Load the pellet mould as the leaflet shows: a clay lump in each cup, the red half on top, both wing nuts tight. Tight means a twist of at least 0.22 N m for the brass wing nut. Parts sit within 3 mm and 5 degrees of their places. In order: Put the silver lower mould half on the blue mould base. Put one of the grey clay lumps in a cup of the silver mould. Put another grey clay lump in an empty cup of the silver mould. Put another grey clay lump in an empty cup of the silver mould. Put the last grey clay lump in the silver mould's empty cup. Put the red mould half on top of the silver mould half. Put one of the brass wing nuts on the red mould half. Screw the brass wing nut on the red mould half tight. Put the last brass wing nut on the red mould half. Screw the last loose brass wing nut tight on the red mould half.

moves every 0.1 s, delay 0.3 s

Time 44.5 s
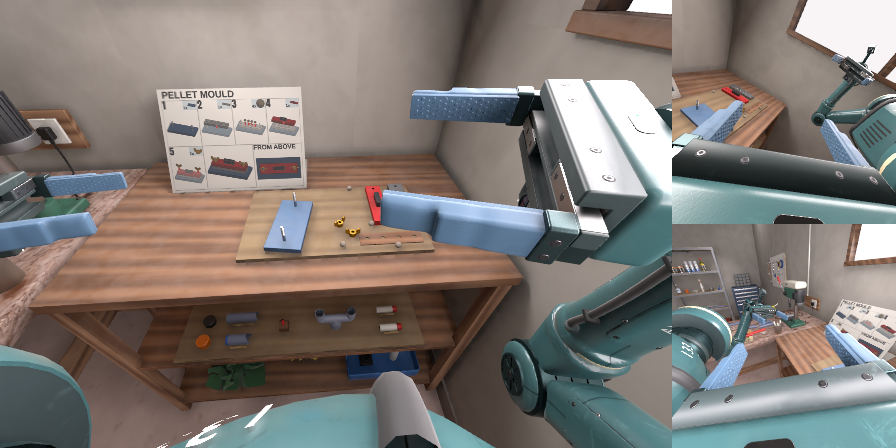C542 R513524291406508532530485594110e569594278 L440545308592510537538480410110e398603246 E511542

hold
R500497500 L500497500
R500491500e500491500 L500491500e500491500
R500483500e500483499 L500483500e500482500
R500476500e500476501 L500476500e499477501
R500475500e501474504 L500475500e497476502
R500477500e501477502 L500477500e498478501
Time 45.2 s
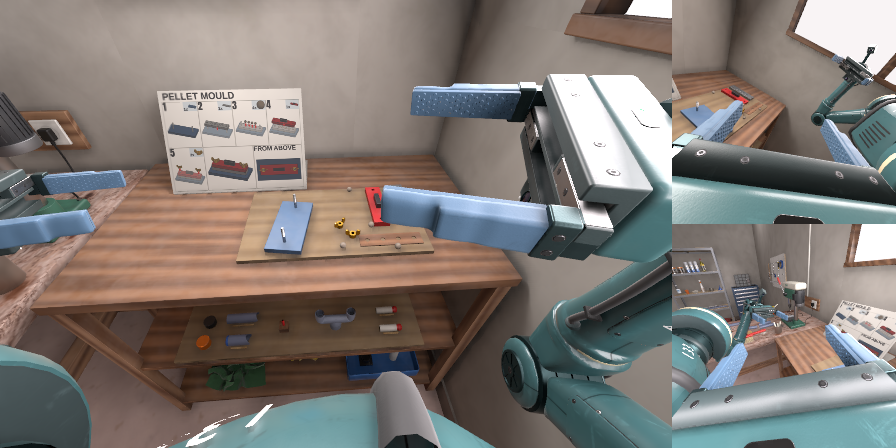C542 R513523291406507532530485594110e569594279 L440545308592510537538480410110e398603247 E511542

R500479500e500479500 L500479500e500480500
R500480500e500480499 L500480500e501480500
R500484500e499485495 L500484500e504482498
R500492500e499493494 L500492500e504489497
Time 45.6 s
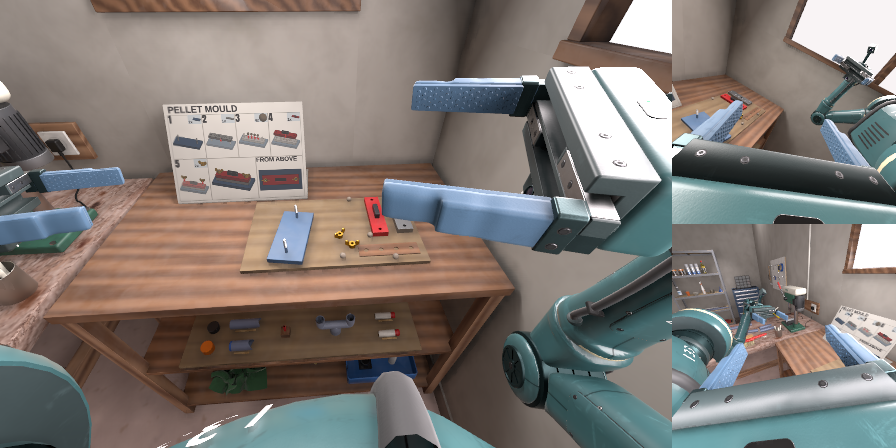C542 R513522291406508532530485594110e569592280 L440544308592510537538480410110e397602247 E511542

hold
hold
hold
hold
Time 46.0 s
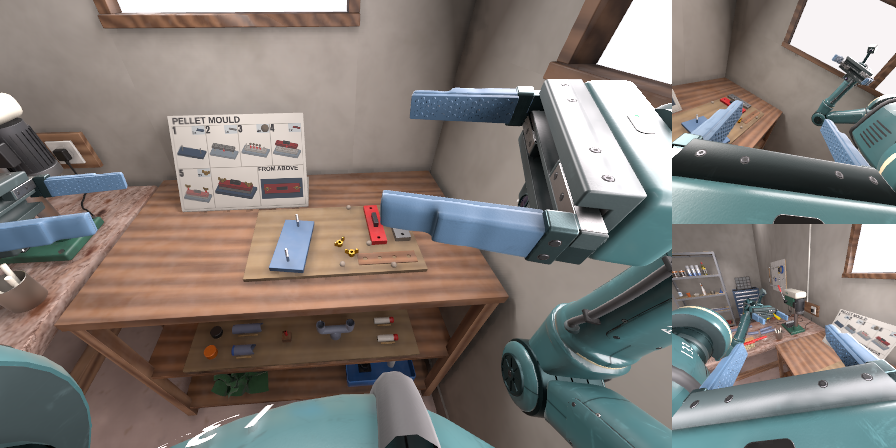C542 R513524291406508532530485594110e569595278 L440546308592510537538480410110e398603246 E511542

hold
B501502503
B504507508
B507513515
B510518522
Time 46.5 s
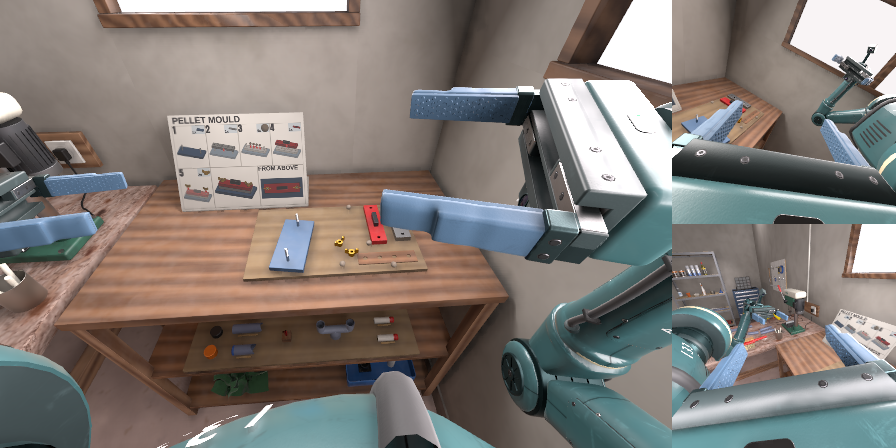C542 R513524291406508532530485594110e568594279 L440545308592510537538480410110e398603246 E511542

B512523528
B515528533
B517532537
B518534540
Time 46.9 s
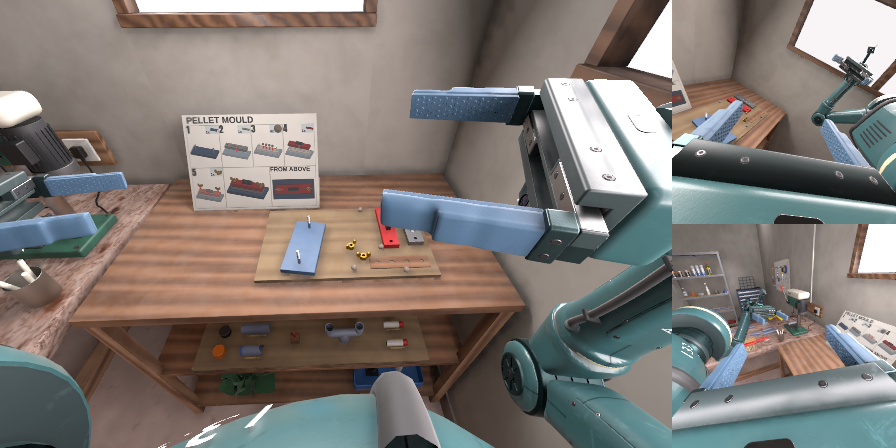C542 R513524291406507532530484594110e567594280 L440545308592510537538480410110e397603246 E511542

B518536542
B518537543
B518536543
B518535542
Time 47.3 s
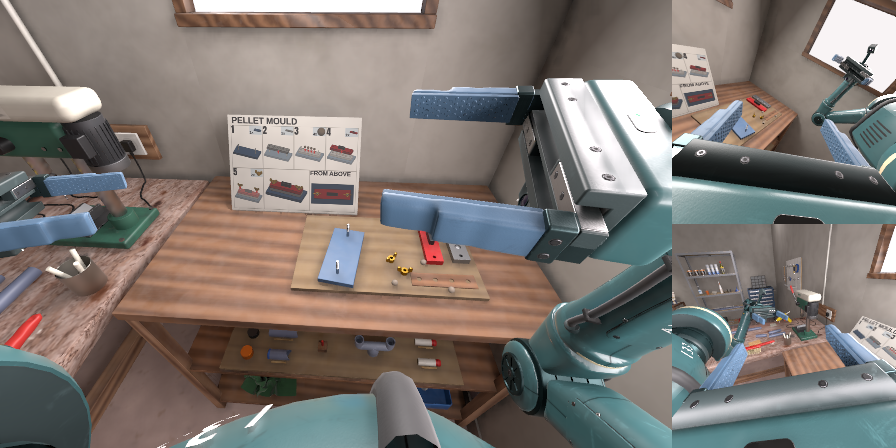C542 R512524291406508532530485594110e569594278 L440545308592510537538480410110e398603246 E511542

B517533540
B516530536
B514526531
B512522526
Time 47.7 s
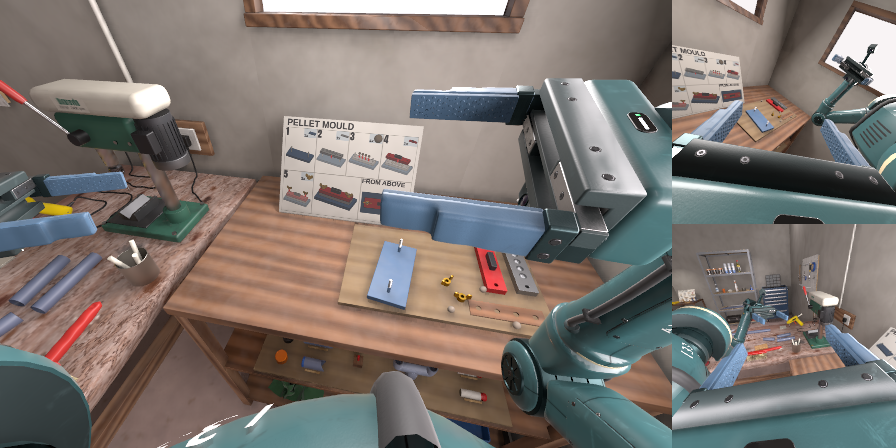C542 R512524291406508532530485594110e566594281 L440545308592510537538480410110e396603246 E511542

B509517520
B506511513
B503505506
hold
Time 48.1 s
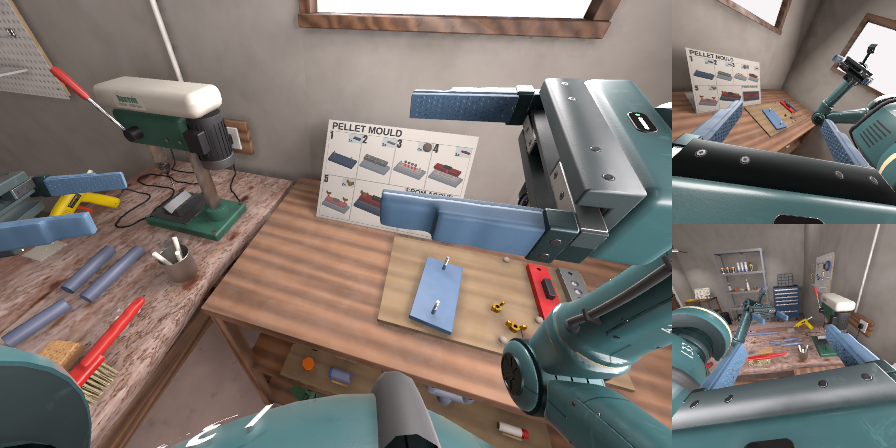C542 R513524291406508532530485594110e569594278 L440545308592510537538480410110e398603246 E511542

hold
hold
hold
hold
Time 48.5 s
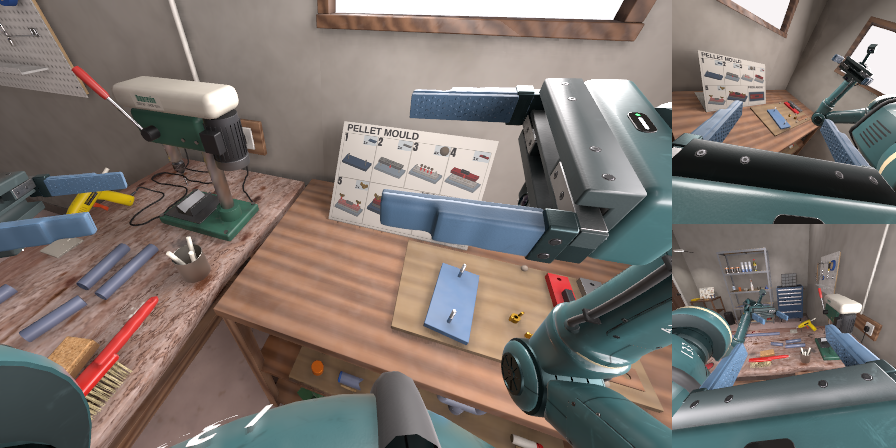C542 R512524291406508532530485594110e569594278 L440545308592510537538480410110e398603246 E511542

E489501
E465502
E431504
E399505
E376507
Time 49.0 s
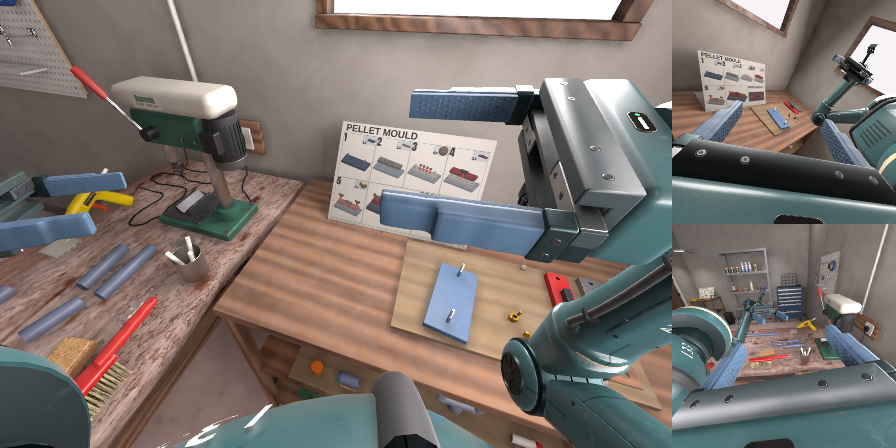C542 R511524292405508530528484595110e568594280 L438545306592510539540480411110e398603244 E510542

E366507
E369507
E388506
E419504
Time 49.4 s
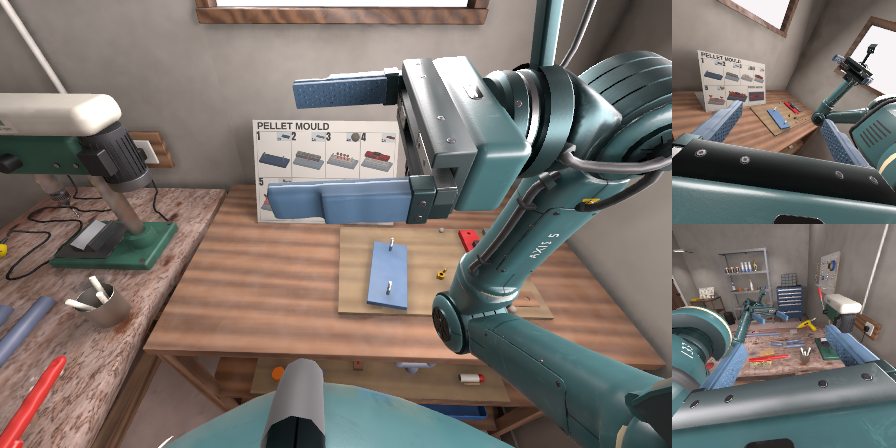C543 R479523288402508480479485597110e534594305 L408545266562510578578480441110e403602192 E481544

hold
hold
hold
hold
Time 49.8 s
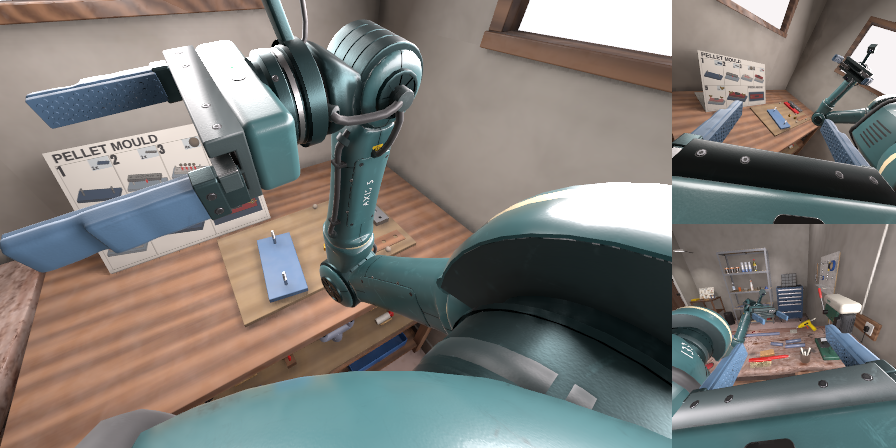C544 R458522275417508445444485582110e503593312 L400544228528510596595480475110e423602157 E459545

hold
hold
hold
hold
R500500498501498500500
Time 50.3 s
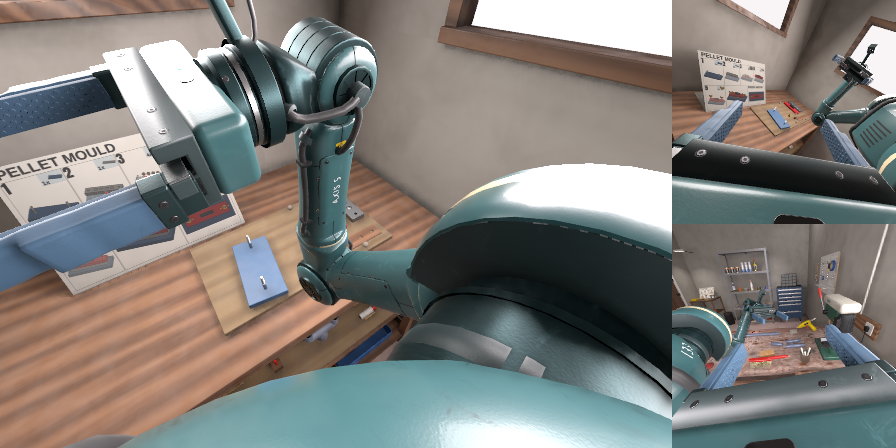C545 R456522273419508442441485579110e499593312 L400544224524510597596480479110e426602154 E457545

R500501493503496501500e504499505
R501502488505493502500e508498510
R502504484506489502500e511497514
R502505480506486501500e514495518
R502507478505484501500e518493521
R503509479504482501500e522491523
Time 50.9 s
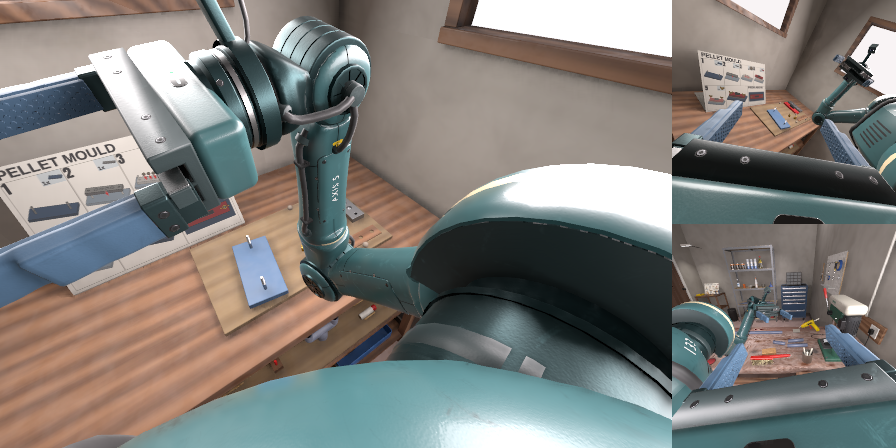C545 R456523270424509436435479573110e502592316 L400544224524510597596480479110e426602154 E457545

R503510481501482500500e525489525
R500510486497483498500e529488527
R496510493492486497500e532484526
R489510503488491495500e537482526
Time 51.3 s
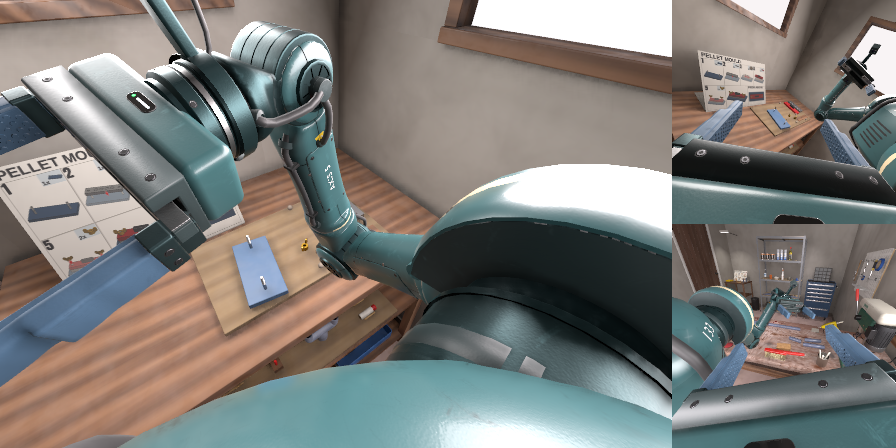C545 R457527259445514418418474551110e511588325 L400544224524510597596480479110e426602154 E457545

R481511516485498493500e540479525
R472514531483507492500e542477522
R463520548481516491500e545476518
R458529566482525490500e547474514
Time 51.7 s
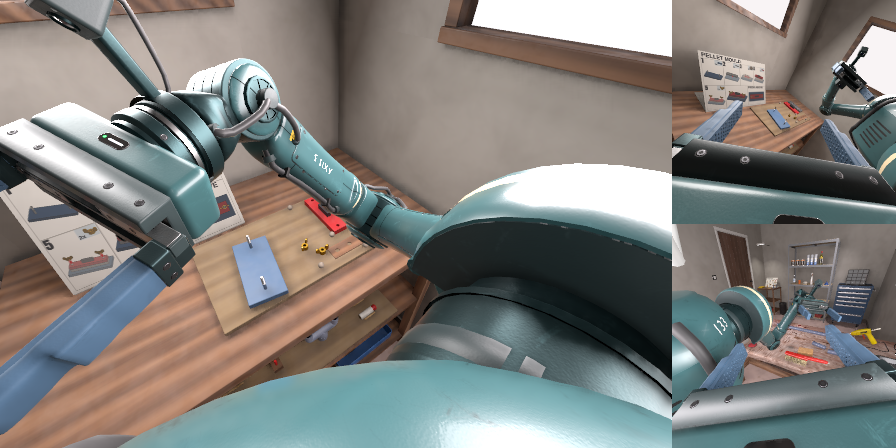C545 R454531259458505409410485541110e526580337 L400544224524510597596480479110e426602154 E457545

R459540586485532488500e546474510
R468552605489539486500e548473506
R483564621493544484500e548472502
R505572629497546482500e546472498
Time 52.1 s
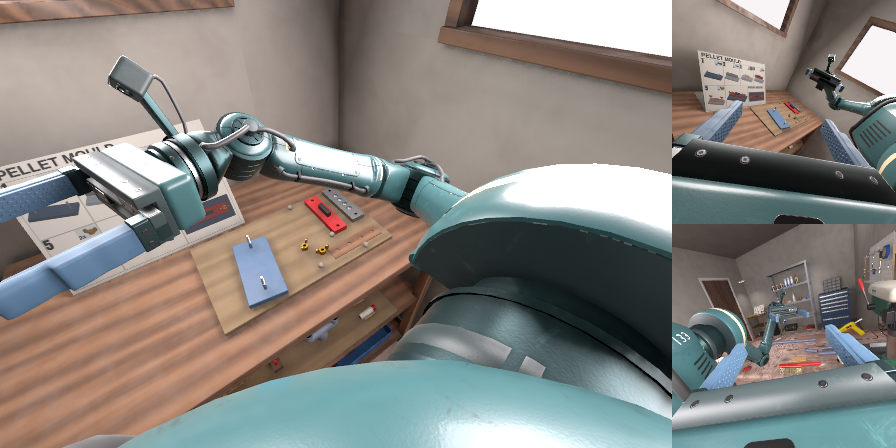C545 R438542282435490425424511564110e545570343 L400544224524510597596480479110e426602154 E457545

R530578632500547480500e544474494
R554578627501545477500
R575576616502543475500
R590568600502539475500
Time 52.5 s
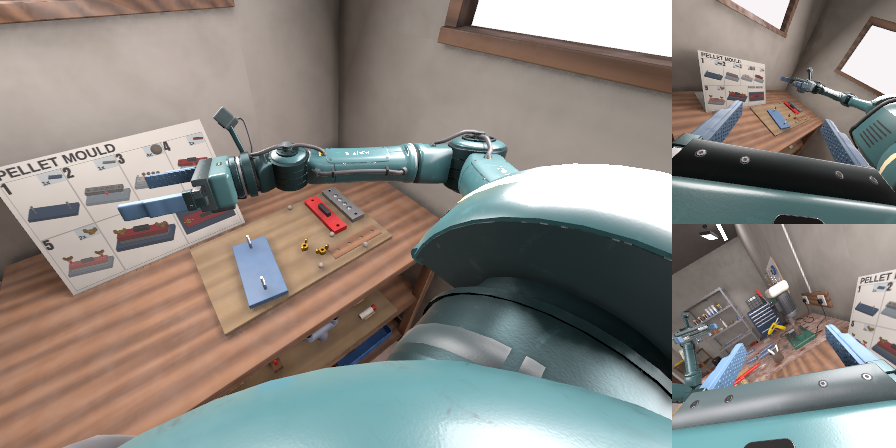C545 R436574341401510489493531595110e565558342 L400544224524510597596480479110e426602154 E457545

R597560580502534476500
R596549561501529478500
R587540543499524481500
R572529528498519484500
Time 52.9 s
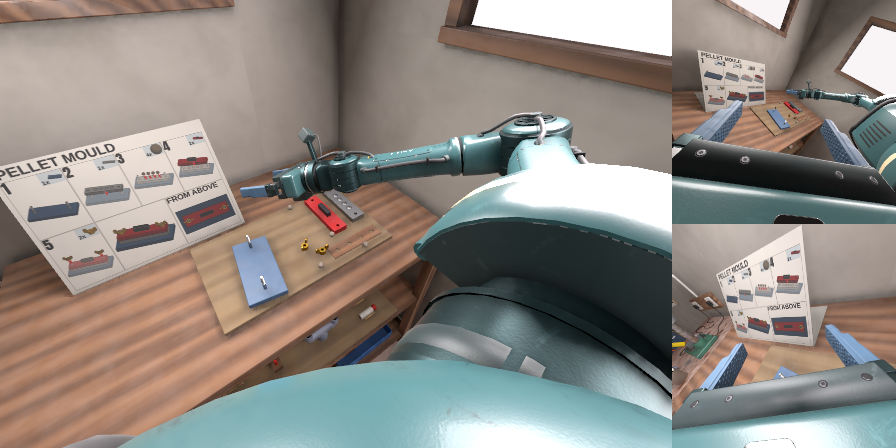C545 R467601382417540539550521584110e580550337 L400544224524510597596480479110e426602154 E457545

R555520517499514488500
R534512508499508493500
R515506503499504496500
R503501501
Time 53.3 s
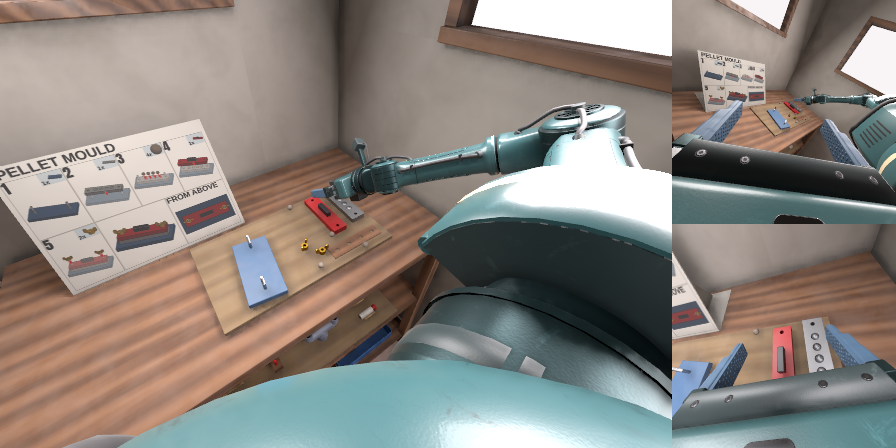C545 R505618400450560563580502561110e588546332 L400544224524510597596480479110e426602154 E457545

hold
hold
R498501500500500501460
R497504502500500501460
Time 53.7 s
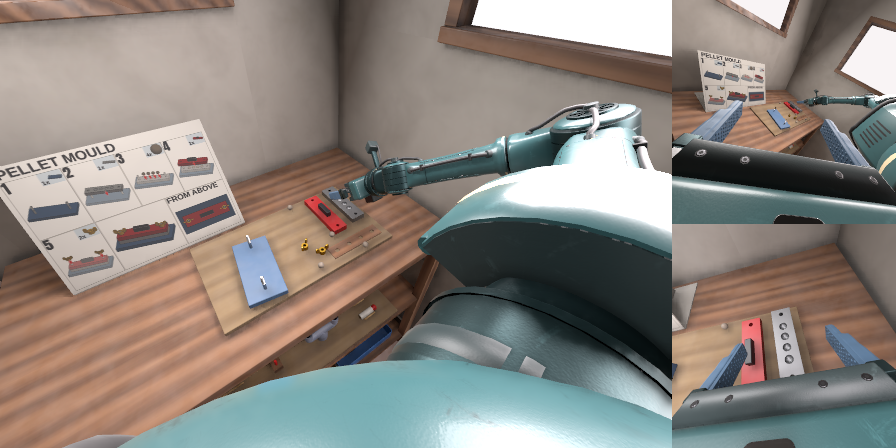C545 R509620401455562564582500558110e589546331 L400544224524510597596480479110e426602154 E457545

R496508504500499500460
R495510505500499500463
R495511505
R494511506
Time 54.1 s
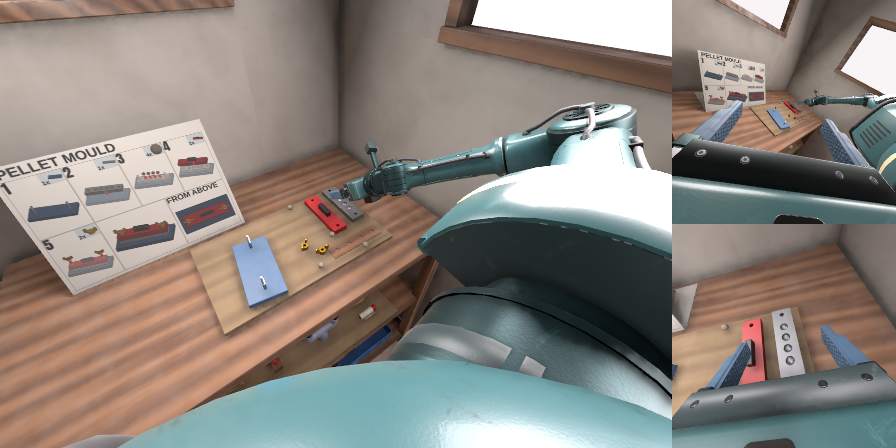C545 R508622402454562564581500558085e587547332 L400544224524510597596480479110e426602154 E457545

R494511506500499500500
R495511505
R496511505
R496512504500500501500
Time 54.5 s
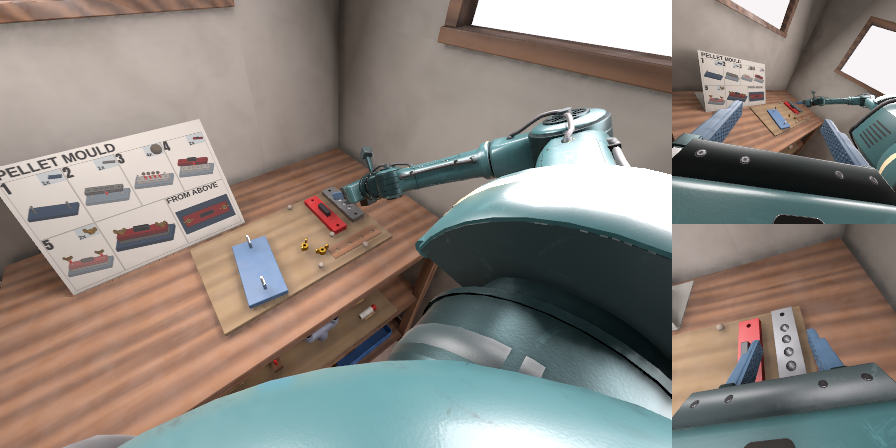C545 R506626404453562563581501559062e583550335 L400544224524510597596480479110e426602154 E457545

R498513503
R499513502
R499512501
R499512500
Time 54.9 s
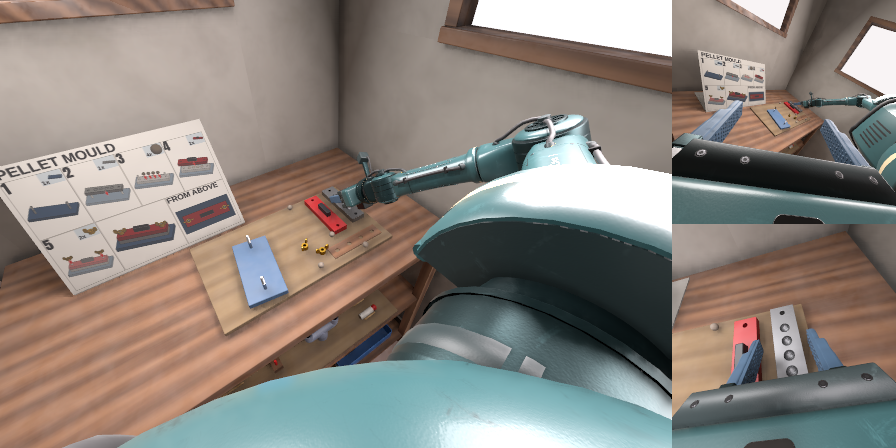C545 R504632406453562563581501559062e580553336 L400544224524510597596480479110e426602154 E457545

R500511499
R501507500
hold
hold
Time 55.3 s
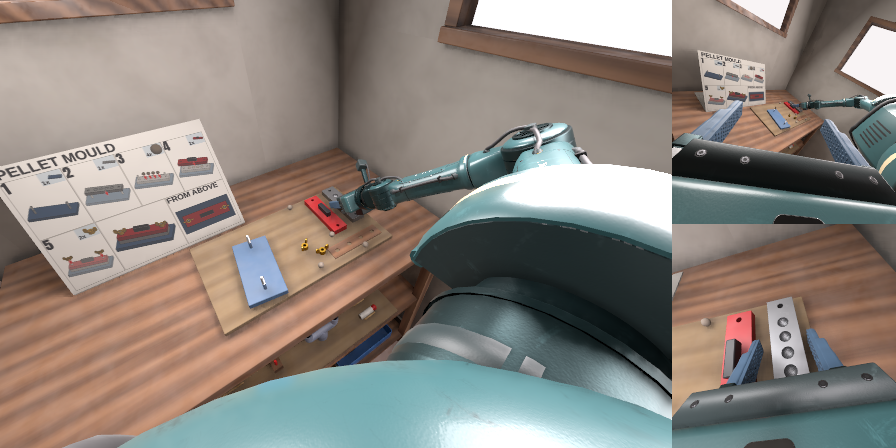C545 R504637406453562563581501559062e578556337 L400544224524510597596480479110e426602154 E457545

hold
R500500499500500500460
R500500499500500500460
R500500500500500500460
R500500501500500500460
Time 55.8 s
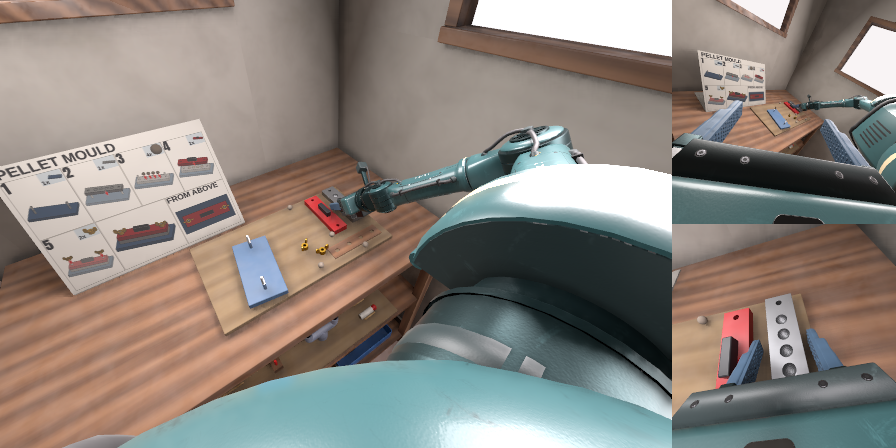C545 R504637406453562563581501559062e578556337 L400544224524510597596480479110e426602154 E457545

R499500500500499500460
R499500500500499500490
R499496500500500500490
R499488500500500500490
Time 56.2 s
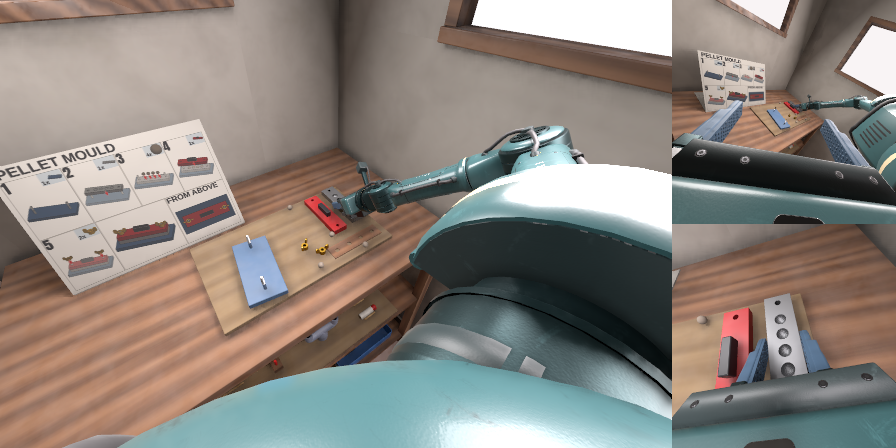C545 R504637406453562563580501559044e578556337 L400544224524510597596480479110e426602154 E457545

R495479496
R489473488500501500500
R481474477500502500500
R473480468501503501500
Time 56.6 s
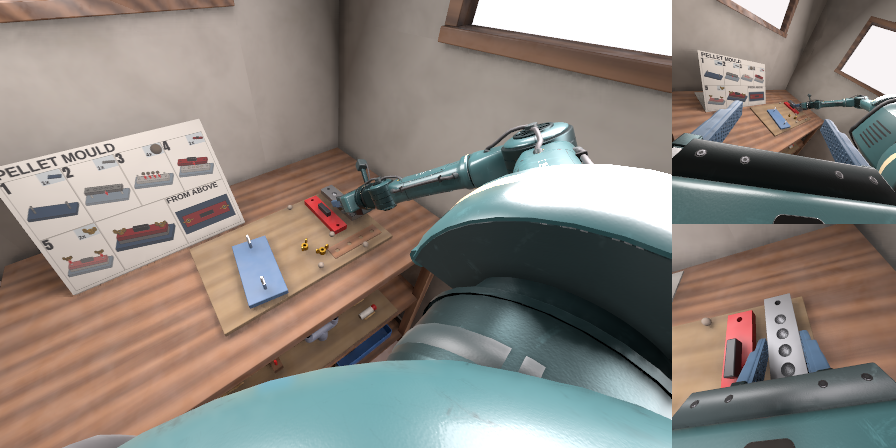C545 R504633405453562563580501559044e579554336 L400544224524510597596480479110e426602154 E457545

R468487463501503501500
R466492461500502500500
R467494461500502500500
R466495459500503500500
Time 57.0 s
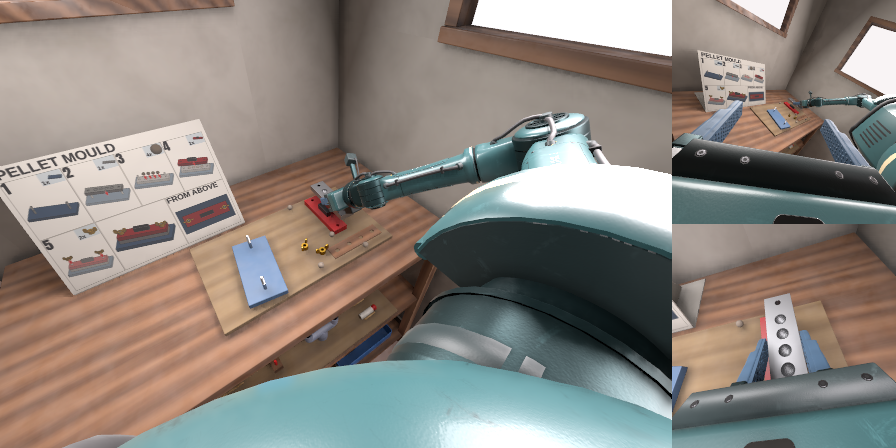C545 R491624391455561565583501556044e579552337 L400544224524510597596480479110e426602154 E457545

R466495460500503500500
R466495460500502500500
R466495460500502500500e465512510
R466494460500503500500
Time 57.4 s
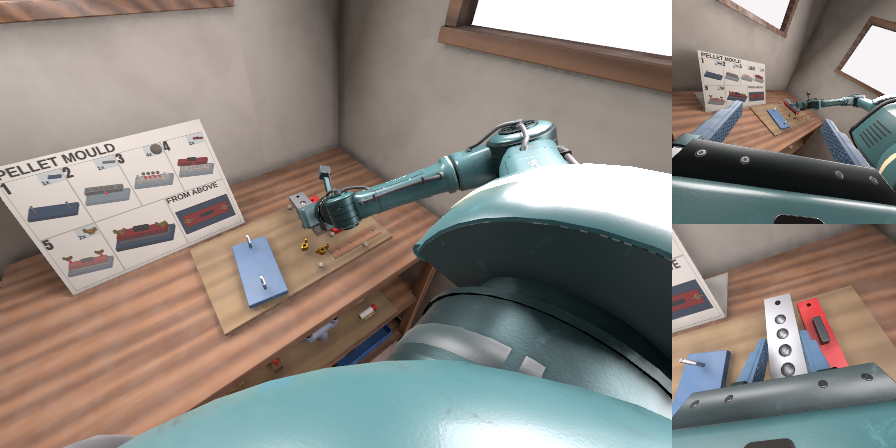C545 R479622376458562567585501553044e570557340 L400544224524510597596480479110e426602154 E457545

R466494461500503500500
R467496461500503501500
R471497465500502500500
R476498471500502500500
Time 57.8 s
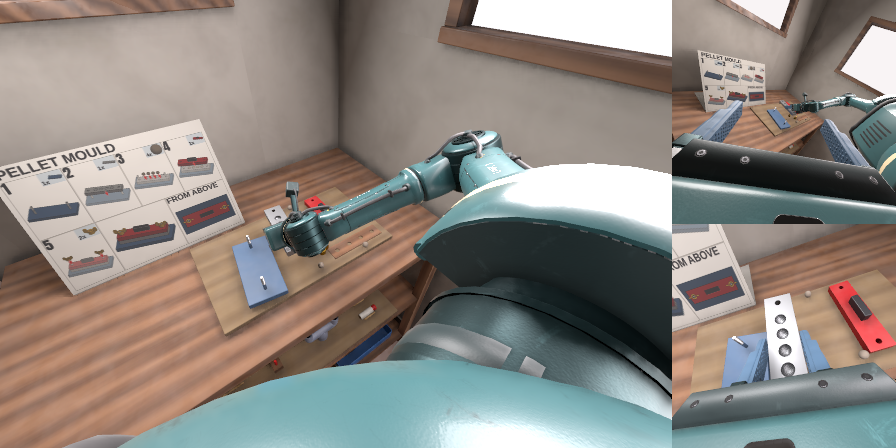C545 R464620358461562568587501549044e554563344 L400544224524510597596480479110e426602154 E457545

R483501479
R490504487
R495504494
hold
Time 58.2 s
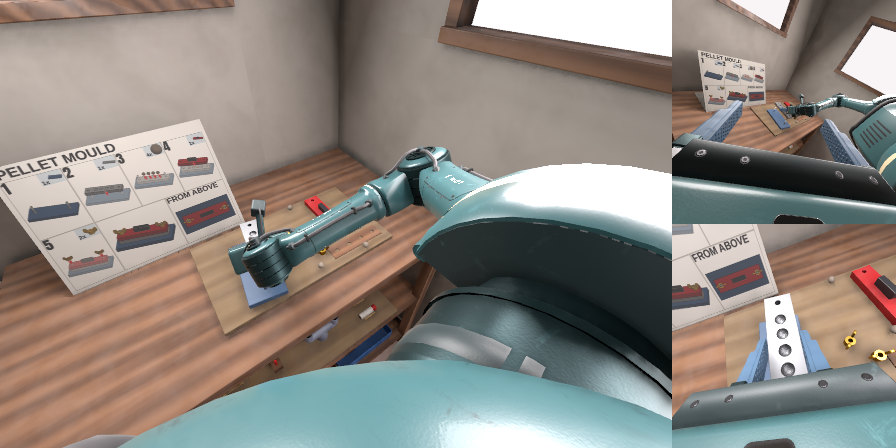C545 R454619346463562570589501546044e539569343 L400544224524510597596480479110e426602154 E457545

R499500499
hold
hold
R501500500
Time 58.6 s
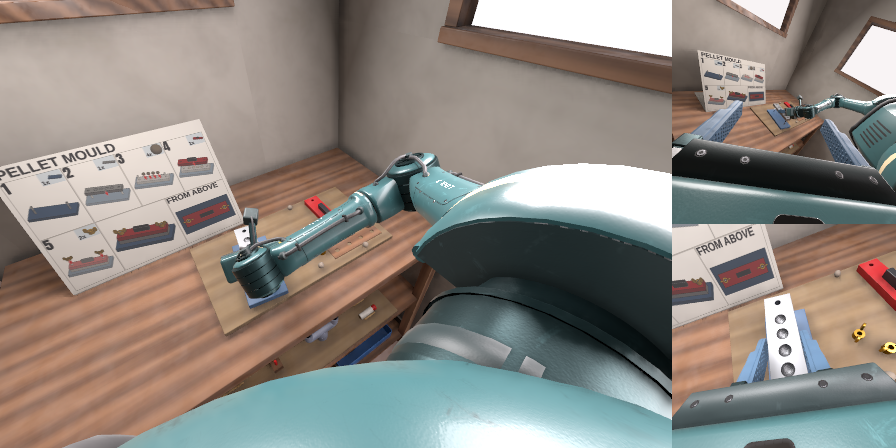C545 R452621344463562569589501546044e537571343 L400544224524510597596480479110e426602154 E457545

R501502501501501500500
R501505501
R501505500
R500505499
R500505500
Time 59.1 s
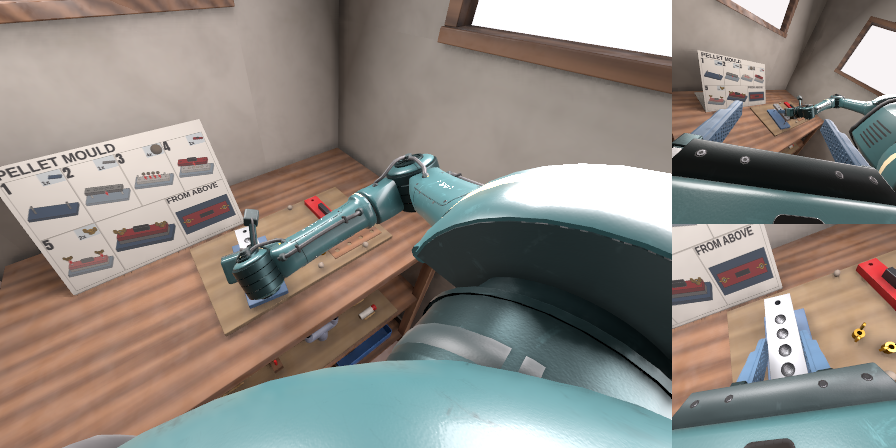C545 R453622344464561570589500545044e536571342 L400544224524510597596480479110e426602154 E457545

R500506500
R500505500
R500505500
R500505500
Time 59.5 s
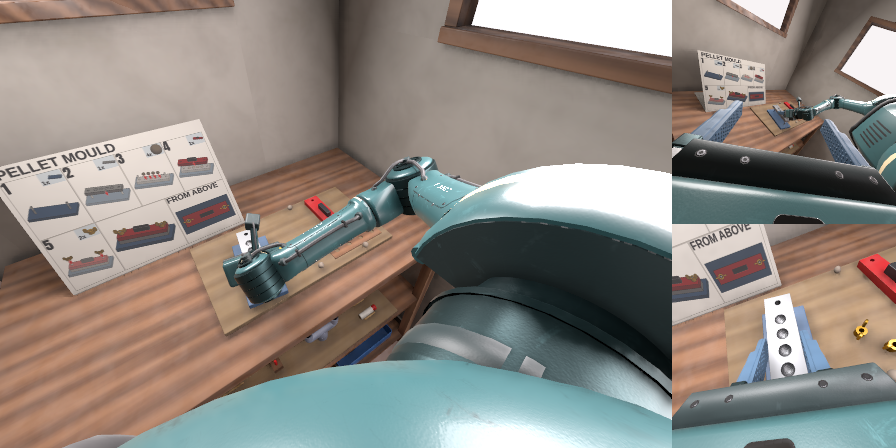C545 R453625344464561570589501545044e536572342 L400544224524510597596480479110e426602154 E457545

R500505499
R500505499
R500505499
R500505500
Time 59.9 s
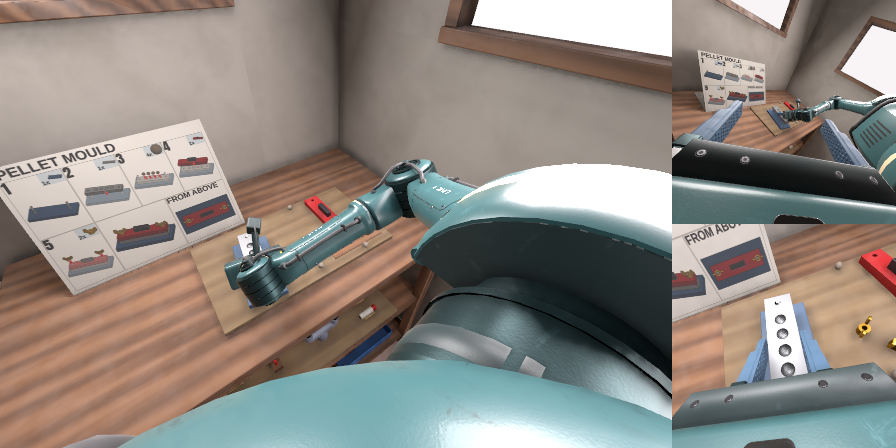C545 R453627344464561570589501545044e536573341 L400544224524510597596480479110e426602154 E457545

R500505500
R500504500
R500504500
R500505500
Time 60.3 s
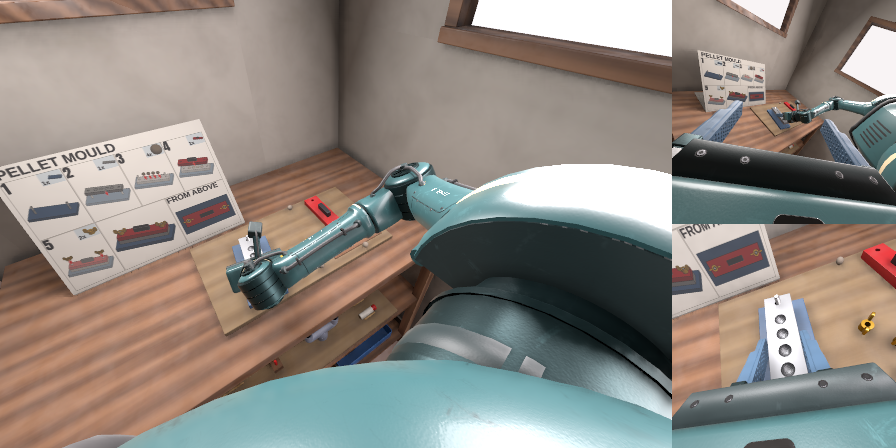C545 R453630344464561570589501545044e536575341 L400544224524510597596480479110e426602154 E457545

R500506499
R500505499
R500503499
R500501500
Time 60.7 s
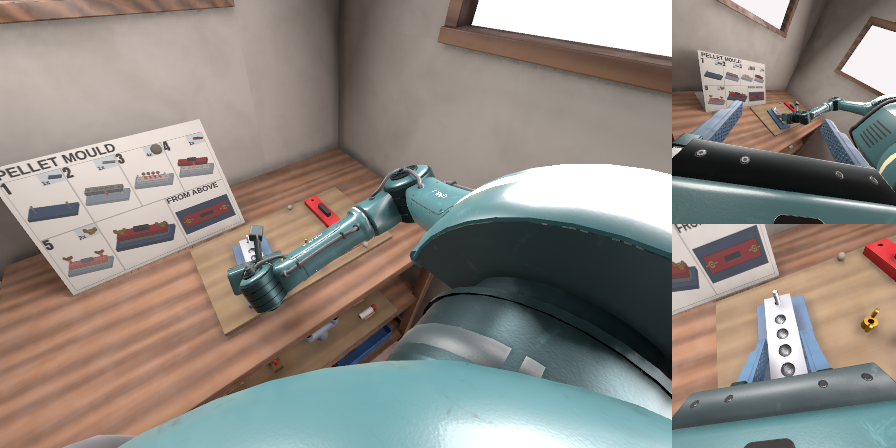C545 R453632344464561570589501545044e536576340 L400544224524510597596480479110e426602154 E457545

hold
hold
R500501500500500500514
R500501500500500500512
hold
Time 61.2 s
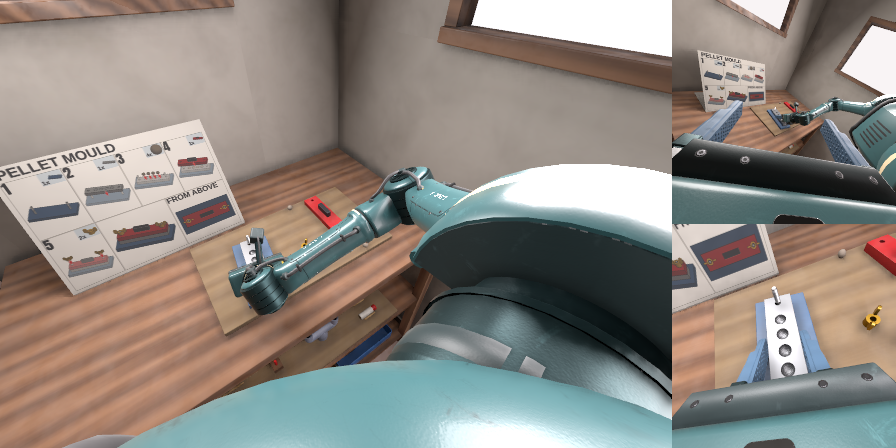C545 R453633344464561570589501546044e536576340 L400544224524510597596480479110e426602154 E457545

hold
R500499500
R501493500
R503486500
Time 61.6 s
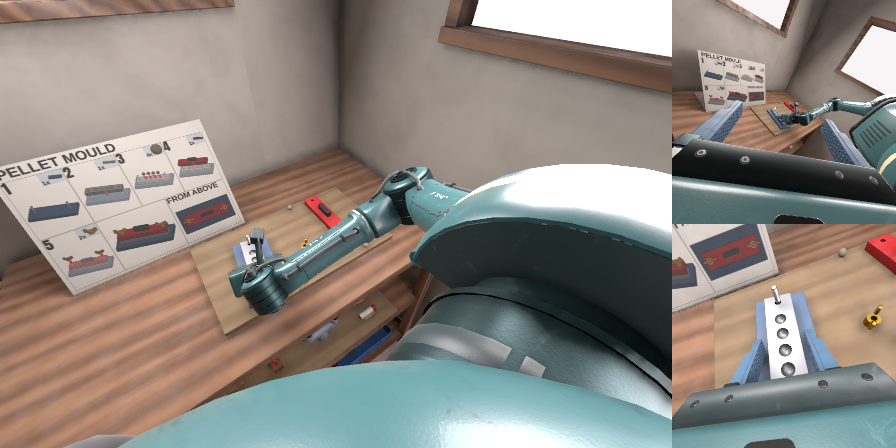C545 R453633344464561570589501546056e536576340 L400544224524510597596480479110e426602154 E457545

R514484501500499500500
R526486501500498500500
R538493502500497500500
R545501502499497500500
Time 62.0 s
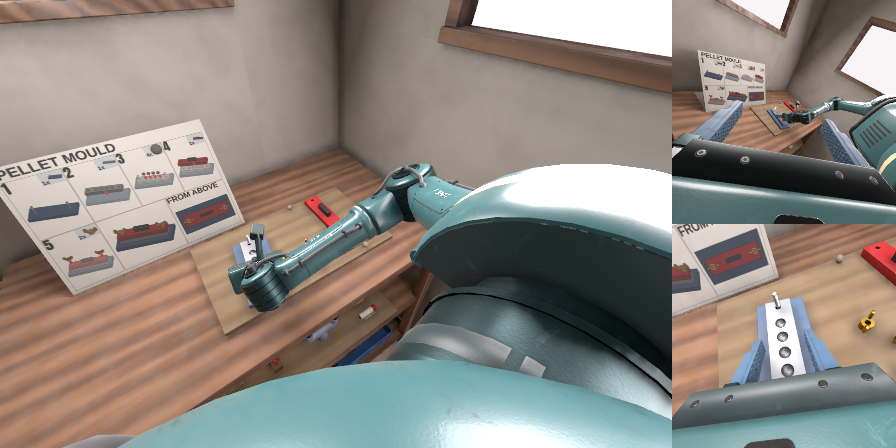C545 R455628344463561570589501546056e539574341 L400544224524510597596480479110e426602154 E457545

R548506501499497500500e548483498
R548507501500497500500
R543507502500497500500
R537507501500497500500
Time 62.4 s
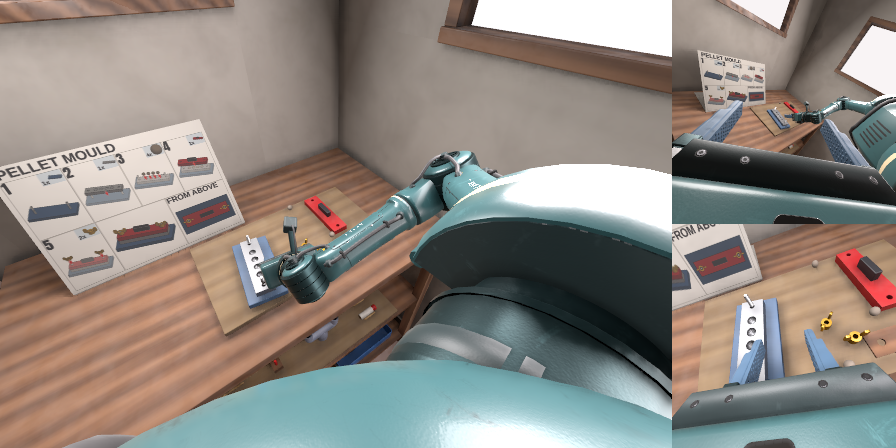C545 R476628345459562567586501551056e558568342 L400544224524510597596480479110e426602154 E457545

R528505501
R518503501500499500500
R509502501
R503501500
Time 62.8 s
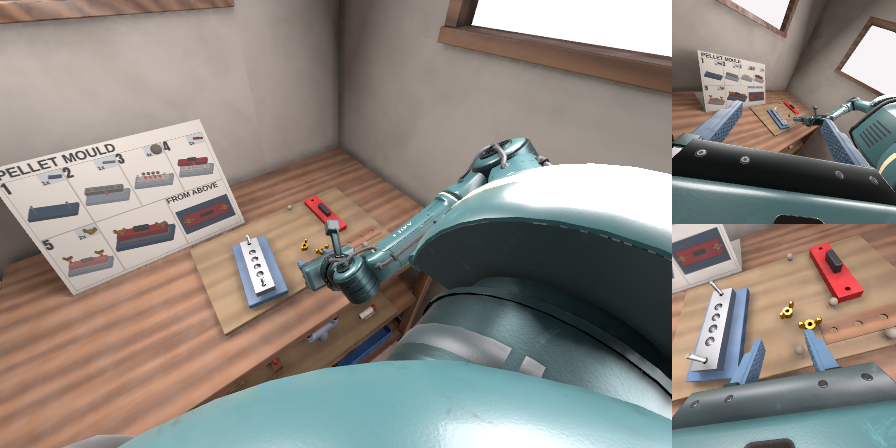C545 R490630345457562566585502553056e574561338 L400544224524510597596480479110e426602154 E457545

hold
R500500500
R500500501500500499474
R499504502
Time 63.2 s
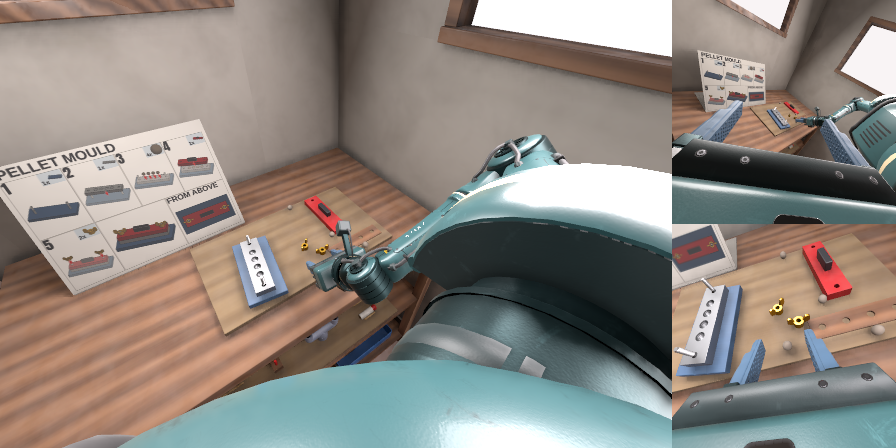C545 R492631345457562566584502554056e576560337 L400544224524510597596480479110e426602154 E457545

R498508503500500500500
R498510504
R498510503
R499509503
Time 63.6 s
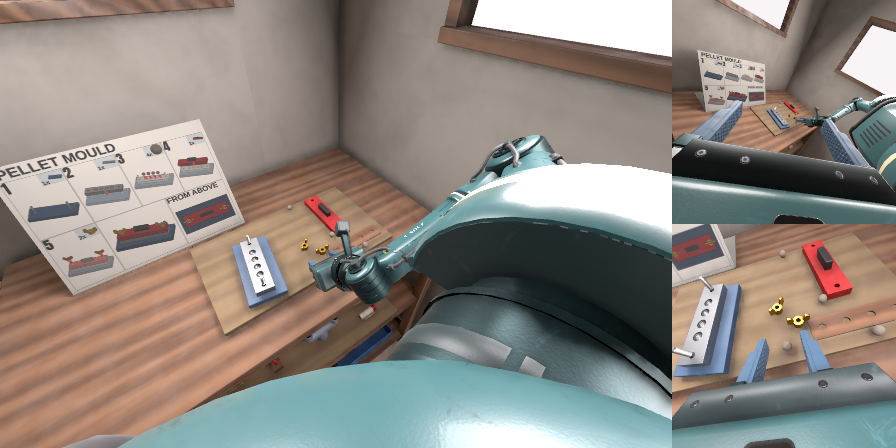C545 R492632346457562566584501554036e575561337 L400544224524510597596480479110e426602154 E457545

R499507503
R499504502
hold
hold
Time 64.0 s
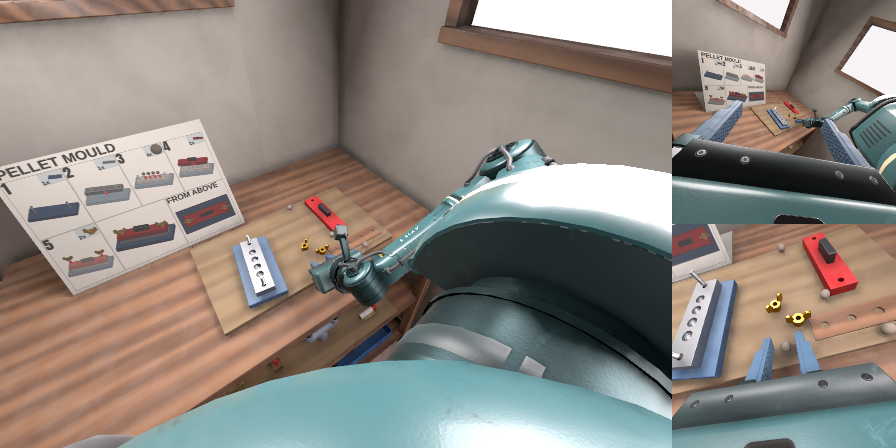C545 R491636348457562566584501554030e574563337 L400544224524510597596480479110e426602154 E457545

hold
R500500500500500500481
hold
hold
hold
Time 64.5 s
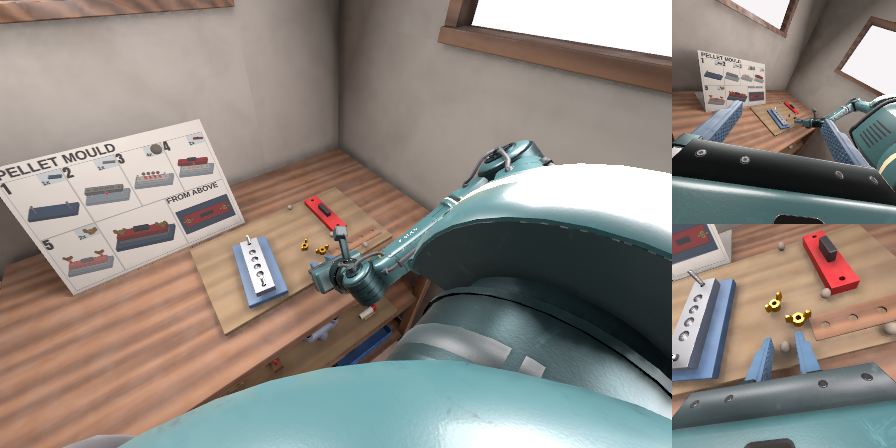C545 R491637348457562566584501554020e573563337 L400544224524510597596480479110e426602154 E457545

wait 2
R499496500
R499489500
R491484501500497500500
R478482503500492500500
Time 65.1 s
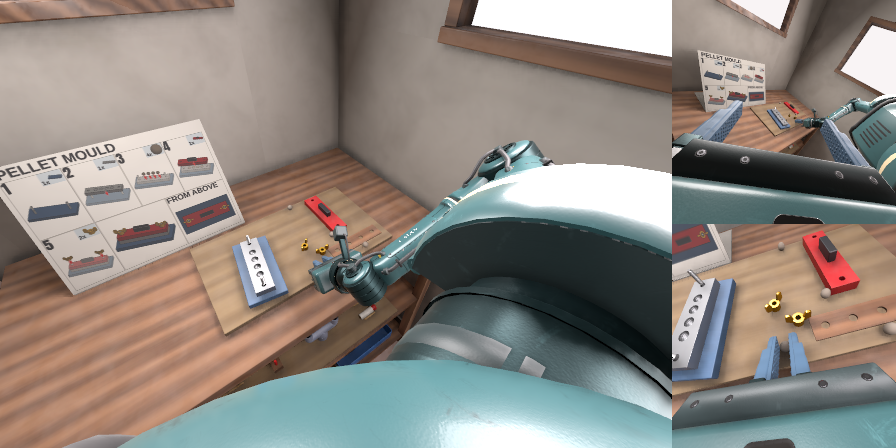C545 R491636348457562566584501554015e574563337 L400544224524510597596480479110e426602154 E457545

R466484504501488501500
R457488505501485501500
R452492505501483501500e479497510
R451493506501482502500
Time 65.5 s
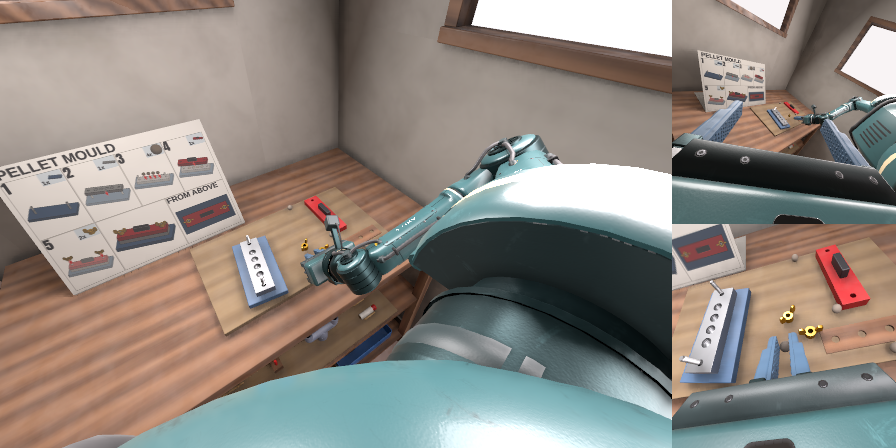C545 R482629349450561561578501562015e572560339 L400544224524510597596480479110e426602154 E457545

R453495505501483502500
R455497504501484502500
R462500503500486501500
R471504503500489501500
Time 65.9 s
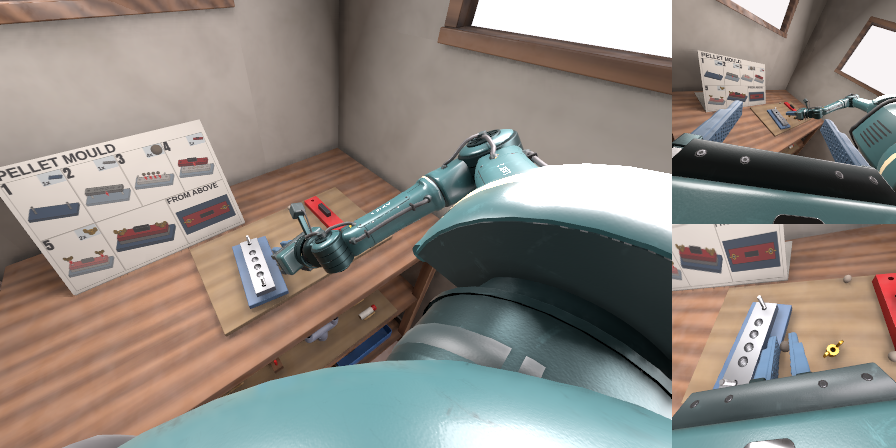C545 R461626351435559548560501580015e563560343 L400545224523510597596480479110e426602154 E457545

R482506502500493501500
R492509501
R498508500500499500500
hold
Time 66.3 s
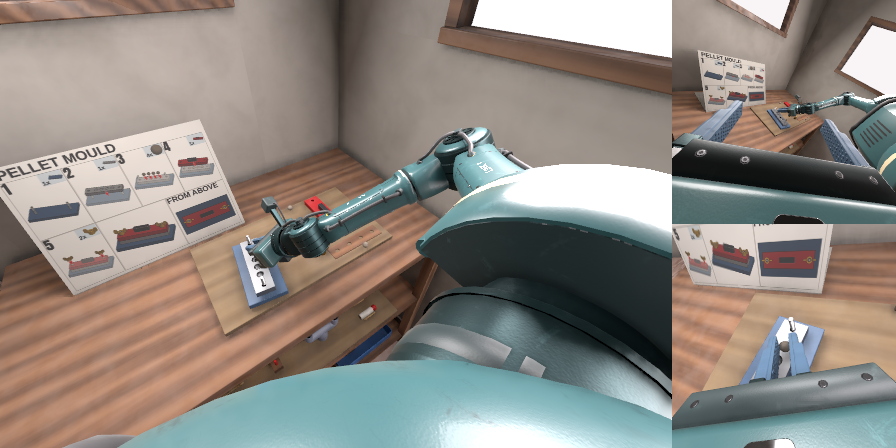C545 R448627352427558536546502589015e555561344 L400545224524510597596480479110e426602154 E457545

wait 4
R500500501
hold
hold
hold
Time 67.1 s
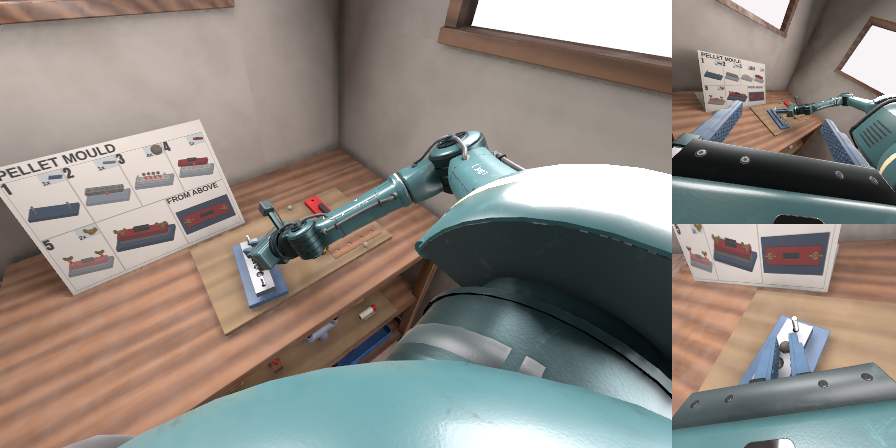C545 R448630352426558536545502589015e554562344 L400544224524510597596480479110e426602154 E457545

R500500500500500500515
hold
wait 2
R502497500500501500500
R505491501500502500500
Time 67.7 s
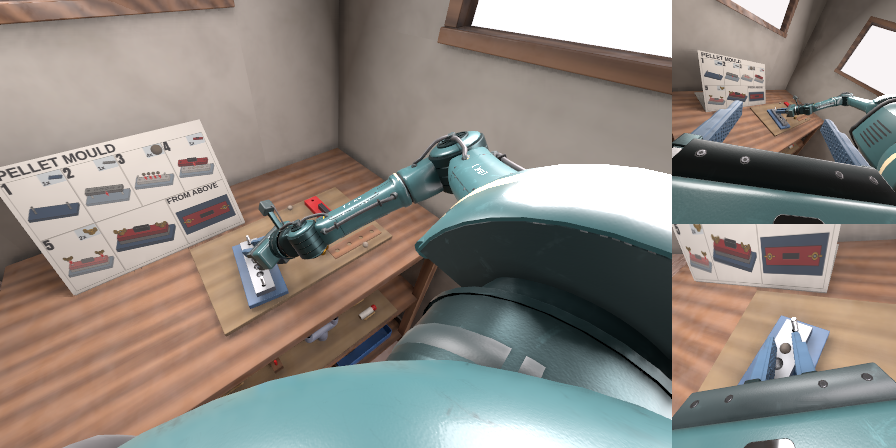C545 R448630352426558536545502589030e554562344 L400544224524510597596480479110e426602154 E457545

R514489503500505500500
R526492504500509499500
R536497505500514499500
R543501506499517499500
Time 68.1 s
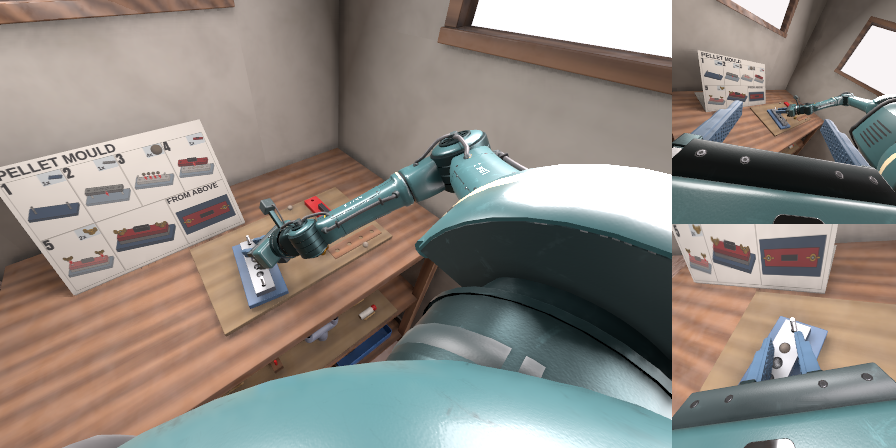C545 R449627353427558537547502588030e557560344 L400545224524510597596480479110e426602154 E457545

R546503507499517499500
R548504508500518499500
R547504508500518500500
R548505507499518500500
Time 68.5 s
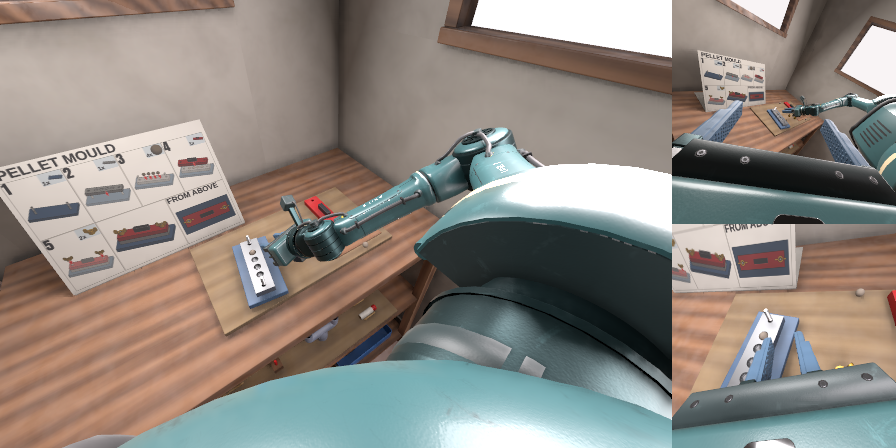C545 R468626356440559553567502574030e567559341 L400545224524510597596480479110e426602154 E457545

R548505507499518499500
R548504506500518499500
R548504506500518499500
R548505506499518499500
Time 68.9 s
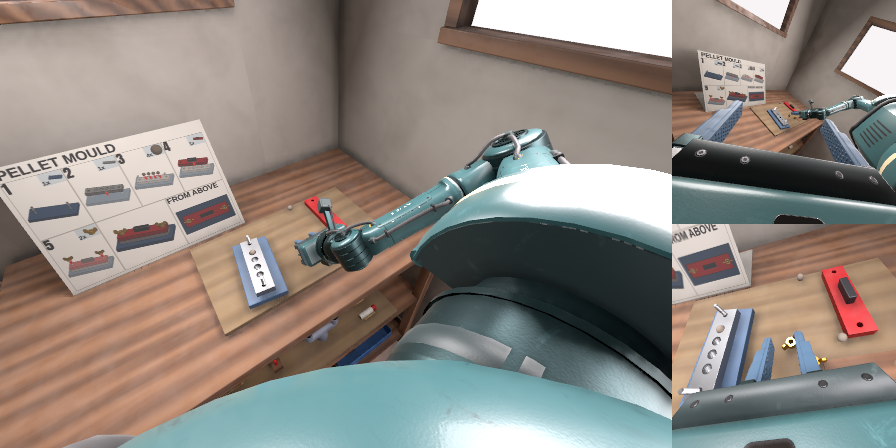C545 R486628358454560565583502556030e577558337 L400544224524510597596480479110e426602154 E457545

R545504505499517499500
R541504505499516499500
R534503504499513500500
R525502502500509500500
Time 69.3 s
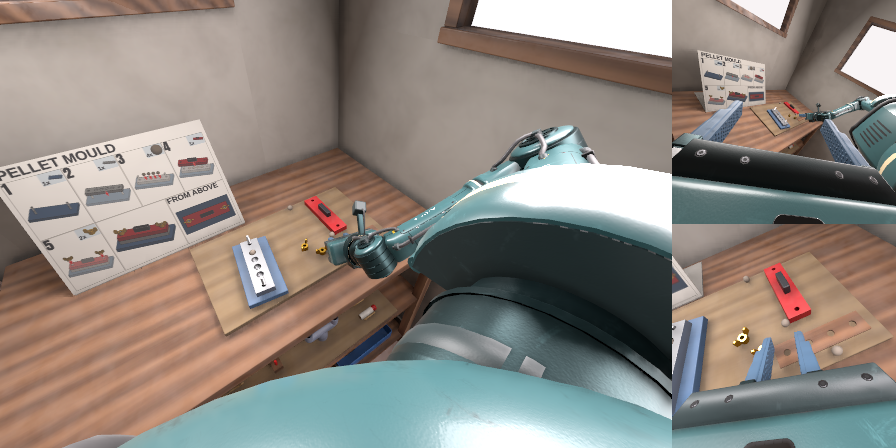C545 R509630361476562575596501530030e584554333 L400544224524510597596480479110e426602154 E457545

R515501501500505500500
hold
hold
hold
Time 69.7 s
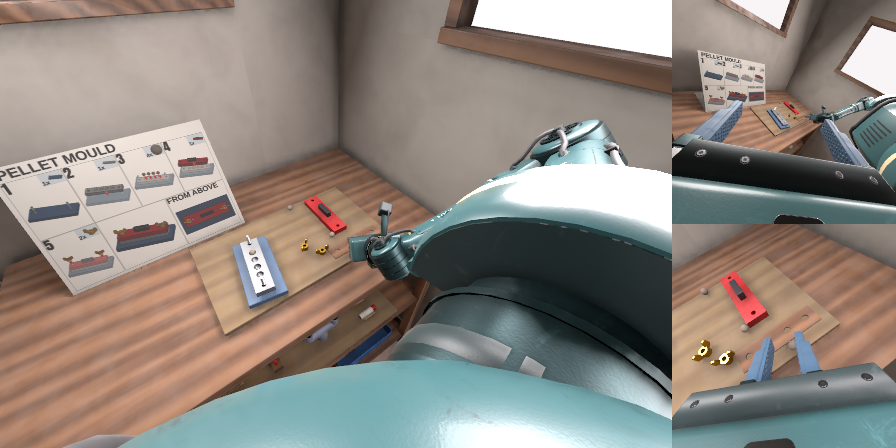C545 R521631363487562577599501516030e588552331 L400544224524510597596480479110e426602154 E457545

hold
R500504502
R500508504
R499511504
R499511504
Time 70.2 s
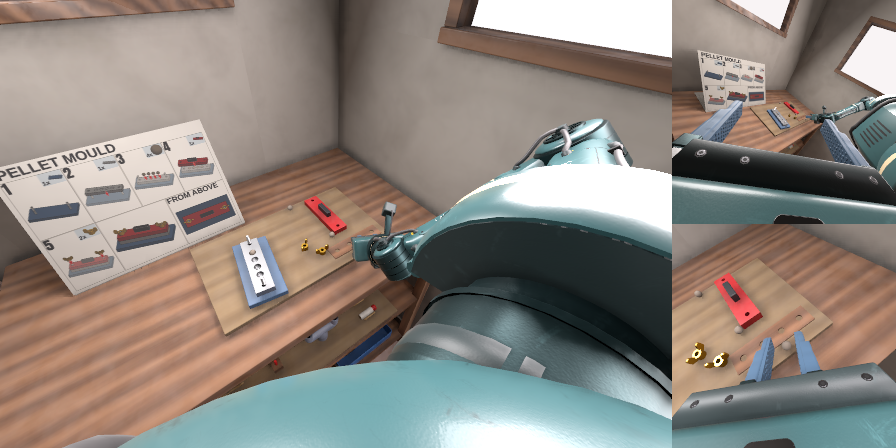C545 R521631363487562577599501515030e588552331 L400544224524510597596480479110e426602154 E457545

R499509503
R499507503500501500500
R500504502
hold
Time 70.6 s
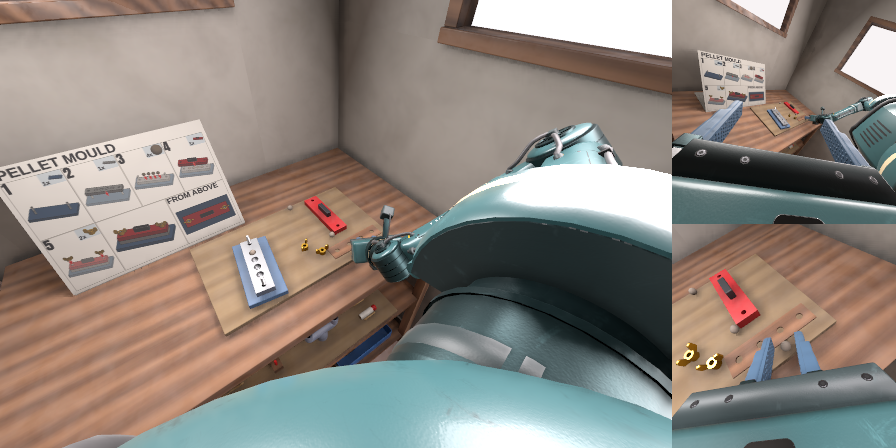C545 R521636365487562577599501515030e586554332 L400544224524510597596480479110e426602154 E457545

hold
hold
R500500500500500500481
hold
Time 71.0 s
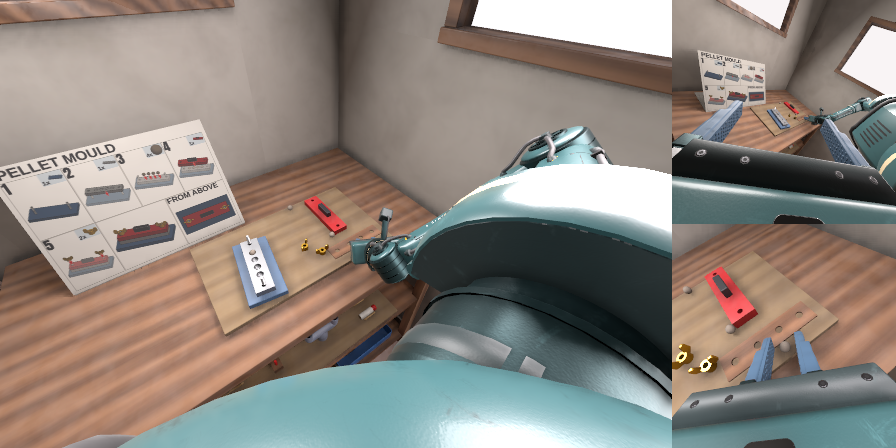C545 R520637365488562577599501514030e585555333 L400544224524510597596480479110e426602154 E457545

hold
hold
hold
hold
R499496500
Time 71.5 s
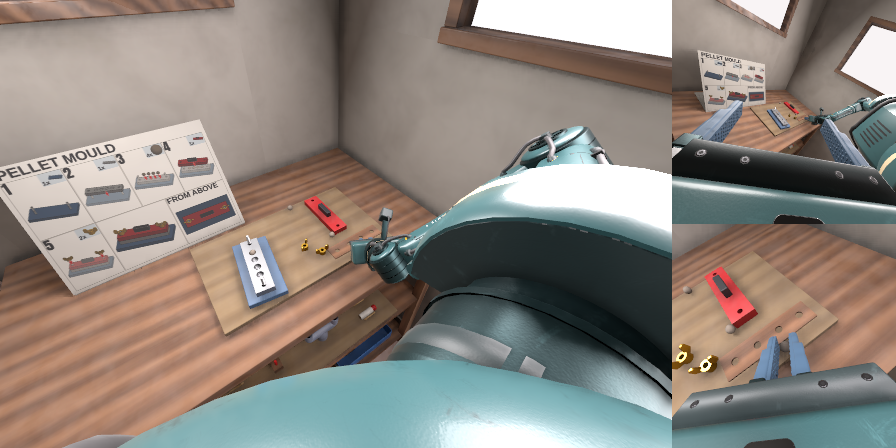C545 R521637365488562577599501514015e585555333 L400544224524510597596480479110e426602154 E457545

R498489500
R490484498
R476482494499499500500e490501507
R463485491498498499500e478508513
R454490489498497499500e468513517
R450495488498498500500e461518517
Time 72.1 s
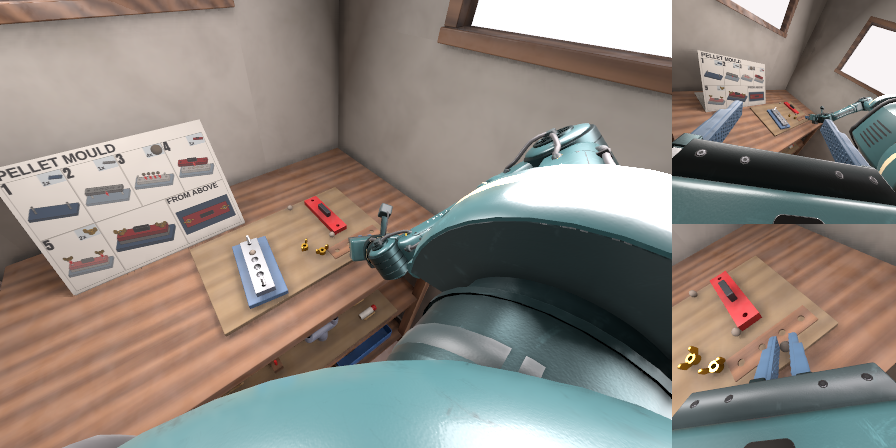C545 R515631364487563577599501515015e584554334 L400544224524510597596480479110e426602154 E457545

R448496488498498500500
R448497487498497500500
R448497488498497500500
R448497488497497500500
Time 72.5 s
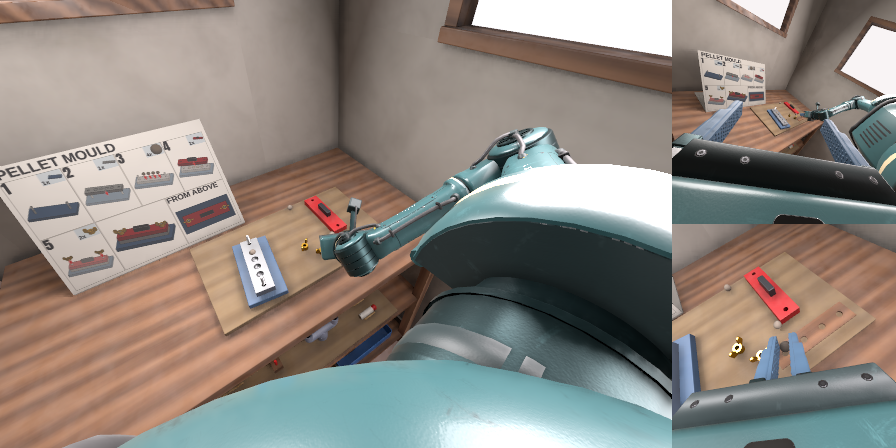C545 R497628360486565575598501518015e568561340 L400544224524510597596480479110e426602154 E457545

R449496487497497499500
R450497487498498499500
R451499488498498500500
R457501489498498500500
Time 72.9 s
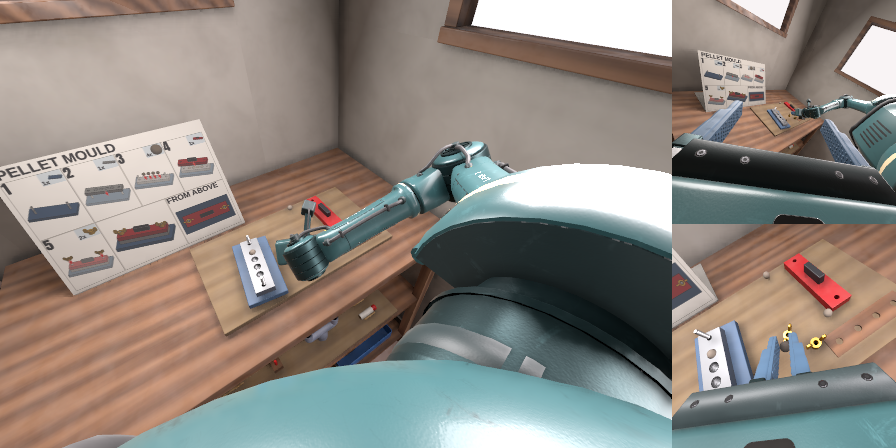C545 R472626354483568571597501523015e548568343 L400544224523510597596480479110e426602154 E457545

R467504491499498500500
R479507495499498500500e480502497
R490510498
R497508499
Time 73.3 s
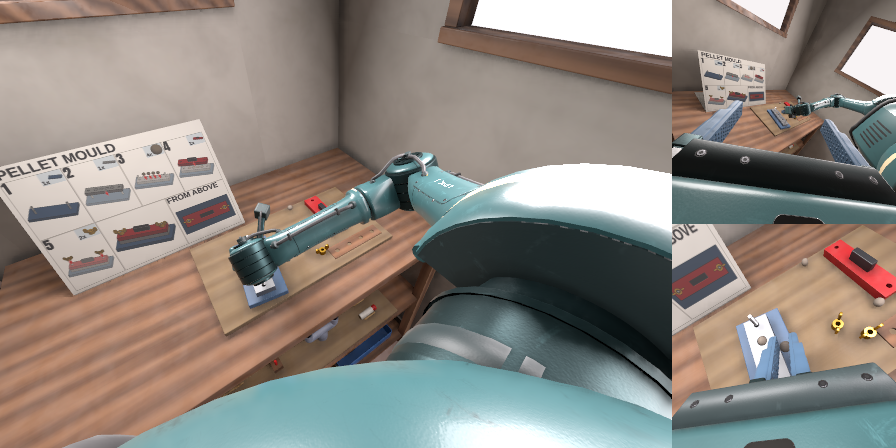C545 R454627349482570569597500525015e531572342 L400544224524510597596480479110e426602154 E457545

hold
R500501500
hold
hold
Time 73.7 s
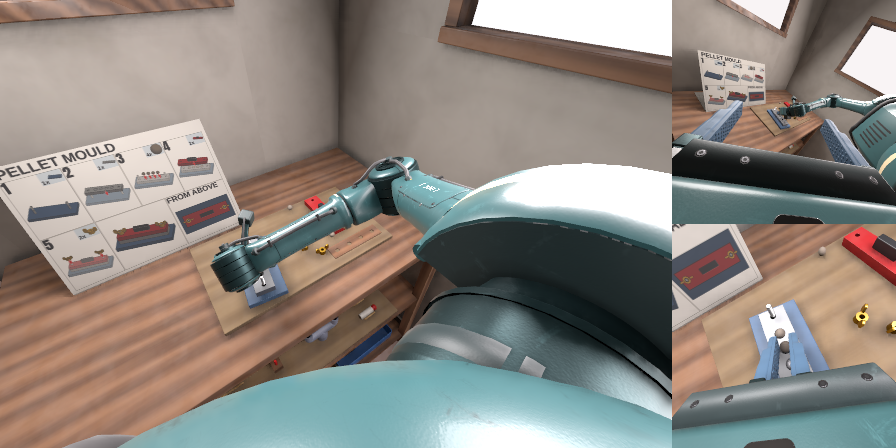C545 R451630348481570569596501526015e528572341 L400544224524510597596480479110e426602154 E457545

R500500500500500500515
hold
hold
hold
R501497500
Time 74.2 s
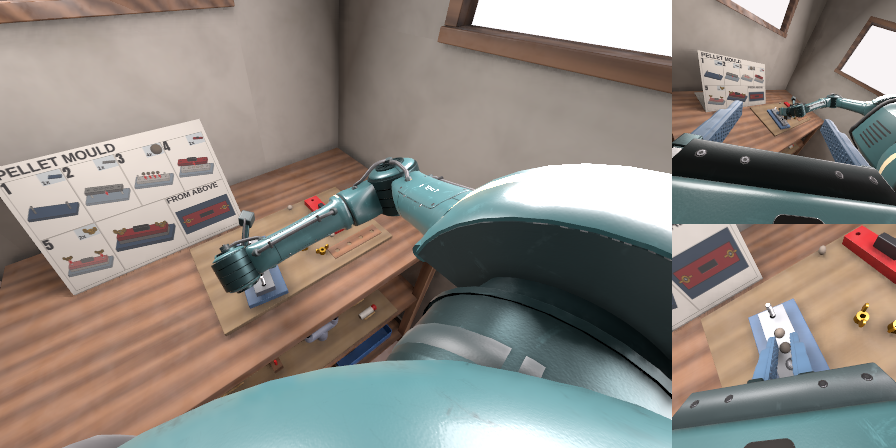C545 R451630348481570569596501526027e528572341 L400544224524510597596480479110e426602154 E457545

R503491501500501500500
R510489505501505500500
R519491511502509500500
R527495515502512500500
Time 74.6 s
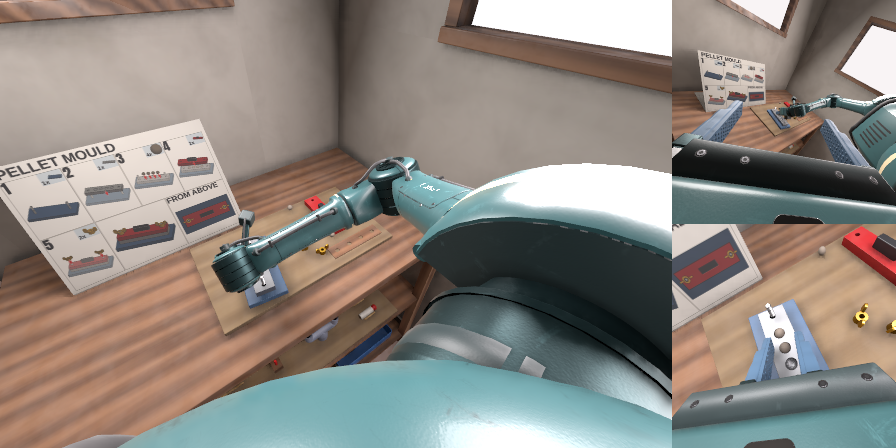C545 R452628348481570569597501526030e529571342 L400544224524510597596480479110e426602154 E457545

R533499518502515500500
R536501519502516500500
R537502519503516500500
R538502519503517500500
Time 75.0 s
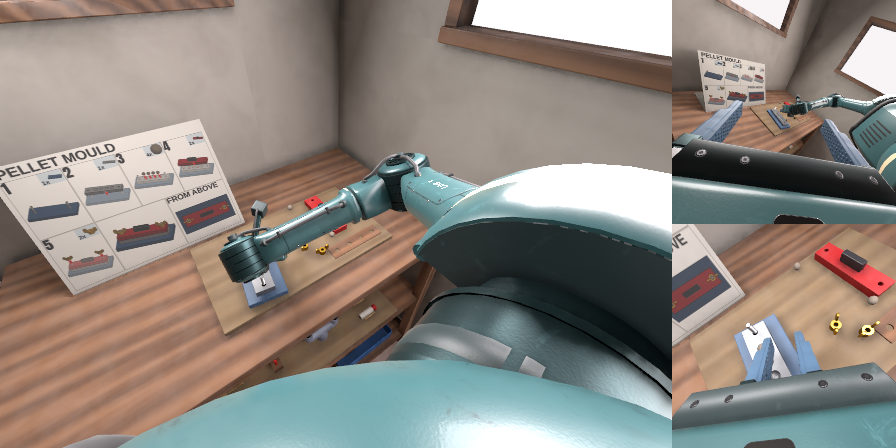C545 R463625355493568573600500509030e534571343 L400544224524510597596480479110e426602154 E457545

R538502519502517500500
R537502519502516500500
R537503518503516499500
R534504517503516499500
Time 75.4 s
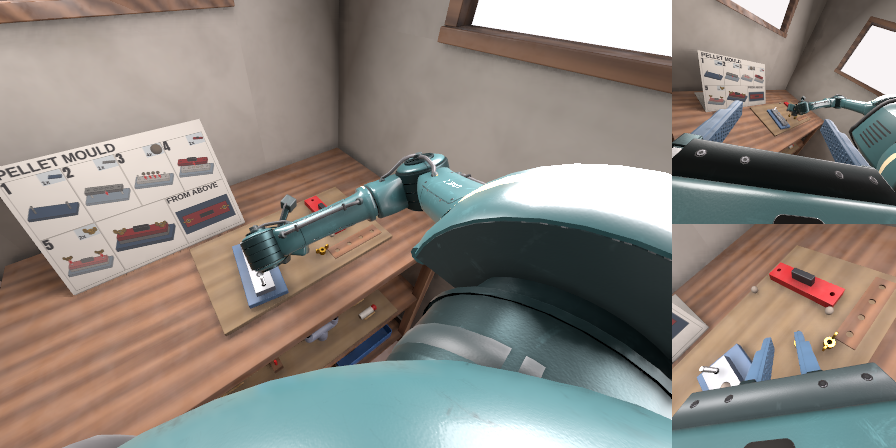C545 R481626364514565574598501481030e542571343 L400544224524510597596480479110e426602154 E457545

R531505515502514499500
R524507511501510499500
R514509506501506500500
R507508503501504500500
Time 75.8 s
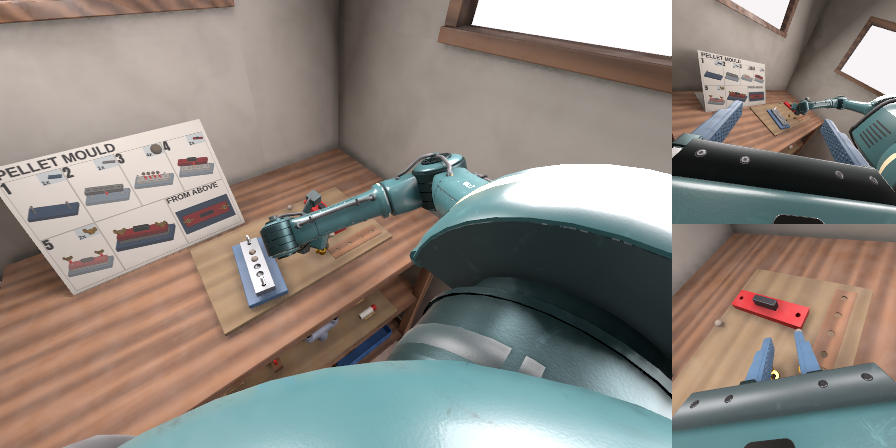C545 R494628371529563572593501462030e549570342 L400544224524510597596480479110e426602154 E457545

R502505501
Re498497501
hold
hold
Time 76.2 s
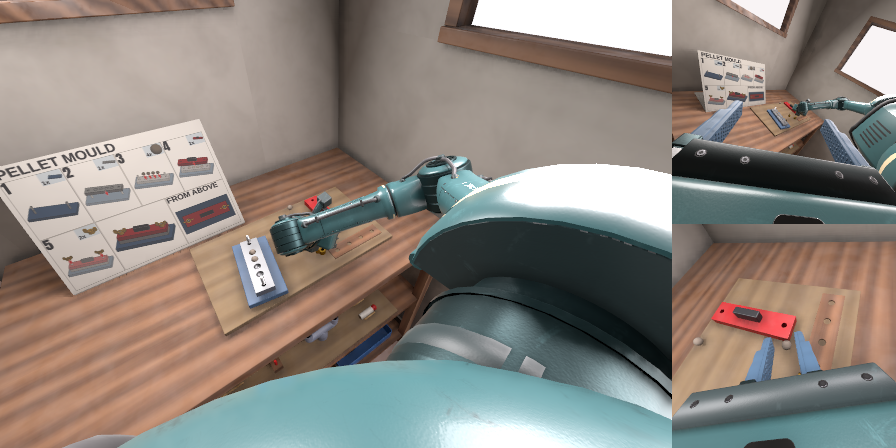C545 R498631372534562571590501456030e550572342 L400544224524510597596480479110e426602154 E457545

hold
hold
R501506502
R502513505
R503515505
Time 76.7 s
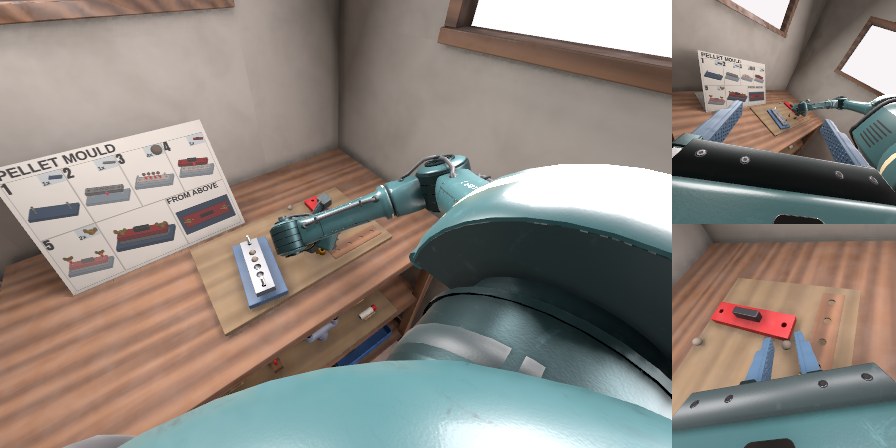C545 R498632372534562571590501456030e549571342 L400545224524510597596480479110e426602154 E457545

R502511504499499500500
R501506502
hold
hold
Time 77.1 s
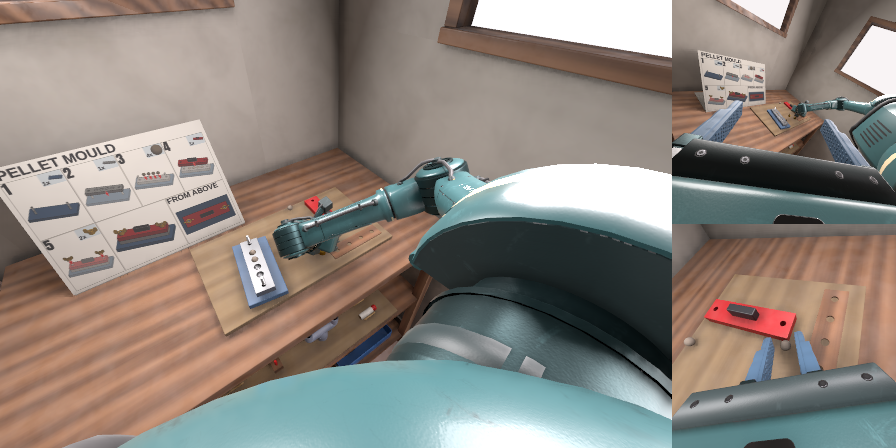C545 R499637374534562571590501456030e549573341 L400545224524510597596480479110e426602154 E457545

hold
R500499500500500500481
hold
hold
hold
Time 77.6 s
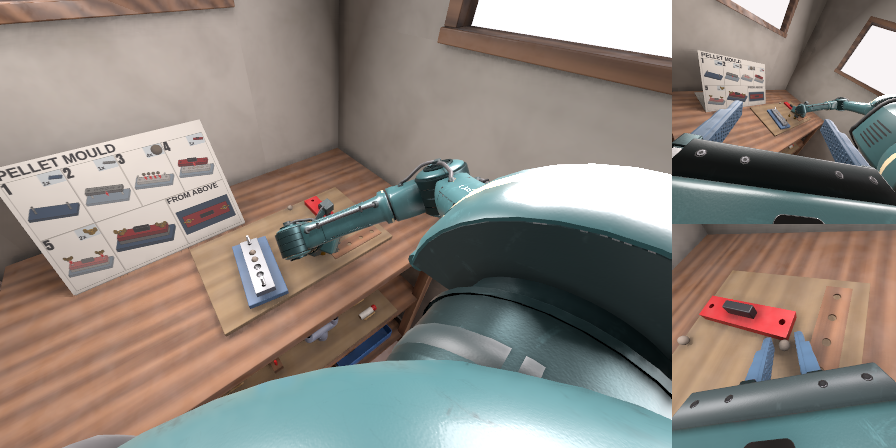C545 R499637374533563571590500457025e549573341 L400545224524510597596480479110e426602154 E457545

hold
hold
R499496500
R498489499500499500500
R492483495500495500500
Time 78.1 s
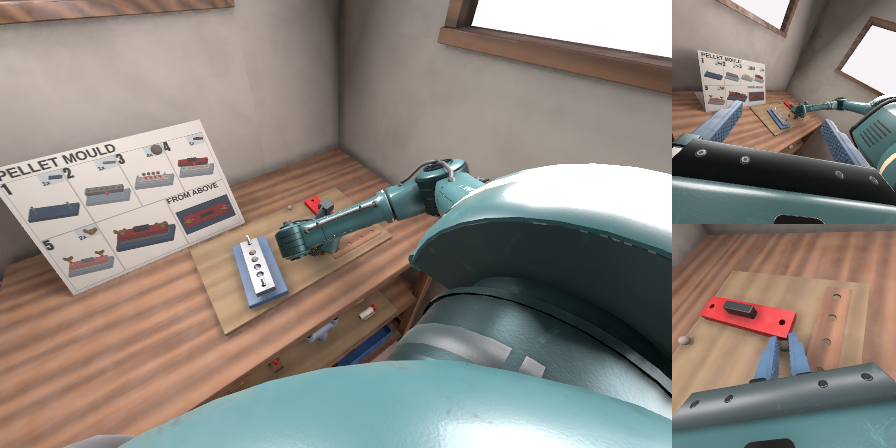C545 R499637374533563571590500457015e549573341 L400545224524510597596480479110e426602154 E457545

R481482487501489500500
R471485480502483499500
R464490476502479499500
R462493475501477500500
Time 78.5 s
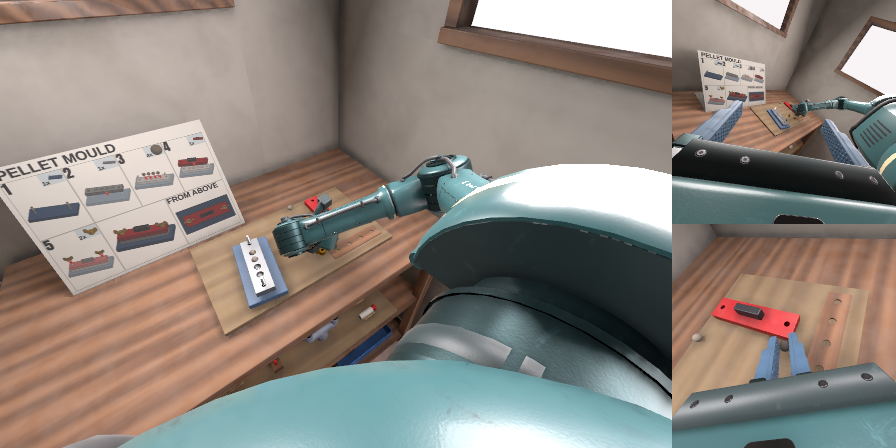C545 R493630370525562575595501468015e550571342 L400544224524510597596480479110e426602154 E457545

R461495474501477500500
R461496473501477500500
R460496472501477500500e484498502
R462496473501478501500
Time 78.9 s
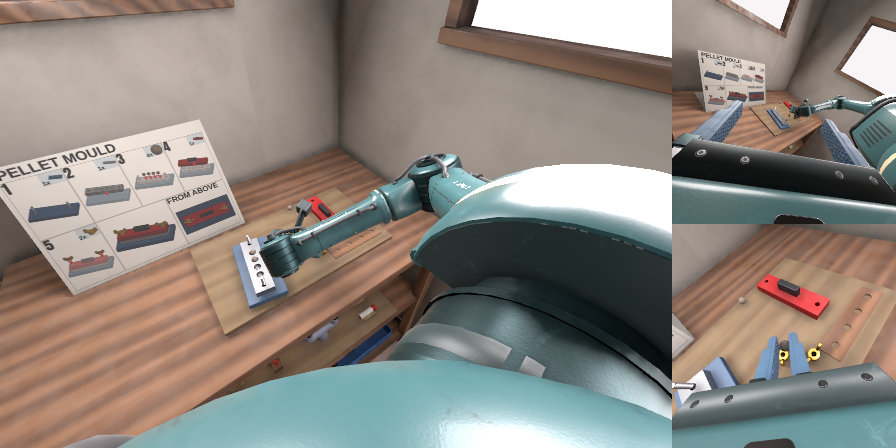C545 R479627361502560580600501497015e545571342 L400545224524510597596480479110e426602154 E457545

R463497474501479501500
R467500476501481501500
R474504480501484500500
R483508487500489500500
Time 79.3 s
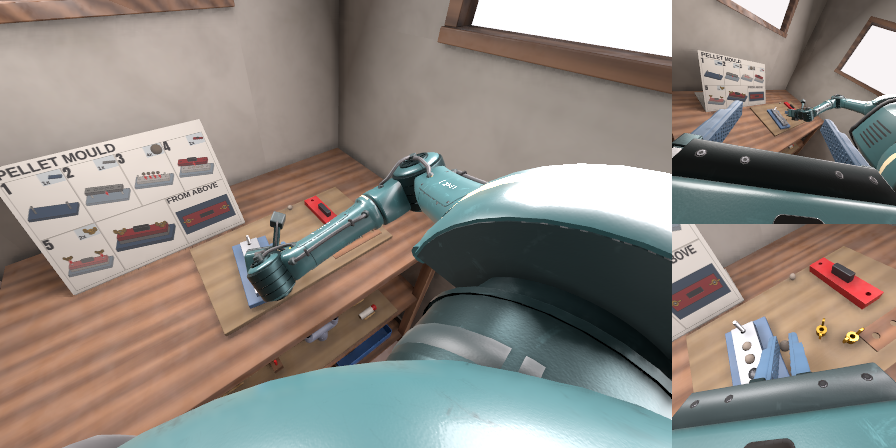C545 R460625347473558576594501533015e538571343 L400544224524510597596480479110e426602154 E457545

R492510494500495500500
R497509498500498500500
hold
hold
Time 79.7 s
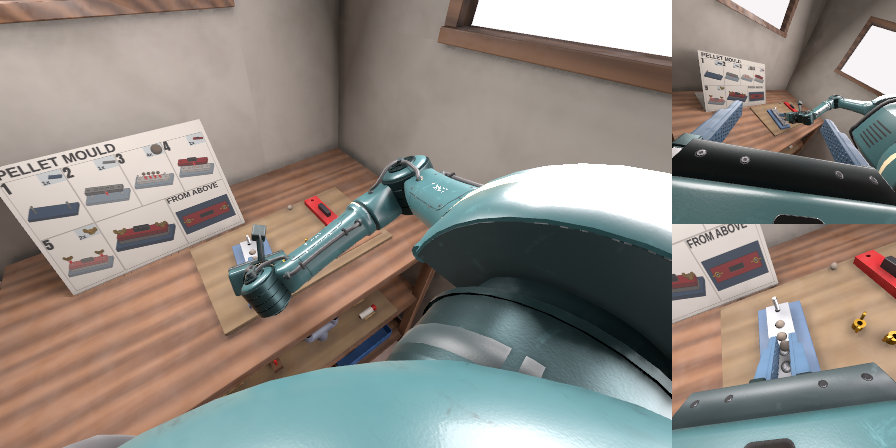C545 R454629342463558572589501545015e535572342 L400544224524510597596480479110e426602154 E457545

R501500500
hold
R501500500500500500515
hold
R500500500
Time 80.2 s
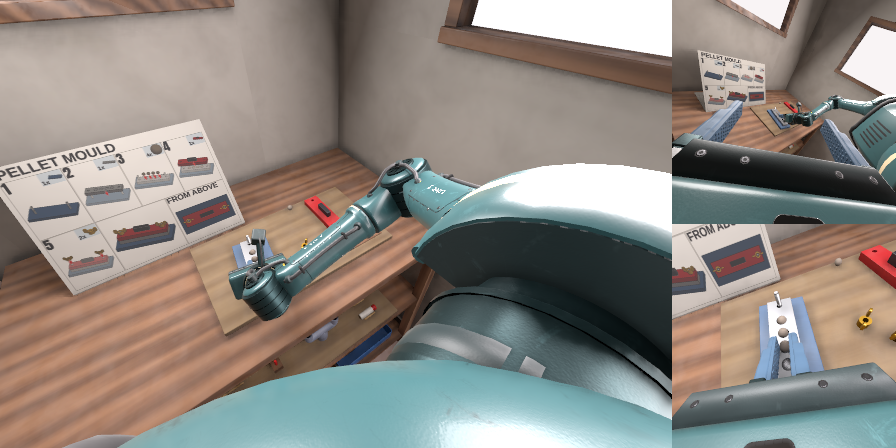C545 R454629342462558572589501546015e535573342 L400544224524510597596480479110e426602154 E457545

hold
R500497502
R500491505
R503489515500501500500
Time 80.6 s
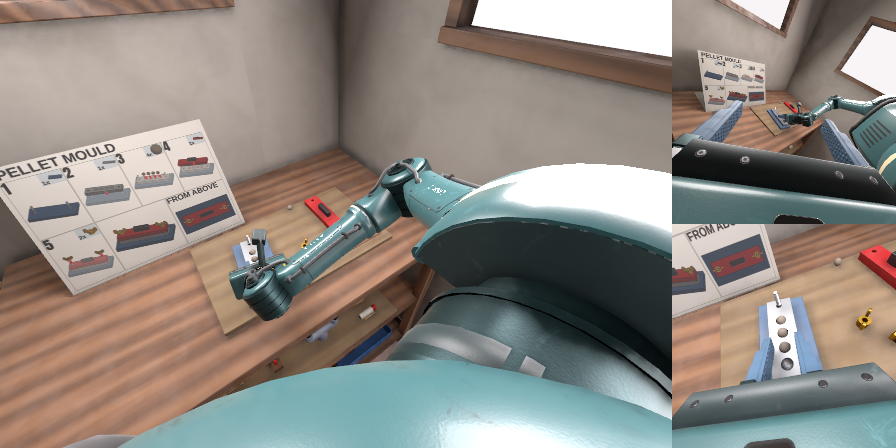C545 R454629342462558572589501546030e535573342 L400544224524510597596480479110e426602154 E457545

R506493529501502501500
R509499542501502501500
R510503548501502500500
R511505552501503500500
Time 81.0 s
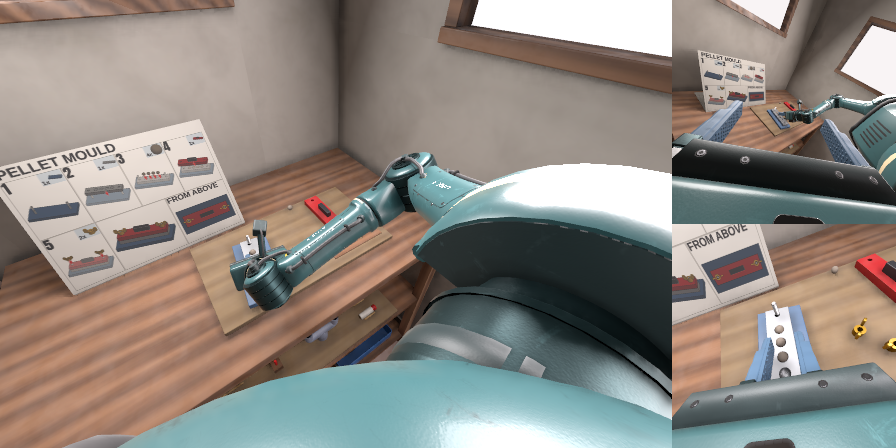C545 R456626351463557573590501544030e538570343 L400544224524510597596480479110e426602154 E457545

R511505552500503501500e512489503
R511505552500503501500
R512506552501503500500
R511506549501503500500
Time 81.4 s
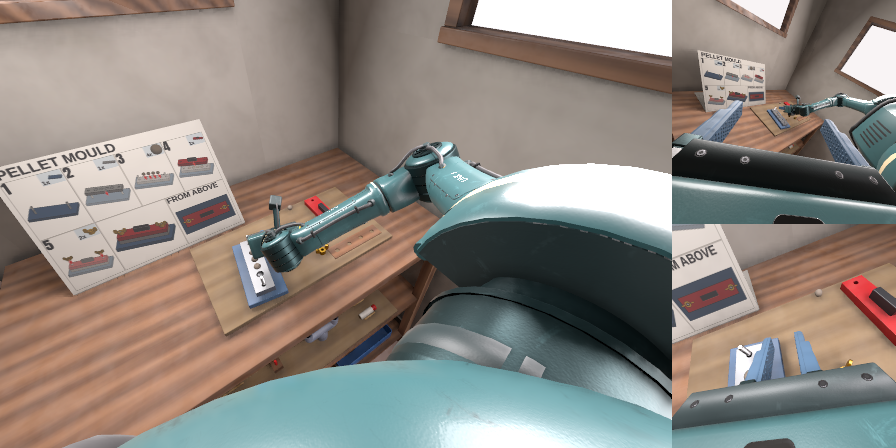C545 R459628371466556575591501541030e545565345 L400544224524510597596480479110e426602154 E457545

R510505545501503501500
R508504536
R506504526500501500500
R503502515
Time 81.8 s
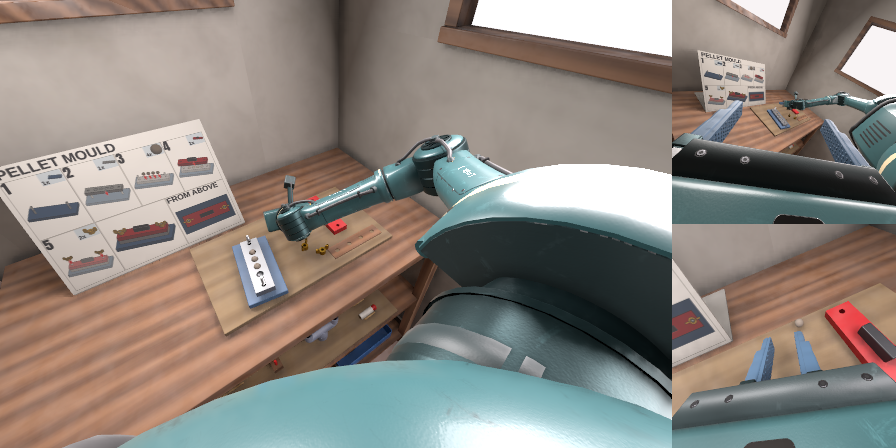C545 R464630392469555577593501537030e547564345 L400544224524510597596480479110e426602154 E457545

hold
R500500501
hold
R500500500
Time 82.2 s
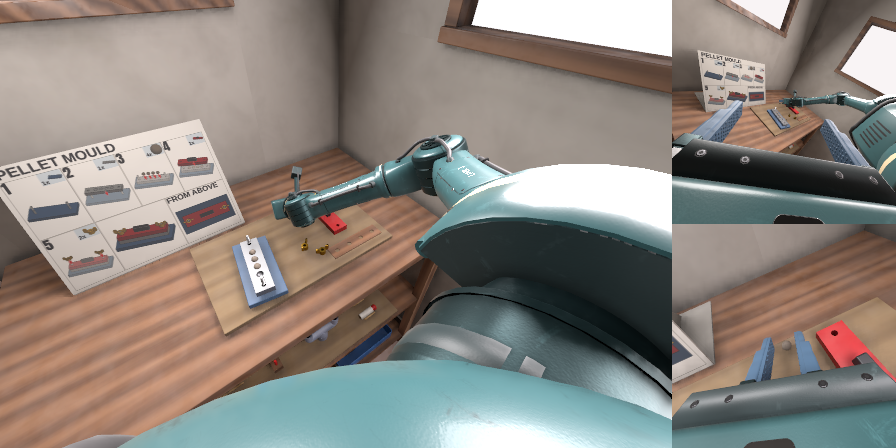C545 R466632400469555578593501536030e547564345 L400544224524510597596480479110e426602154 E457545

R500502500
R499506502
R499509504
R498510504
R498509503
R499508503
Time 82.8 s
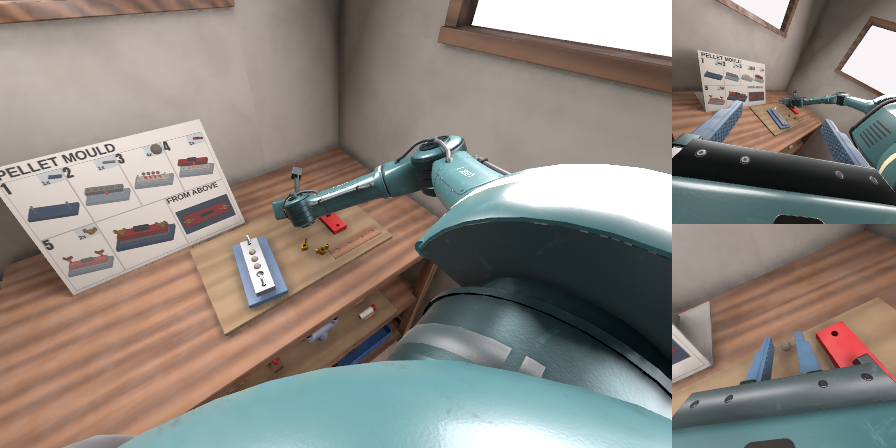C545 R465633401469555578593501536030e546565345 L400544224524510597596480479110e426602154 E457545

R500506503
hold
hold
hold
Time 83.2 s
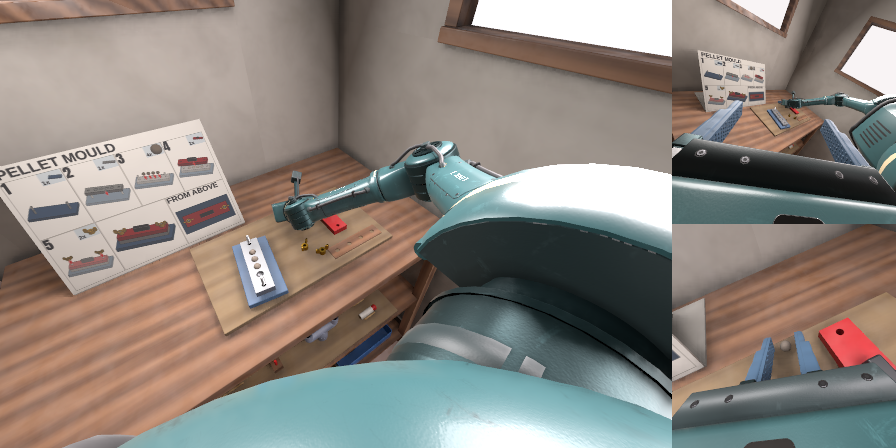C545 R465637402470555578593501536030e544567344 L400544224524510597596480479110e426602154 E457545

hold
R500500500501500500481
hold
hold
hold
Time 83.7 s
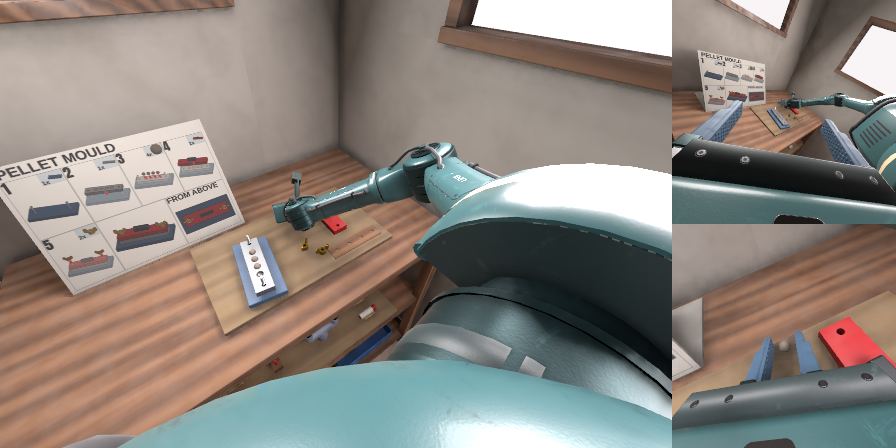C545 R465637403469555578593501536030e544567344 L400544224524510597596480479110e426602154 E457545

hold
hold
hold
hold
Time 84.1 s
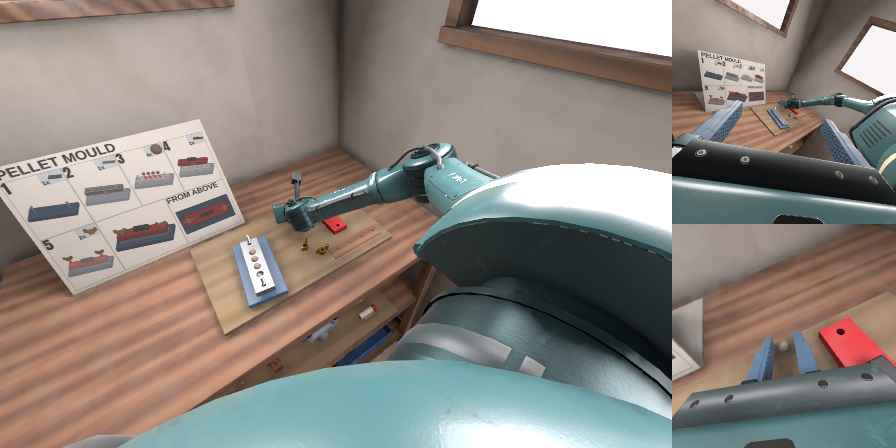C545 R465637402469555578593501536019e544567344 L400544224524510597596480479110e426602154 E457545

R500499500
R500493499
R500486496
R498483486499500500500
R496483473498499500500
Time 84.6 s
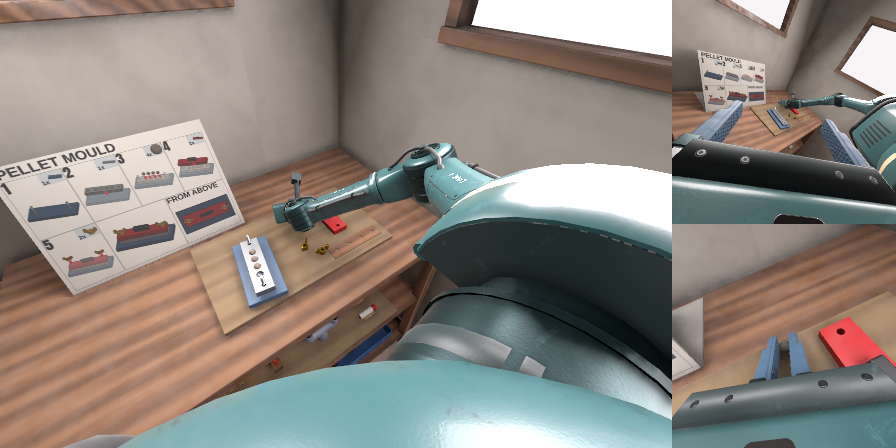C545 R465635402469555578593501536015e544567344 L400544224524510597596480479110e426602154 E457545

R494487462498498499500e506492502
R494491455499498499500e502495501
R493495451499498499500
R493496450498498499500
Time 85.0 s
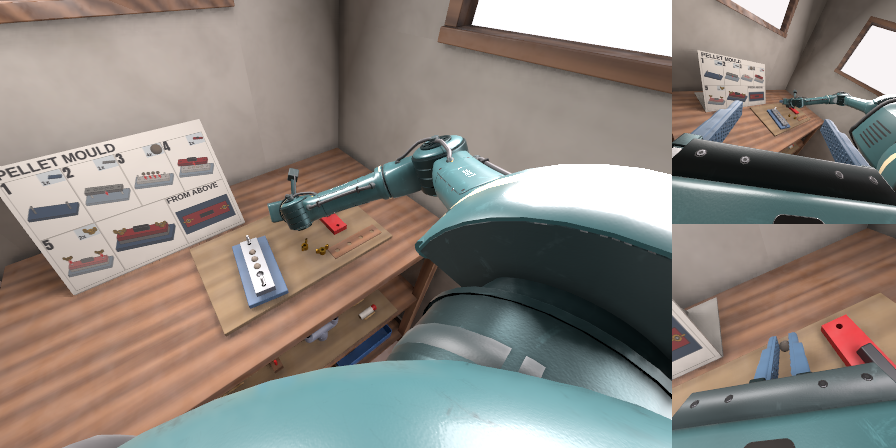C545 R463629389468557576593501538015e547563345 L400544224524510597596480479110e426602154 E457545

R493497450498497499500
R493497450498497499500
R493497450498498499500
R492497451498498500500
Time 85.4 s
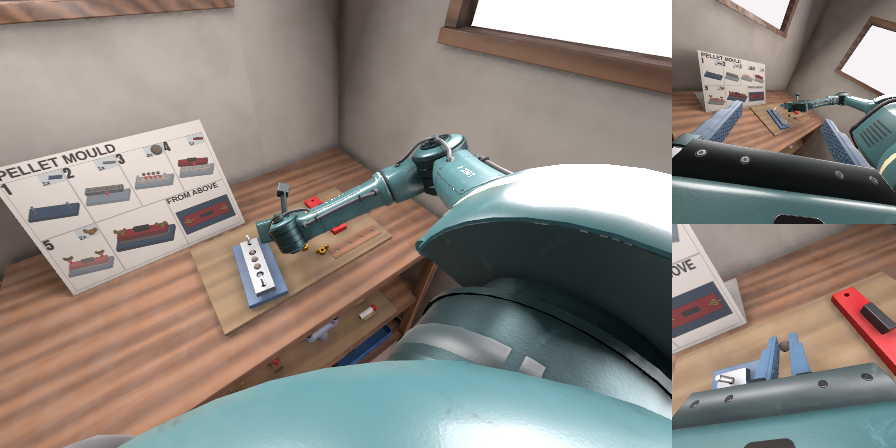C545 R460627367466559574591501541015e546564345 L400545224524510597596480479110e426602154 E457545

R493499453499498500500
R494500457499498499500
R495503466499498499500
R496507475e485507497
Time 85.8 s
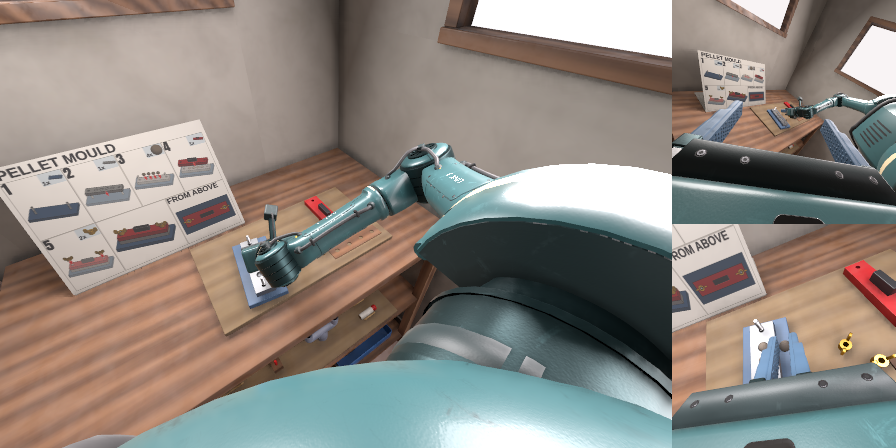C545 R458626346464560571590501544015e541568344 L400545224524510597596480479110e426602154 E457545

R498509486
R499509495499500500500
R500506499
hold
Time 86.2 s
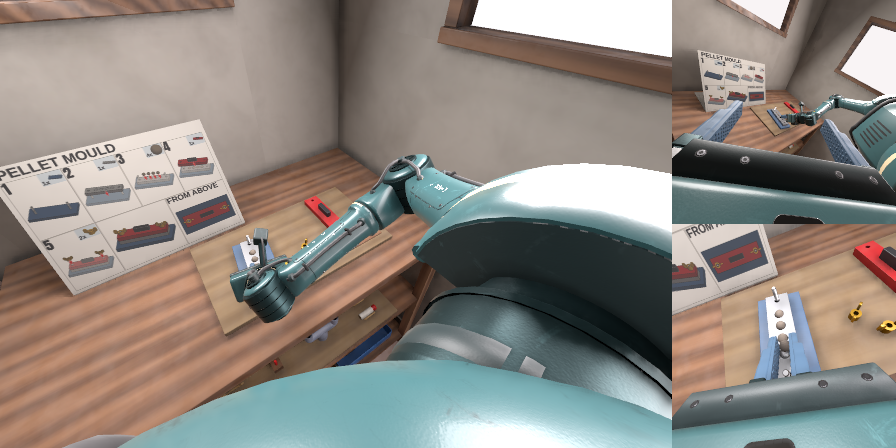C545 R456628337463561570589501545015e534572342 L400544224524510597596480479110e426602154 E457545

hold
R500500500500500500517
hold
hold
hold
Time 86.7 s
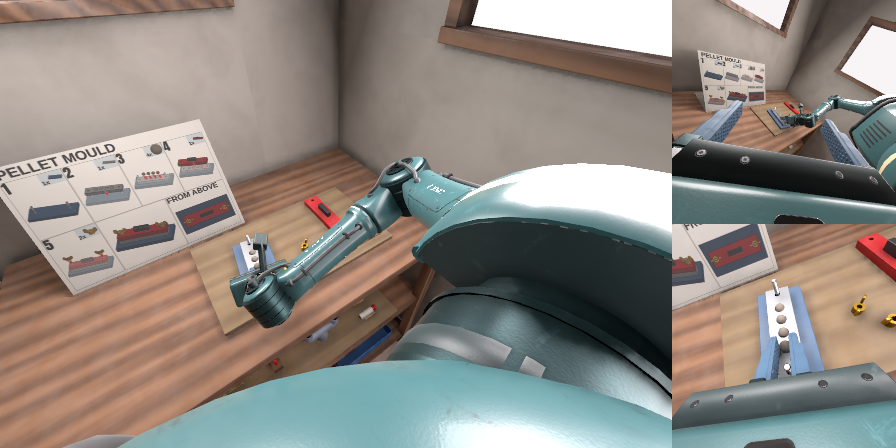C545 R456629337464562570589502545015e534572342 L400544224524510597596480479110e426602154 E457545

R500499501
R502494503
R504489507501499500500
R511488517501498500500
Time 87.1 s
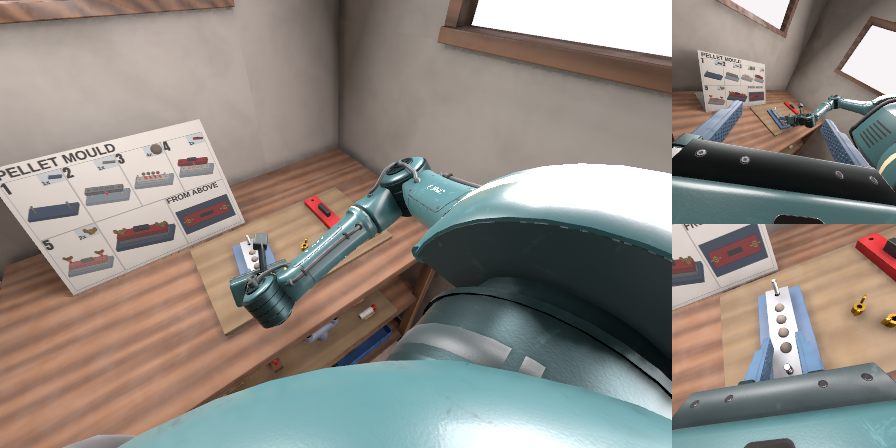C545 R456629337464562570589502545032e534572342 L400544224524510597596480479110e426602154 E457545

R519491529501498500500
R525495538501497500500
R527497542501497501500
R528498544501496501500
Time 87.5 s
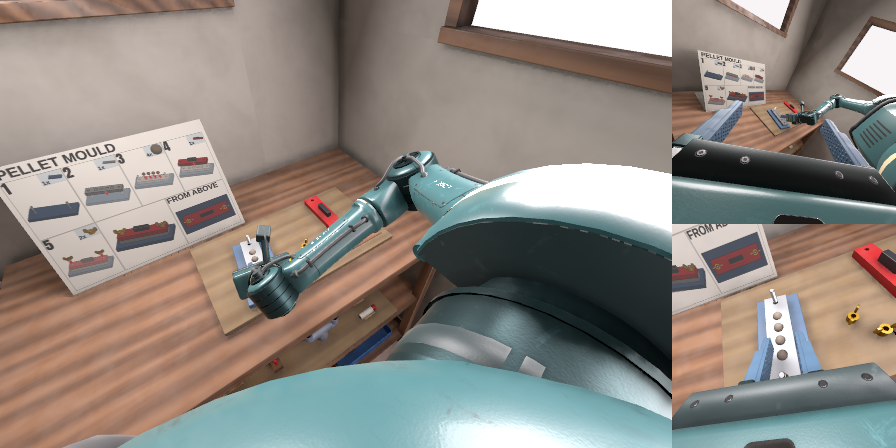C545 R460625343462561570588501547032e543567344 L400544224524510597596480479110e426602154 E457545

R529499544501496501500
R529499544501496500500
R528499544501496500500
R528499544501497501500
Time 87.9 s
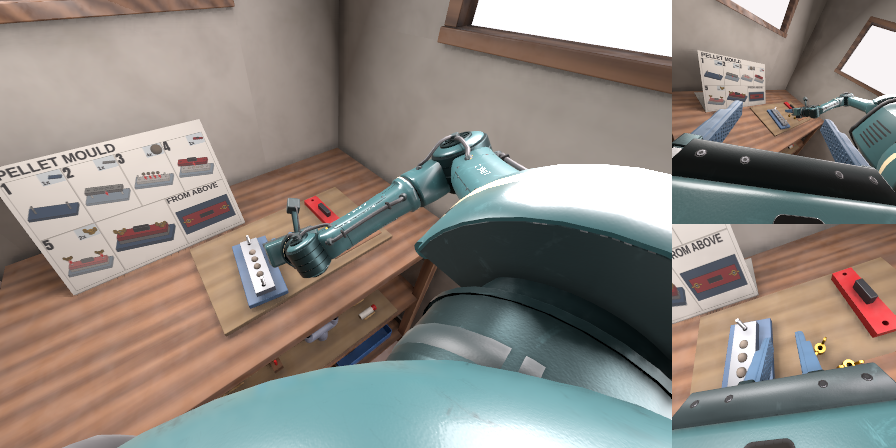C545 R471624361458560568586501551032e562559343 L400544224524510597596480479110e426602154 E457545

R528499543501497501500
R526501539500497500500
R523504534500497500500
R516507523
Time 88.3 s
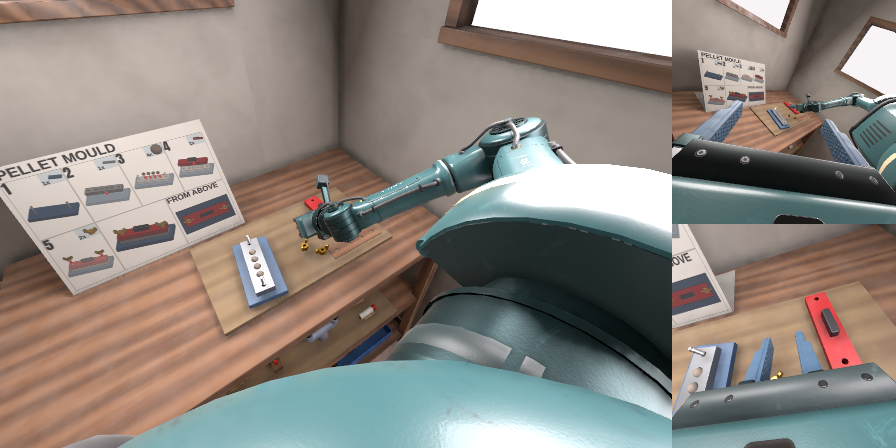C545 R483624380454558567583501556032e575553339 L400544224524510597596480479110e426602154 E457545

R509510513501499501500
R503507505
R501502501500500500500
hold
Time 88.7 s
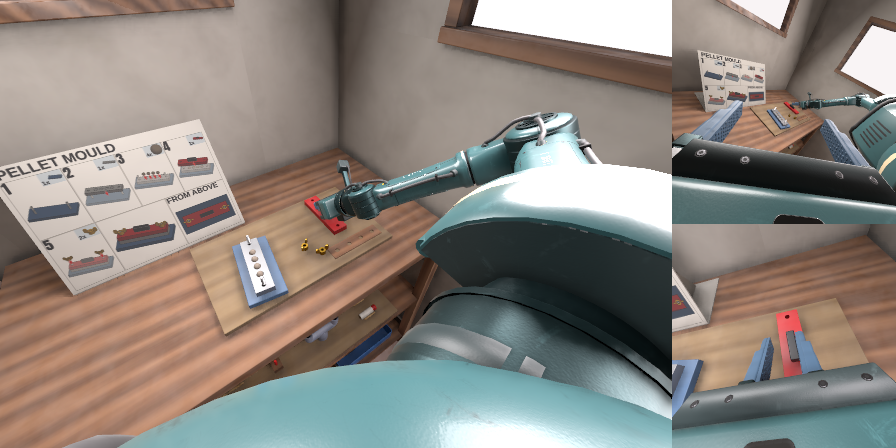C545 R492626393452558565581501559032e578552338 L400544224524510597596480479110e426602154 E457545

hold
R499504501
R497508503
R497510504
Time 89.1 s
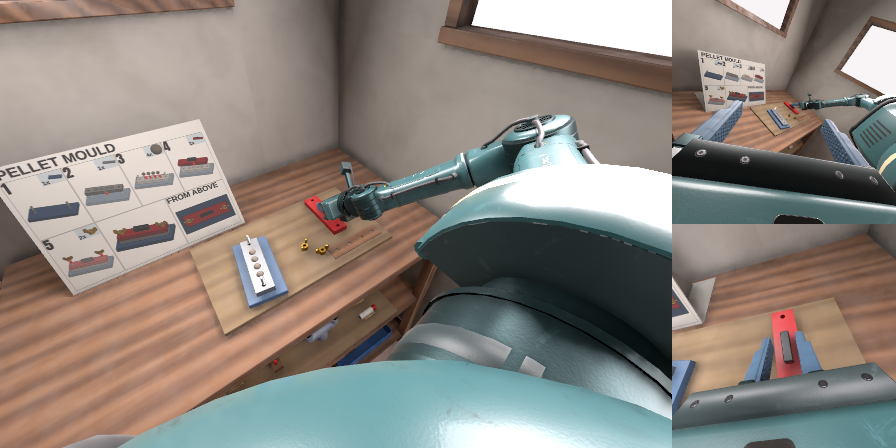C545 R492627393451558565581501559032e578553338 L400544224524510597596480479110e426602154 E457545

R497510504e492502504
R498509503
R498507503
hold
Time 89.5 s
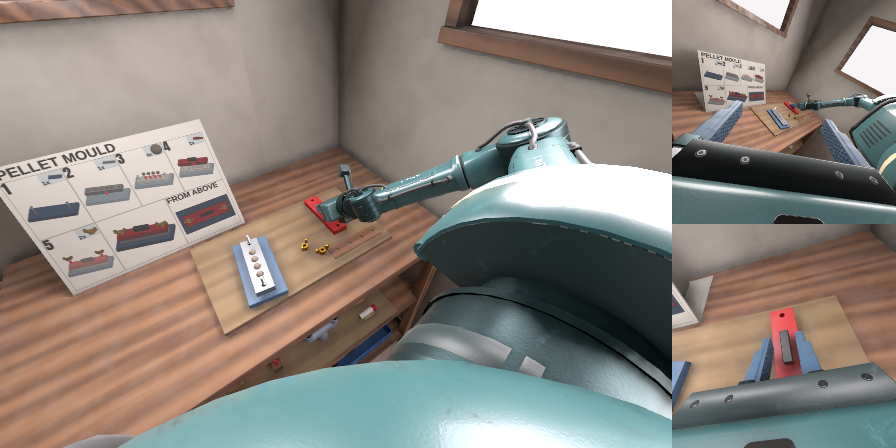C545 R491631394451558565581501559032e575554339 L400544224524510597596480479110e426602154 E457545

hold
hold
R501500500500500500468
hold
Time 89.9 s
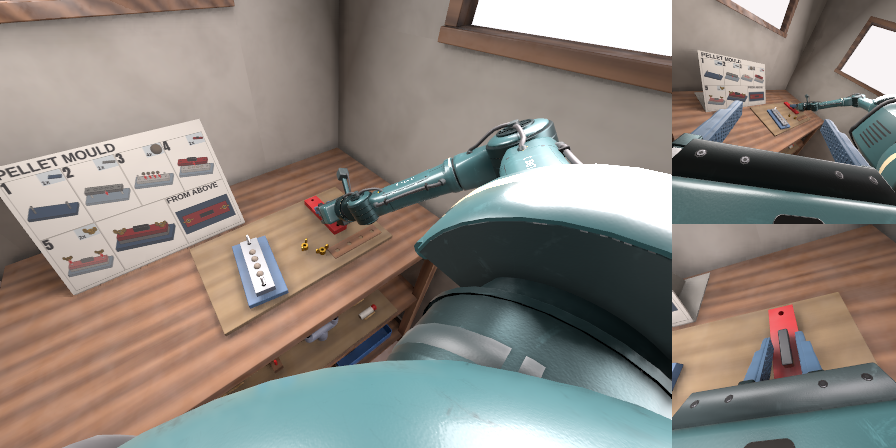C545 R491633395451558565581501559032e574555339 L400544224524510597596480479110e426602154 E457545

R500500500
hold
hold
hold
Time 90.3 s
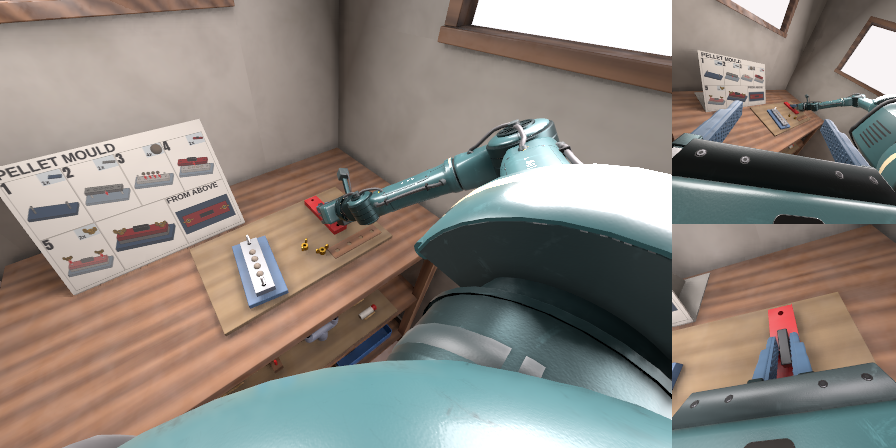C545 R491633395451558565581501559014e574555339 L400544224524510597596480479110e426602154 E457545

R499497499
R499490499
R495483495
R488479486501501500500
R480480475500502500500
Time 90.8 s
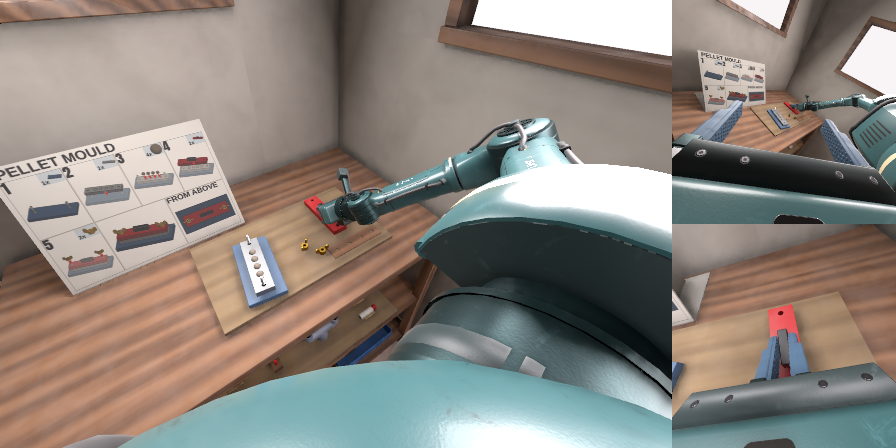C545 R491632395451558565581501559014e574554339 L400544224524510597596480479110e426602154 E457545

R474482468500503500500
R471486464500503500500
R470489463500503501500
R470491462500503501500
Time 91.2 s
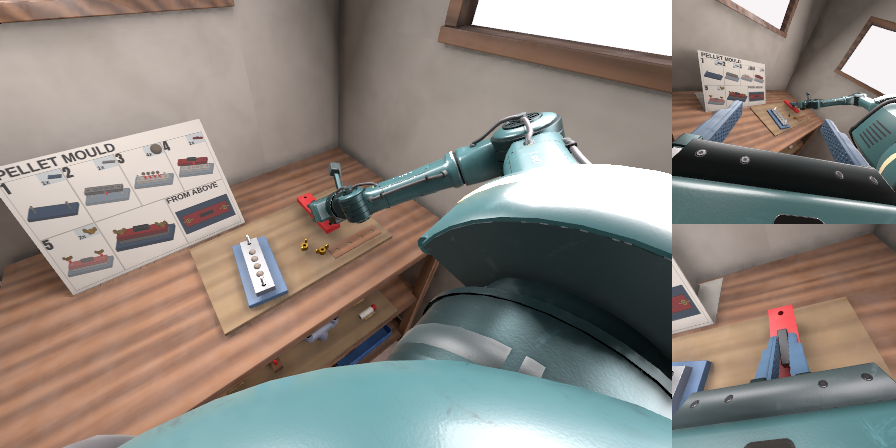C545 R483624385454558567582501557014e573553340 L400544224524510597596480479110e426602154 E457545

R470491462501504500500e468507510
R470491462500504500500
R469491463500503500500
R471492464500503500500
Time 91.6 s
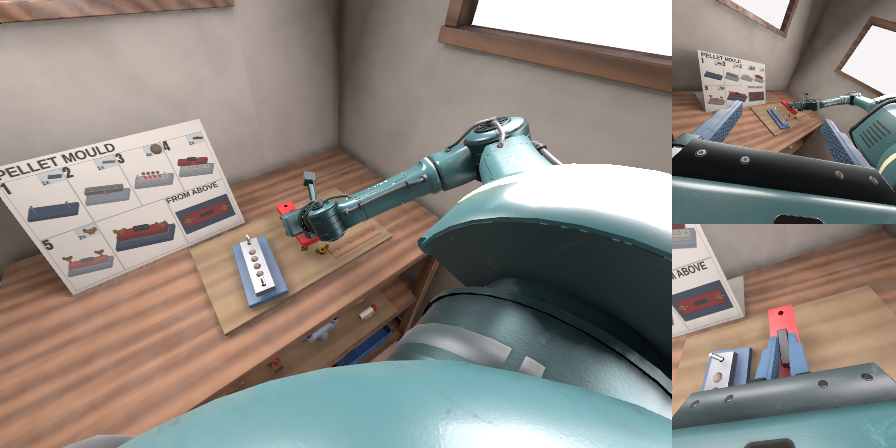C545 R469619367458558570586501551014e562556344 L400544224524510597596480479110e426602154 E457545

R473492465500503500500
R477494471500502501500
R482497477500502501500
R489500485
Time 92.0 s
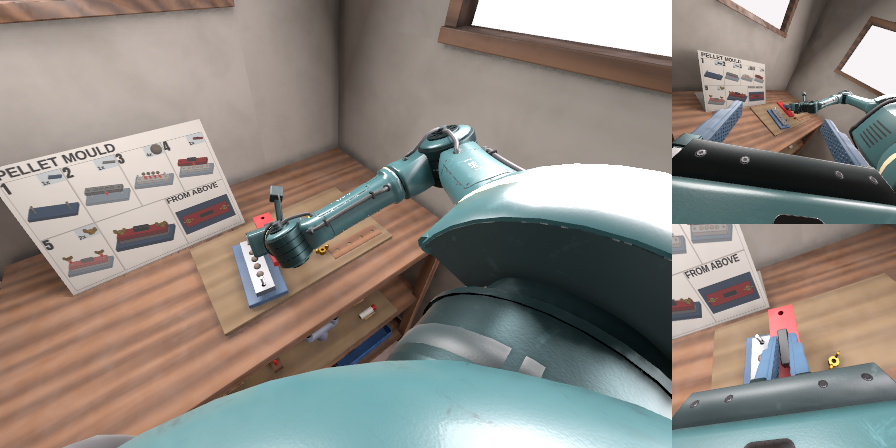C545 R458616354461558571588501548014e545561346 L400544224524510597596480479110e426602154 E457545

R493503491
R496503495
hold
hold
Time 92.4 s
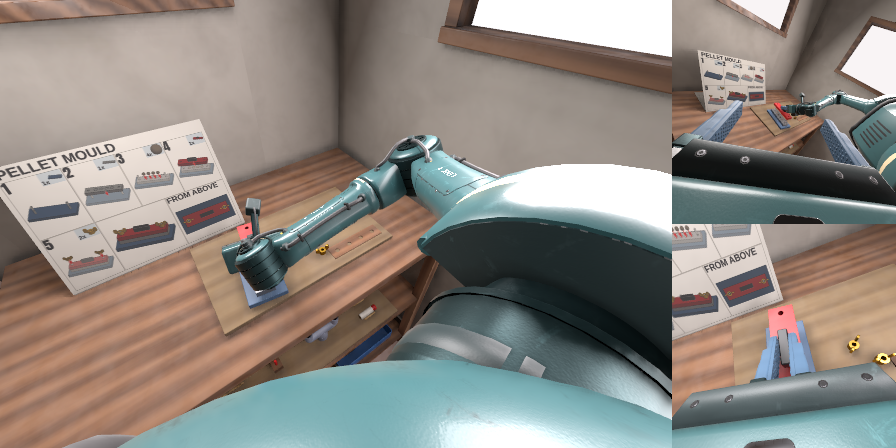C545 R453616346462558572589501546014e536565345 L400544224524510597596480479110e426602154 E457545

hold
R500501500
R500503500
R500505500501501500500
R500505500
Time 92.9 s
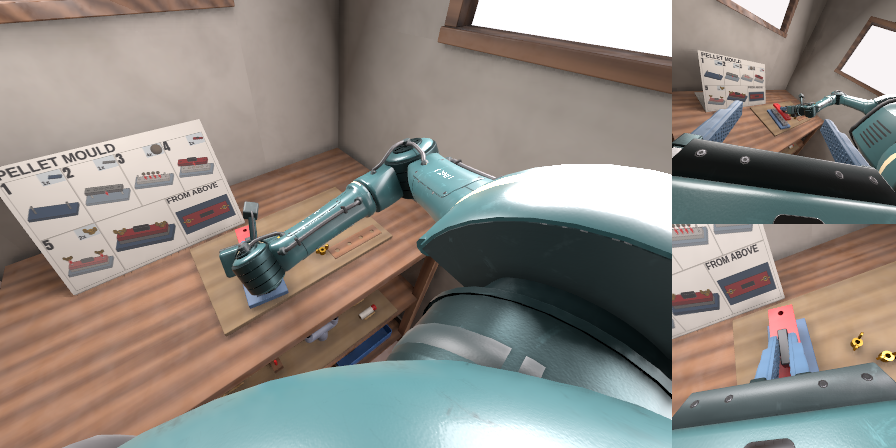C545 R452617346462558572589501546014e535565345 L400544224524510597596480479110e426602154 E457545

R500505500500500500500
R501505500
R501505500
R501505500
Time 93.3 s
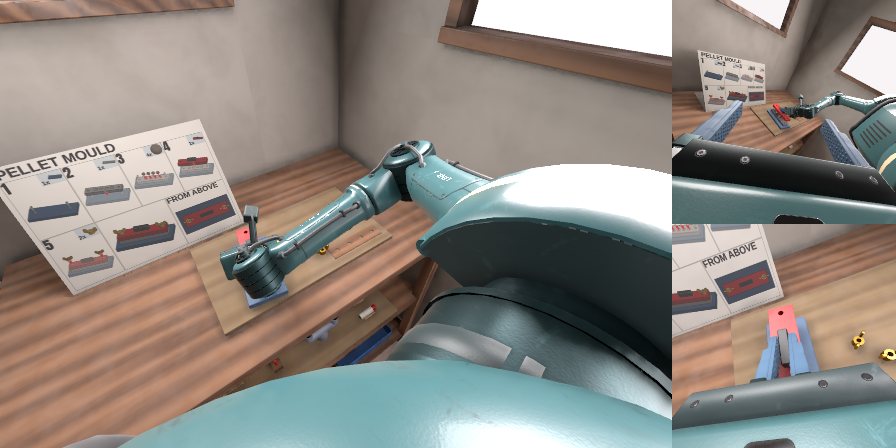C545 R452619346462558572589501545014e535566344 L400544224524510597596480479110e426602154 E457545

R500505499
R500505499
R500505500
R500505500
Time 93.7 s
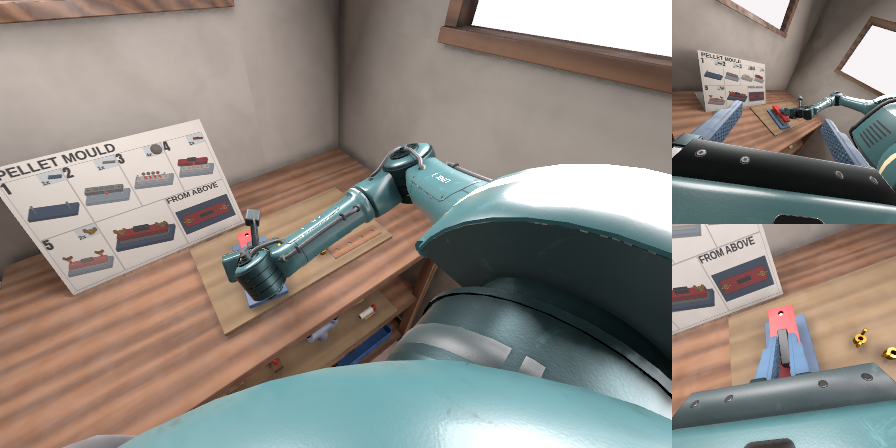C545 R452621346462558572589501545014e535568344 L400544224524510597596480479110e426602154 E457545

R500505500
R500505499
R500503499
hold
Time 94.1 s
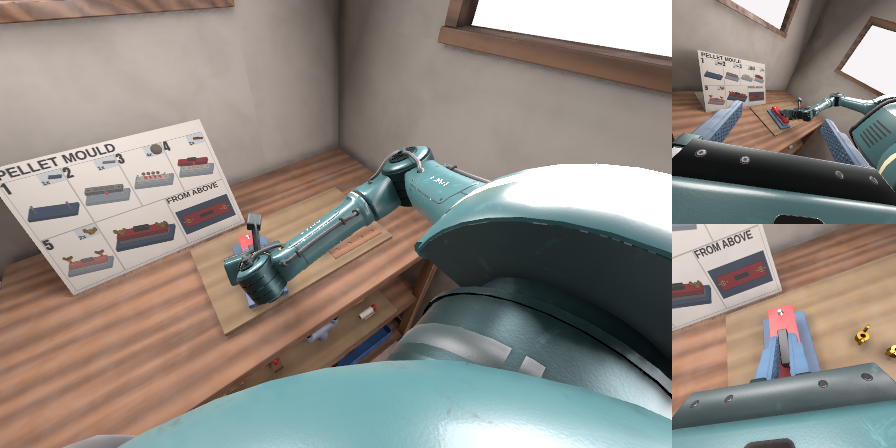C545 R452624346462558572589501545014e535569343 L400544224524510597596480479110e426602154 E457545

hold
R500499500
hold
hold
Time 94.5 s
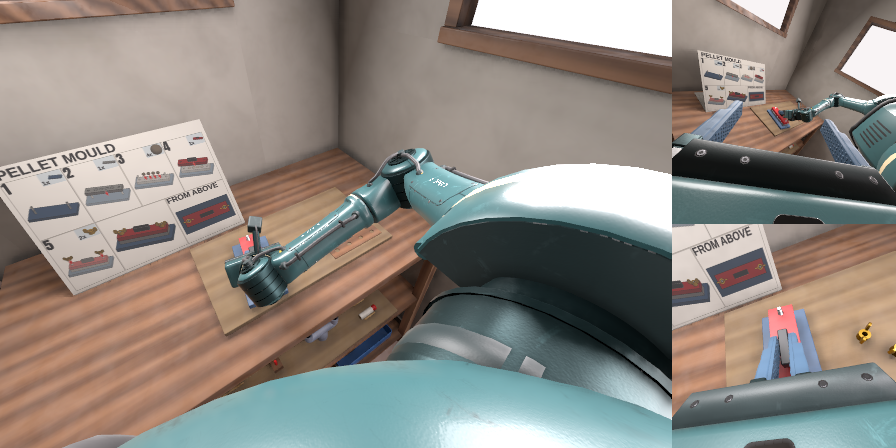C545 R452625346462558572589501545014e534569343 L400544224524510597596480479110e426602154 E457545

hold
R500500500500500500536
hold
hold
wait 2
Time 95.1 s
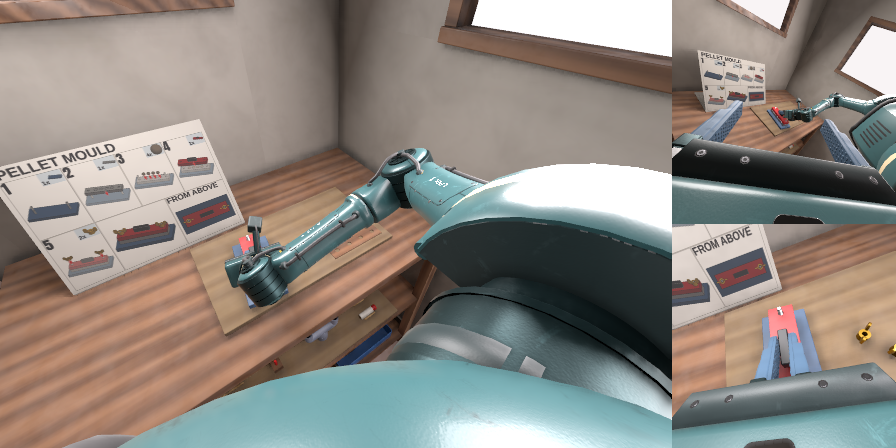C545 R452625346462558572589501546022e534569343 L400544224524510597596480479110e426602154 E457545

hold
R500497500
R501490500500501500500
R504485502498505499500
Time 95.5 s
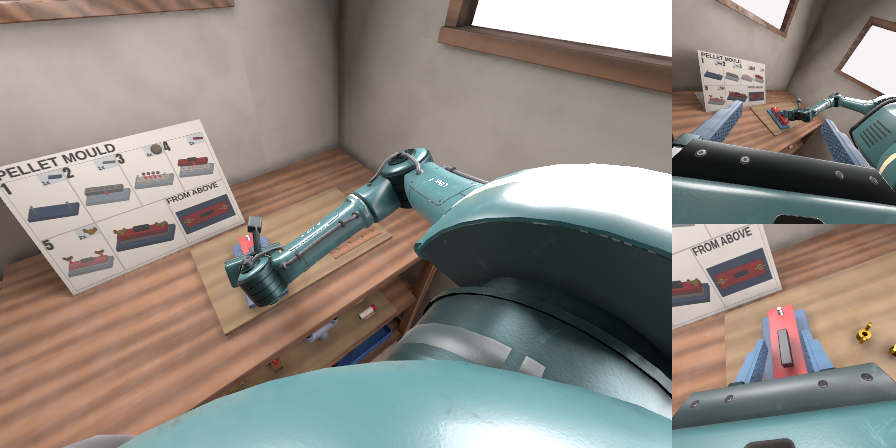C545 R452625346462558572589501546050e534569343 L400544224524510597596480479110e426602154 E457545

R510485506494515497500
R515490509490525497500
R517498509487531497500
R519504509486533498500
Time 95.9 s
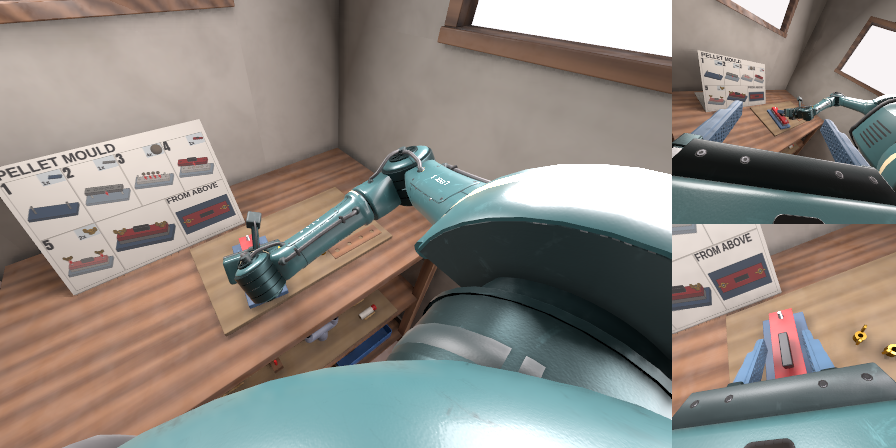C545 R454620347471561573593501536050e534567344 L400544224524510597596480479110e426602154 E457545

R519506508486534500500
R519507507486534502500
R518507507486534504500
R517507507487534505500e501497501
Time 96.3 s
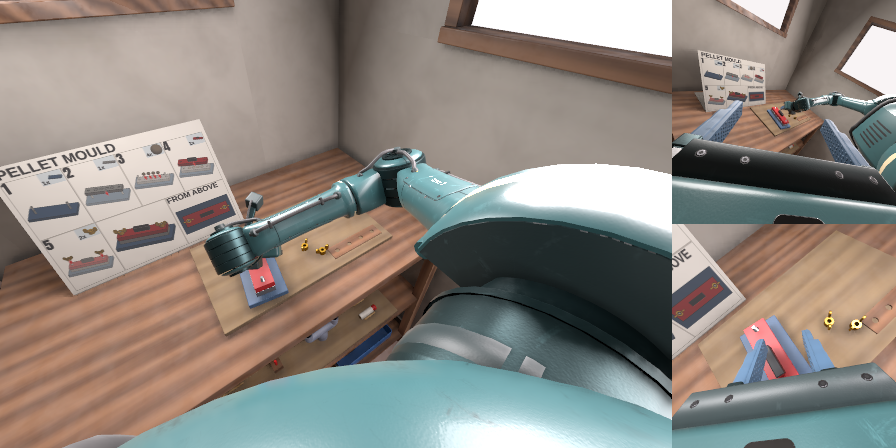C545 R461620351502574567600501495050e529570342 L400544224524510597596480479110e426602154 E457545

R515507507488534507500e503487506
R514506507489534509500e509491505
R514506506490534510500e514499502
R513506506491533511500
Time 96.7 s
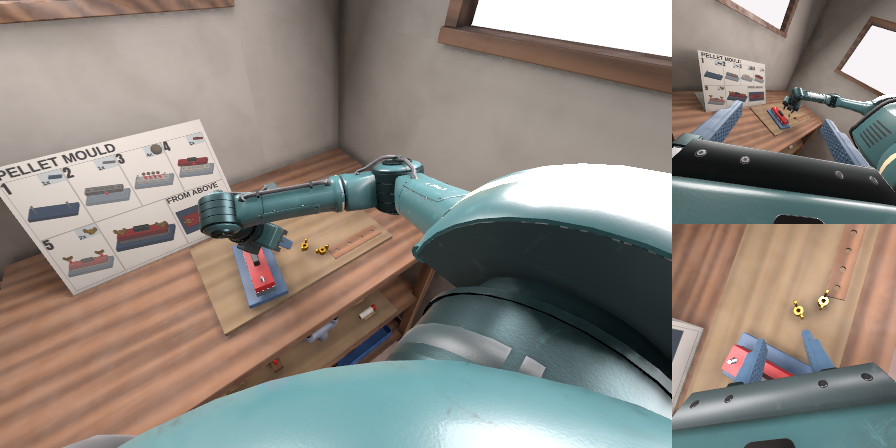C545 R469623354526587542584501446050e529569342 L400544224524510597596480479110e426602154 E457545

R511506507493533513500
R511506508495533514500
R511506508497534514500
R510506509498533513500
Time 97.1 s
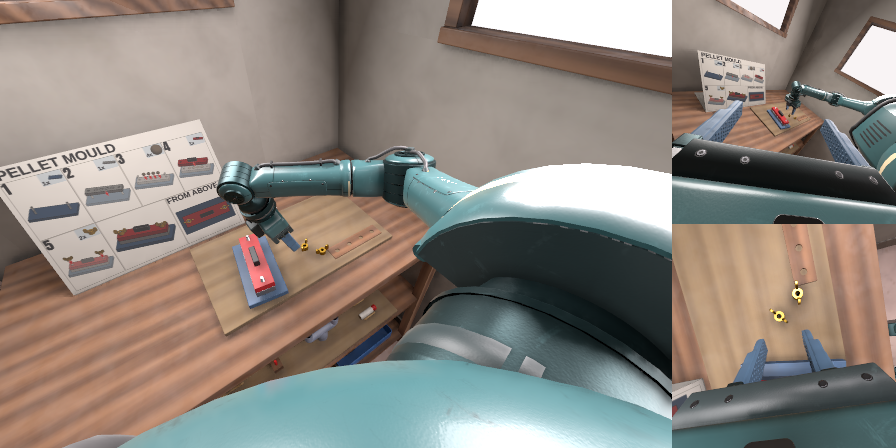C545 R474626357526595514547500412050e536570343 L400544224524510597596480479110e426602154 E457545

R508507509499530513500
R507509508501524511500
R505511505501516507500
R502511503501509504500
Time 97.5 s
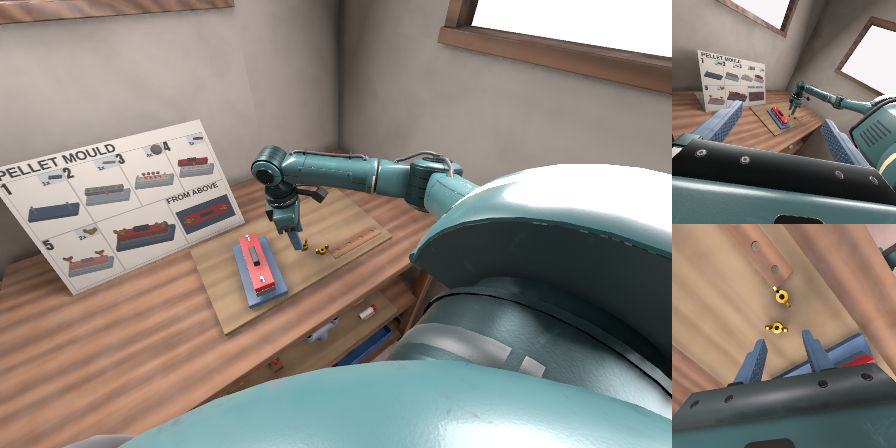C545 R479628361509600500499500400050e548572342 L400544224524510597596480479110e426602154 E457545

R501507502
hold
R500500500500500500500
hold
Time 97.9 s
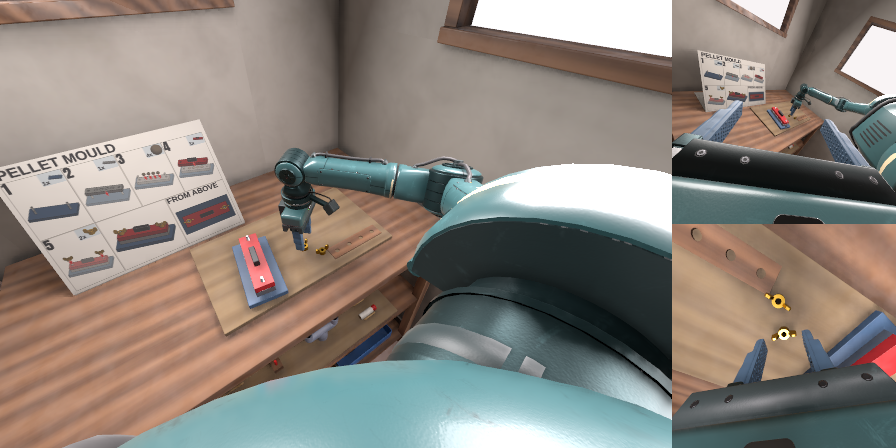C545 R480633363500600500477500403050e553574340 L400544224524510597596480479110e426602154 E457545

R500502499
R500508499
R500513499
R500513499
R500509499
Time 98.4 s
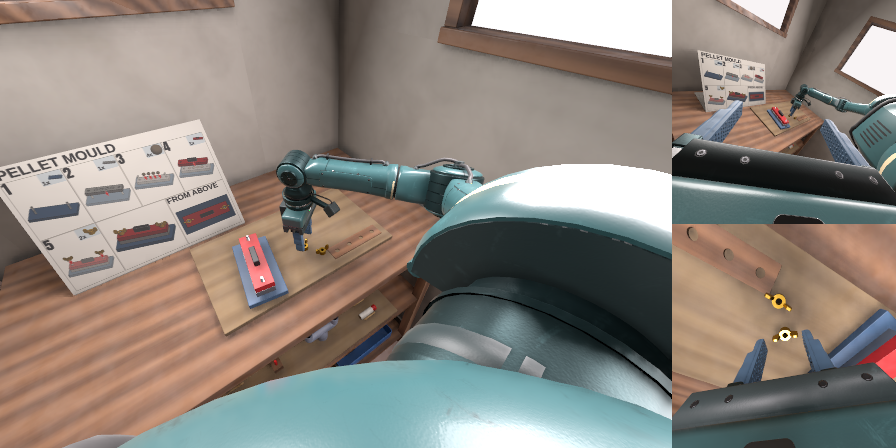C545 R480633363499600501477500403050e553574340 L400544224524510597596480479110e426602154 E457545

R500504500
hold
hold
R500500500499500500481
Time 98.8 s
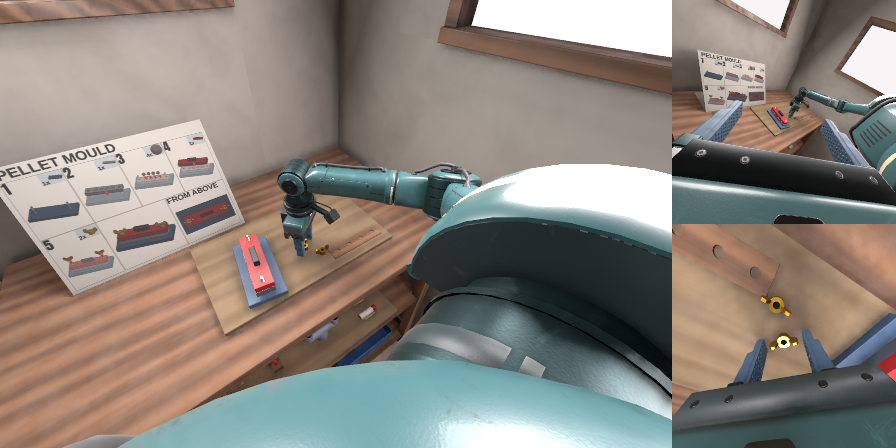C545 R480638362500600500477500403050e552576339 L400544224524510597596480479110e426602154 E457545

hold
R500500500500500500500
hold
R500500500
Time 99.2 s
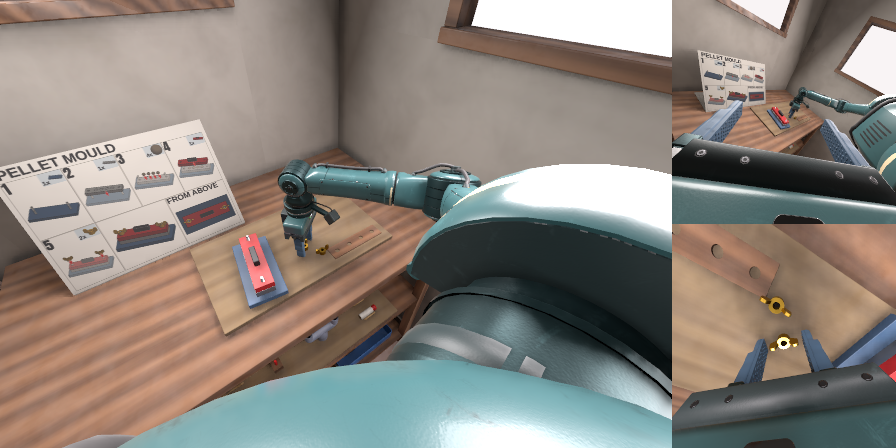C545 R480638362500600500477499403039e552576339 L400544224524510597596480479110e426602154 E457545

R500495500
R499488500500501500500
R491481500500504500500
R480478499500508500500
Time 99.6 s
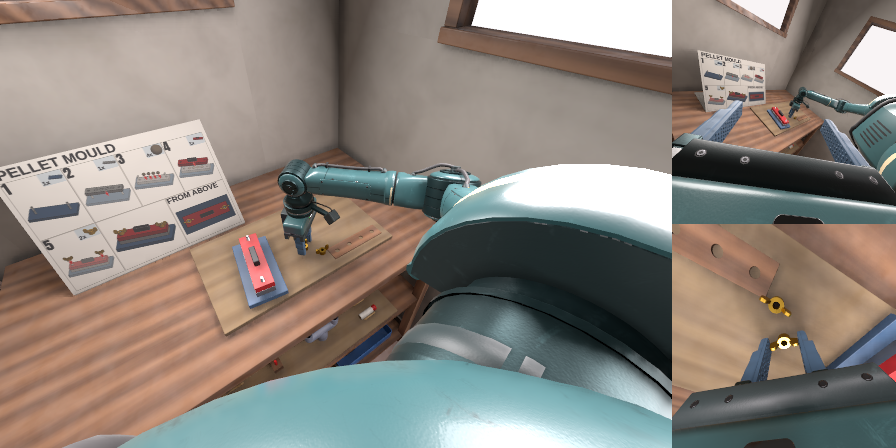C545 R480638362500600500477500403037e552576339 L400544224524510597596480479110e426602154 E457545

R470479498500512500500
R464482497500515500500e466497504
R461485497500517500500
R461486497500517500500
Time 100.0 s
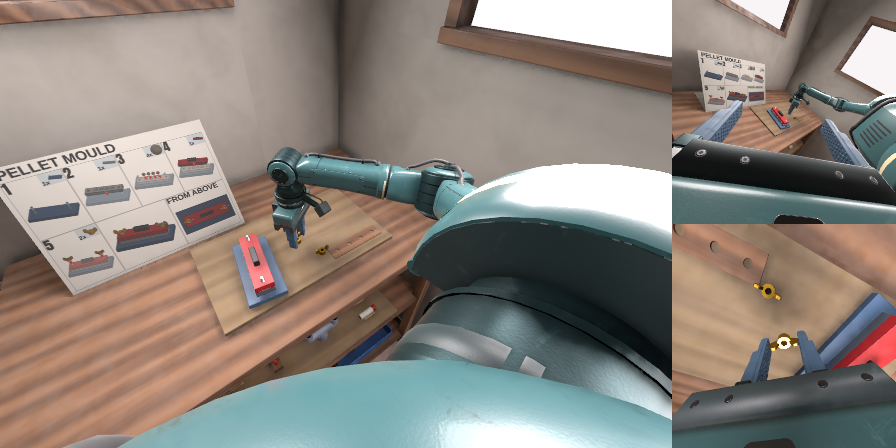C545 R471628362499600500463500407037e545575341 L400544224524510597596480479110e426602154 E457545

R463488497500516500500
R466490497501515500500
R472493498501512500500
R479496499500509501500
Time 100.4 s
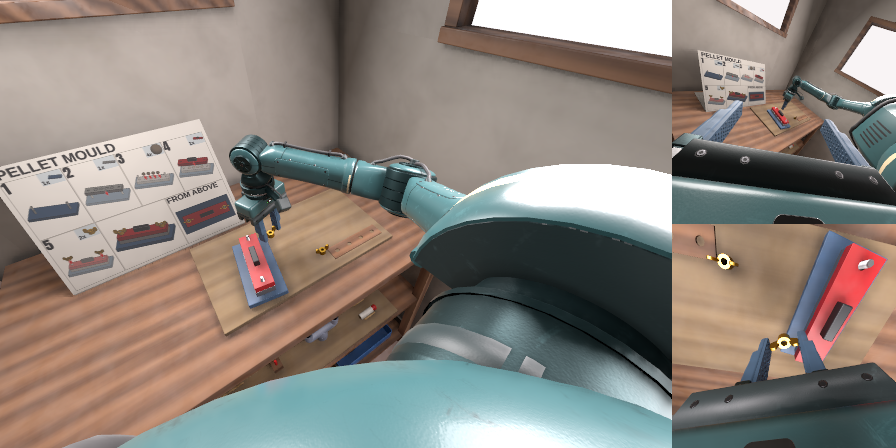C545 R456623361500600500444499417037e529573341 L400544224524510597596480479110e426602154 E457545

R486500499500506501500
R492503499500503500500
R496503500500501500500
hold
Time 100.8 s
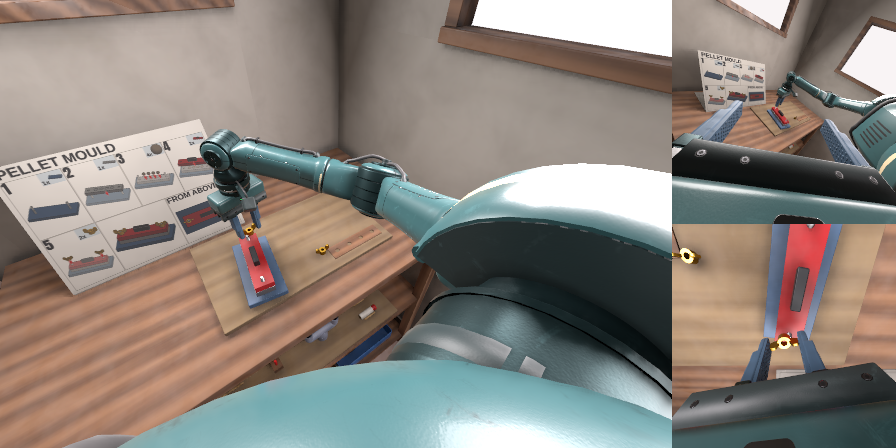C545 R447621360499600500432499426037e519572339 L400544224524510597596480479110e426602154 E457545

hold
R501501500
R501502500
R501504500
R500505500
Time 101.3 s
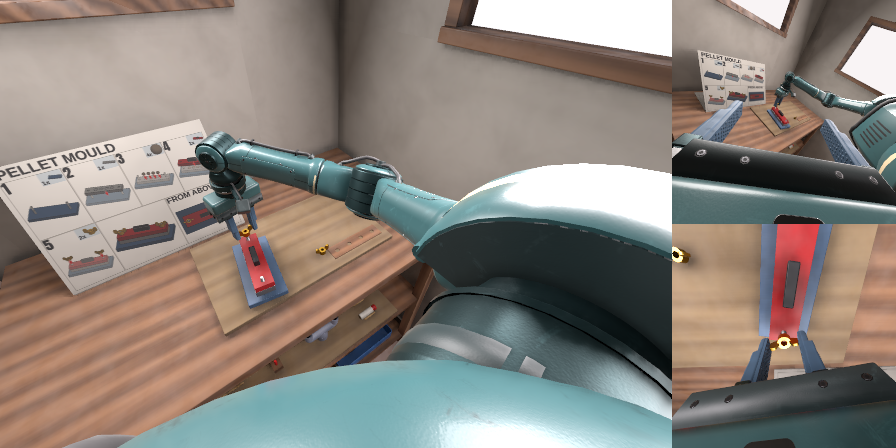C545 R445622360499600500432499427037e518573338 L400544224524510597596480479110e426602154 E457545

R500506500
R500506500
R500506500
hold
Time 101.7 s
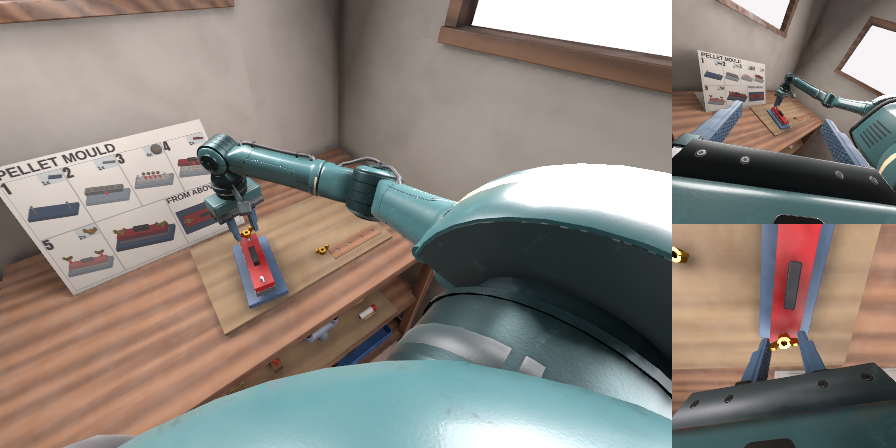C545 R446623360499600500432499427037e518573338 L400544224524510597596480479110e426602154 E457545

hold
hold
R500500500
hold
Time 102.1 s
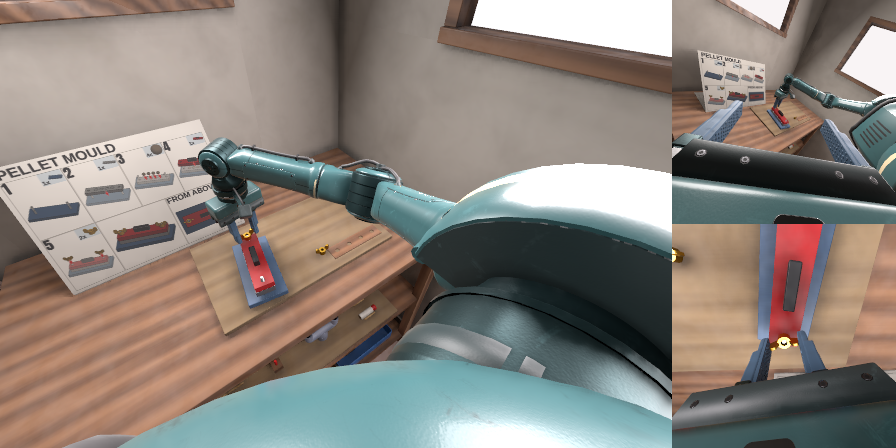C545 R446625360499600500432499427037e518574338 L400544224524510597596480479110e426602154 E457545

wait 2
R500501501500500500514
R500501501500500500509
R500500500
hold
R501499498
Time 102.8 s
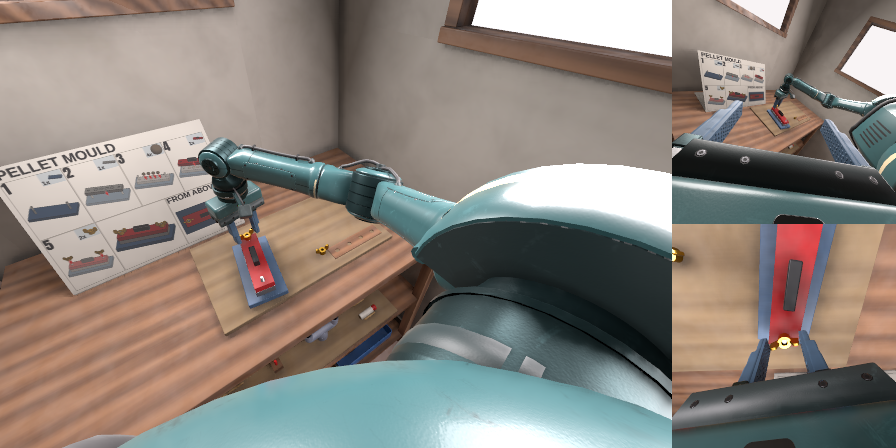C545 R446625360499600500432499427050e518574338 L400544224524510597596480479110e426602154 E457545

R507497493
R513496491
R511497500
R504499512
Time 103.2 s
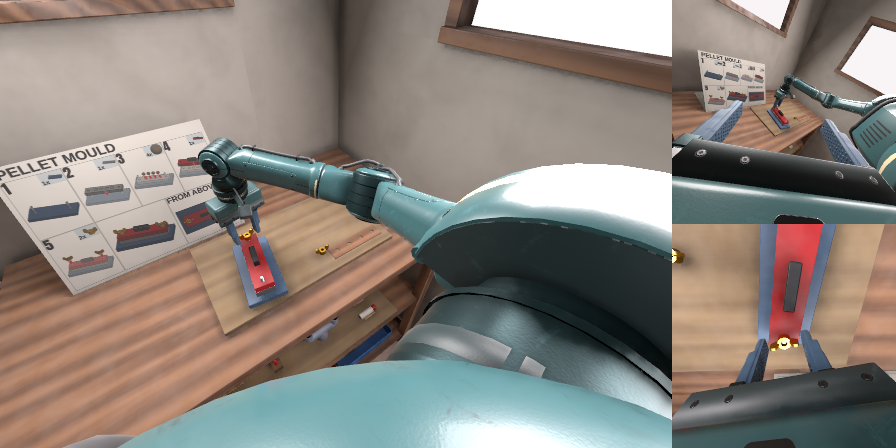C545 R448624358499600500432499427046e520574338 L400544224524510597596480479110e426602154 E457545

R490500519500499500500
R481500520501497500500
R485500522501497500500
R497500519500497500500
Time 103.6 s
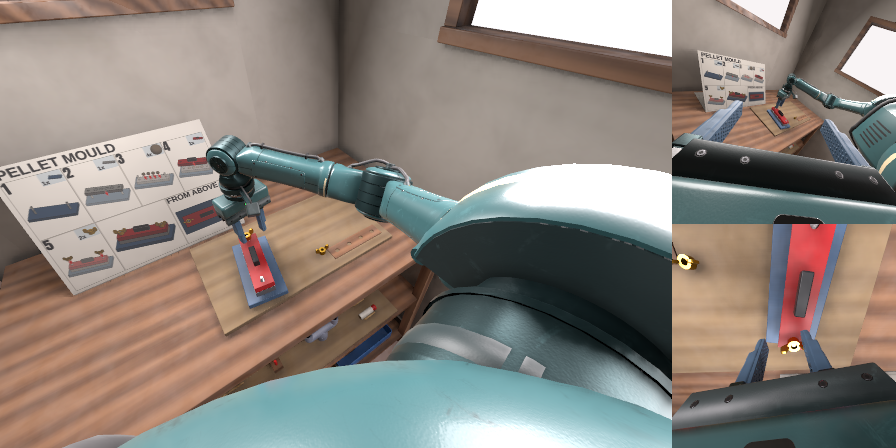C545 R448624362499600500432499427046e520573339 L400544224524510597596480479110e426602154 E457545

R508500515500497500500
R513499511501497500500
R518500506501497500500
R520500499500496500500
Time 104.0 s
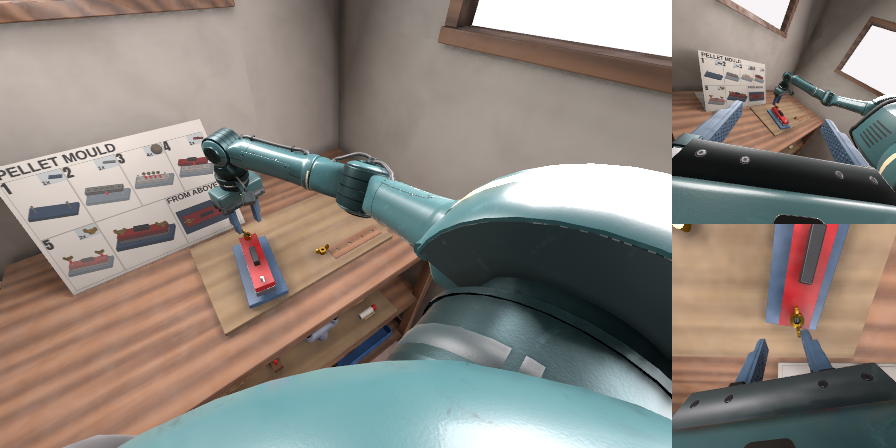C545 R446624369499600500436500423047e515570338 L400544224524510597596480479110e426602154 E457545

R519500491500496500500
R516500486500497499500
R511501483500497499500
R503501482500496500500
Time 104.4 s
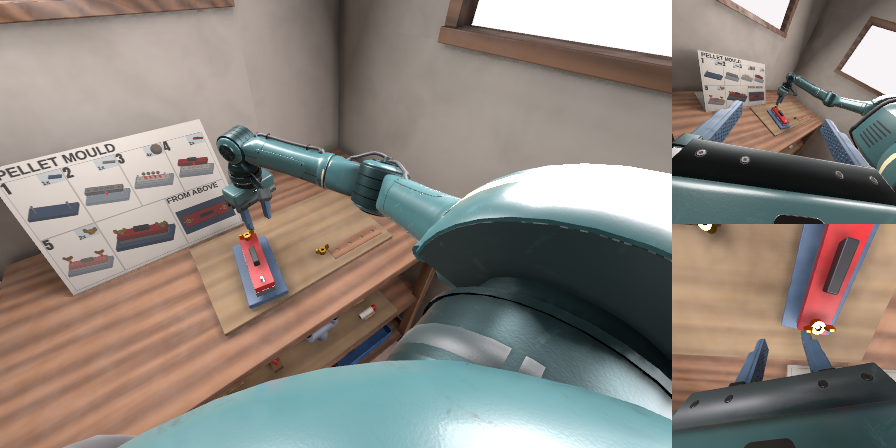C545 R454624368499600501440500420046e523572340 L400544224524510597596480479110e426602154 E457545

R495501483499496500500
R490500486499497500500
R484500491500497500500
R480500497500496500500
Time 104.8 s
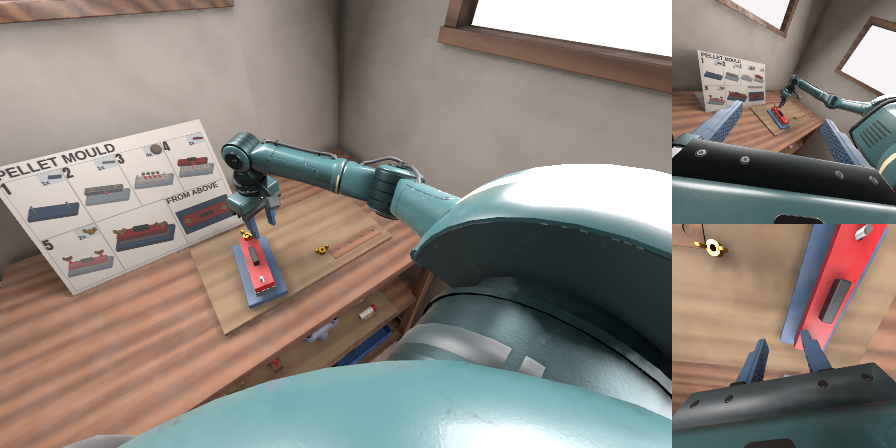C545 R454624362499600501444500417046e527574340 L400544224524510597596480479110e426602154 E457545

R478500504500496500500
R479500509500497500500
R483500515500497501500
R490500518500497500500
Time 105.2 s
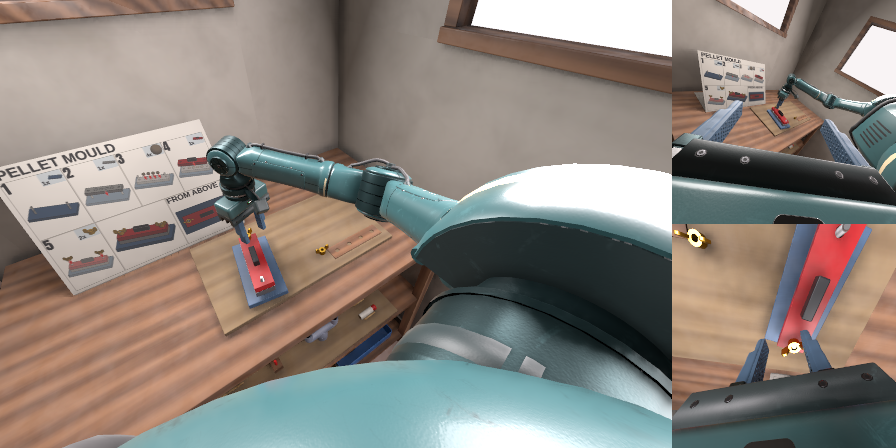C545 R448624361500600501448501415046e520573339 L400544224524510597596480479110e426602154 E457545

R498500519500497500500
R504500517500497500500
R511500514501497500500
R516500509501497500500
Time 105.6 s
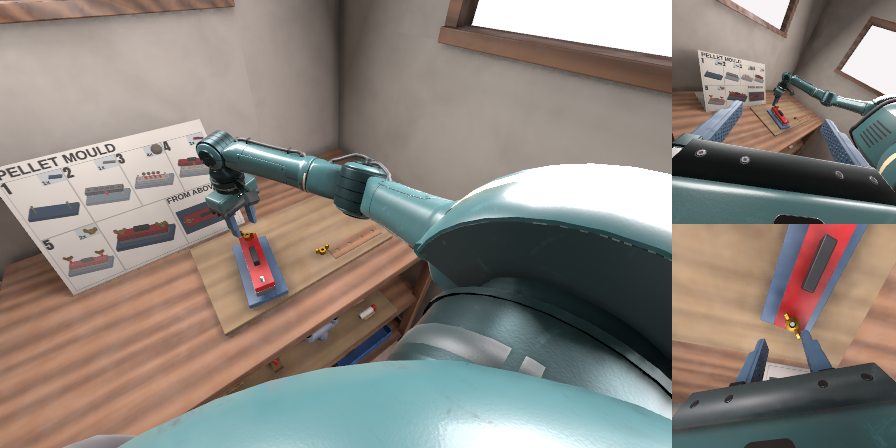C545 R443624368500600500452500412047e512570337 L400544224523510597596480479110e426602154 E457545

R520500502500496500500e524501507
R521500495500496500500
R519500490500497500500
R514501486499497500500
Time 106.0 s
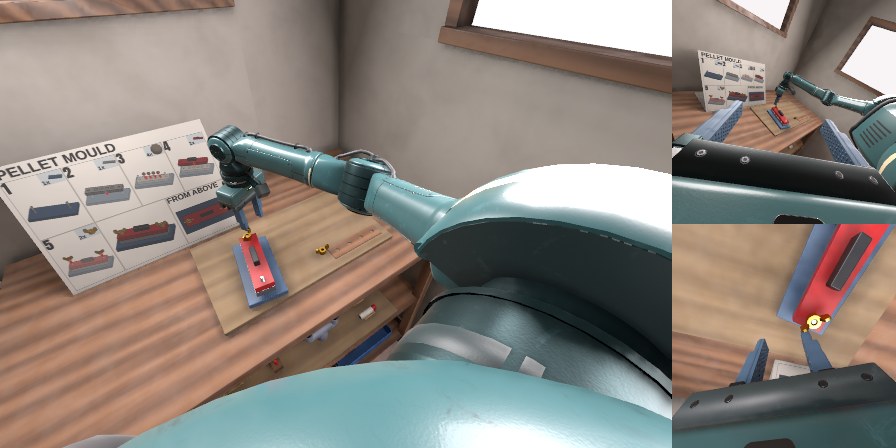C545 R449624371499600501457500410047e518570339 L400544224524510597596480479110e426602154 E457545

R506501483499497500500
R500500483500496499500
R493500484500496499500
R486500488500497500500
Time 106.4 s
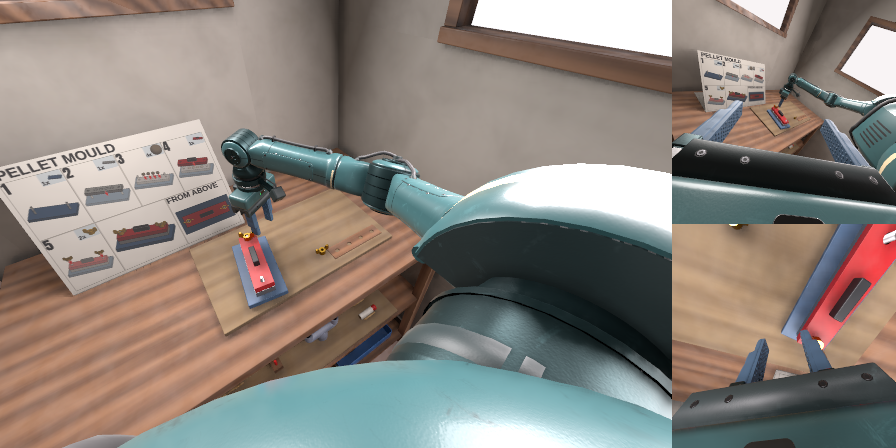C545 R454624365499600500462500408046e526572341 L400544224524510597596480479110e426602154 E457545

R481500493500496500500
R478500500500496500500
R478500505499497500500
R480500511500497501500
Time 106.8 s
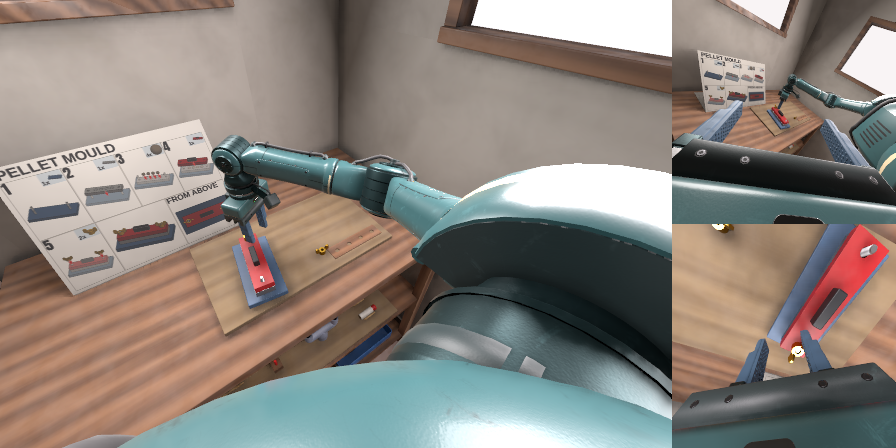C545 R449624361500600501467501406046e522573340 L400544224524510597596480479110e426602154 E457545

R486500516500497501500
R493500518500497500500
R501500517501497500500
R507500515501497501500
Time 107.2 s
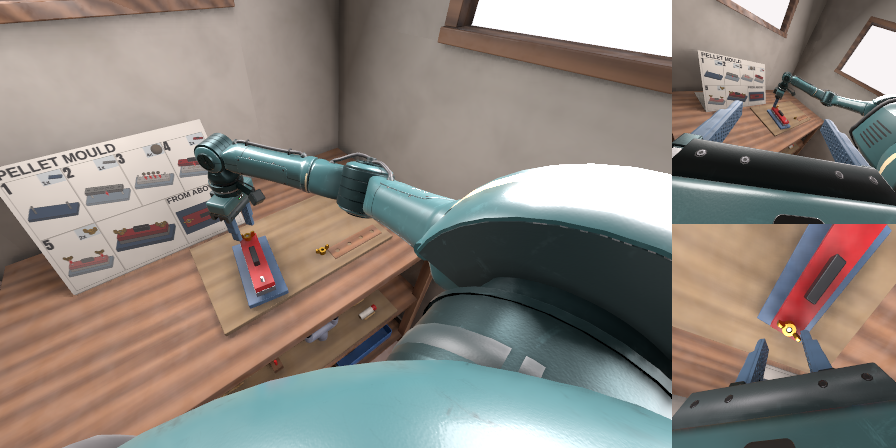C545 R442624365500600500471500404047e512570338 L400544224523510597596480479110e426602154 E457545

R515500512501497500500
R519500507500497500500
R521501500500497500500
R521501495500497500500
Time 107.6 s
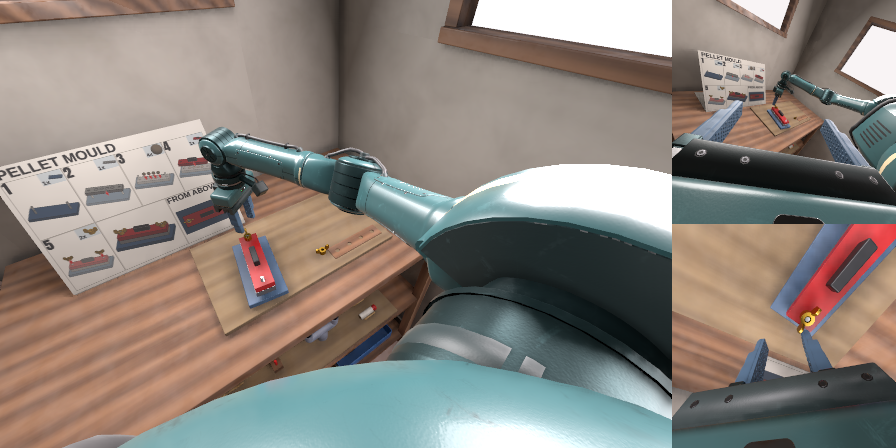C545 R445624371500600501476501403047e512568338 L400544224524510597596480479110e426602154 E457545

R518501489500496499500
R511500485500496500500
R503500482500497500500
R496500483499497500500e501501500
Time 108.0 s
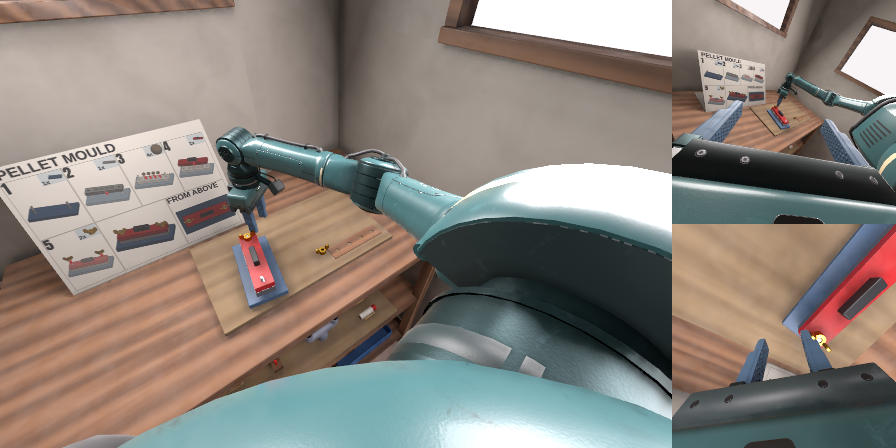C545 R453624368499600501481501402046e522571340 L400544224524510597596480479110e426602154 E457545

R489500486499496499500e492498499
R483500490500496500500
R478500495500497500500
R477500500500497500500
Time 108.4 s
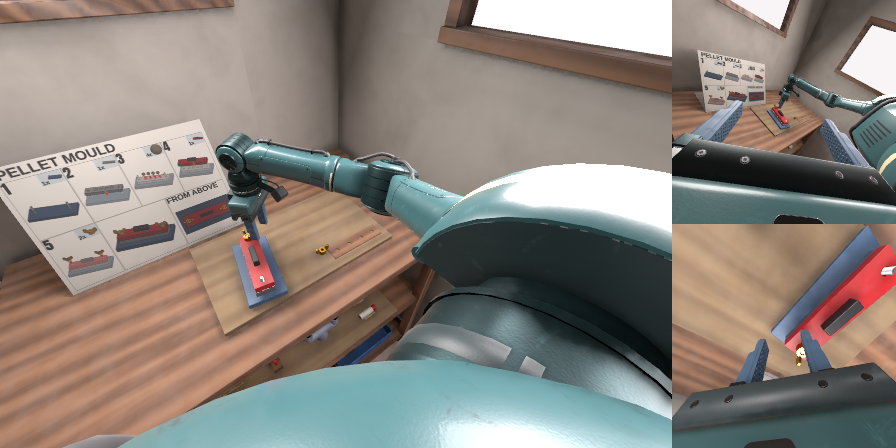C545 R450624362500600501486501401046e523571340 L400544224524510597596480479110e426602154 E457545

R478500506500496500500
R484500512500497500500
R491500516500497501500
R497500518500497501500
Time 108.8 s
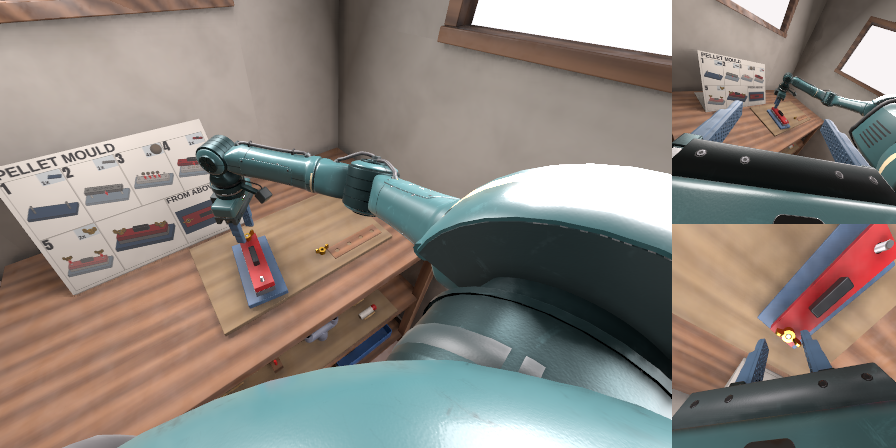C545 R442624363500600500491500400047e514570338 L400544224524510597596480479110e426602154 E457545

R504500517501497500500
R511500515501497500500
R517500510500497500500
R520500505500497500500
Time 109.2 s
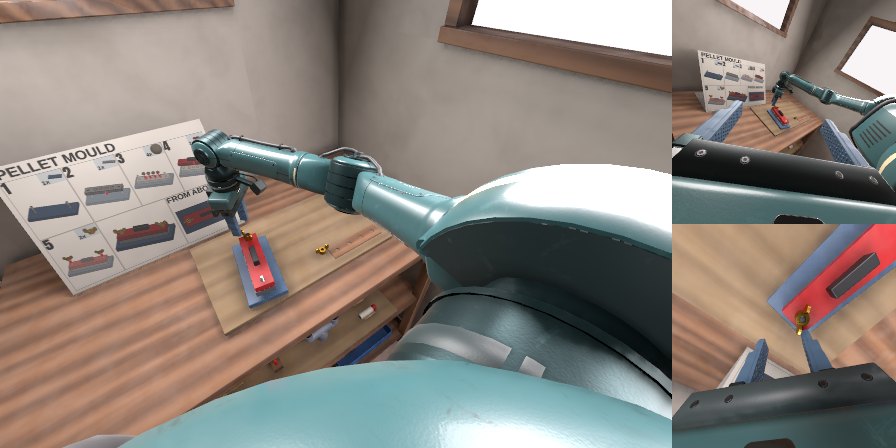C545 R440624369500600500495500400047e509567337 L400544224524510597596480479110e426602154 E457545

R521500499501496500500
R520501493500496500500
R514501487500496499500
R508501483500497499500
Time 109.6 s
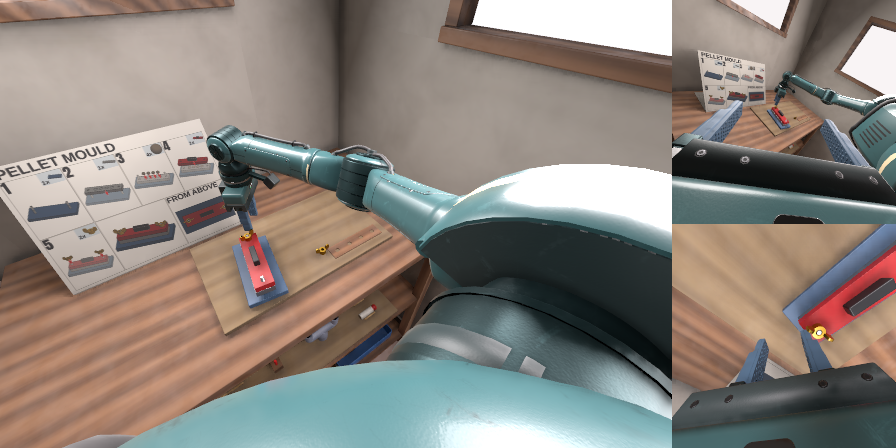C545 R449624371499600501501501400046e517569340 L400544224524510597596480479110e426602154 E457545

R500501482
R494501483
R491500487
R491500491
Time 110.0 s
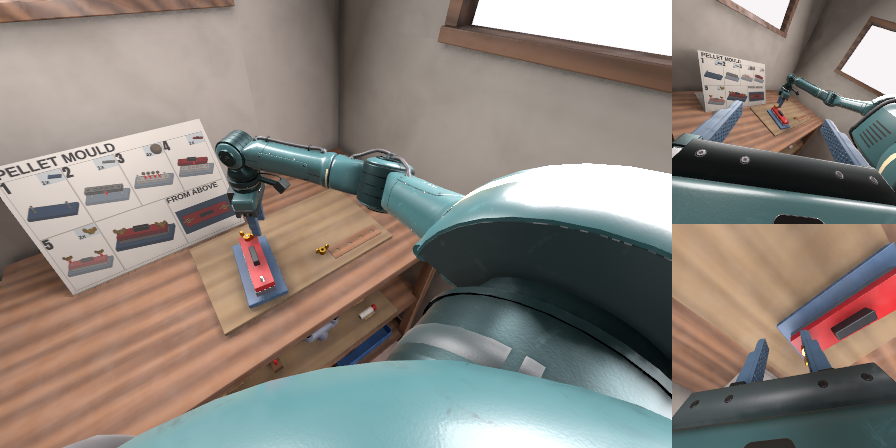C545 R451625366499600501504501400046e523571341 L400544224524510597596480479110e426602154 E457545

R495500491
R498500490
R495502494
R490504500
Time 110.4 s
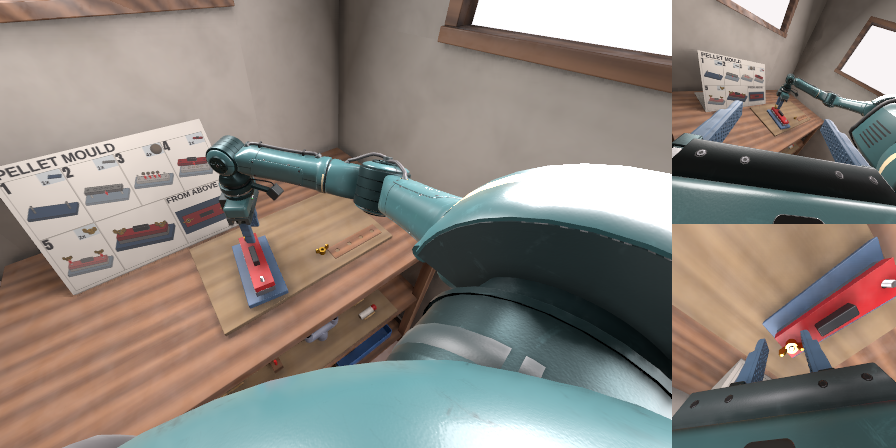C545 R448625361500600501504501400046e521572340 L400544224524510597596480479110e426602154 E457545

R492503502
hold
R500500500
hold
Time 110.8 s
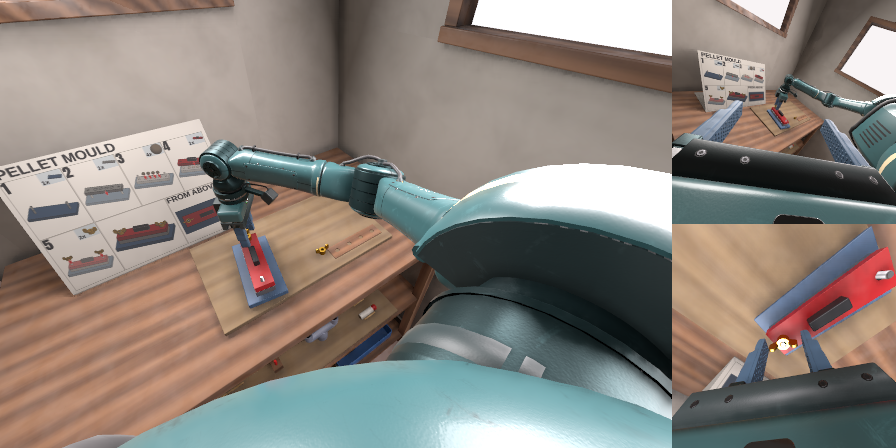C545 R446626360500600501504501400046e519572339 L400544224524510597596480479110e426602154 E457545

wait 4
R499500500500500500460
R499500500500500500460
R500500500500500500460
R500500499499500500490
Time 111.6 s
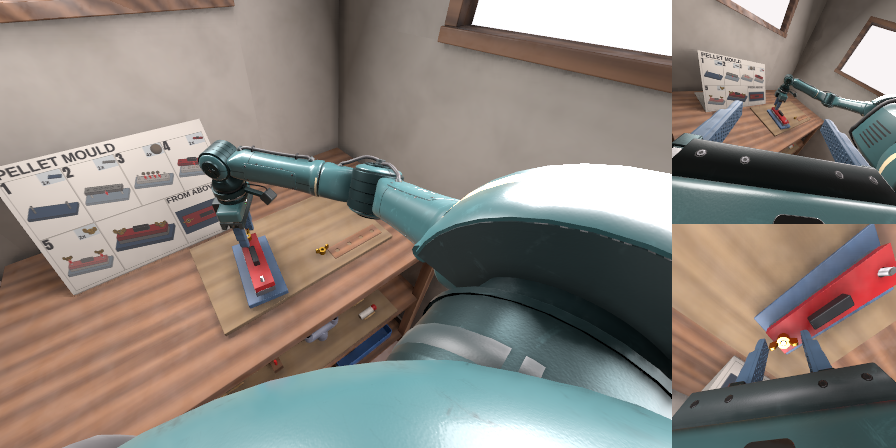C545 R446626360500600501504501400042e518572339 L400544224524510597596480479110e426602154 E457545

R500500499499502500490
R500501499500513500490e501499500
R500501499500526500500
R500501499499538500500
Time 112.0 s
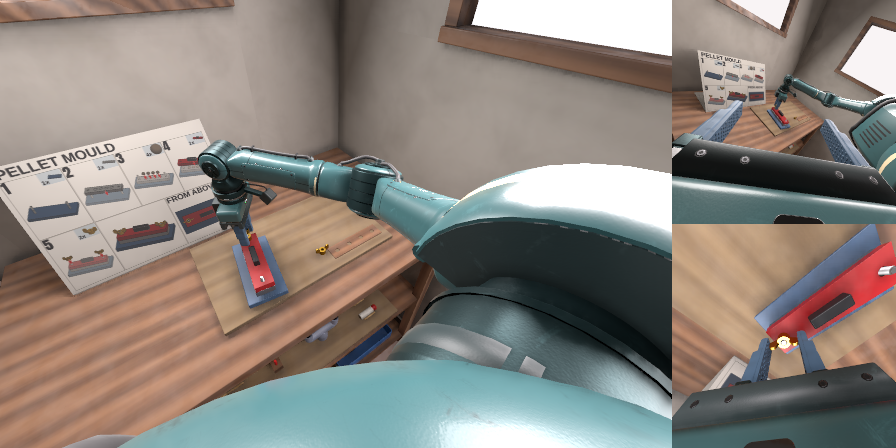C545 R445626360500600501503501400037e518572339 L400544224524510597596480479110e426602154 E457545

R500501499500544500500
R500501499500547500500
R500501499500545500500
R500501499500540500500
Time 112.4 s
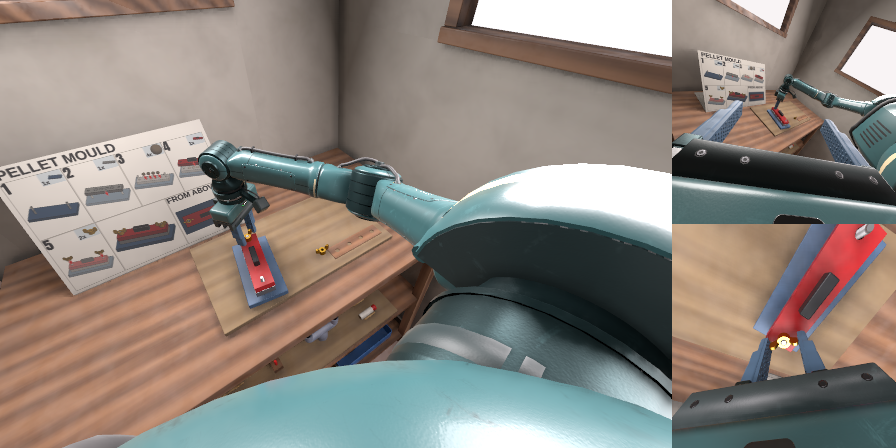C545 R445626360500600500454500411037e518574338 L400544224524510597596480479110e426602154 E457545

R500501499500533500500
R500501499500526500500e500502499
R500501499500519500500
R500501500500511500500
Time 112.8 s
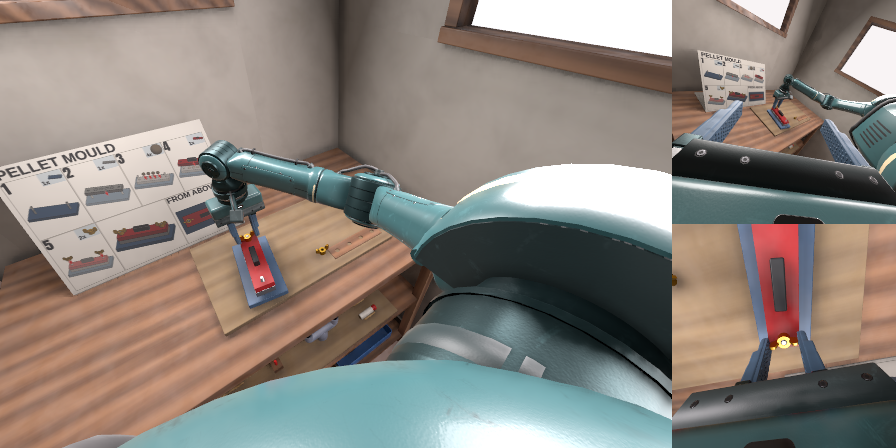C545 R445626360499600500413500451037e517576336 L400544224524510597596480479110e426602154 E457545

hold
hold
R500501500500502500500
R499501500500504500500
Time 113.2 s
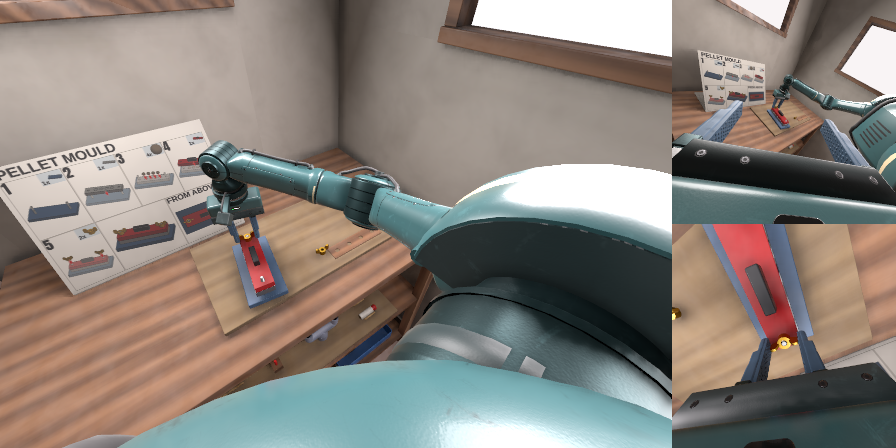C545 R445626360500600500406500466037e517576336 L400544224524510597596480479110e426602154 E457545

R499501500500506500500
R500501500500507500500
R500501499500507500500
R500501500500505500500
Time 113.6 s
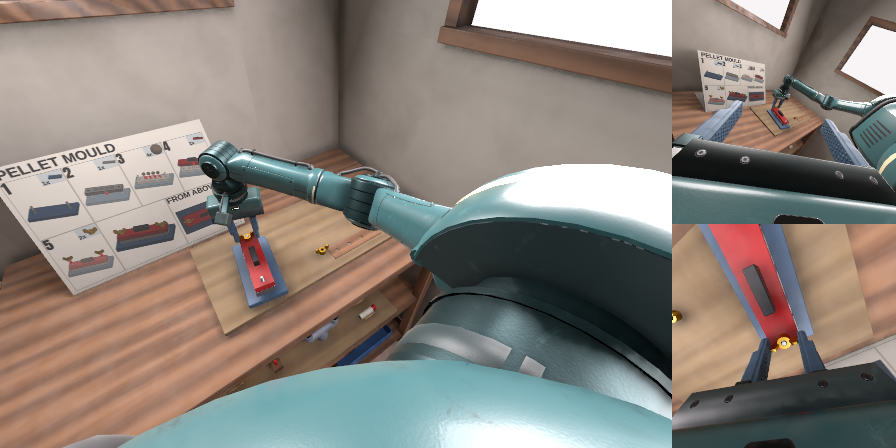C545 R445626360500600501404500471037e517576336 L400544224524510597596480479110e426602154 E457545

hold
hold
R499501500500501500514
hold
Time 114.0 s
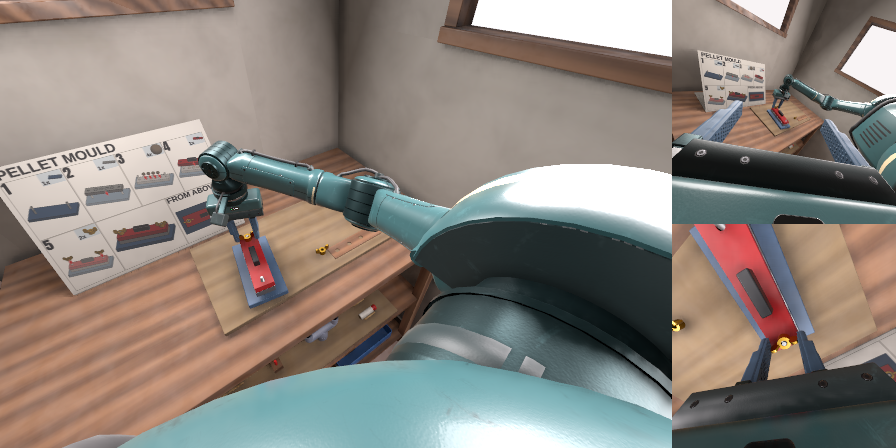C545 R445626360500600500403500477037e517577336 L400544224524510597596480479110e426602154 E457545

R500500500
hold
R501496500
R500490500
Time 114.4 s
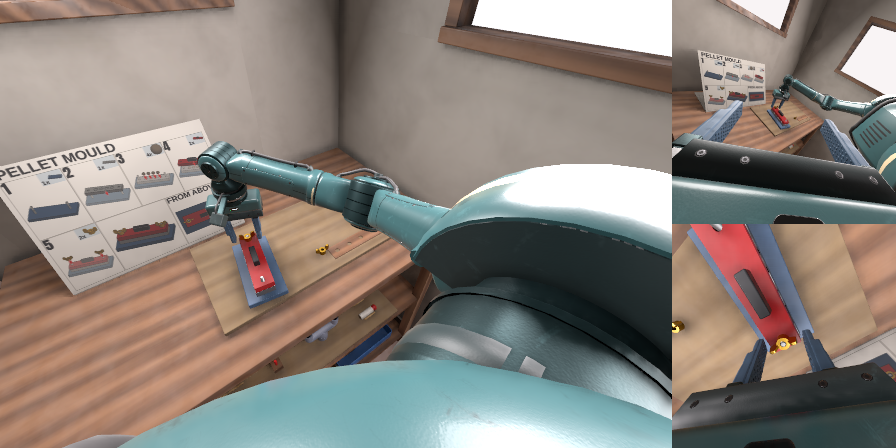C545 R445626359500600500402500478051e517577336 L400544224524510597596480479110e426602154 E457545

R505483500500498500500
R515479500500496500500
R527485500500494500500
R539499499499492500500
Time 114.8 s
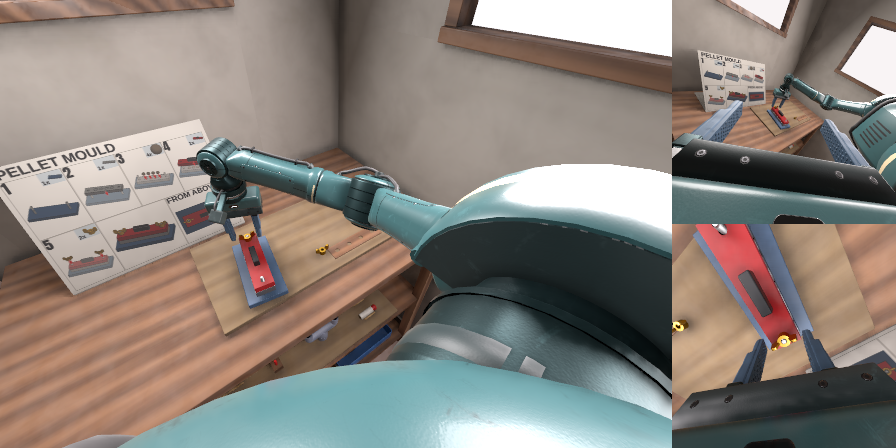C545 R446622359500600500403500477051e518576337 L400544224524510597596480479110e426602154 E457545

R546510499499491500500
R548516499500490500500
R546518499500490500500
R546519499499490500500e547497498
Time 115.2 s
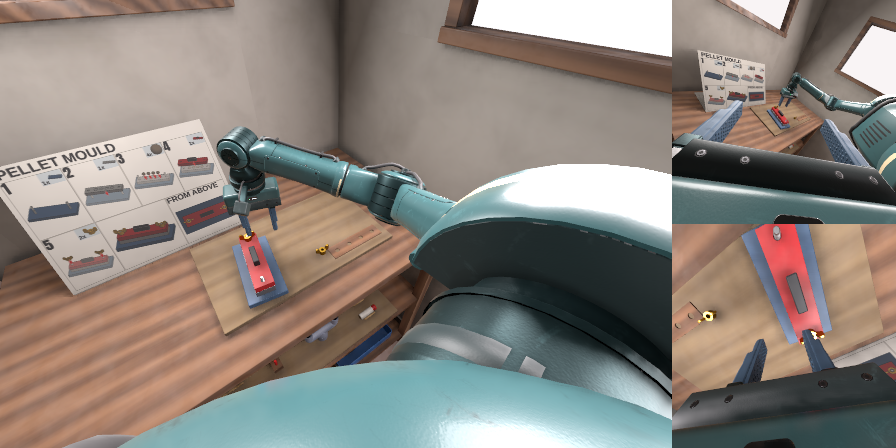C545 R462621359499600500406499466051e534577339 L400544224524510597596480479110e426602154 E457545

R543518499499491500500
R539516499500492500500
R531512499500493500500
R522509500500495499500
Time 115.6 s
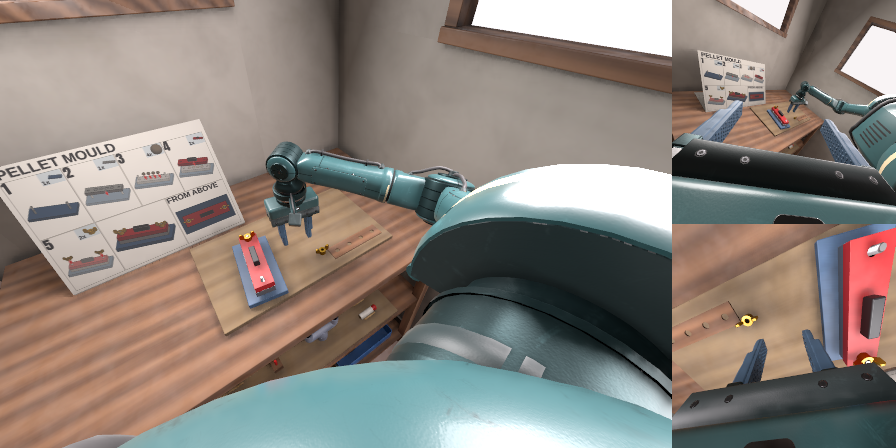C545 R483629359499600500413499451051e554577338 L400544224524510597596480479110e426602154 E457545

R513506500
R505503500500499500500
R501500500
hold
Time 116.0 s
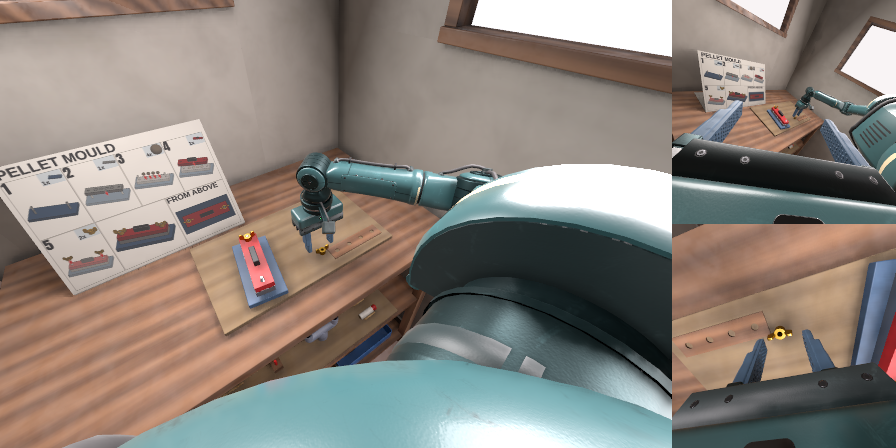C545 R492633358499600500416499446051e564575337 L400544224524510597596480479110e426602154 E457545

hold
R500506500
R500512500
R501513500
R501510500
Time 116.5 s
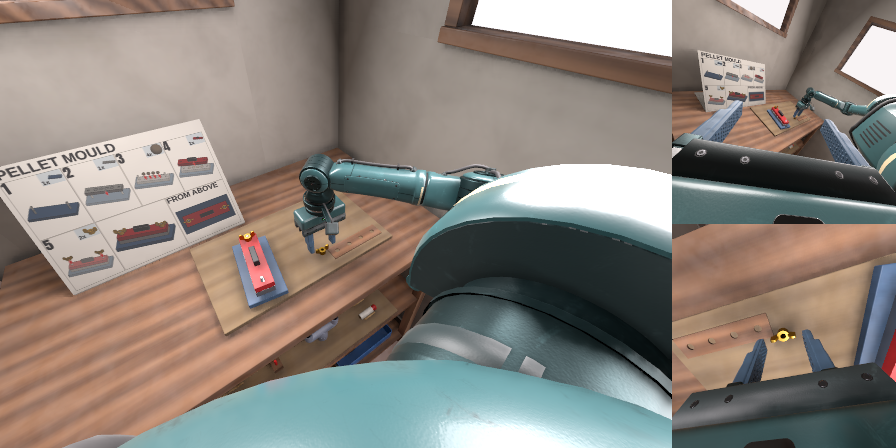C545 R492633358499600500416499446051e564575336 L400544224524510597596480479110e426602154 E457545

R500506500
hold
hold
hold
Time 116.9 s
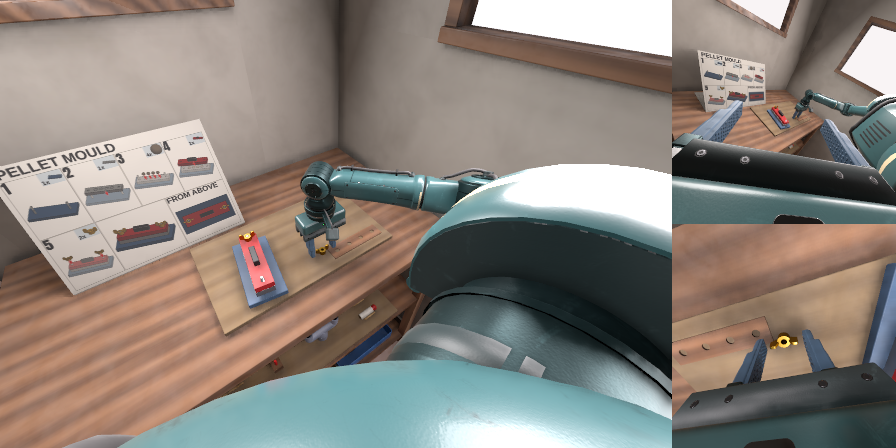C545 R492638358499600500416499446051e564576336 L400544224524510597596480479110e426602154 E457545

R500500500499500500480
hold
hold
hold
hold
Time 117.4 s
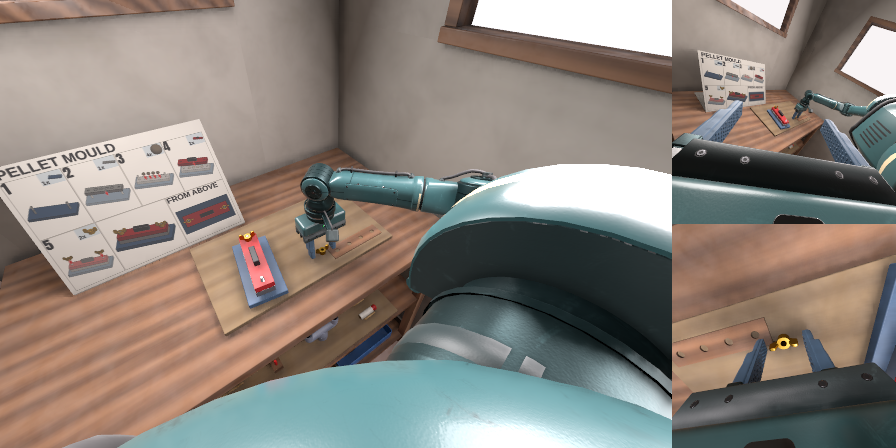C545 R492638358499600499416499446040e564577336 L400544224524510597596480479110e426602154 E457545

hold
R499496499
R499490499
R494483495501497500500
R486479487500493500500
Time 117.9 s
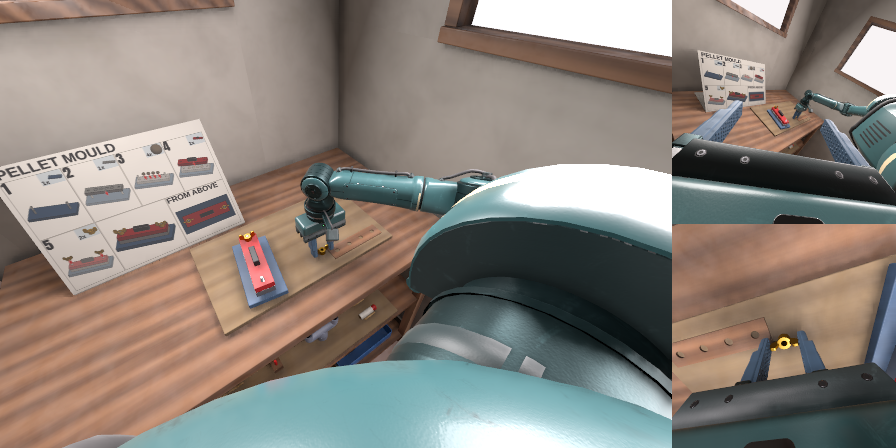C545 R492638358499600499416499446037e564576336 L400544224524510597596480479110e426602154 E457545

R478480479500489500500
R470482473500486500500
R466484469500484499500
R465486467500483500500
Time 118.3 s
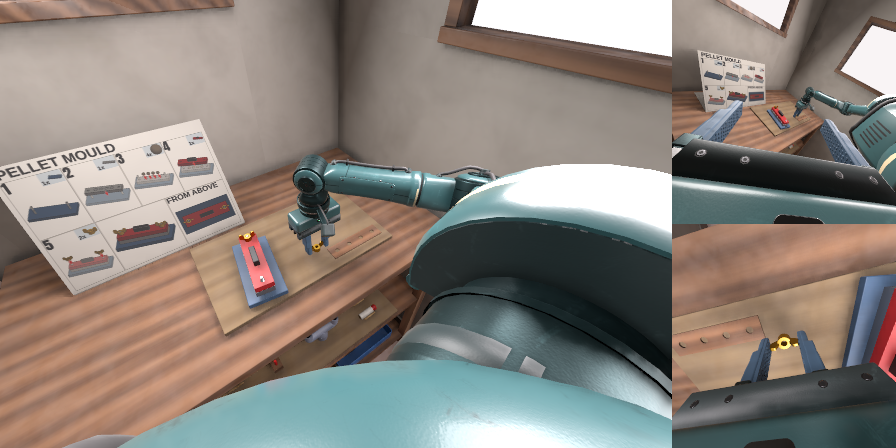C545 R486629353499600500422499438037e561576337 L400544224524510597596480479110e426602154 E457545

R466488468500483500500
R468489470499484500500
R472492474499487500500
R478495479500490500500
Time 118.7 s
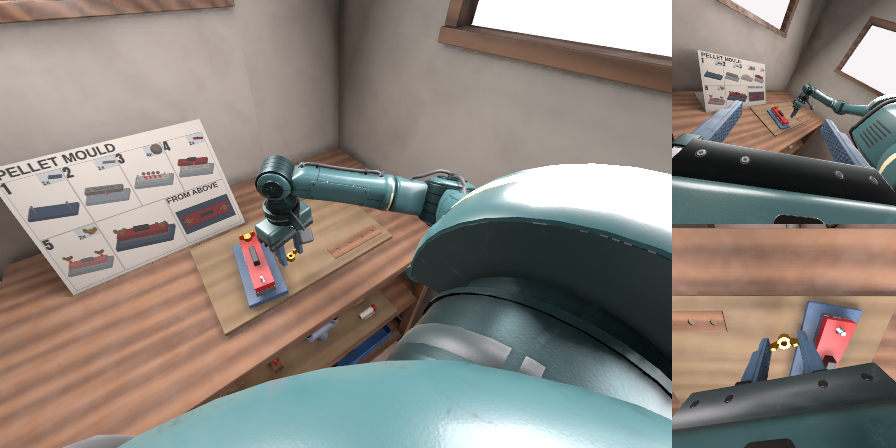C545 R470623338499600500442499419037e547579338 L400544224524510597596480479110e426602154 E457545

R485498486500493500500e484499500
R491502492500495501500
R496504496
hold
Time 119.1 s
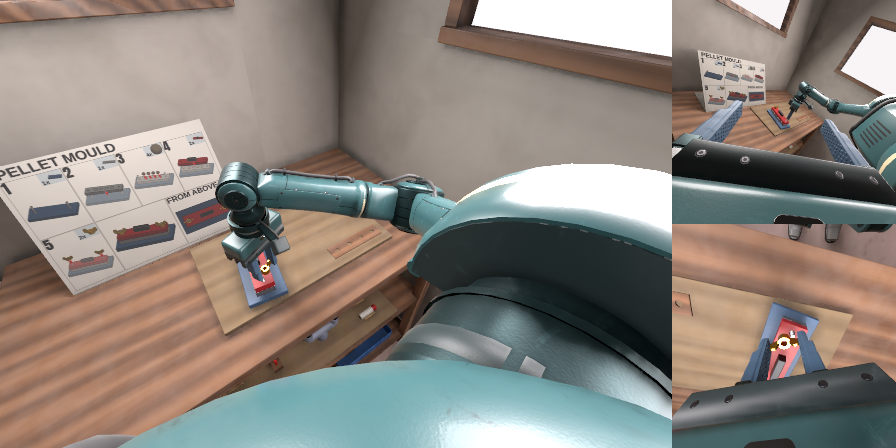C545 R462621330500600499453499412037e536580338 L400544224524510597596480479110e426602154 E457545

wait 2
R500501500
R500503500500500499500
R501505500
R501505500
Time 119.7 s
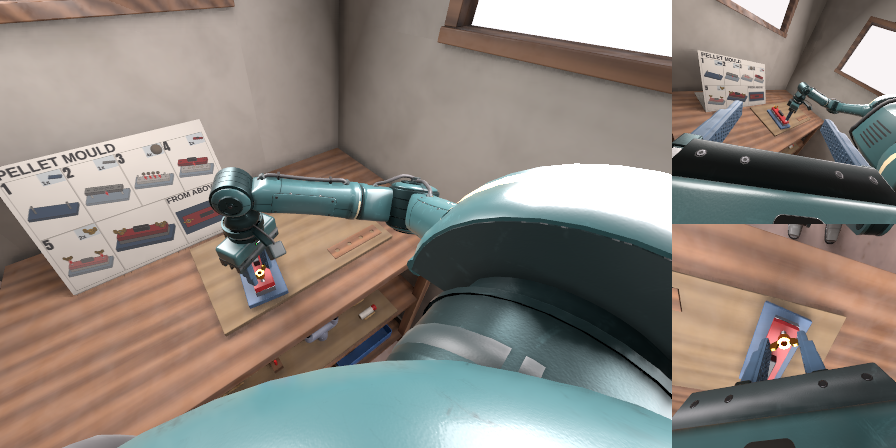C545 R461622329499600499455499411037e535580338 L400544224524510597596480479110e426602154 E457545

R500506500
R500506500
R500504500
hold
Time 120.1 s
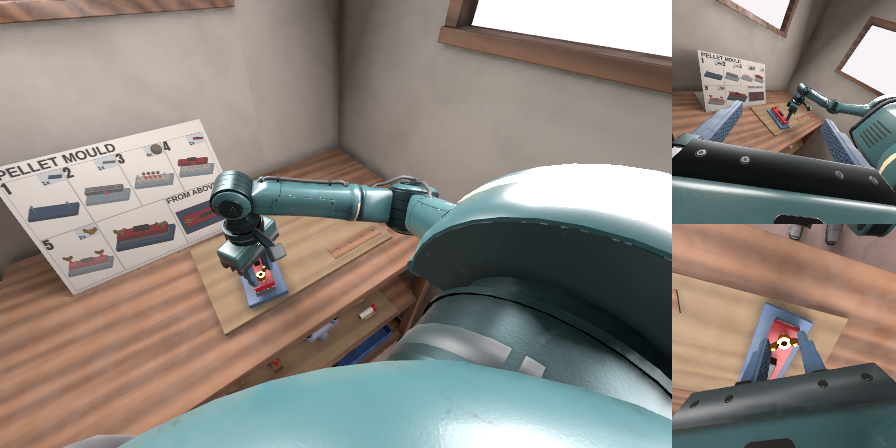C545 R461624329500600499455499411037e535581337 L400544224524510597596480479110e426602154 E457545

hold
R500500500
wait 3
R500500500500500500514
R500500500500500500509
hold
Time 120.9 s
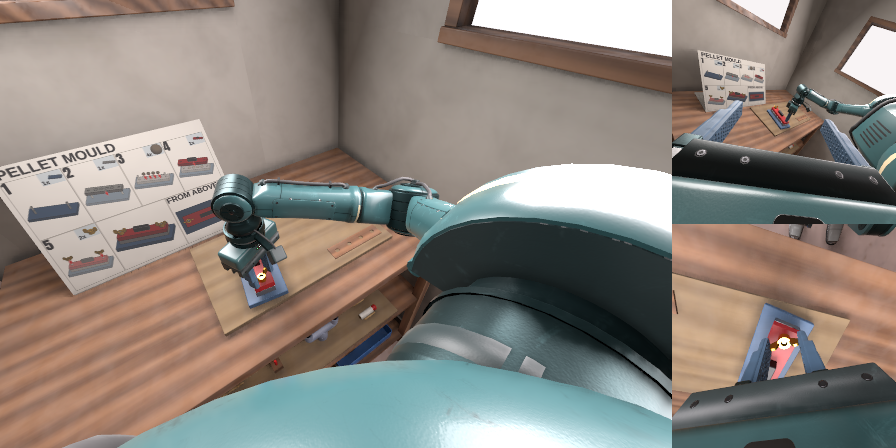C545 R461625329500600499455499411037e535581337 L400544224524510597596480479110e426602154 E457545

hold
R496499502
R488496505
R485495504
R491497494
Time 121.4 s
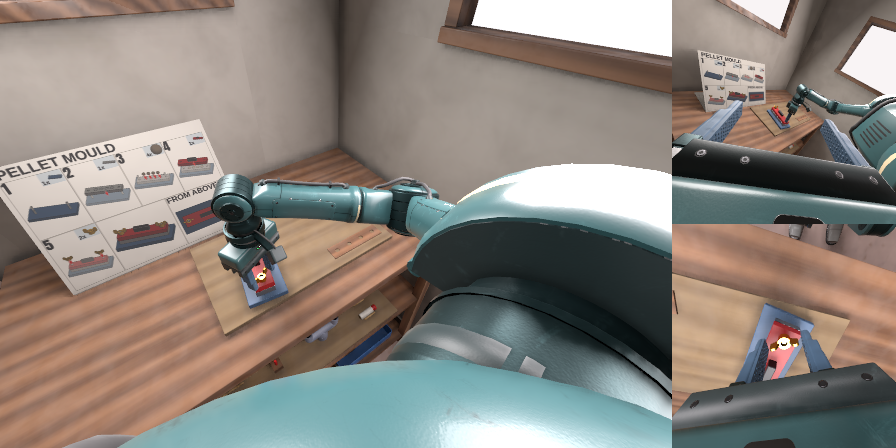C545 R461625329500600499455499411046e535581337 L400544224524510597596480479110e426602154 E457545

R503499486
R518500485500498500500
R524500485500497500500
R518500483500497500500
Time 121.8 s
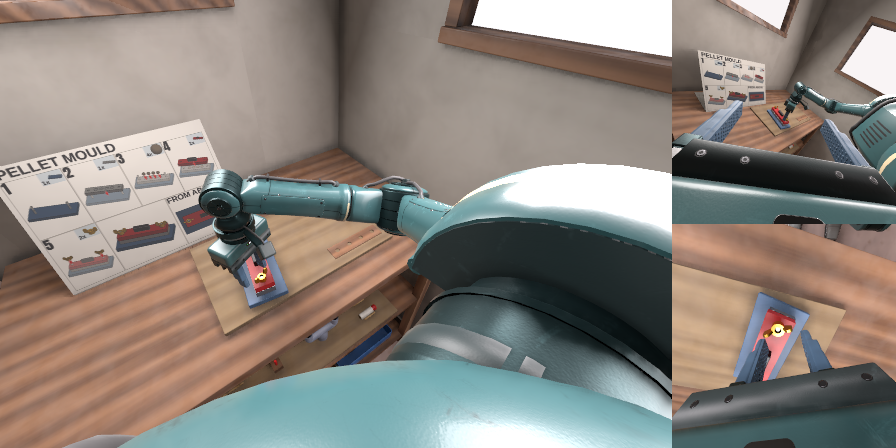C545 R457623327499600500455499411047e531581337 L400544224524510597596480479110e426602154 E457545

R506500483500497500500
R496501484499497500500
R489501486499496500500e487496502
R484500491500496500500e482491504
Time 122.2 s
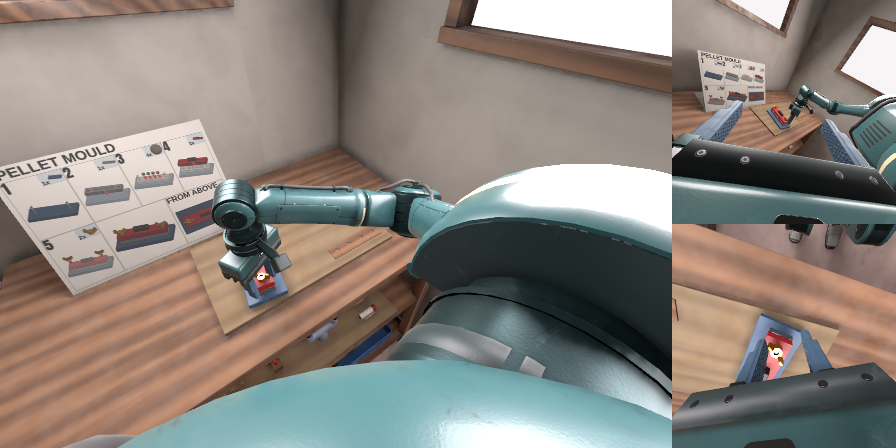C545 R464623322499600500458500409047e537583337 L400544224524510597596480479110e426602154 E457545

R480500498500497500500e481493502
R480500504499497500500
R482500509499496500500
R486500514500496501500
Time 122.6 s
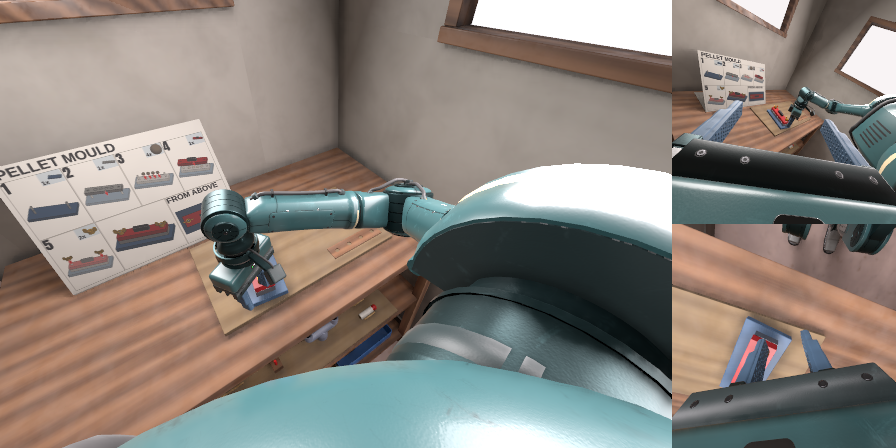C545 R459623317499600500463500407047e530580337 L400544224524510597596480479110e426602154 E457545

R493500517501497501500
R500500518500497500500
R507500516500497500500
R514500512501497500500
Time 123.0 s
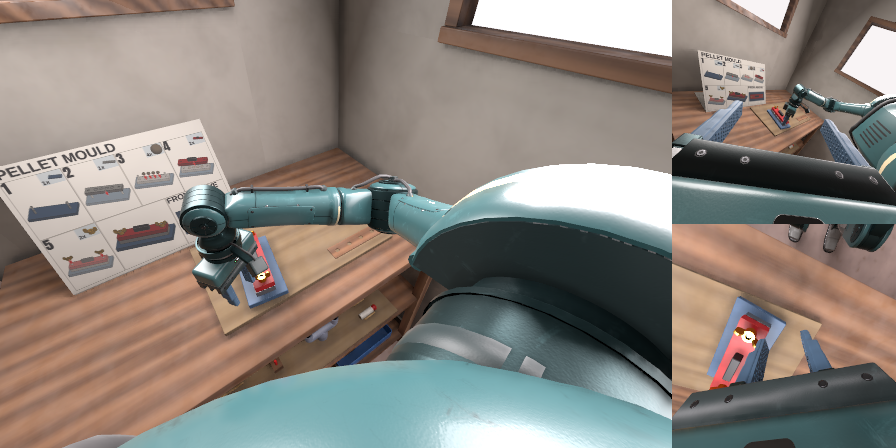C545 R453623321499600499468499405046e526579337 L400544224524510597596480479110e426602154 E457545

R520500507501496500500
R522500501500496500500
R522500495500497500500
R519501489500497500500
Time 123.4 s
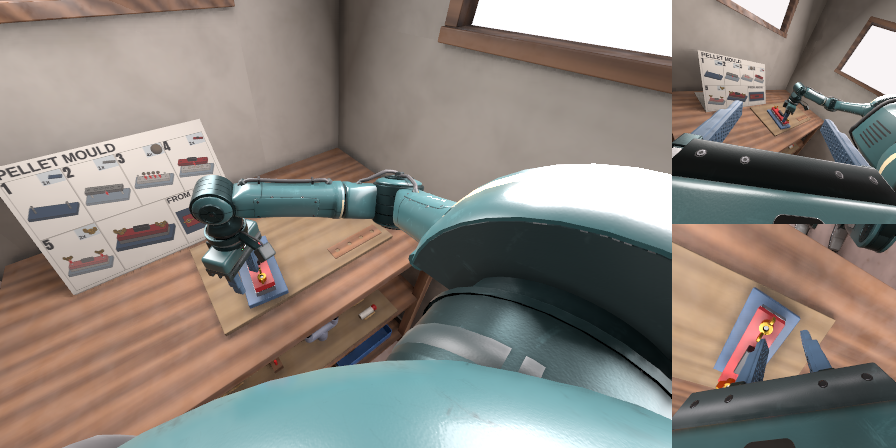C545 R456623327499600500472500404046e532578339 L400544224524510597596480479110e426602154 E457545

R514501485500497500500
R507501482499497499500
R499500482499497499500
R492500484500496500500
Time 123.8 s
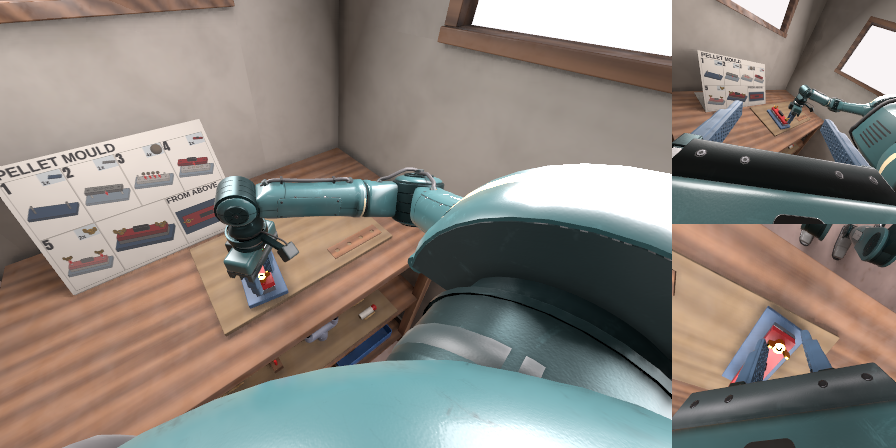C545 R465623324499600500477500403047e539578339 L400544224524510597596480479110e426602154 E457545

R486500488500496500500
R481500494500497500500
R479500501500497500500
R479500506500496501500
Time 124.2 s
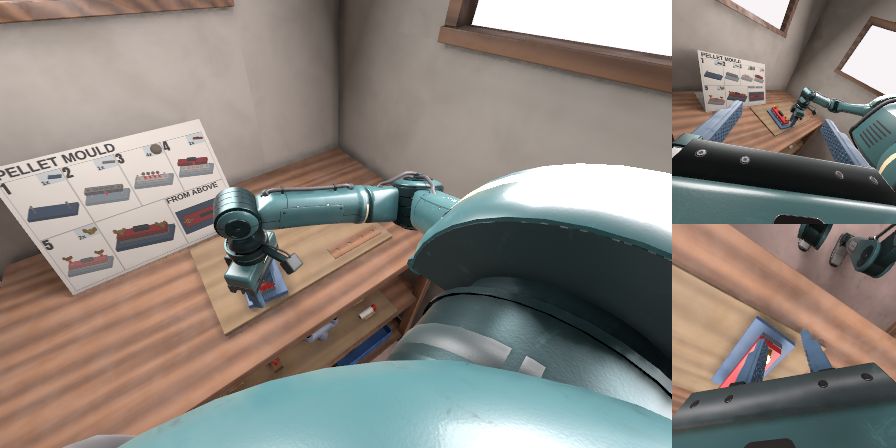C545 R464624317499600500482500402047e535579338 L400544224524510597596480479110e426602154 E457545

R483499511500496501500
R490500515500497500500
R497500517500497500500
R504500517500497501500
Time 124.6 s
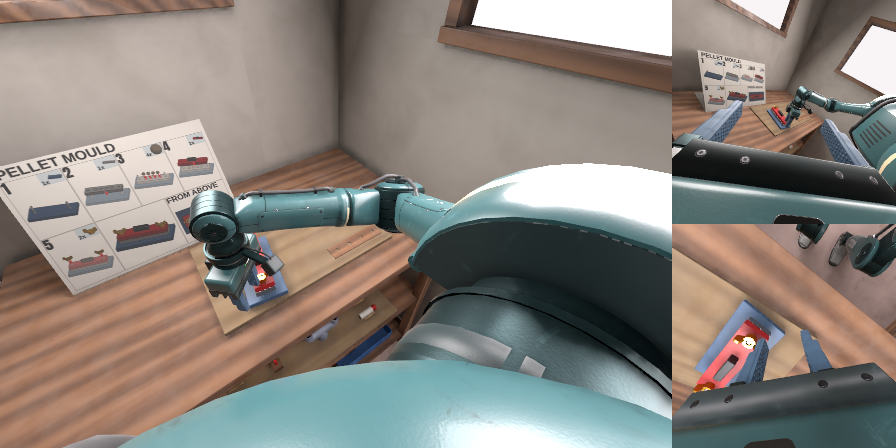C545 R455624319500600500488500401046e528579338 L400544224524510597596480479110e426602154 E457545

R511500515500497501500
R517500510500496500500
R522500505500496500500
R523500500501497500500
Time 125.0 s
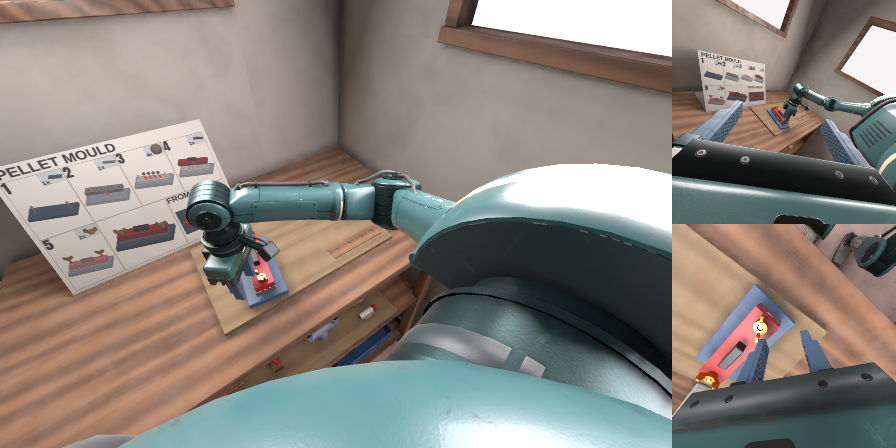C545 R455624325499600499492499400046e530577339 L400544224524510597596480479110e426602154 E457545

R522501494501497499500
R517501488500497499500
R510500485499497499500
R503500483499497500500
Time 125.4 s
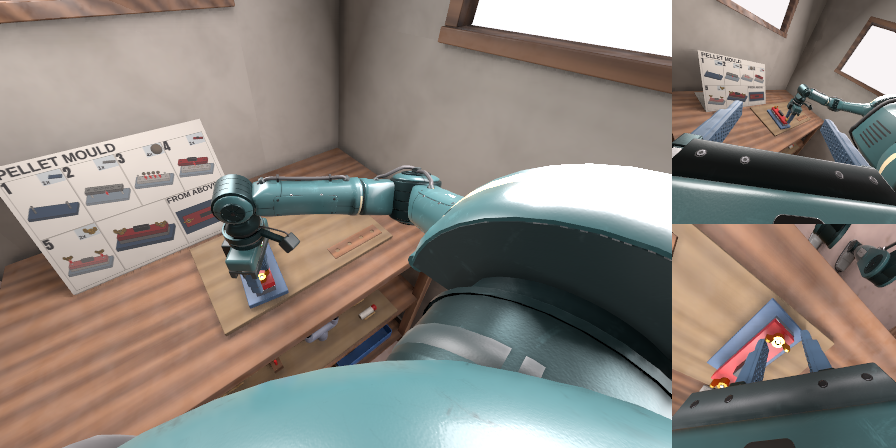C545 R465624326499600500498500400047e539577340 L400544224524510597596480479110e426602154 E457545

R496501483500497500500
R488501485500496500500
R483500490500496500500
R480499496500497500500
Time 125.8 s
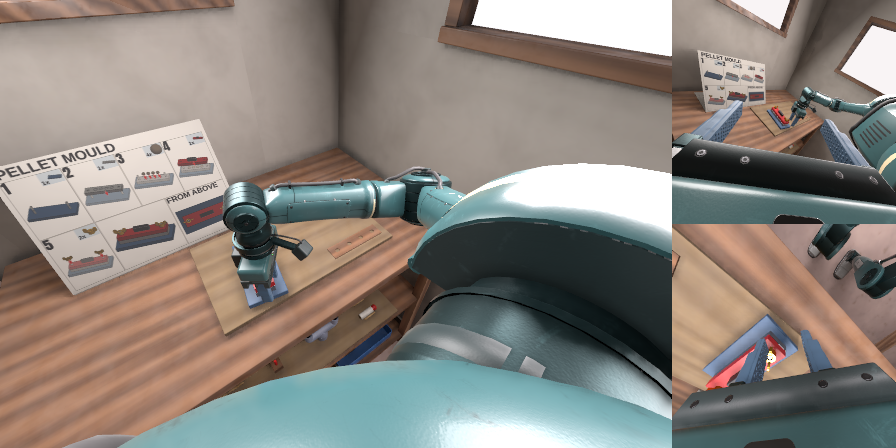C545 R467624319499600500502500400047e539578339 L400544224524510597596480479110e426602154 E457545

R479500501499497500500e479497499
R481500507500496500500
R487500512500496500500
R493500516500497501500
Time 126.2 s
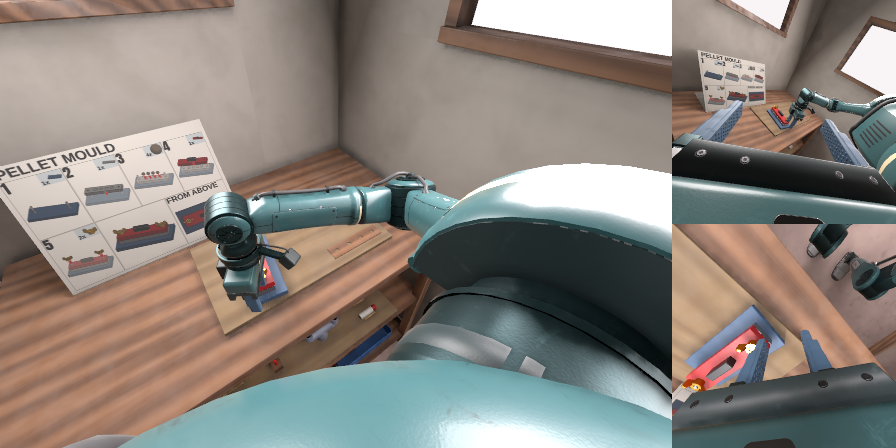C545 R460624317500600500507500400046e531578338 L400544224524510597596480479110e426602154 E457545

R500500517500497501500
R508500517500497500500
R514500515500497500500
R520500510501497500500
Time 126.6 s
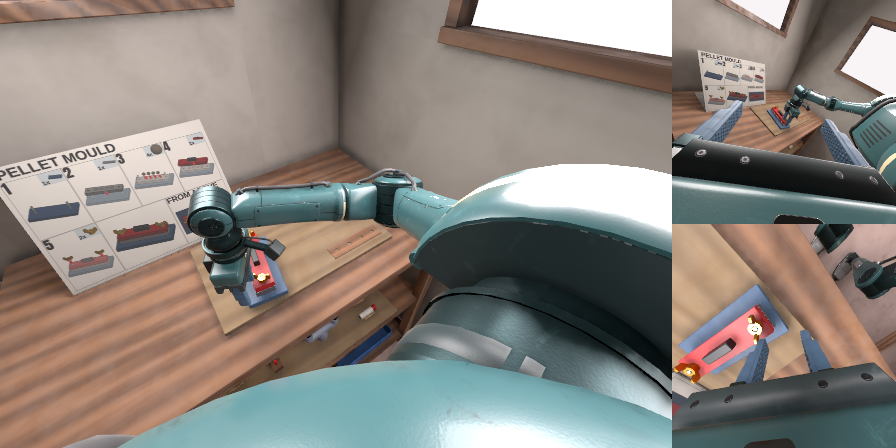C545 R455624322500600499512499401046e529577339 L400544224524510597596480479110e426602154 E457545

R523500504501496500500
R523501498500496500500
R518500492500497500500
R513500487500497499500
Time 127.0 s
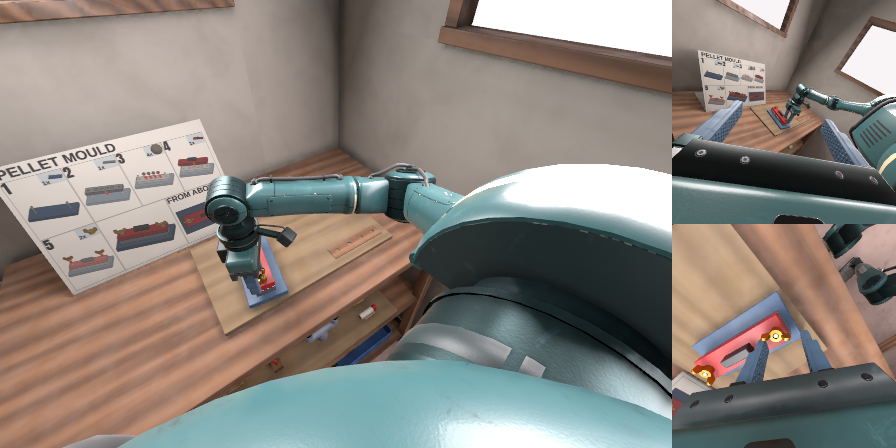C545 R462624327499600500517500401046e538575341 L400544224524510597596480479110e426602154 E457545

R507500484500497499500
R499501482500497500500
R492501483499497500500
R485500486499496500500
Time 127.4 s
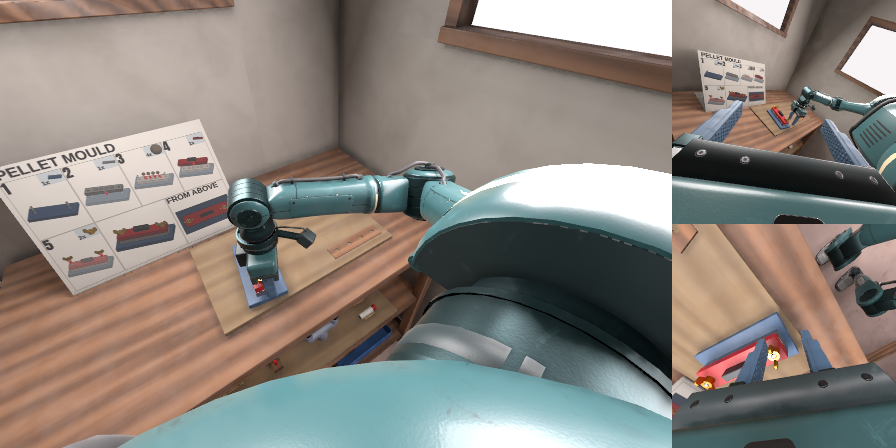C545 R469624323499600500522500402047e542575341 L400544224524510597596480479110e426602154 E457545

R481500492500496500500
R479500497500496500500
R480500503500497500500
R485500509500497500500
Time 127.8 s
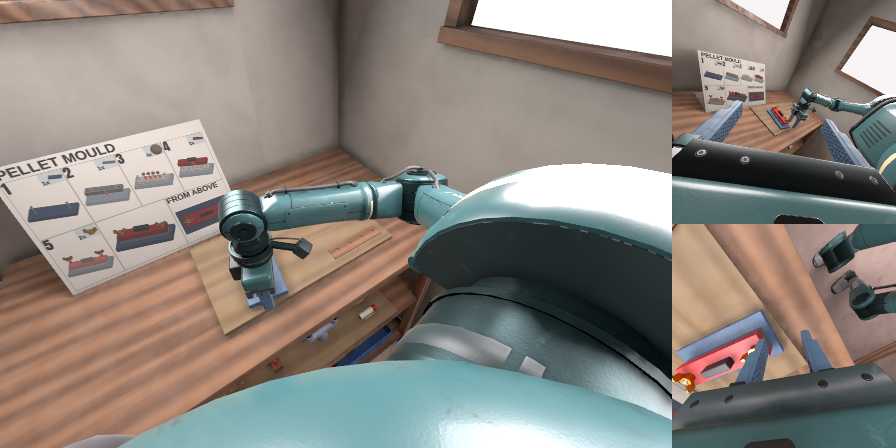C545 R465624317499600499527500404047e536577340 L400544224524510597596480479110e426602154 E457545

R490500514500497501500
R496500517
R502500518
R506500514
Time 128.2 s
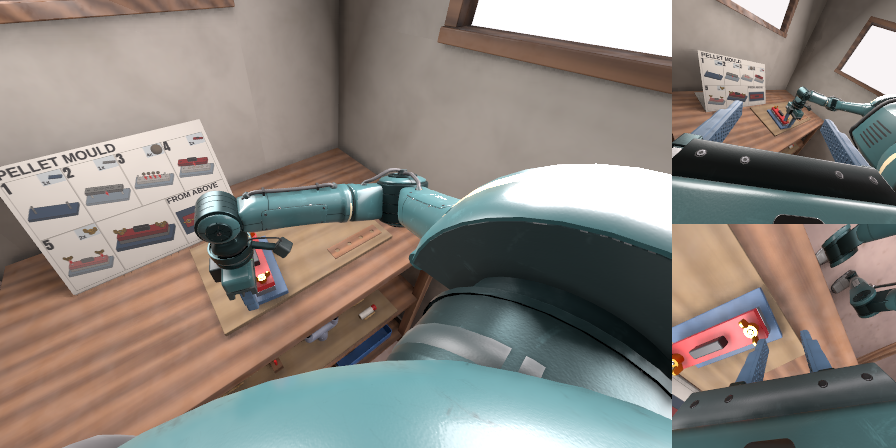C545 R458624319500600499531499405046e530577339 L400544224524510597596480479110e426602154 E457545

R506500510
R501500510
R499501511
R505503507
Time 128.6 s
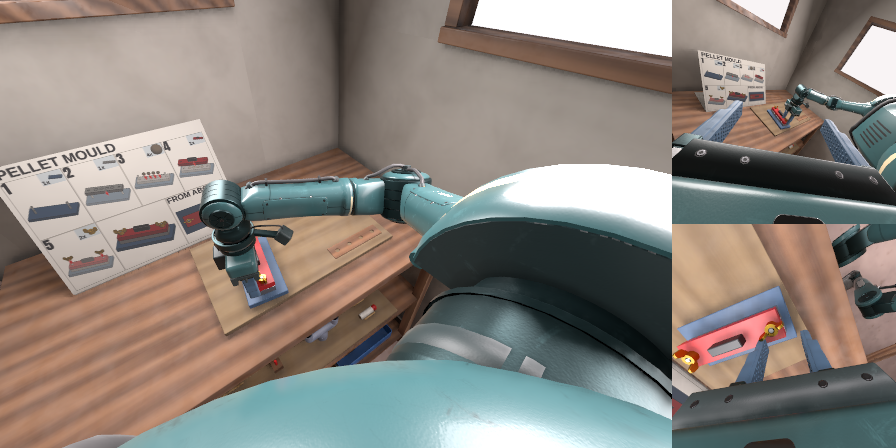C545 R458624325499600499532500405046e533576340 L400544224524510597596480479110e426602154 E457545

R509504502
R507503500
hold
R500500500
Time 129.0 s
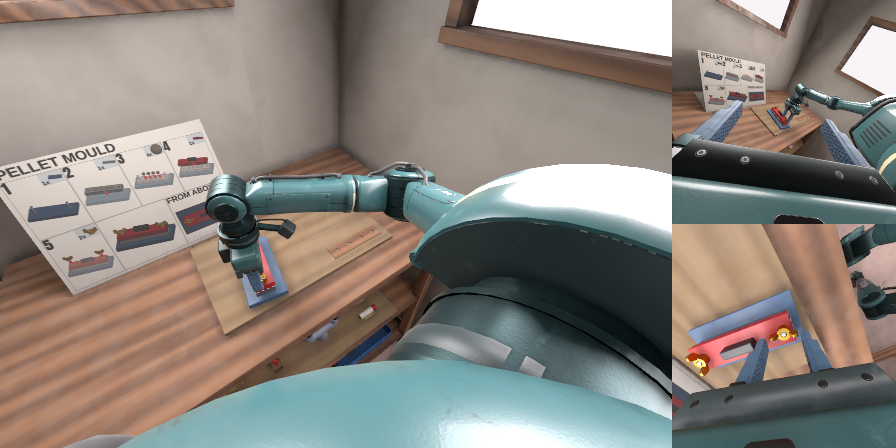C545 R460625329499600500532500405046e535575341 L400544224524510597596480479110e426602154 E457545

hold
R500500500500500500460
R500500500500500500460
R500500500500500500460
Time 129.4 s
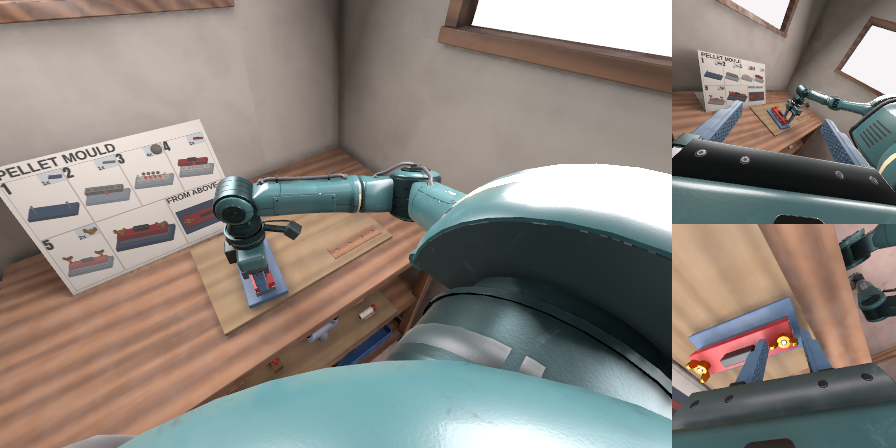C545 R461626329499600500532500405046e536575341 L400544224524510597596480479110e426602154 E457545

R500500499500500500490
R500500499500504500490
R500500500500515500490
R500501500500527499500
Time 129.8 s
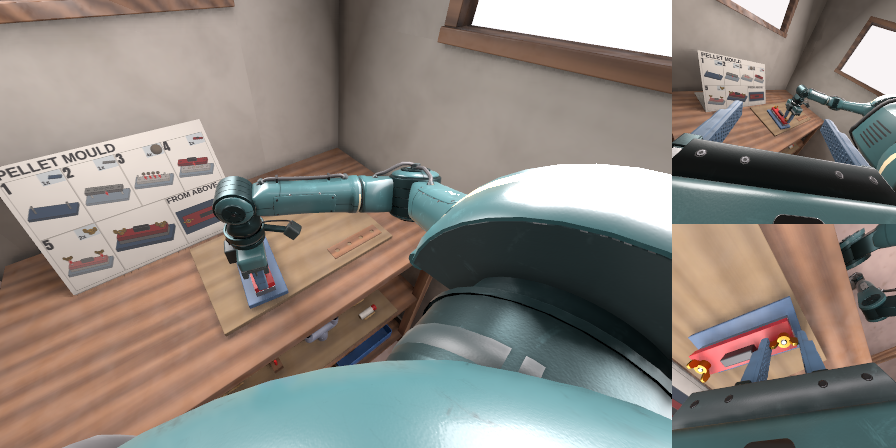C545 R461626329499600500532500405037e536575340 L400544224524510597596480479110e426602154 E457545

R500501500500537499500e499504498
R500501500500542500500
R500501500500543500500
R500501500500542500500
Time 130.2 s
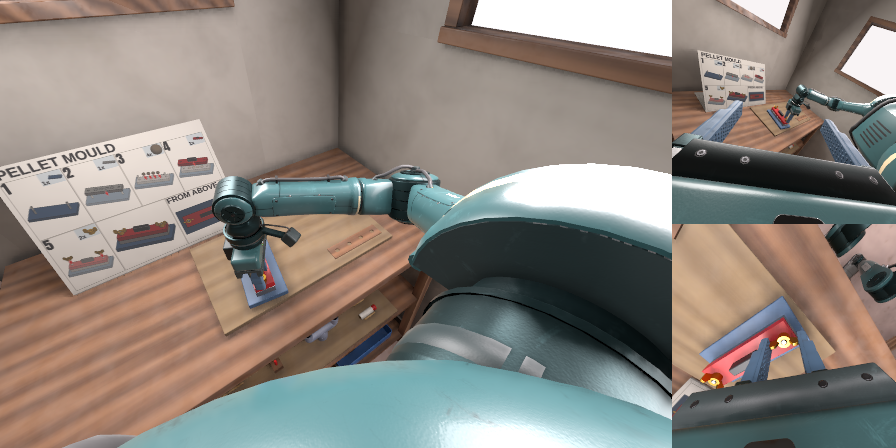C545 R461626329500600500488500401037e536577340 L400544224524510597596480479110e426602154 E457545

R500501500500536500500
R500501500500529500500
R500501500500523500500
R500501500500516500500
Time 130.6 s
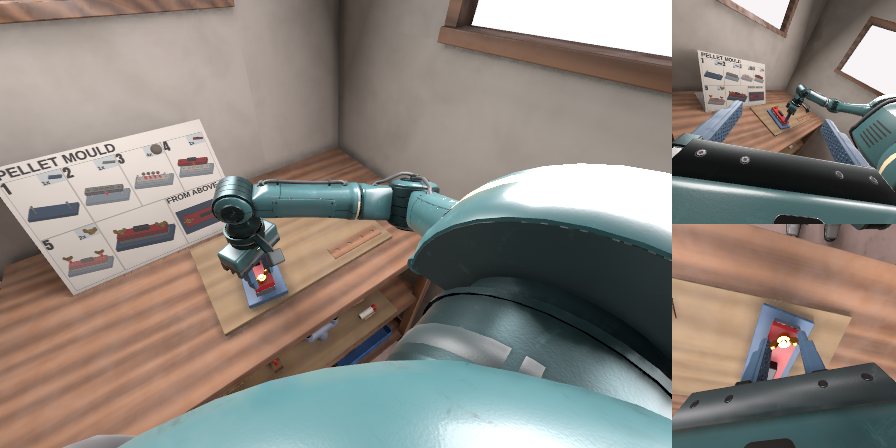C545 R461626329499600499441499419037e536580338 L400544224524510597596480479110e426602154 E457545

R500501500500508500500
hold
hold
R500500500500501500514
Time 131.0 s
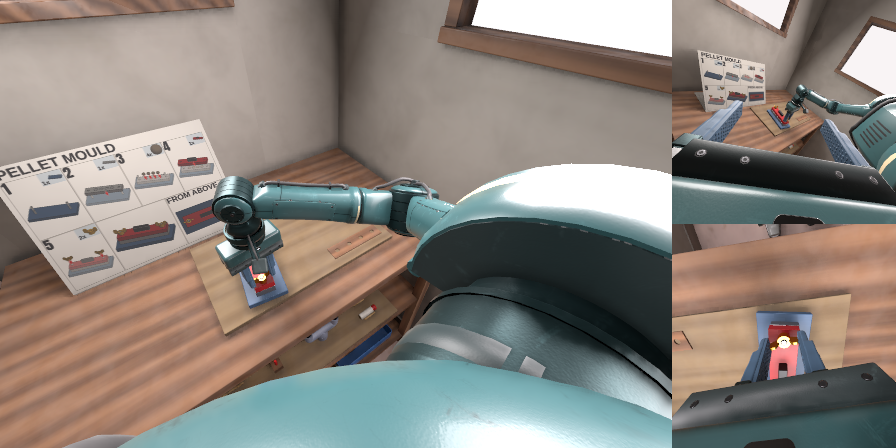C545 R461626329499600499424499435037e535582337 L400544224524510597596480479110e426602154 E457545

R500500500500501500513
hold
hold
R500497500
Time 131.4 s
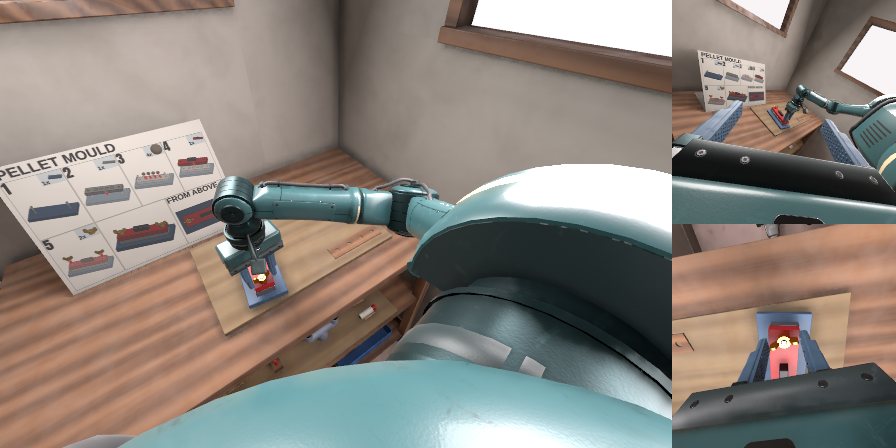C545 R461626329499600499423499436051e536582337 L400544224524510597596480479110e426602154 E457545

R500490500
R501481501501499501500
R504471505503499504500
R510467510507500508500
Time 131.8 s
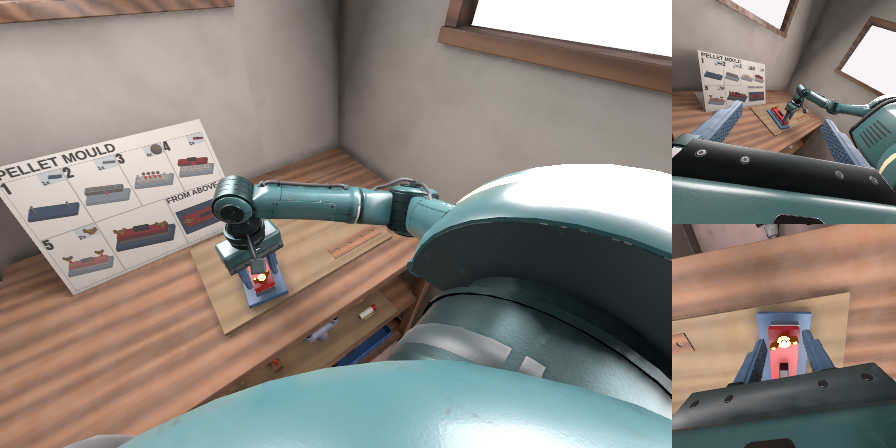C545 R461623329499600500423499436050e535581337 L400544224524510597596480479110e426602154 E457545

R516472518511500514500
R521479523515500518500
R524482525516500520500
R524482524516500520500
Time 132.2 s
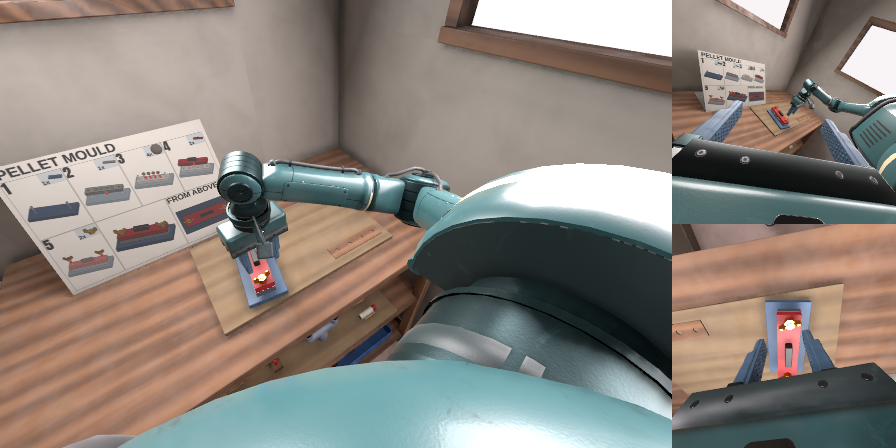C545 R466610335483598512424495435050e544576340 L400544224524510597596480479110e426602154 E457545

R523481524515500520500
R522480522515500520500
R521481521514500519500
R518484517511499516500
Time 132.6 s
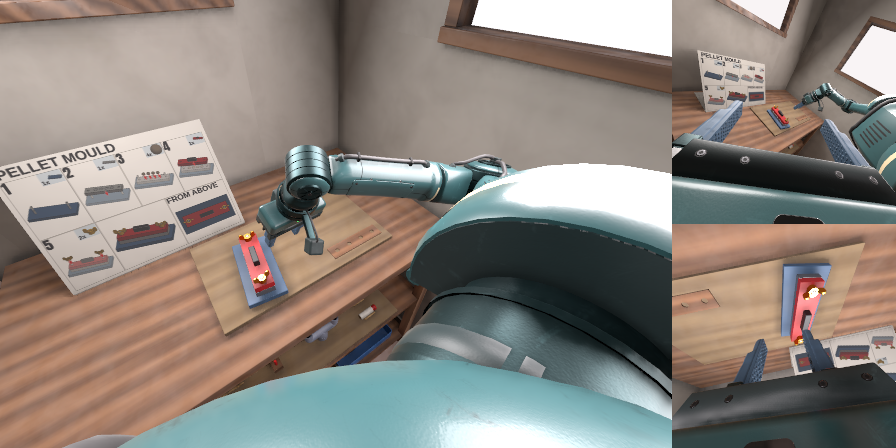C545 R475603344459585531426488434050e572568337 L400544224524510597596480479110e426602154 E457545

R513488512508499511500
R508492507505500507500
R503497503502500504500
R501500501
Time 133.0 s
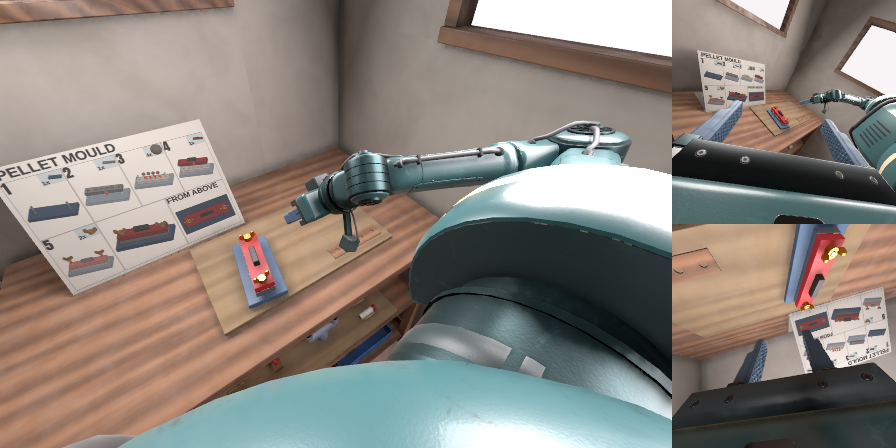C545 R483597351440567544430483431050e590549330 L400544224524510597596480479110e426602154 E457545

hold
hold
hold
hold
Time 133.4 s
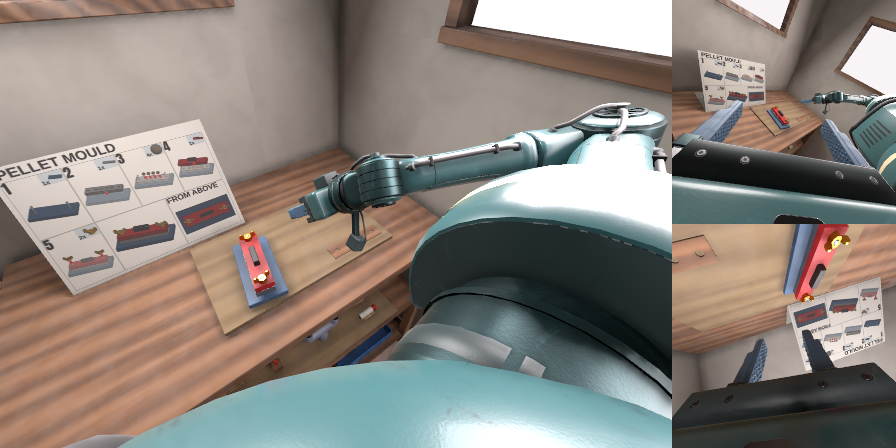C545 R484596352438564545430481431050e592546328 L400544224524510597596480479110e426602154 E457545

hold
hold
hold
hold
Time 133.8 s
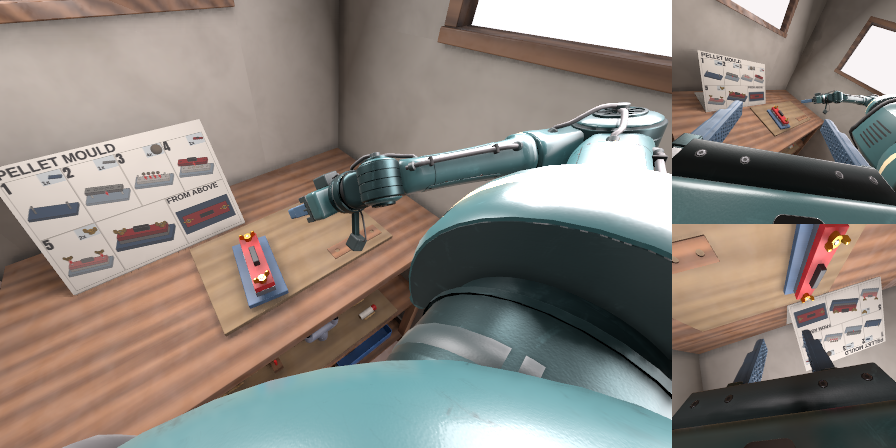C545 R484596352438565545430481431050e592546329 L400544224524510597596480479110e426602154 E457545

hold
hold
hold
hold
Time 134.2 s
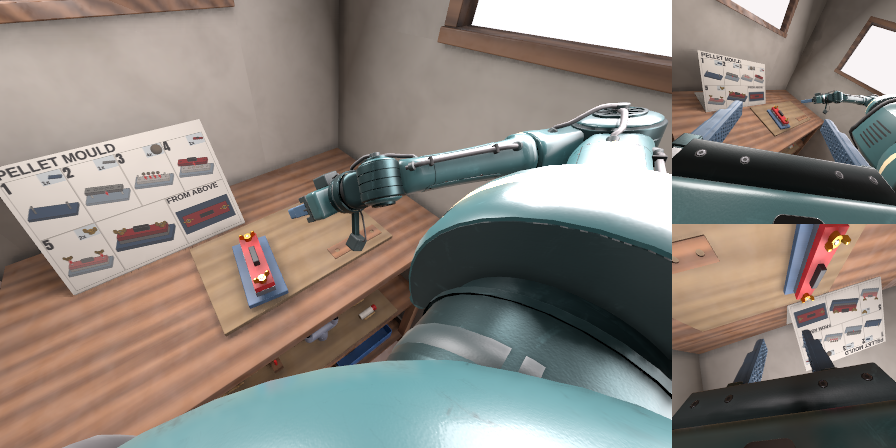C545 R484596352438565545430481431050e592546329 L400544224524510597596480479110e426602154 E457545

done
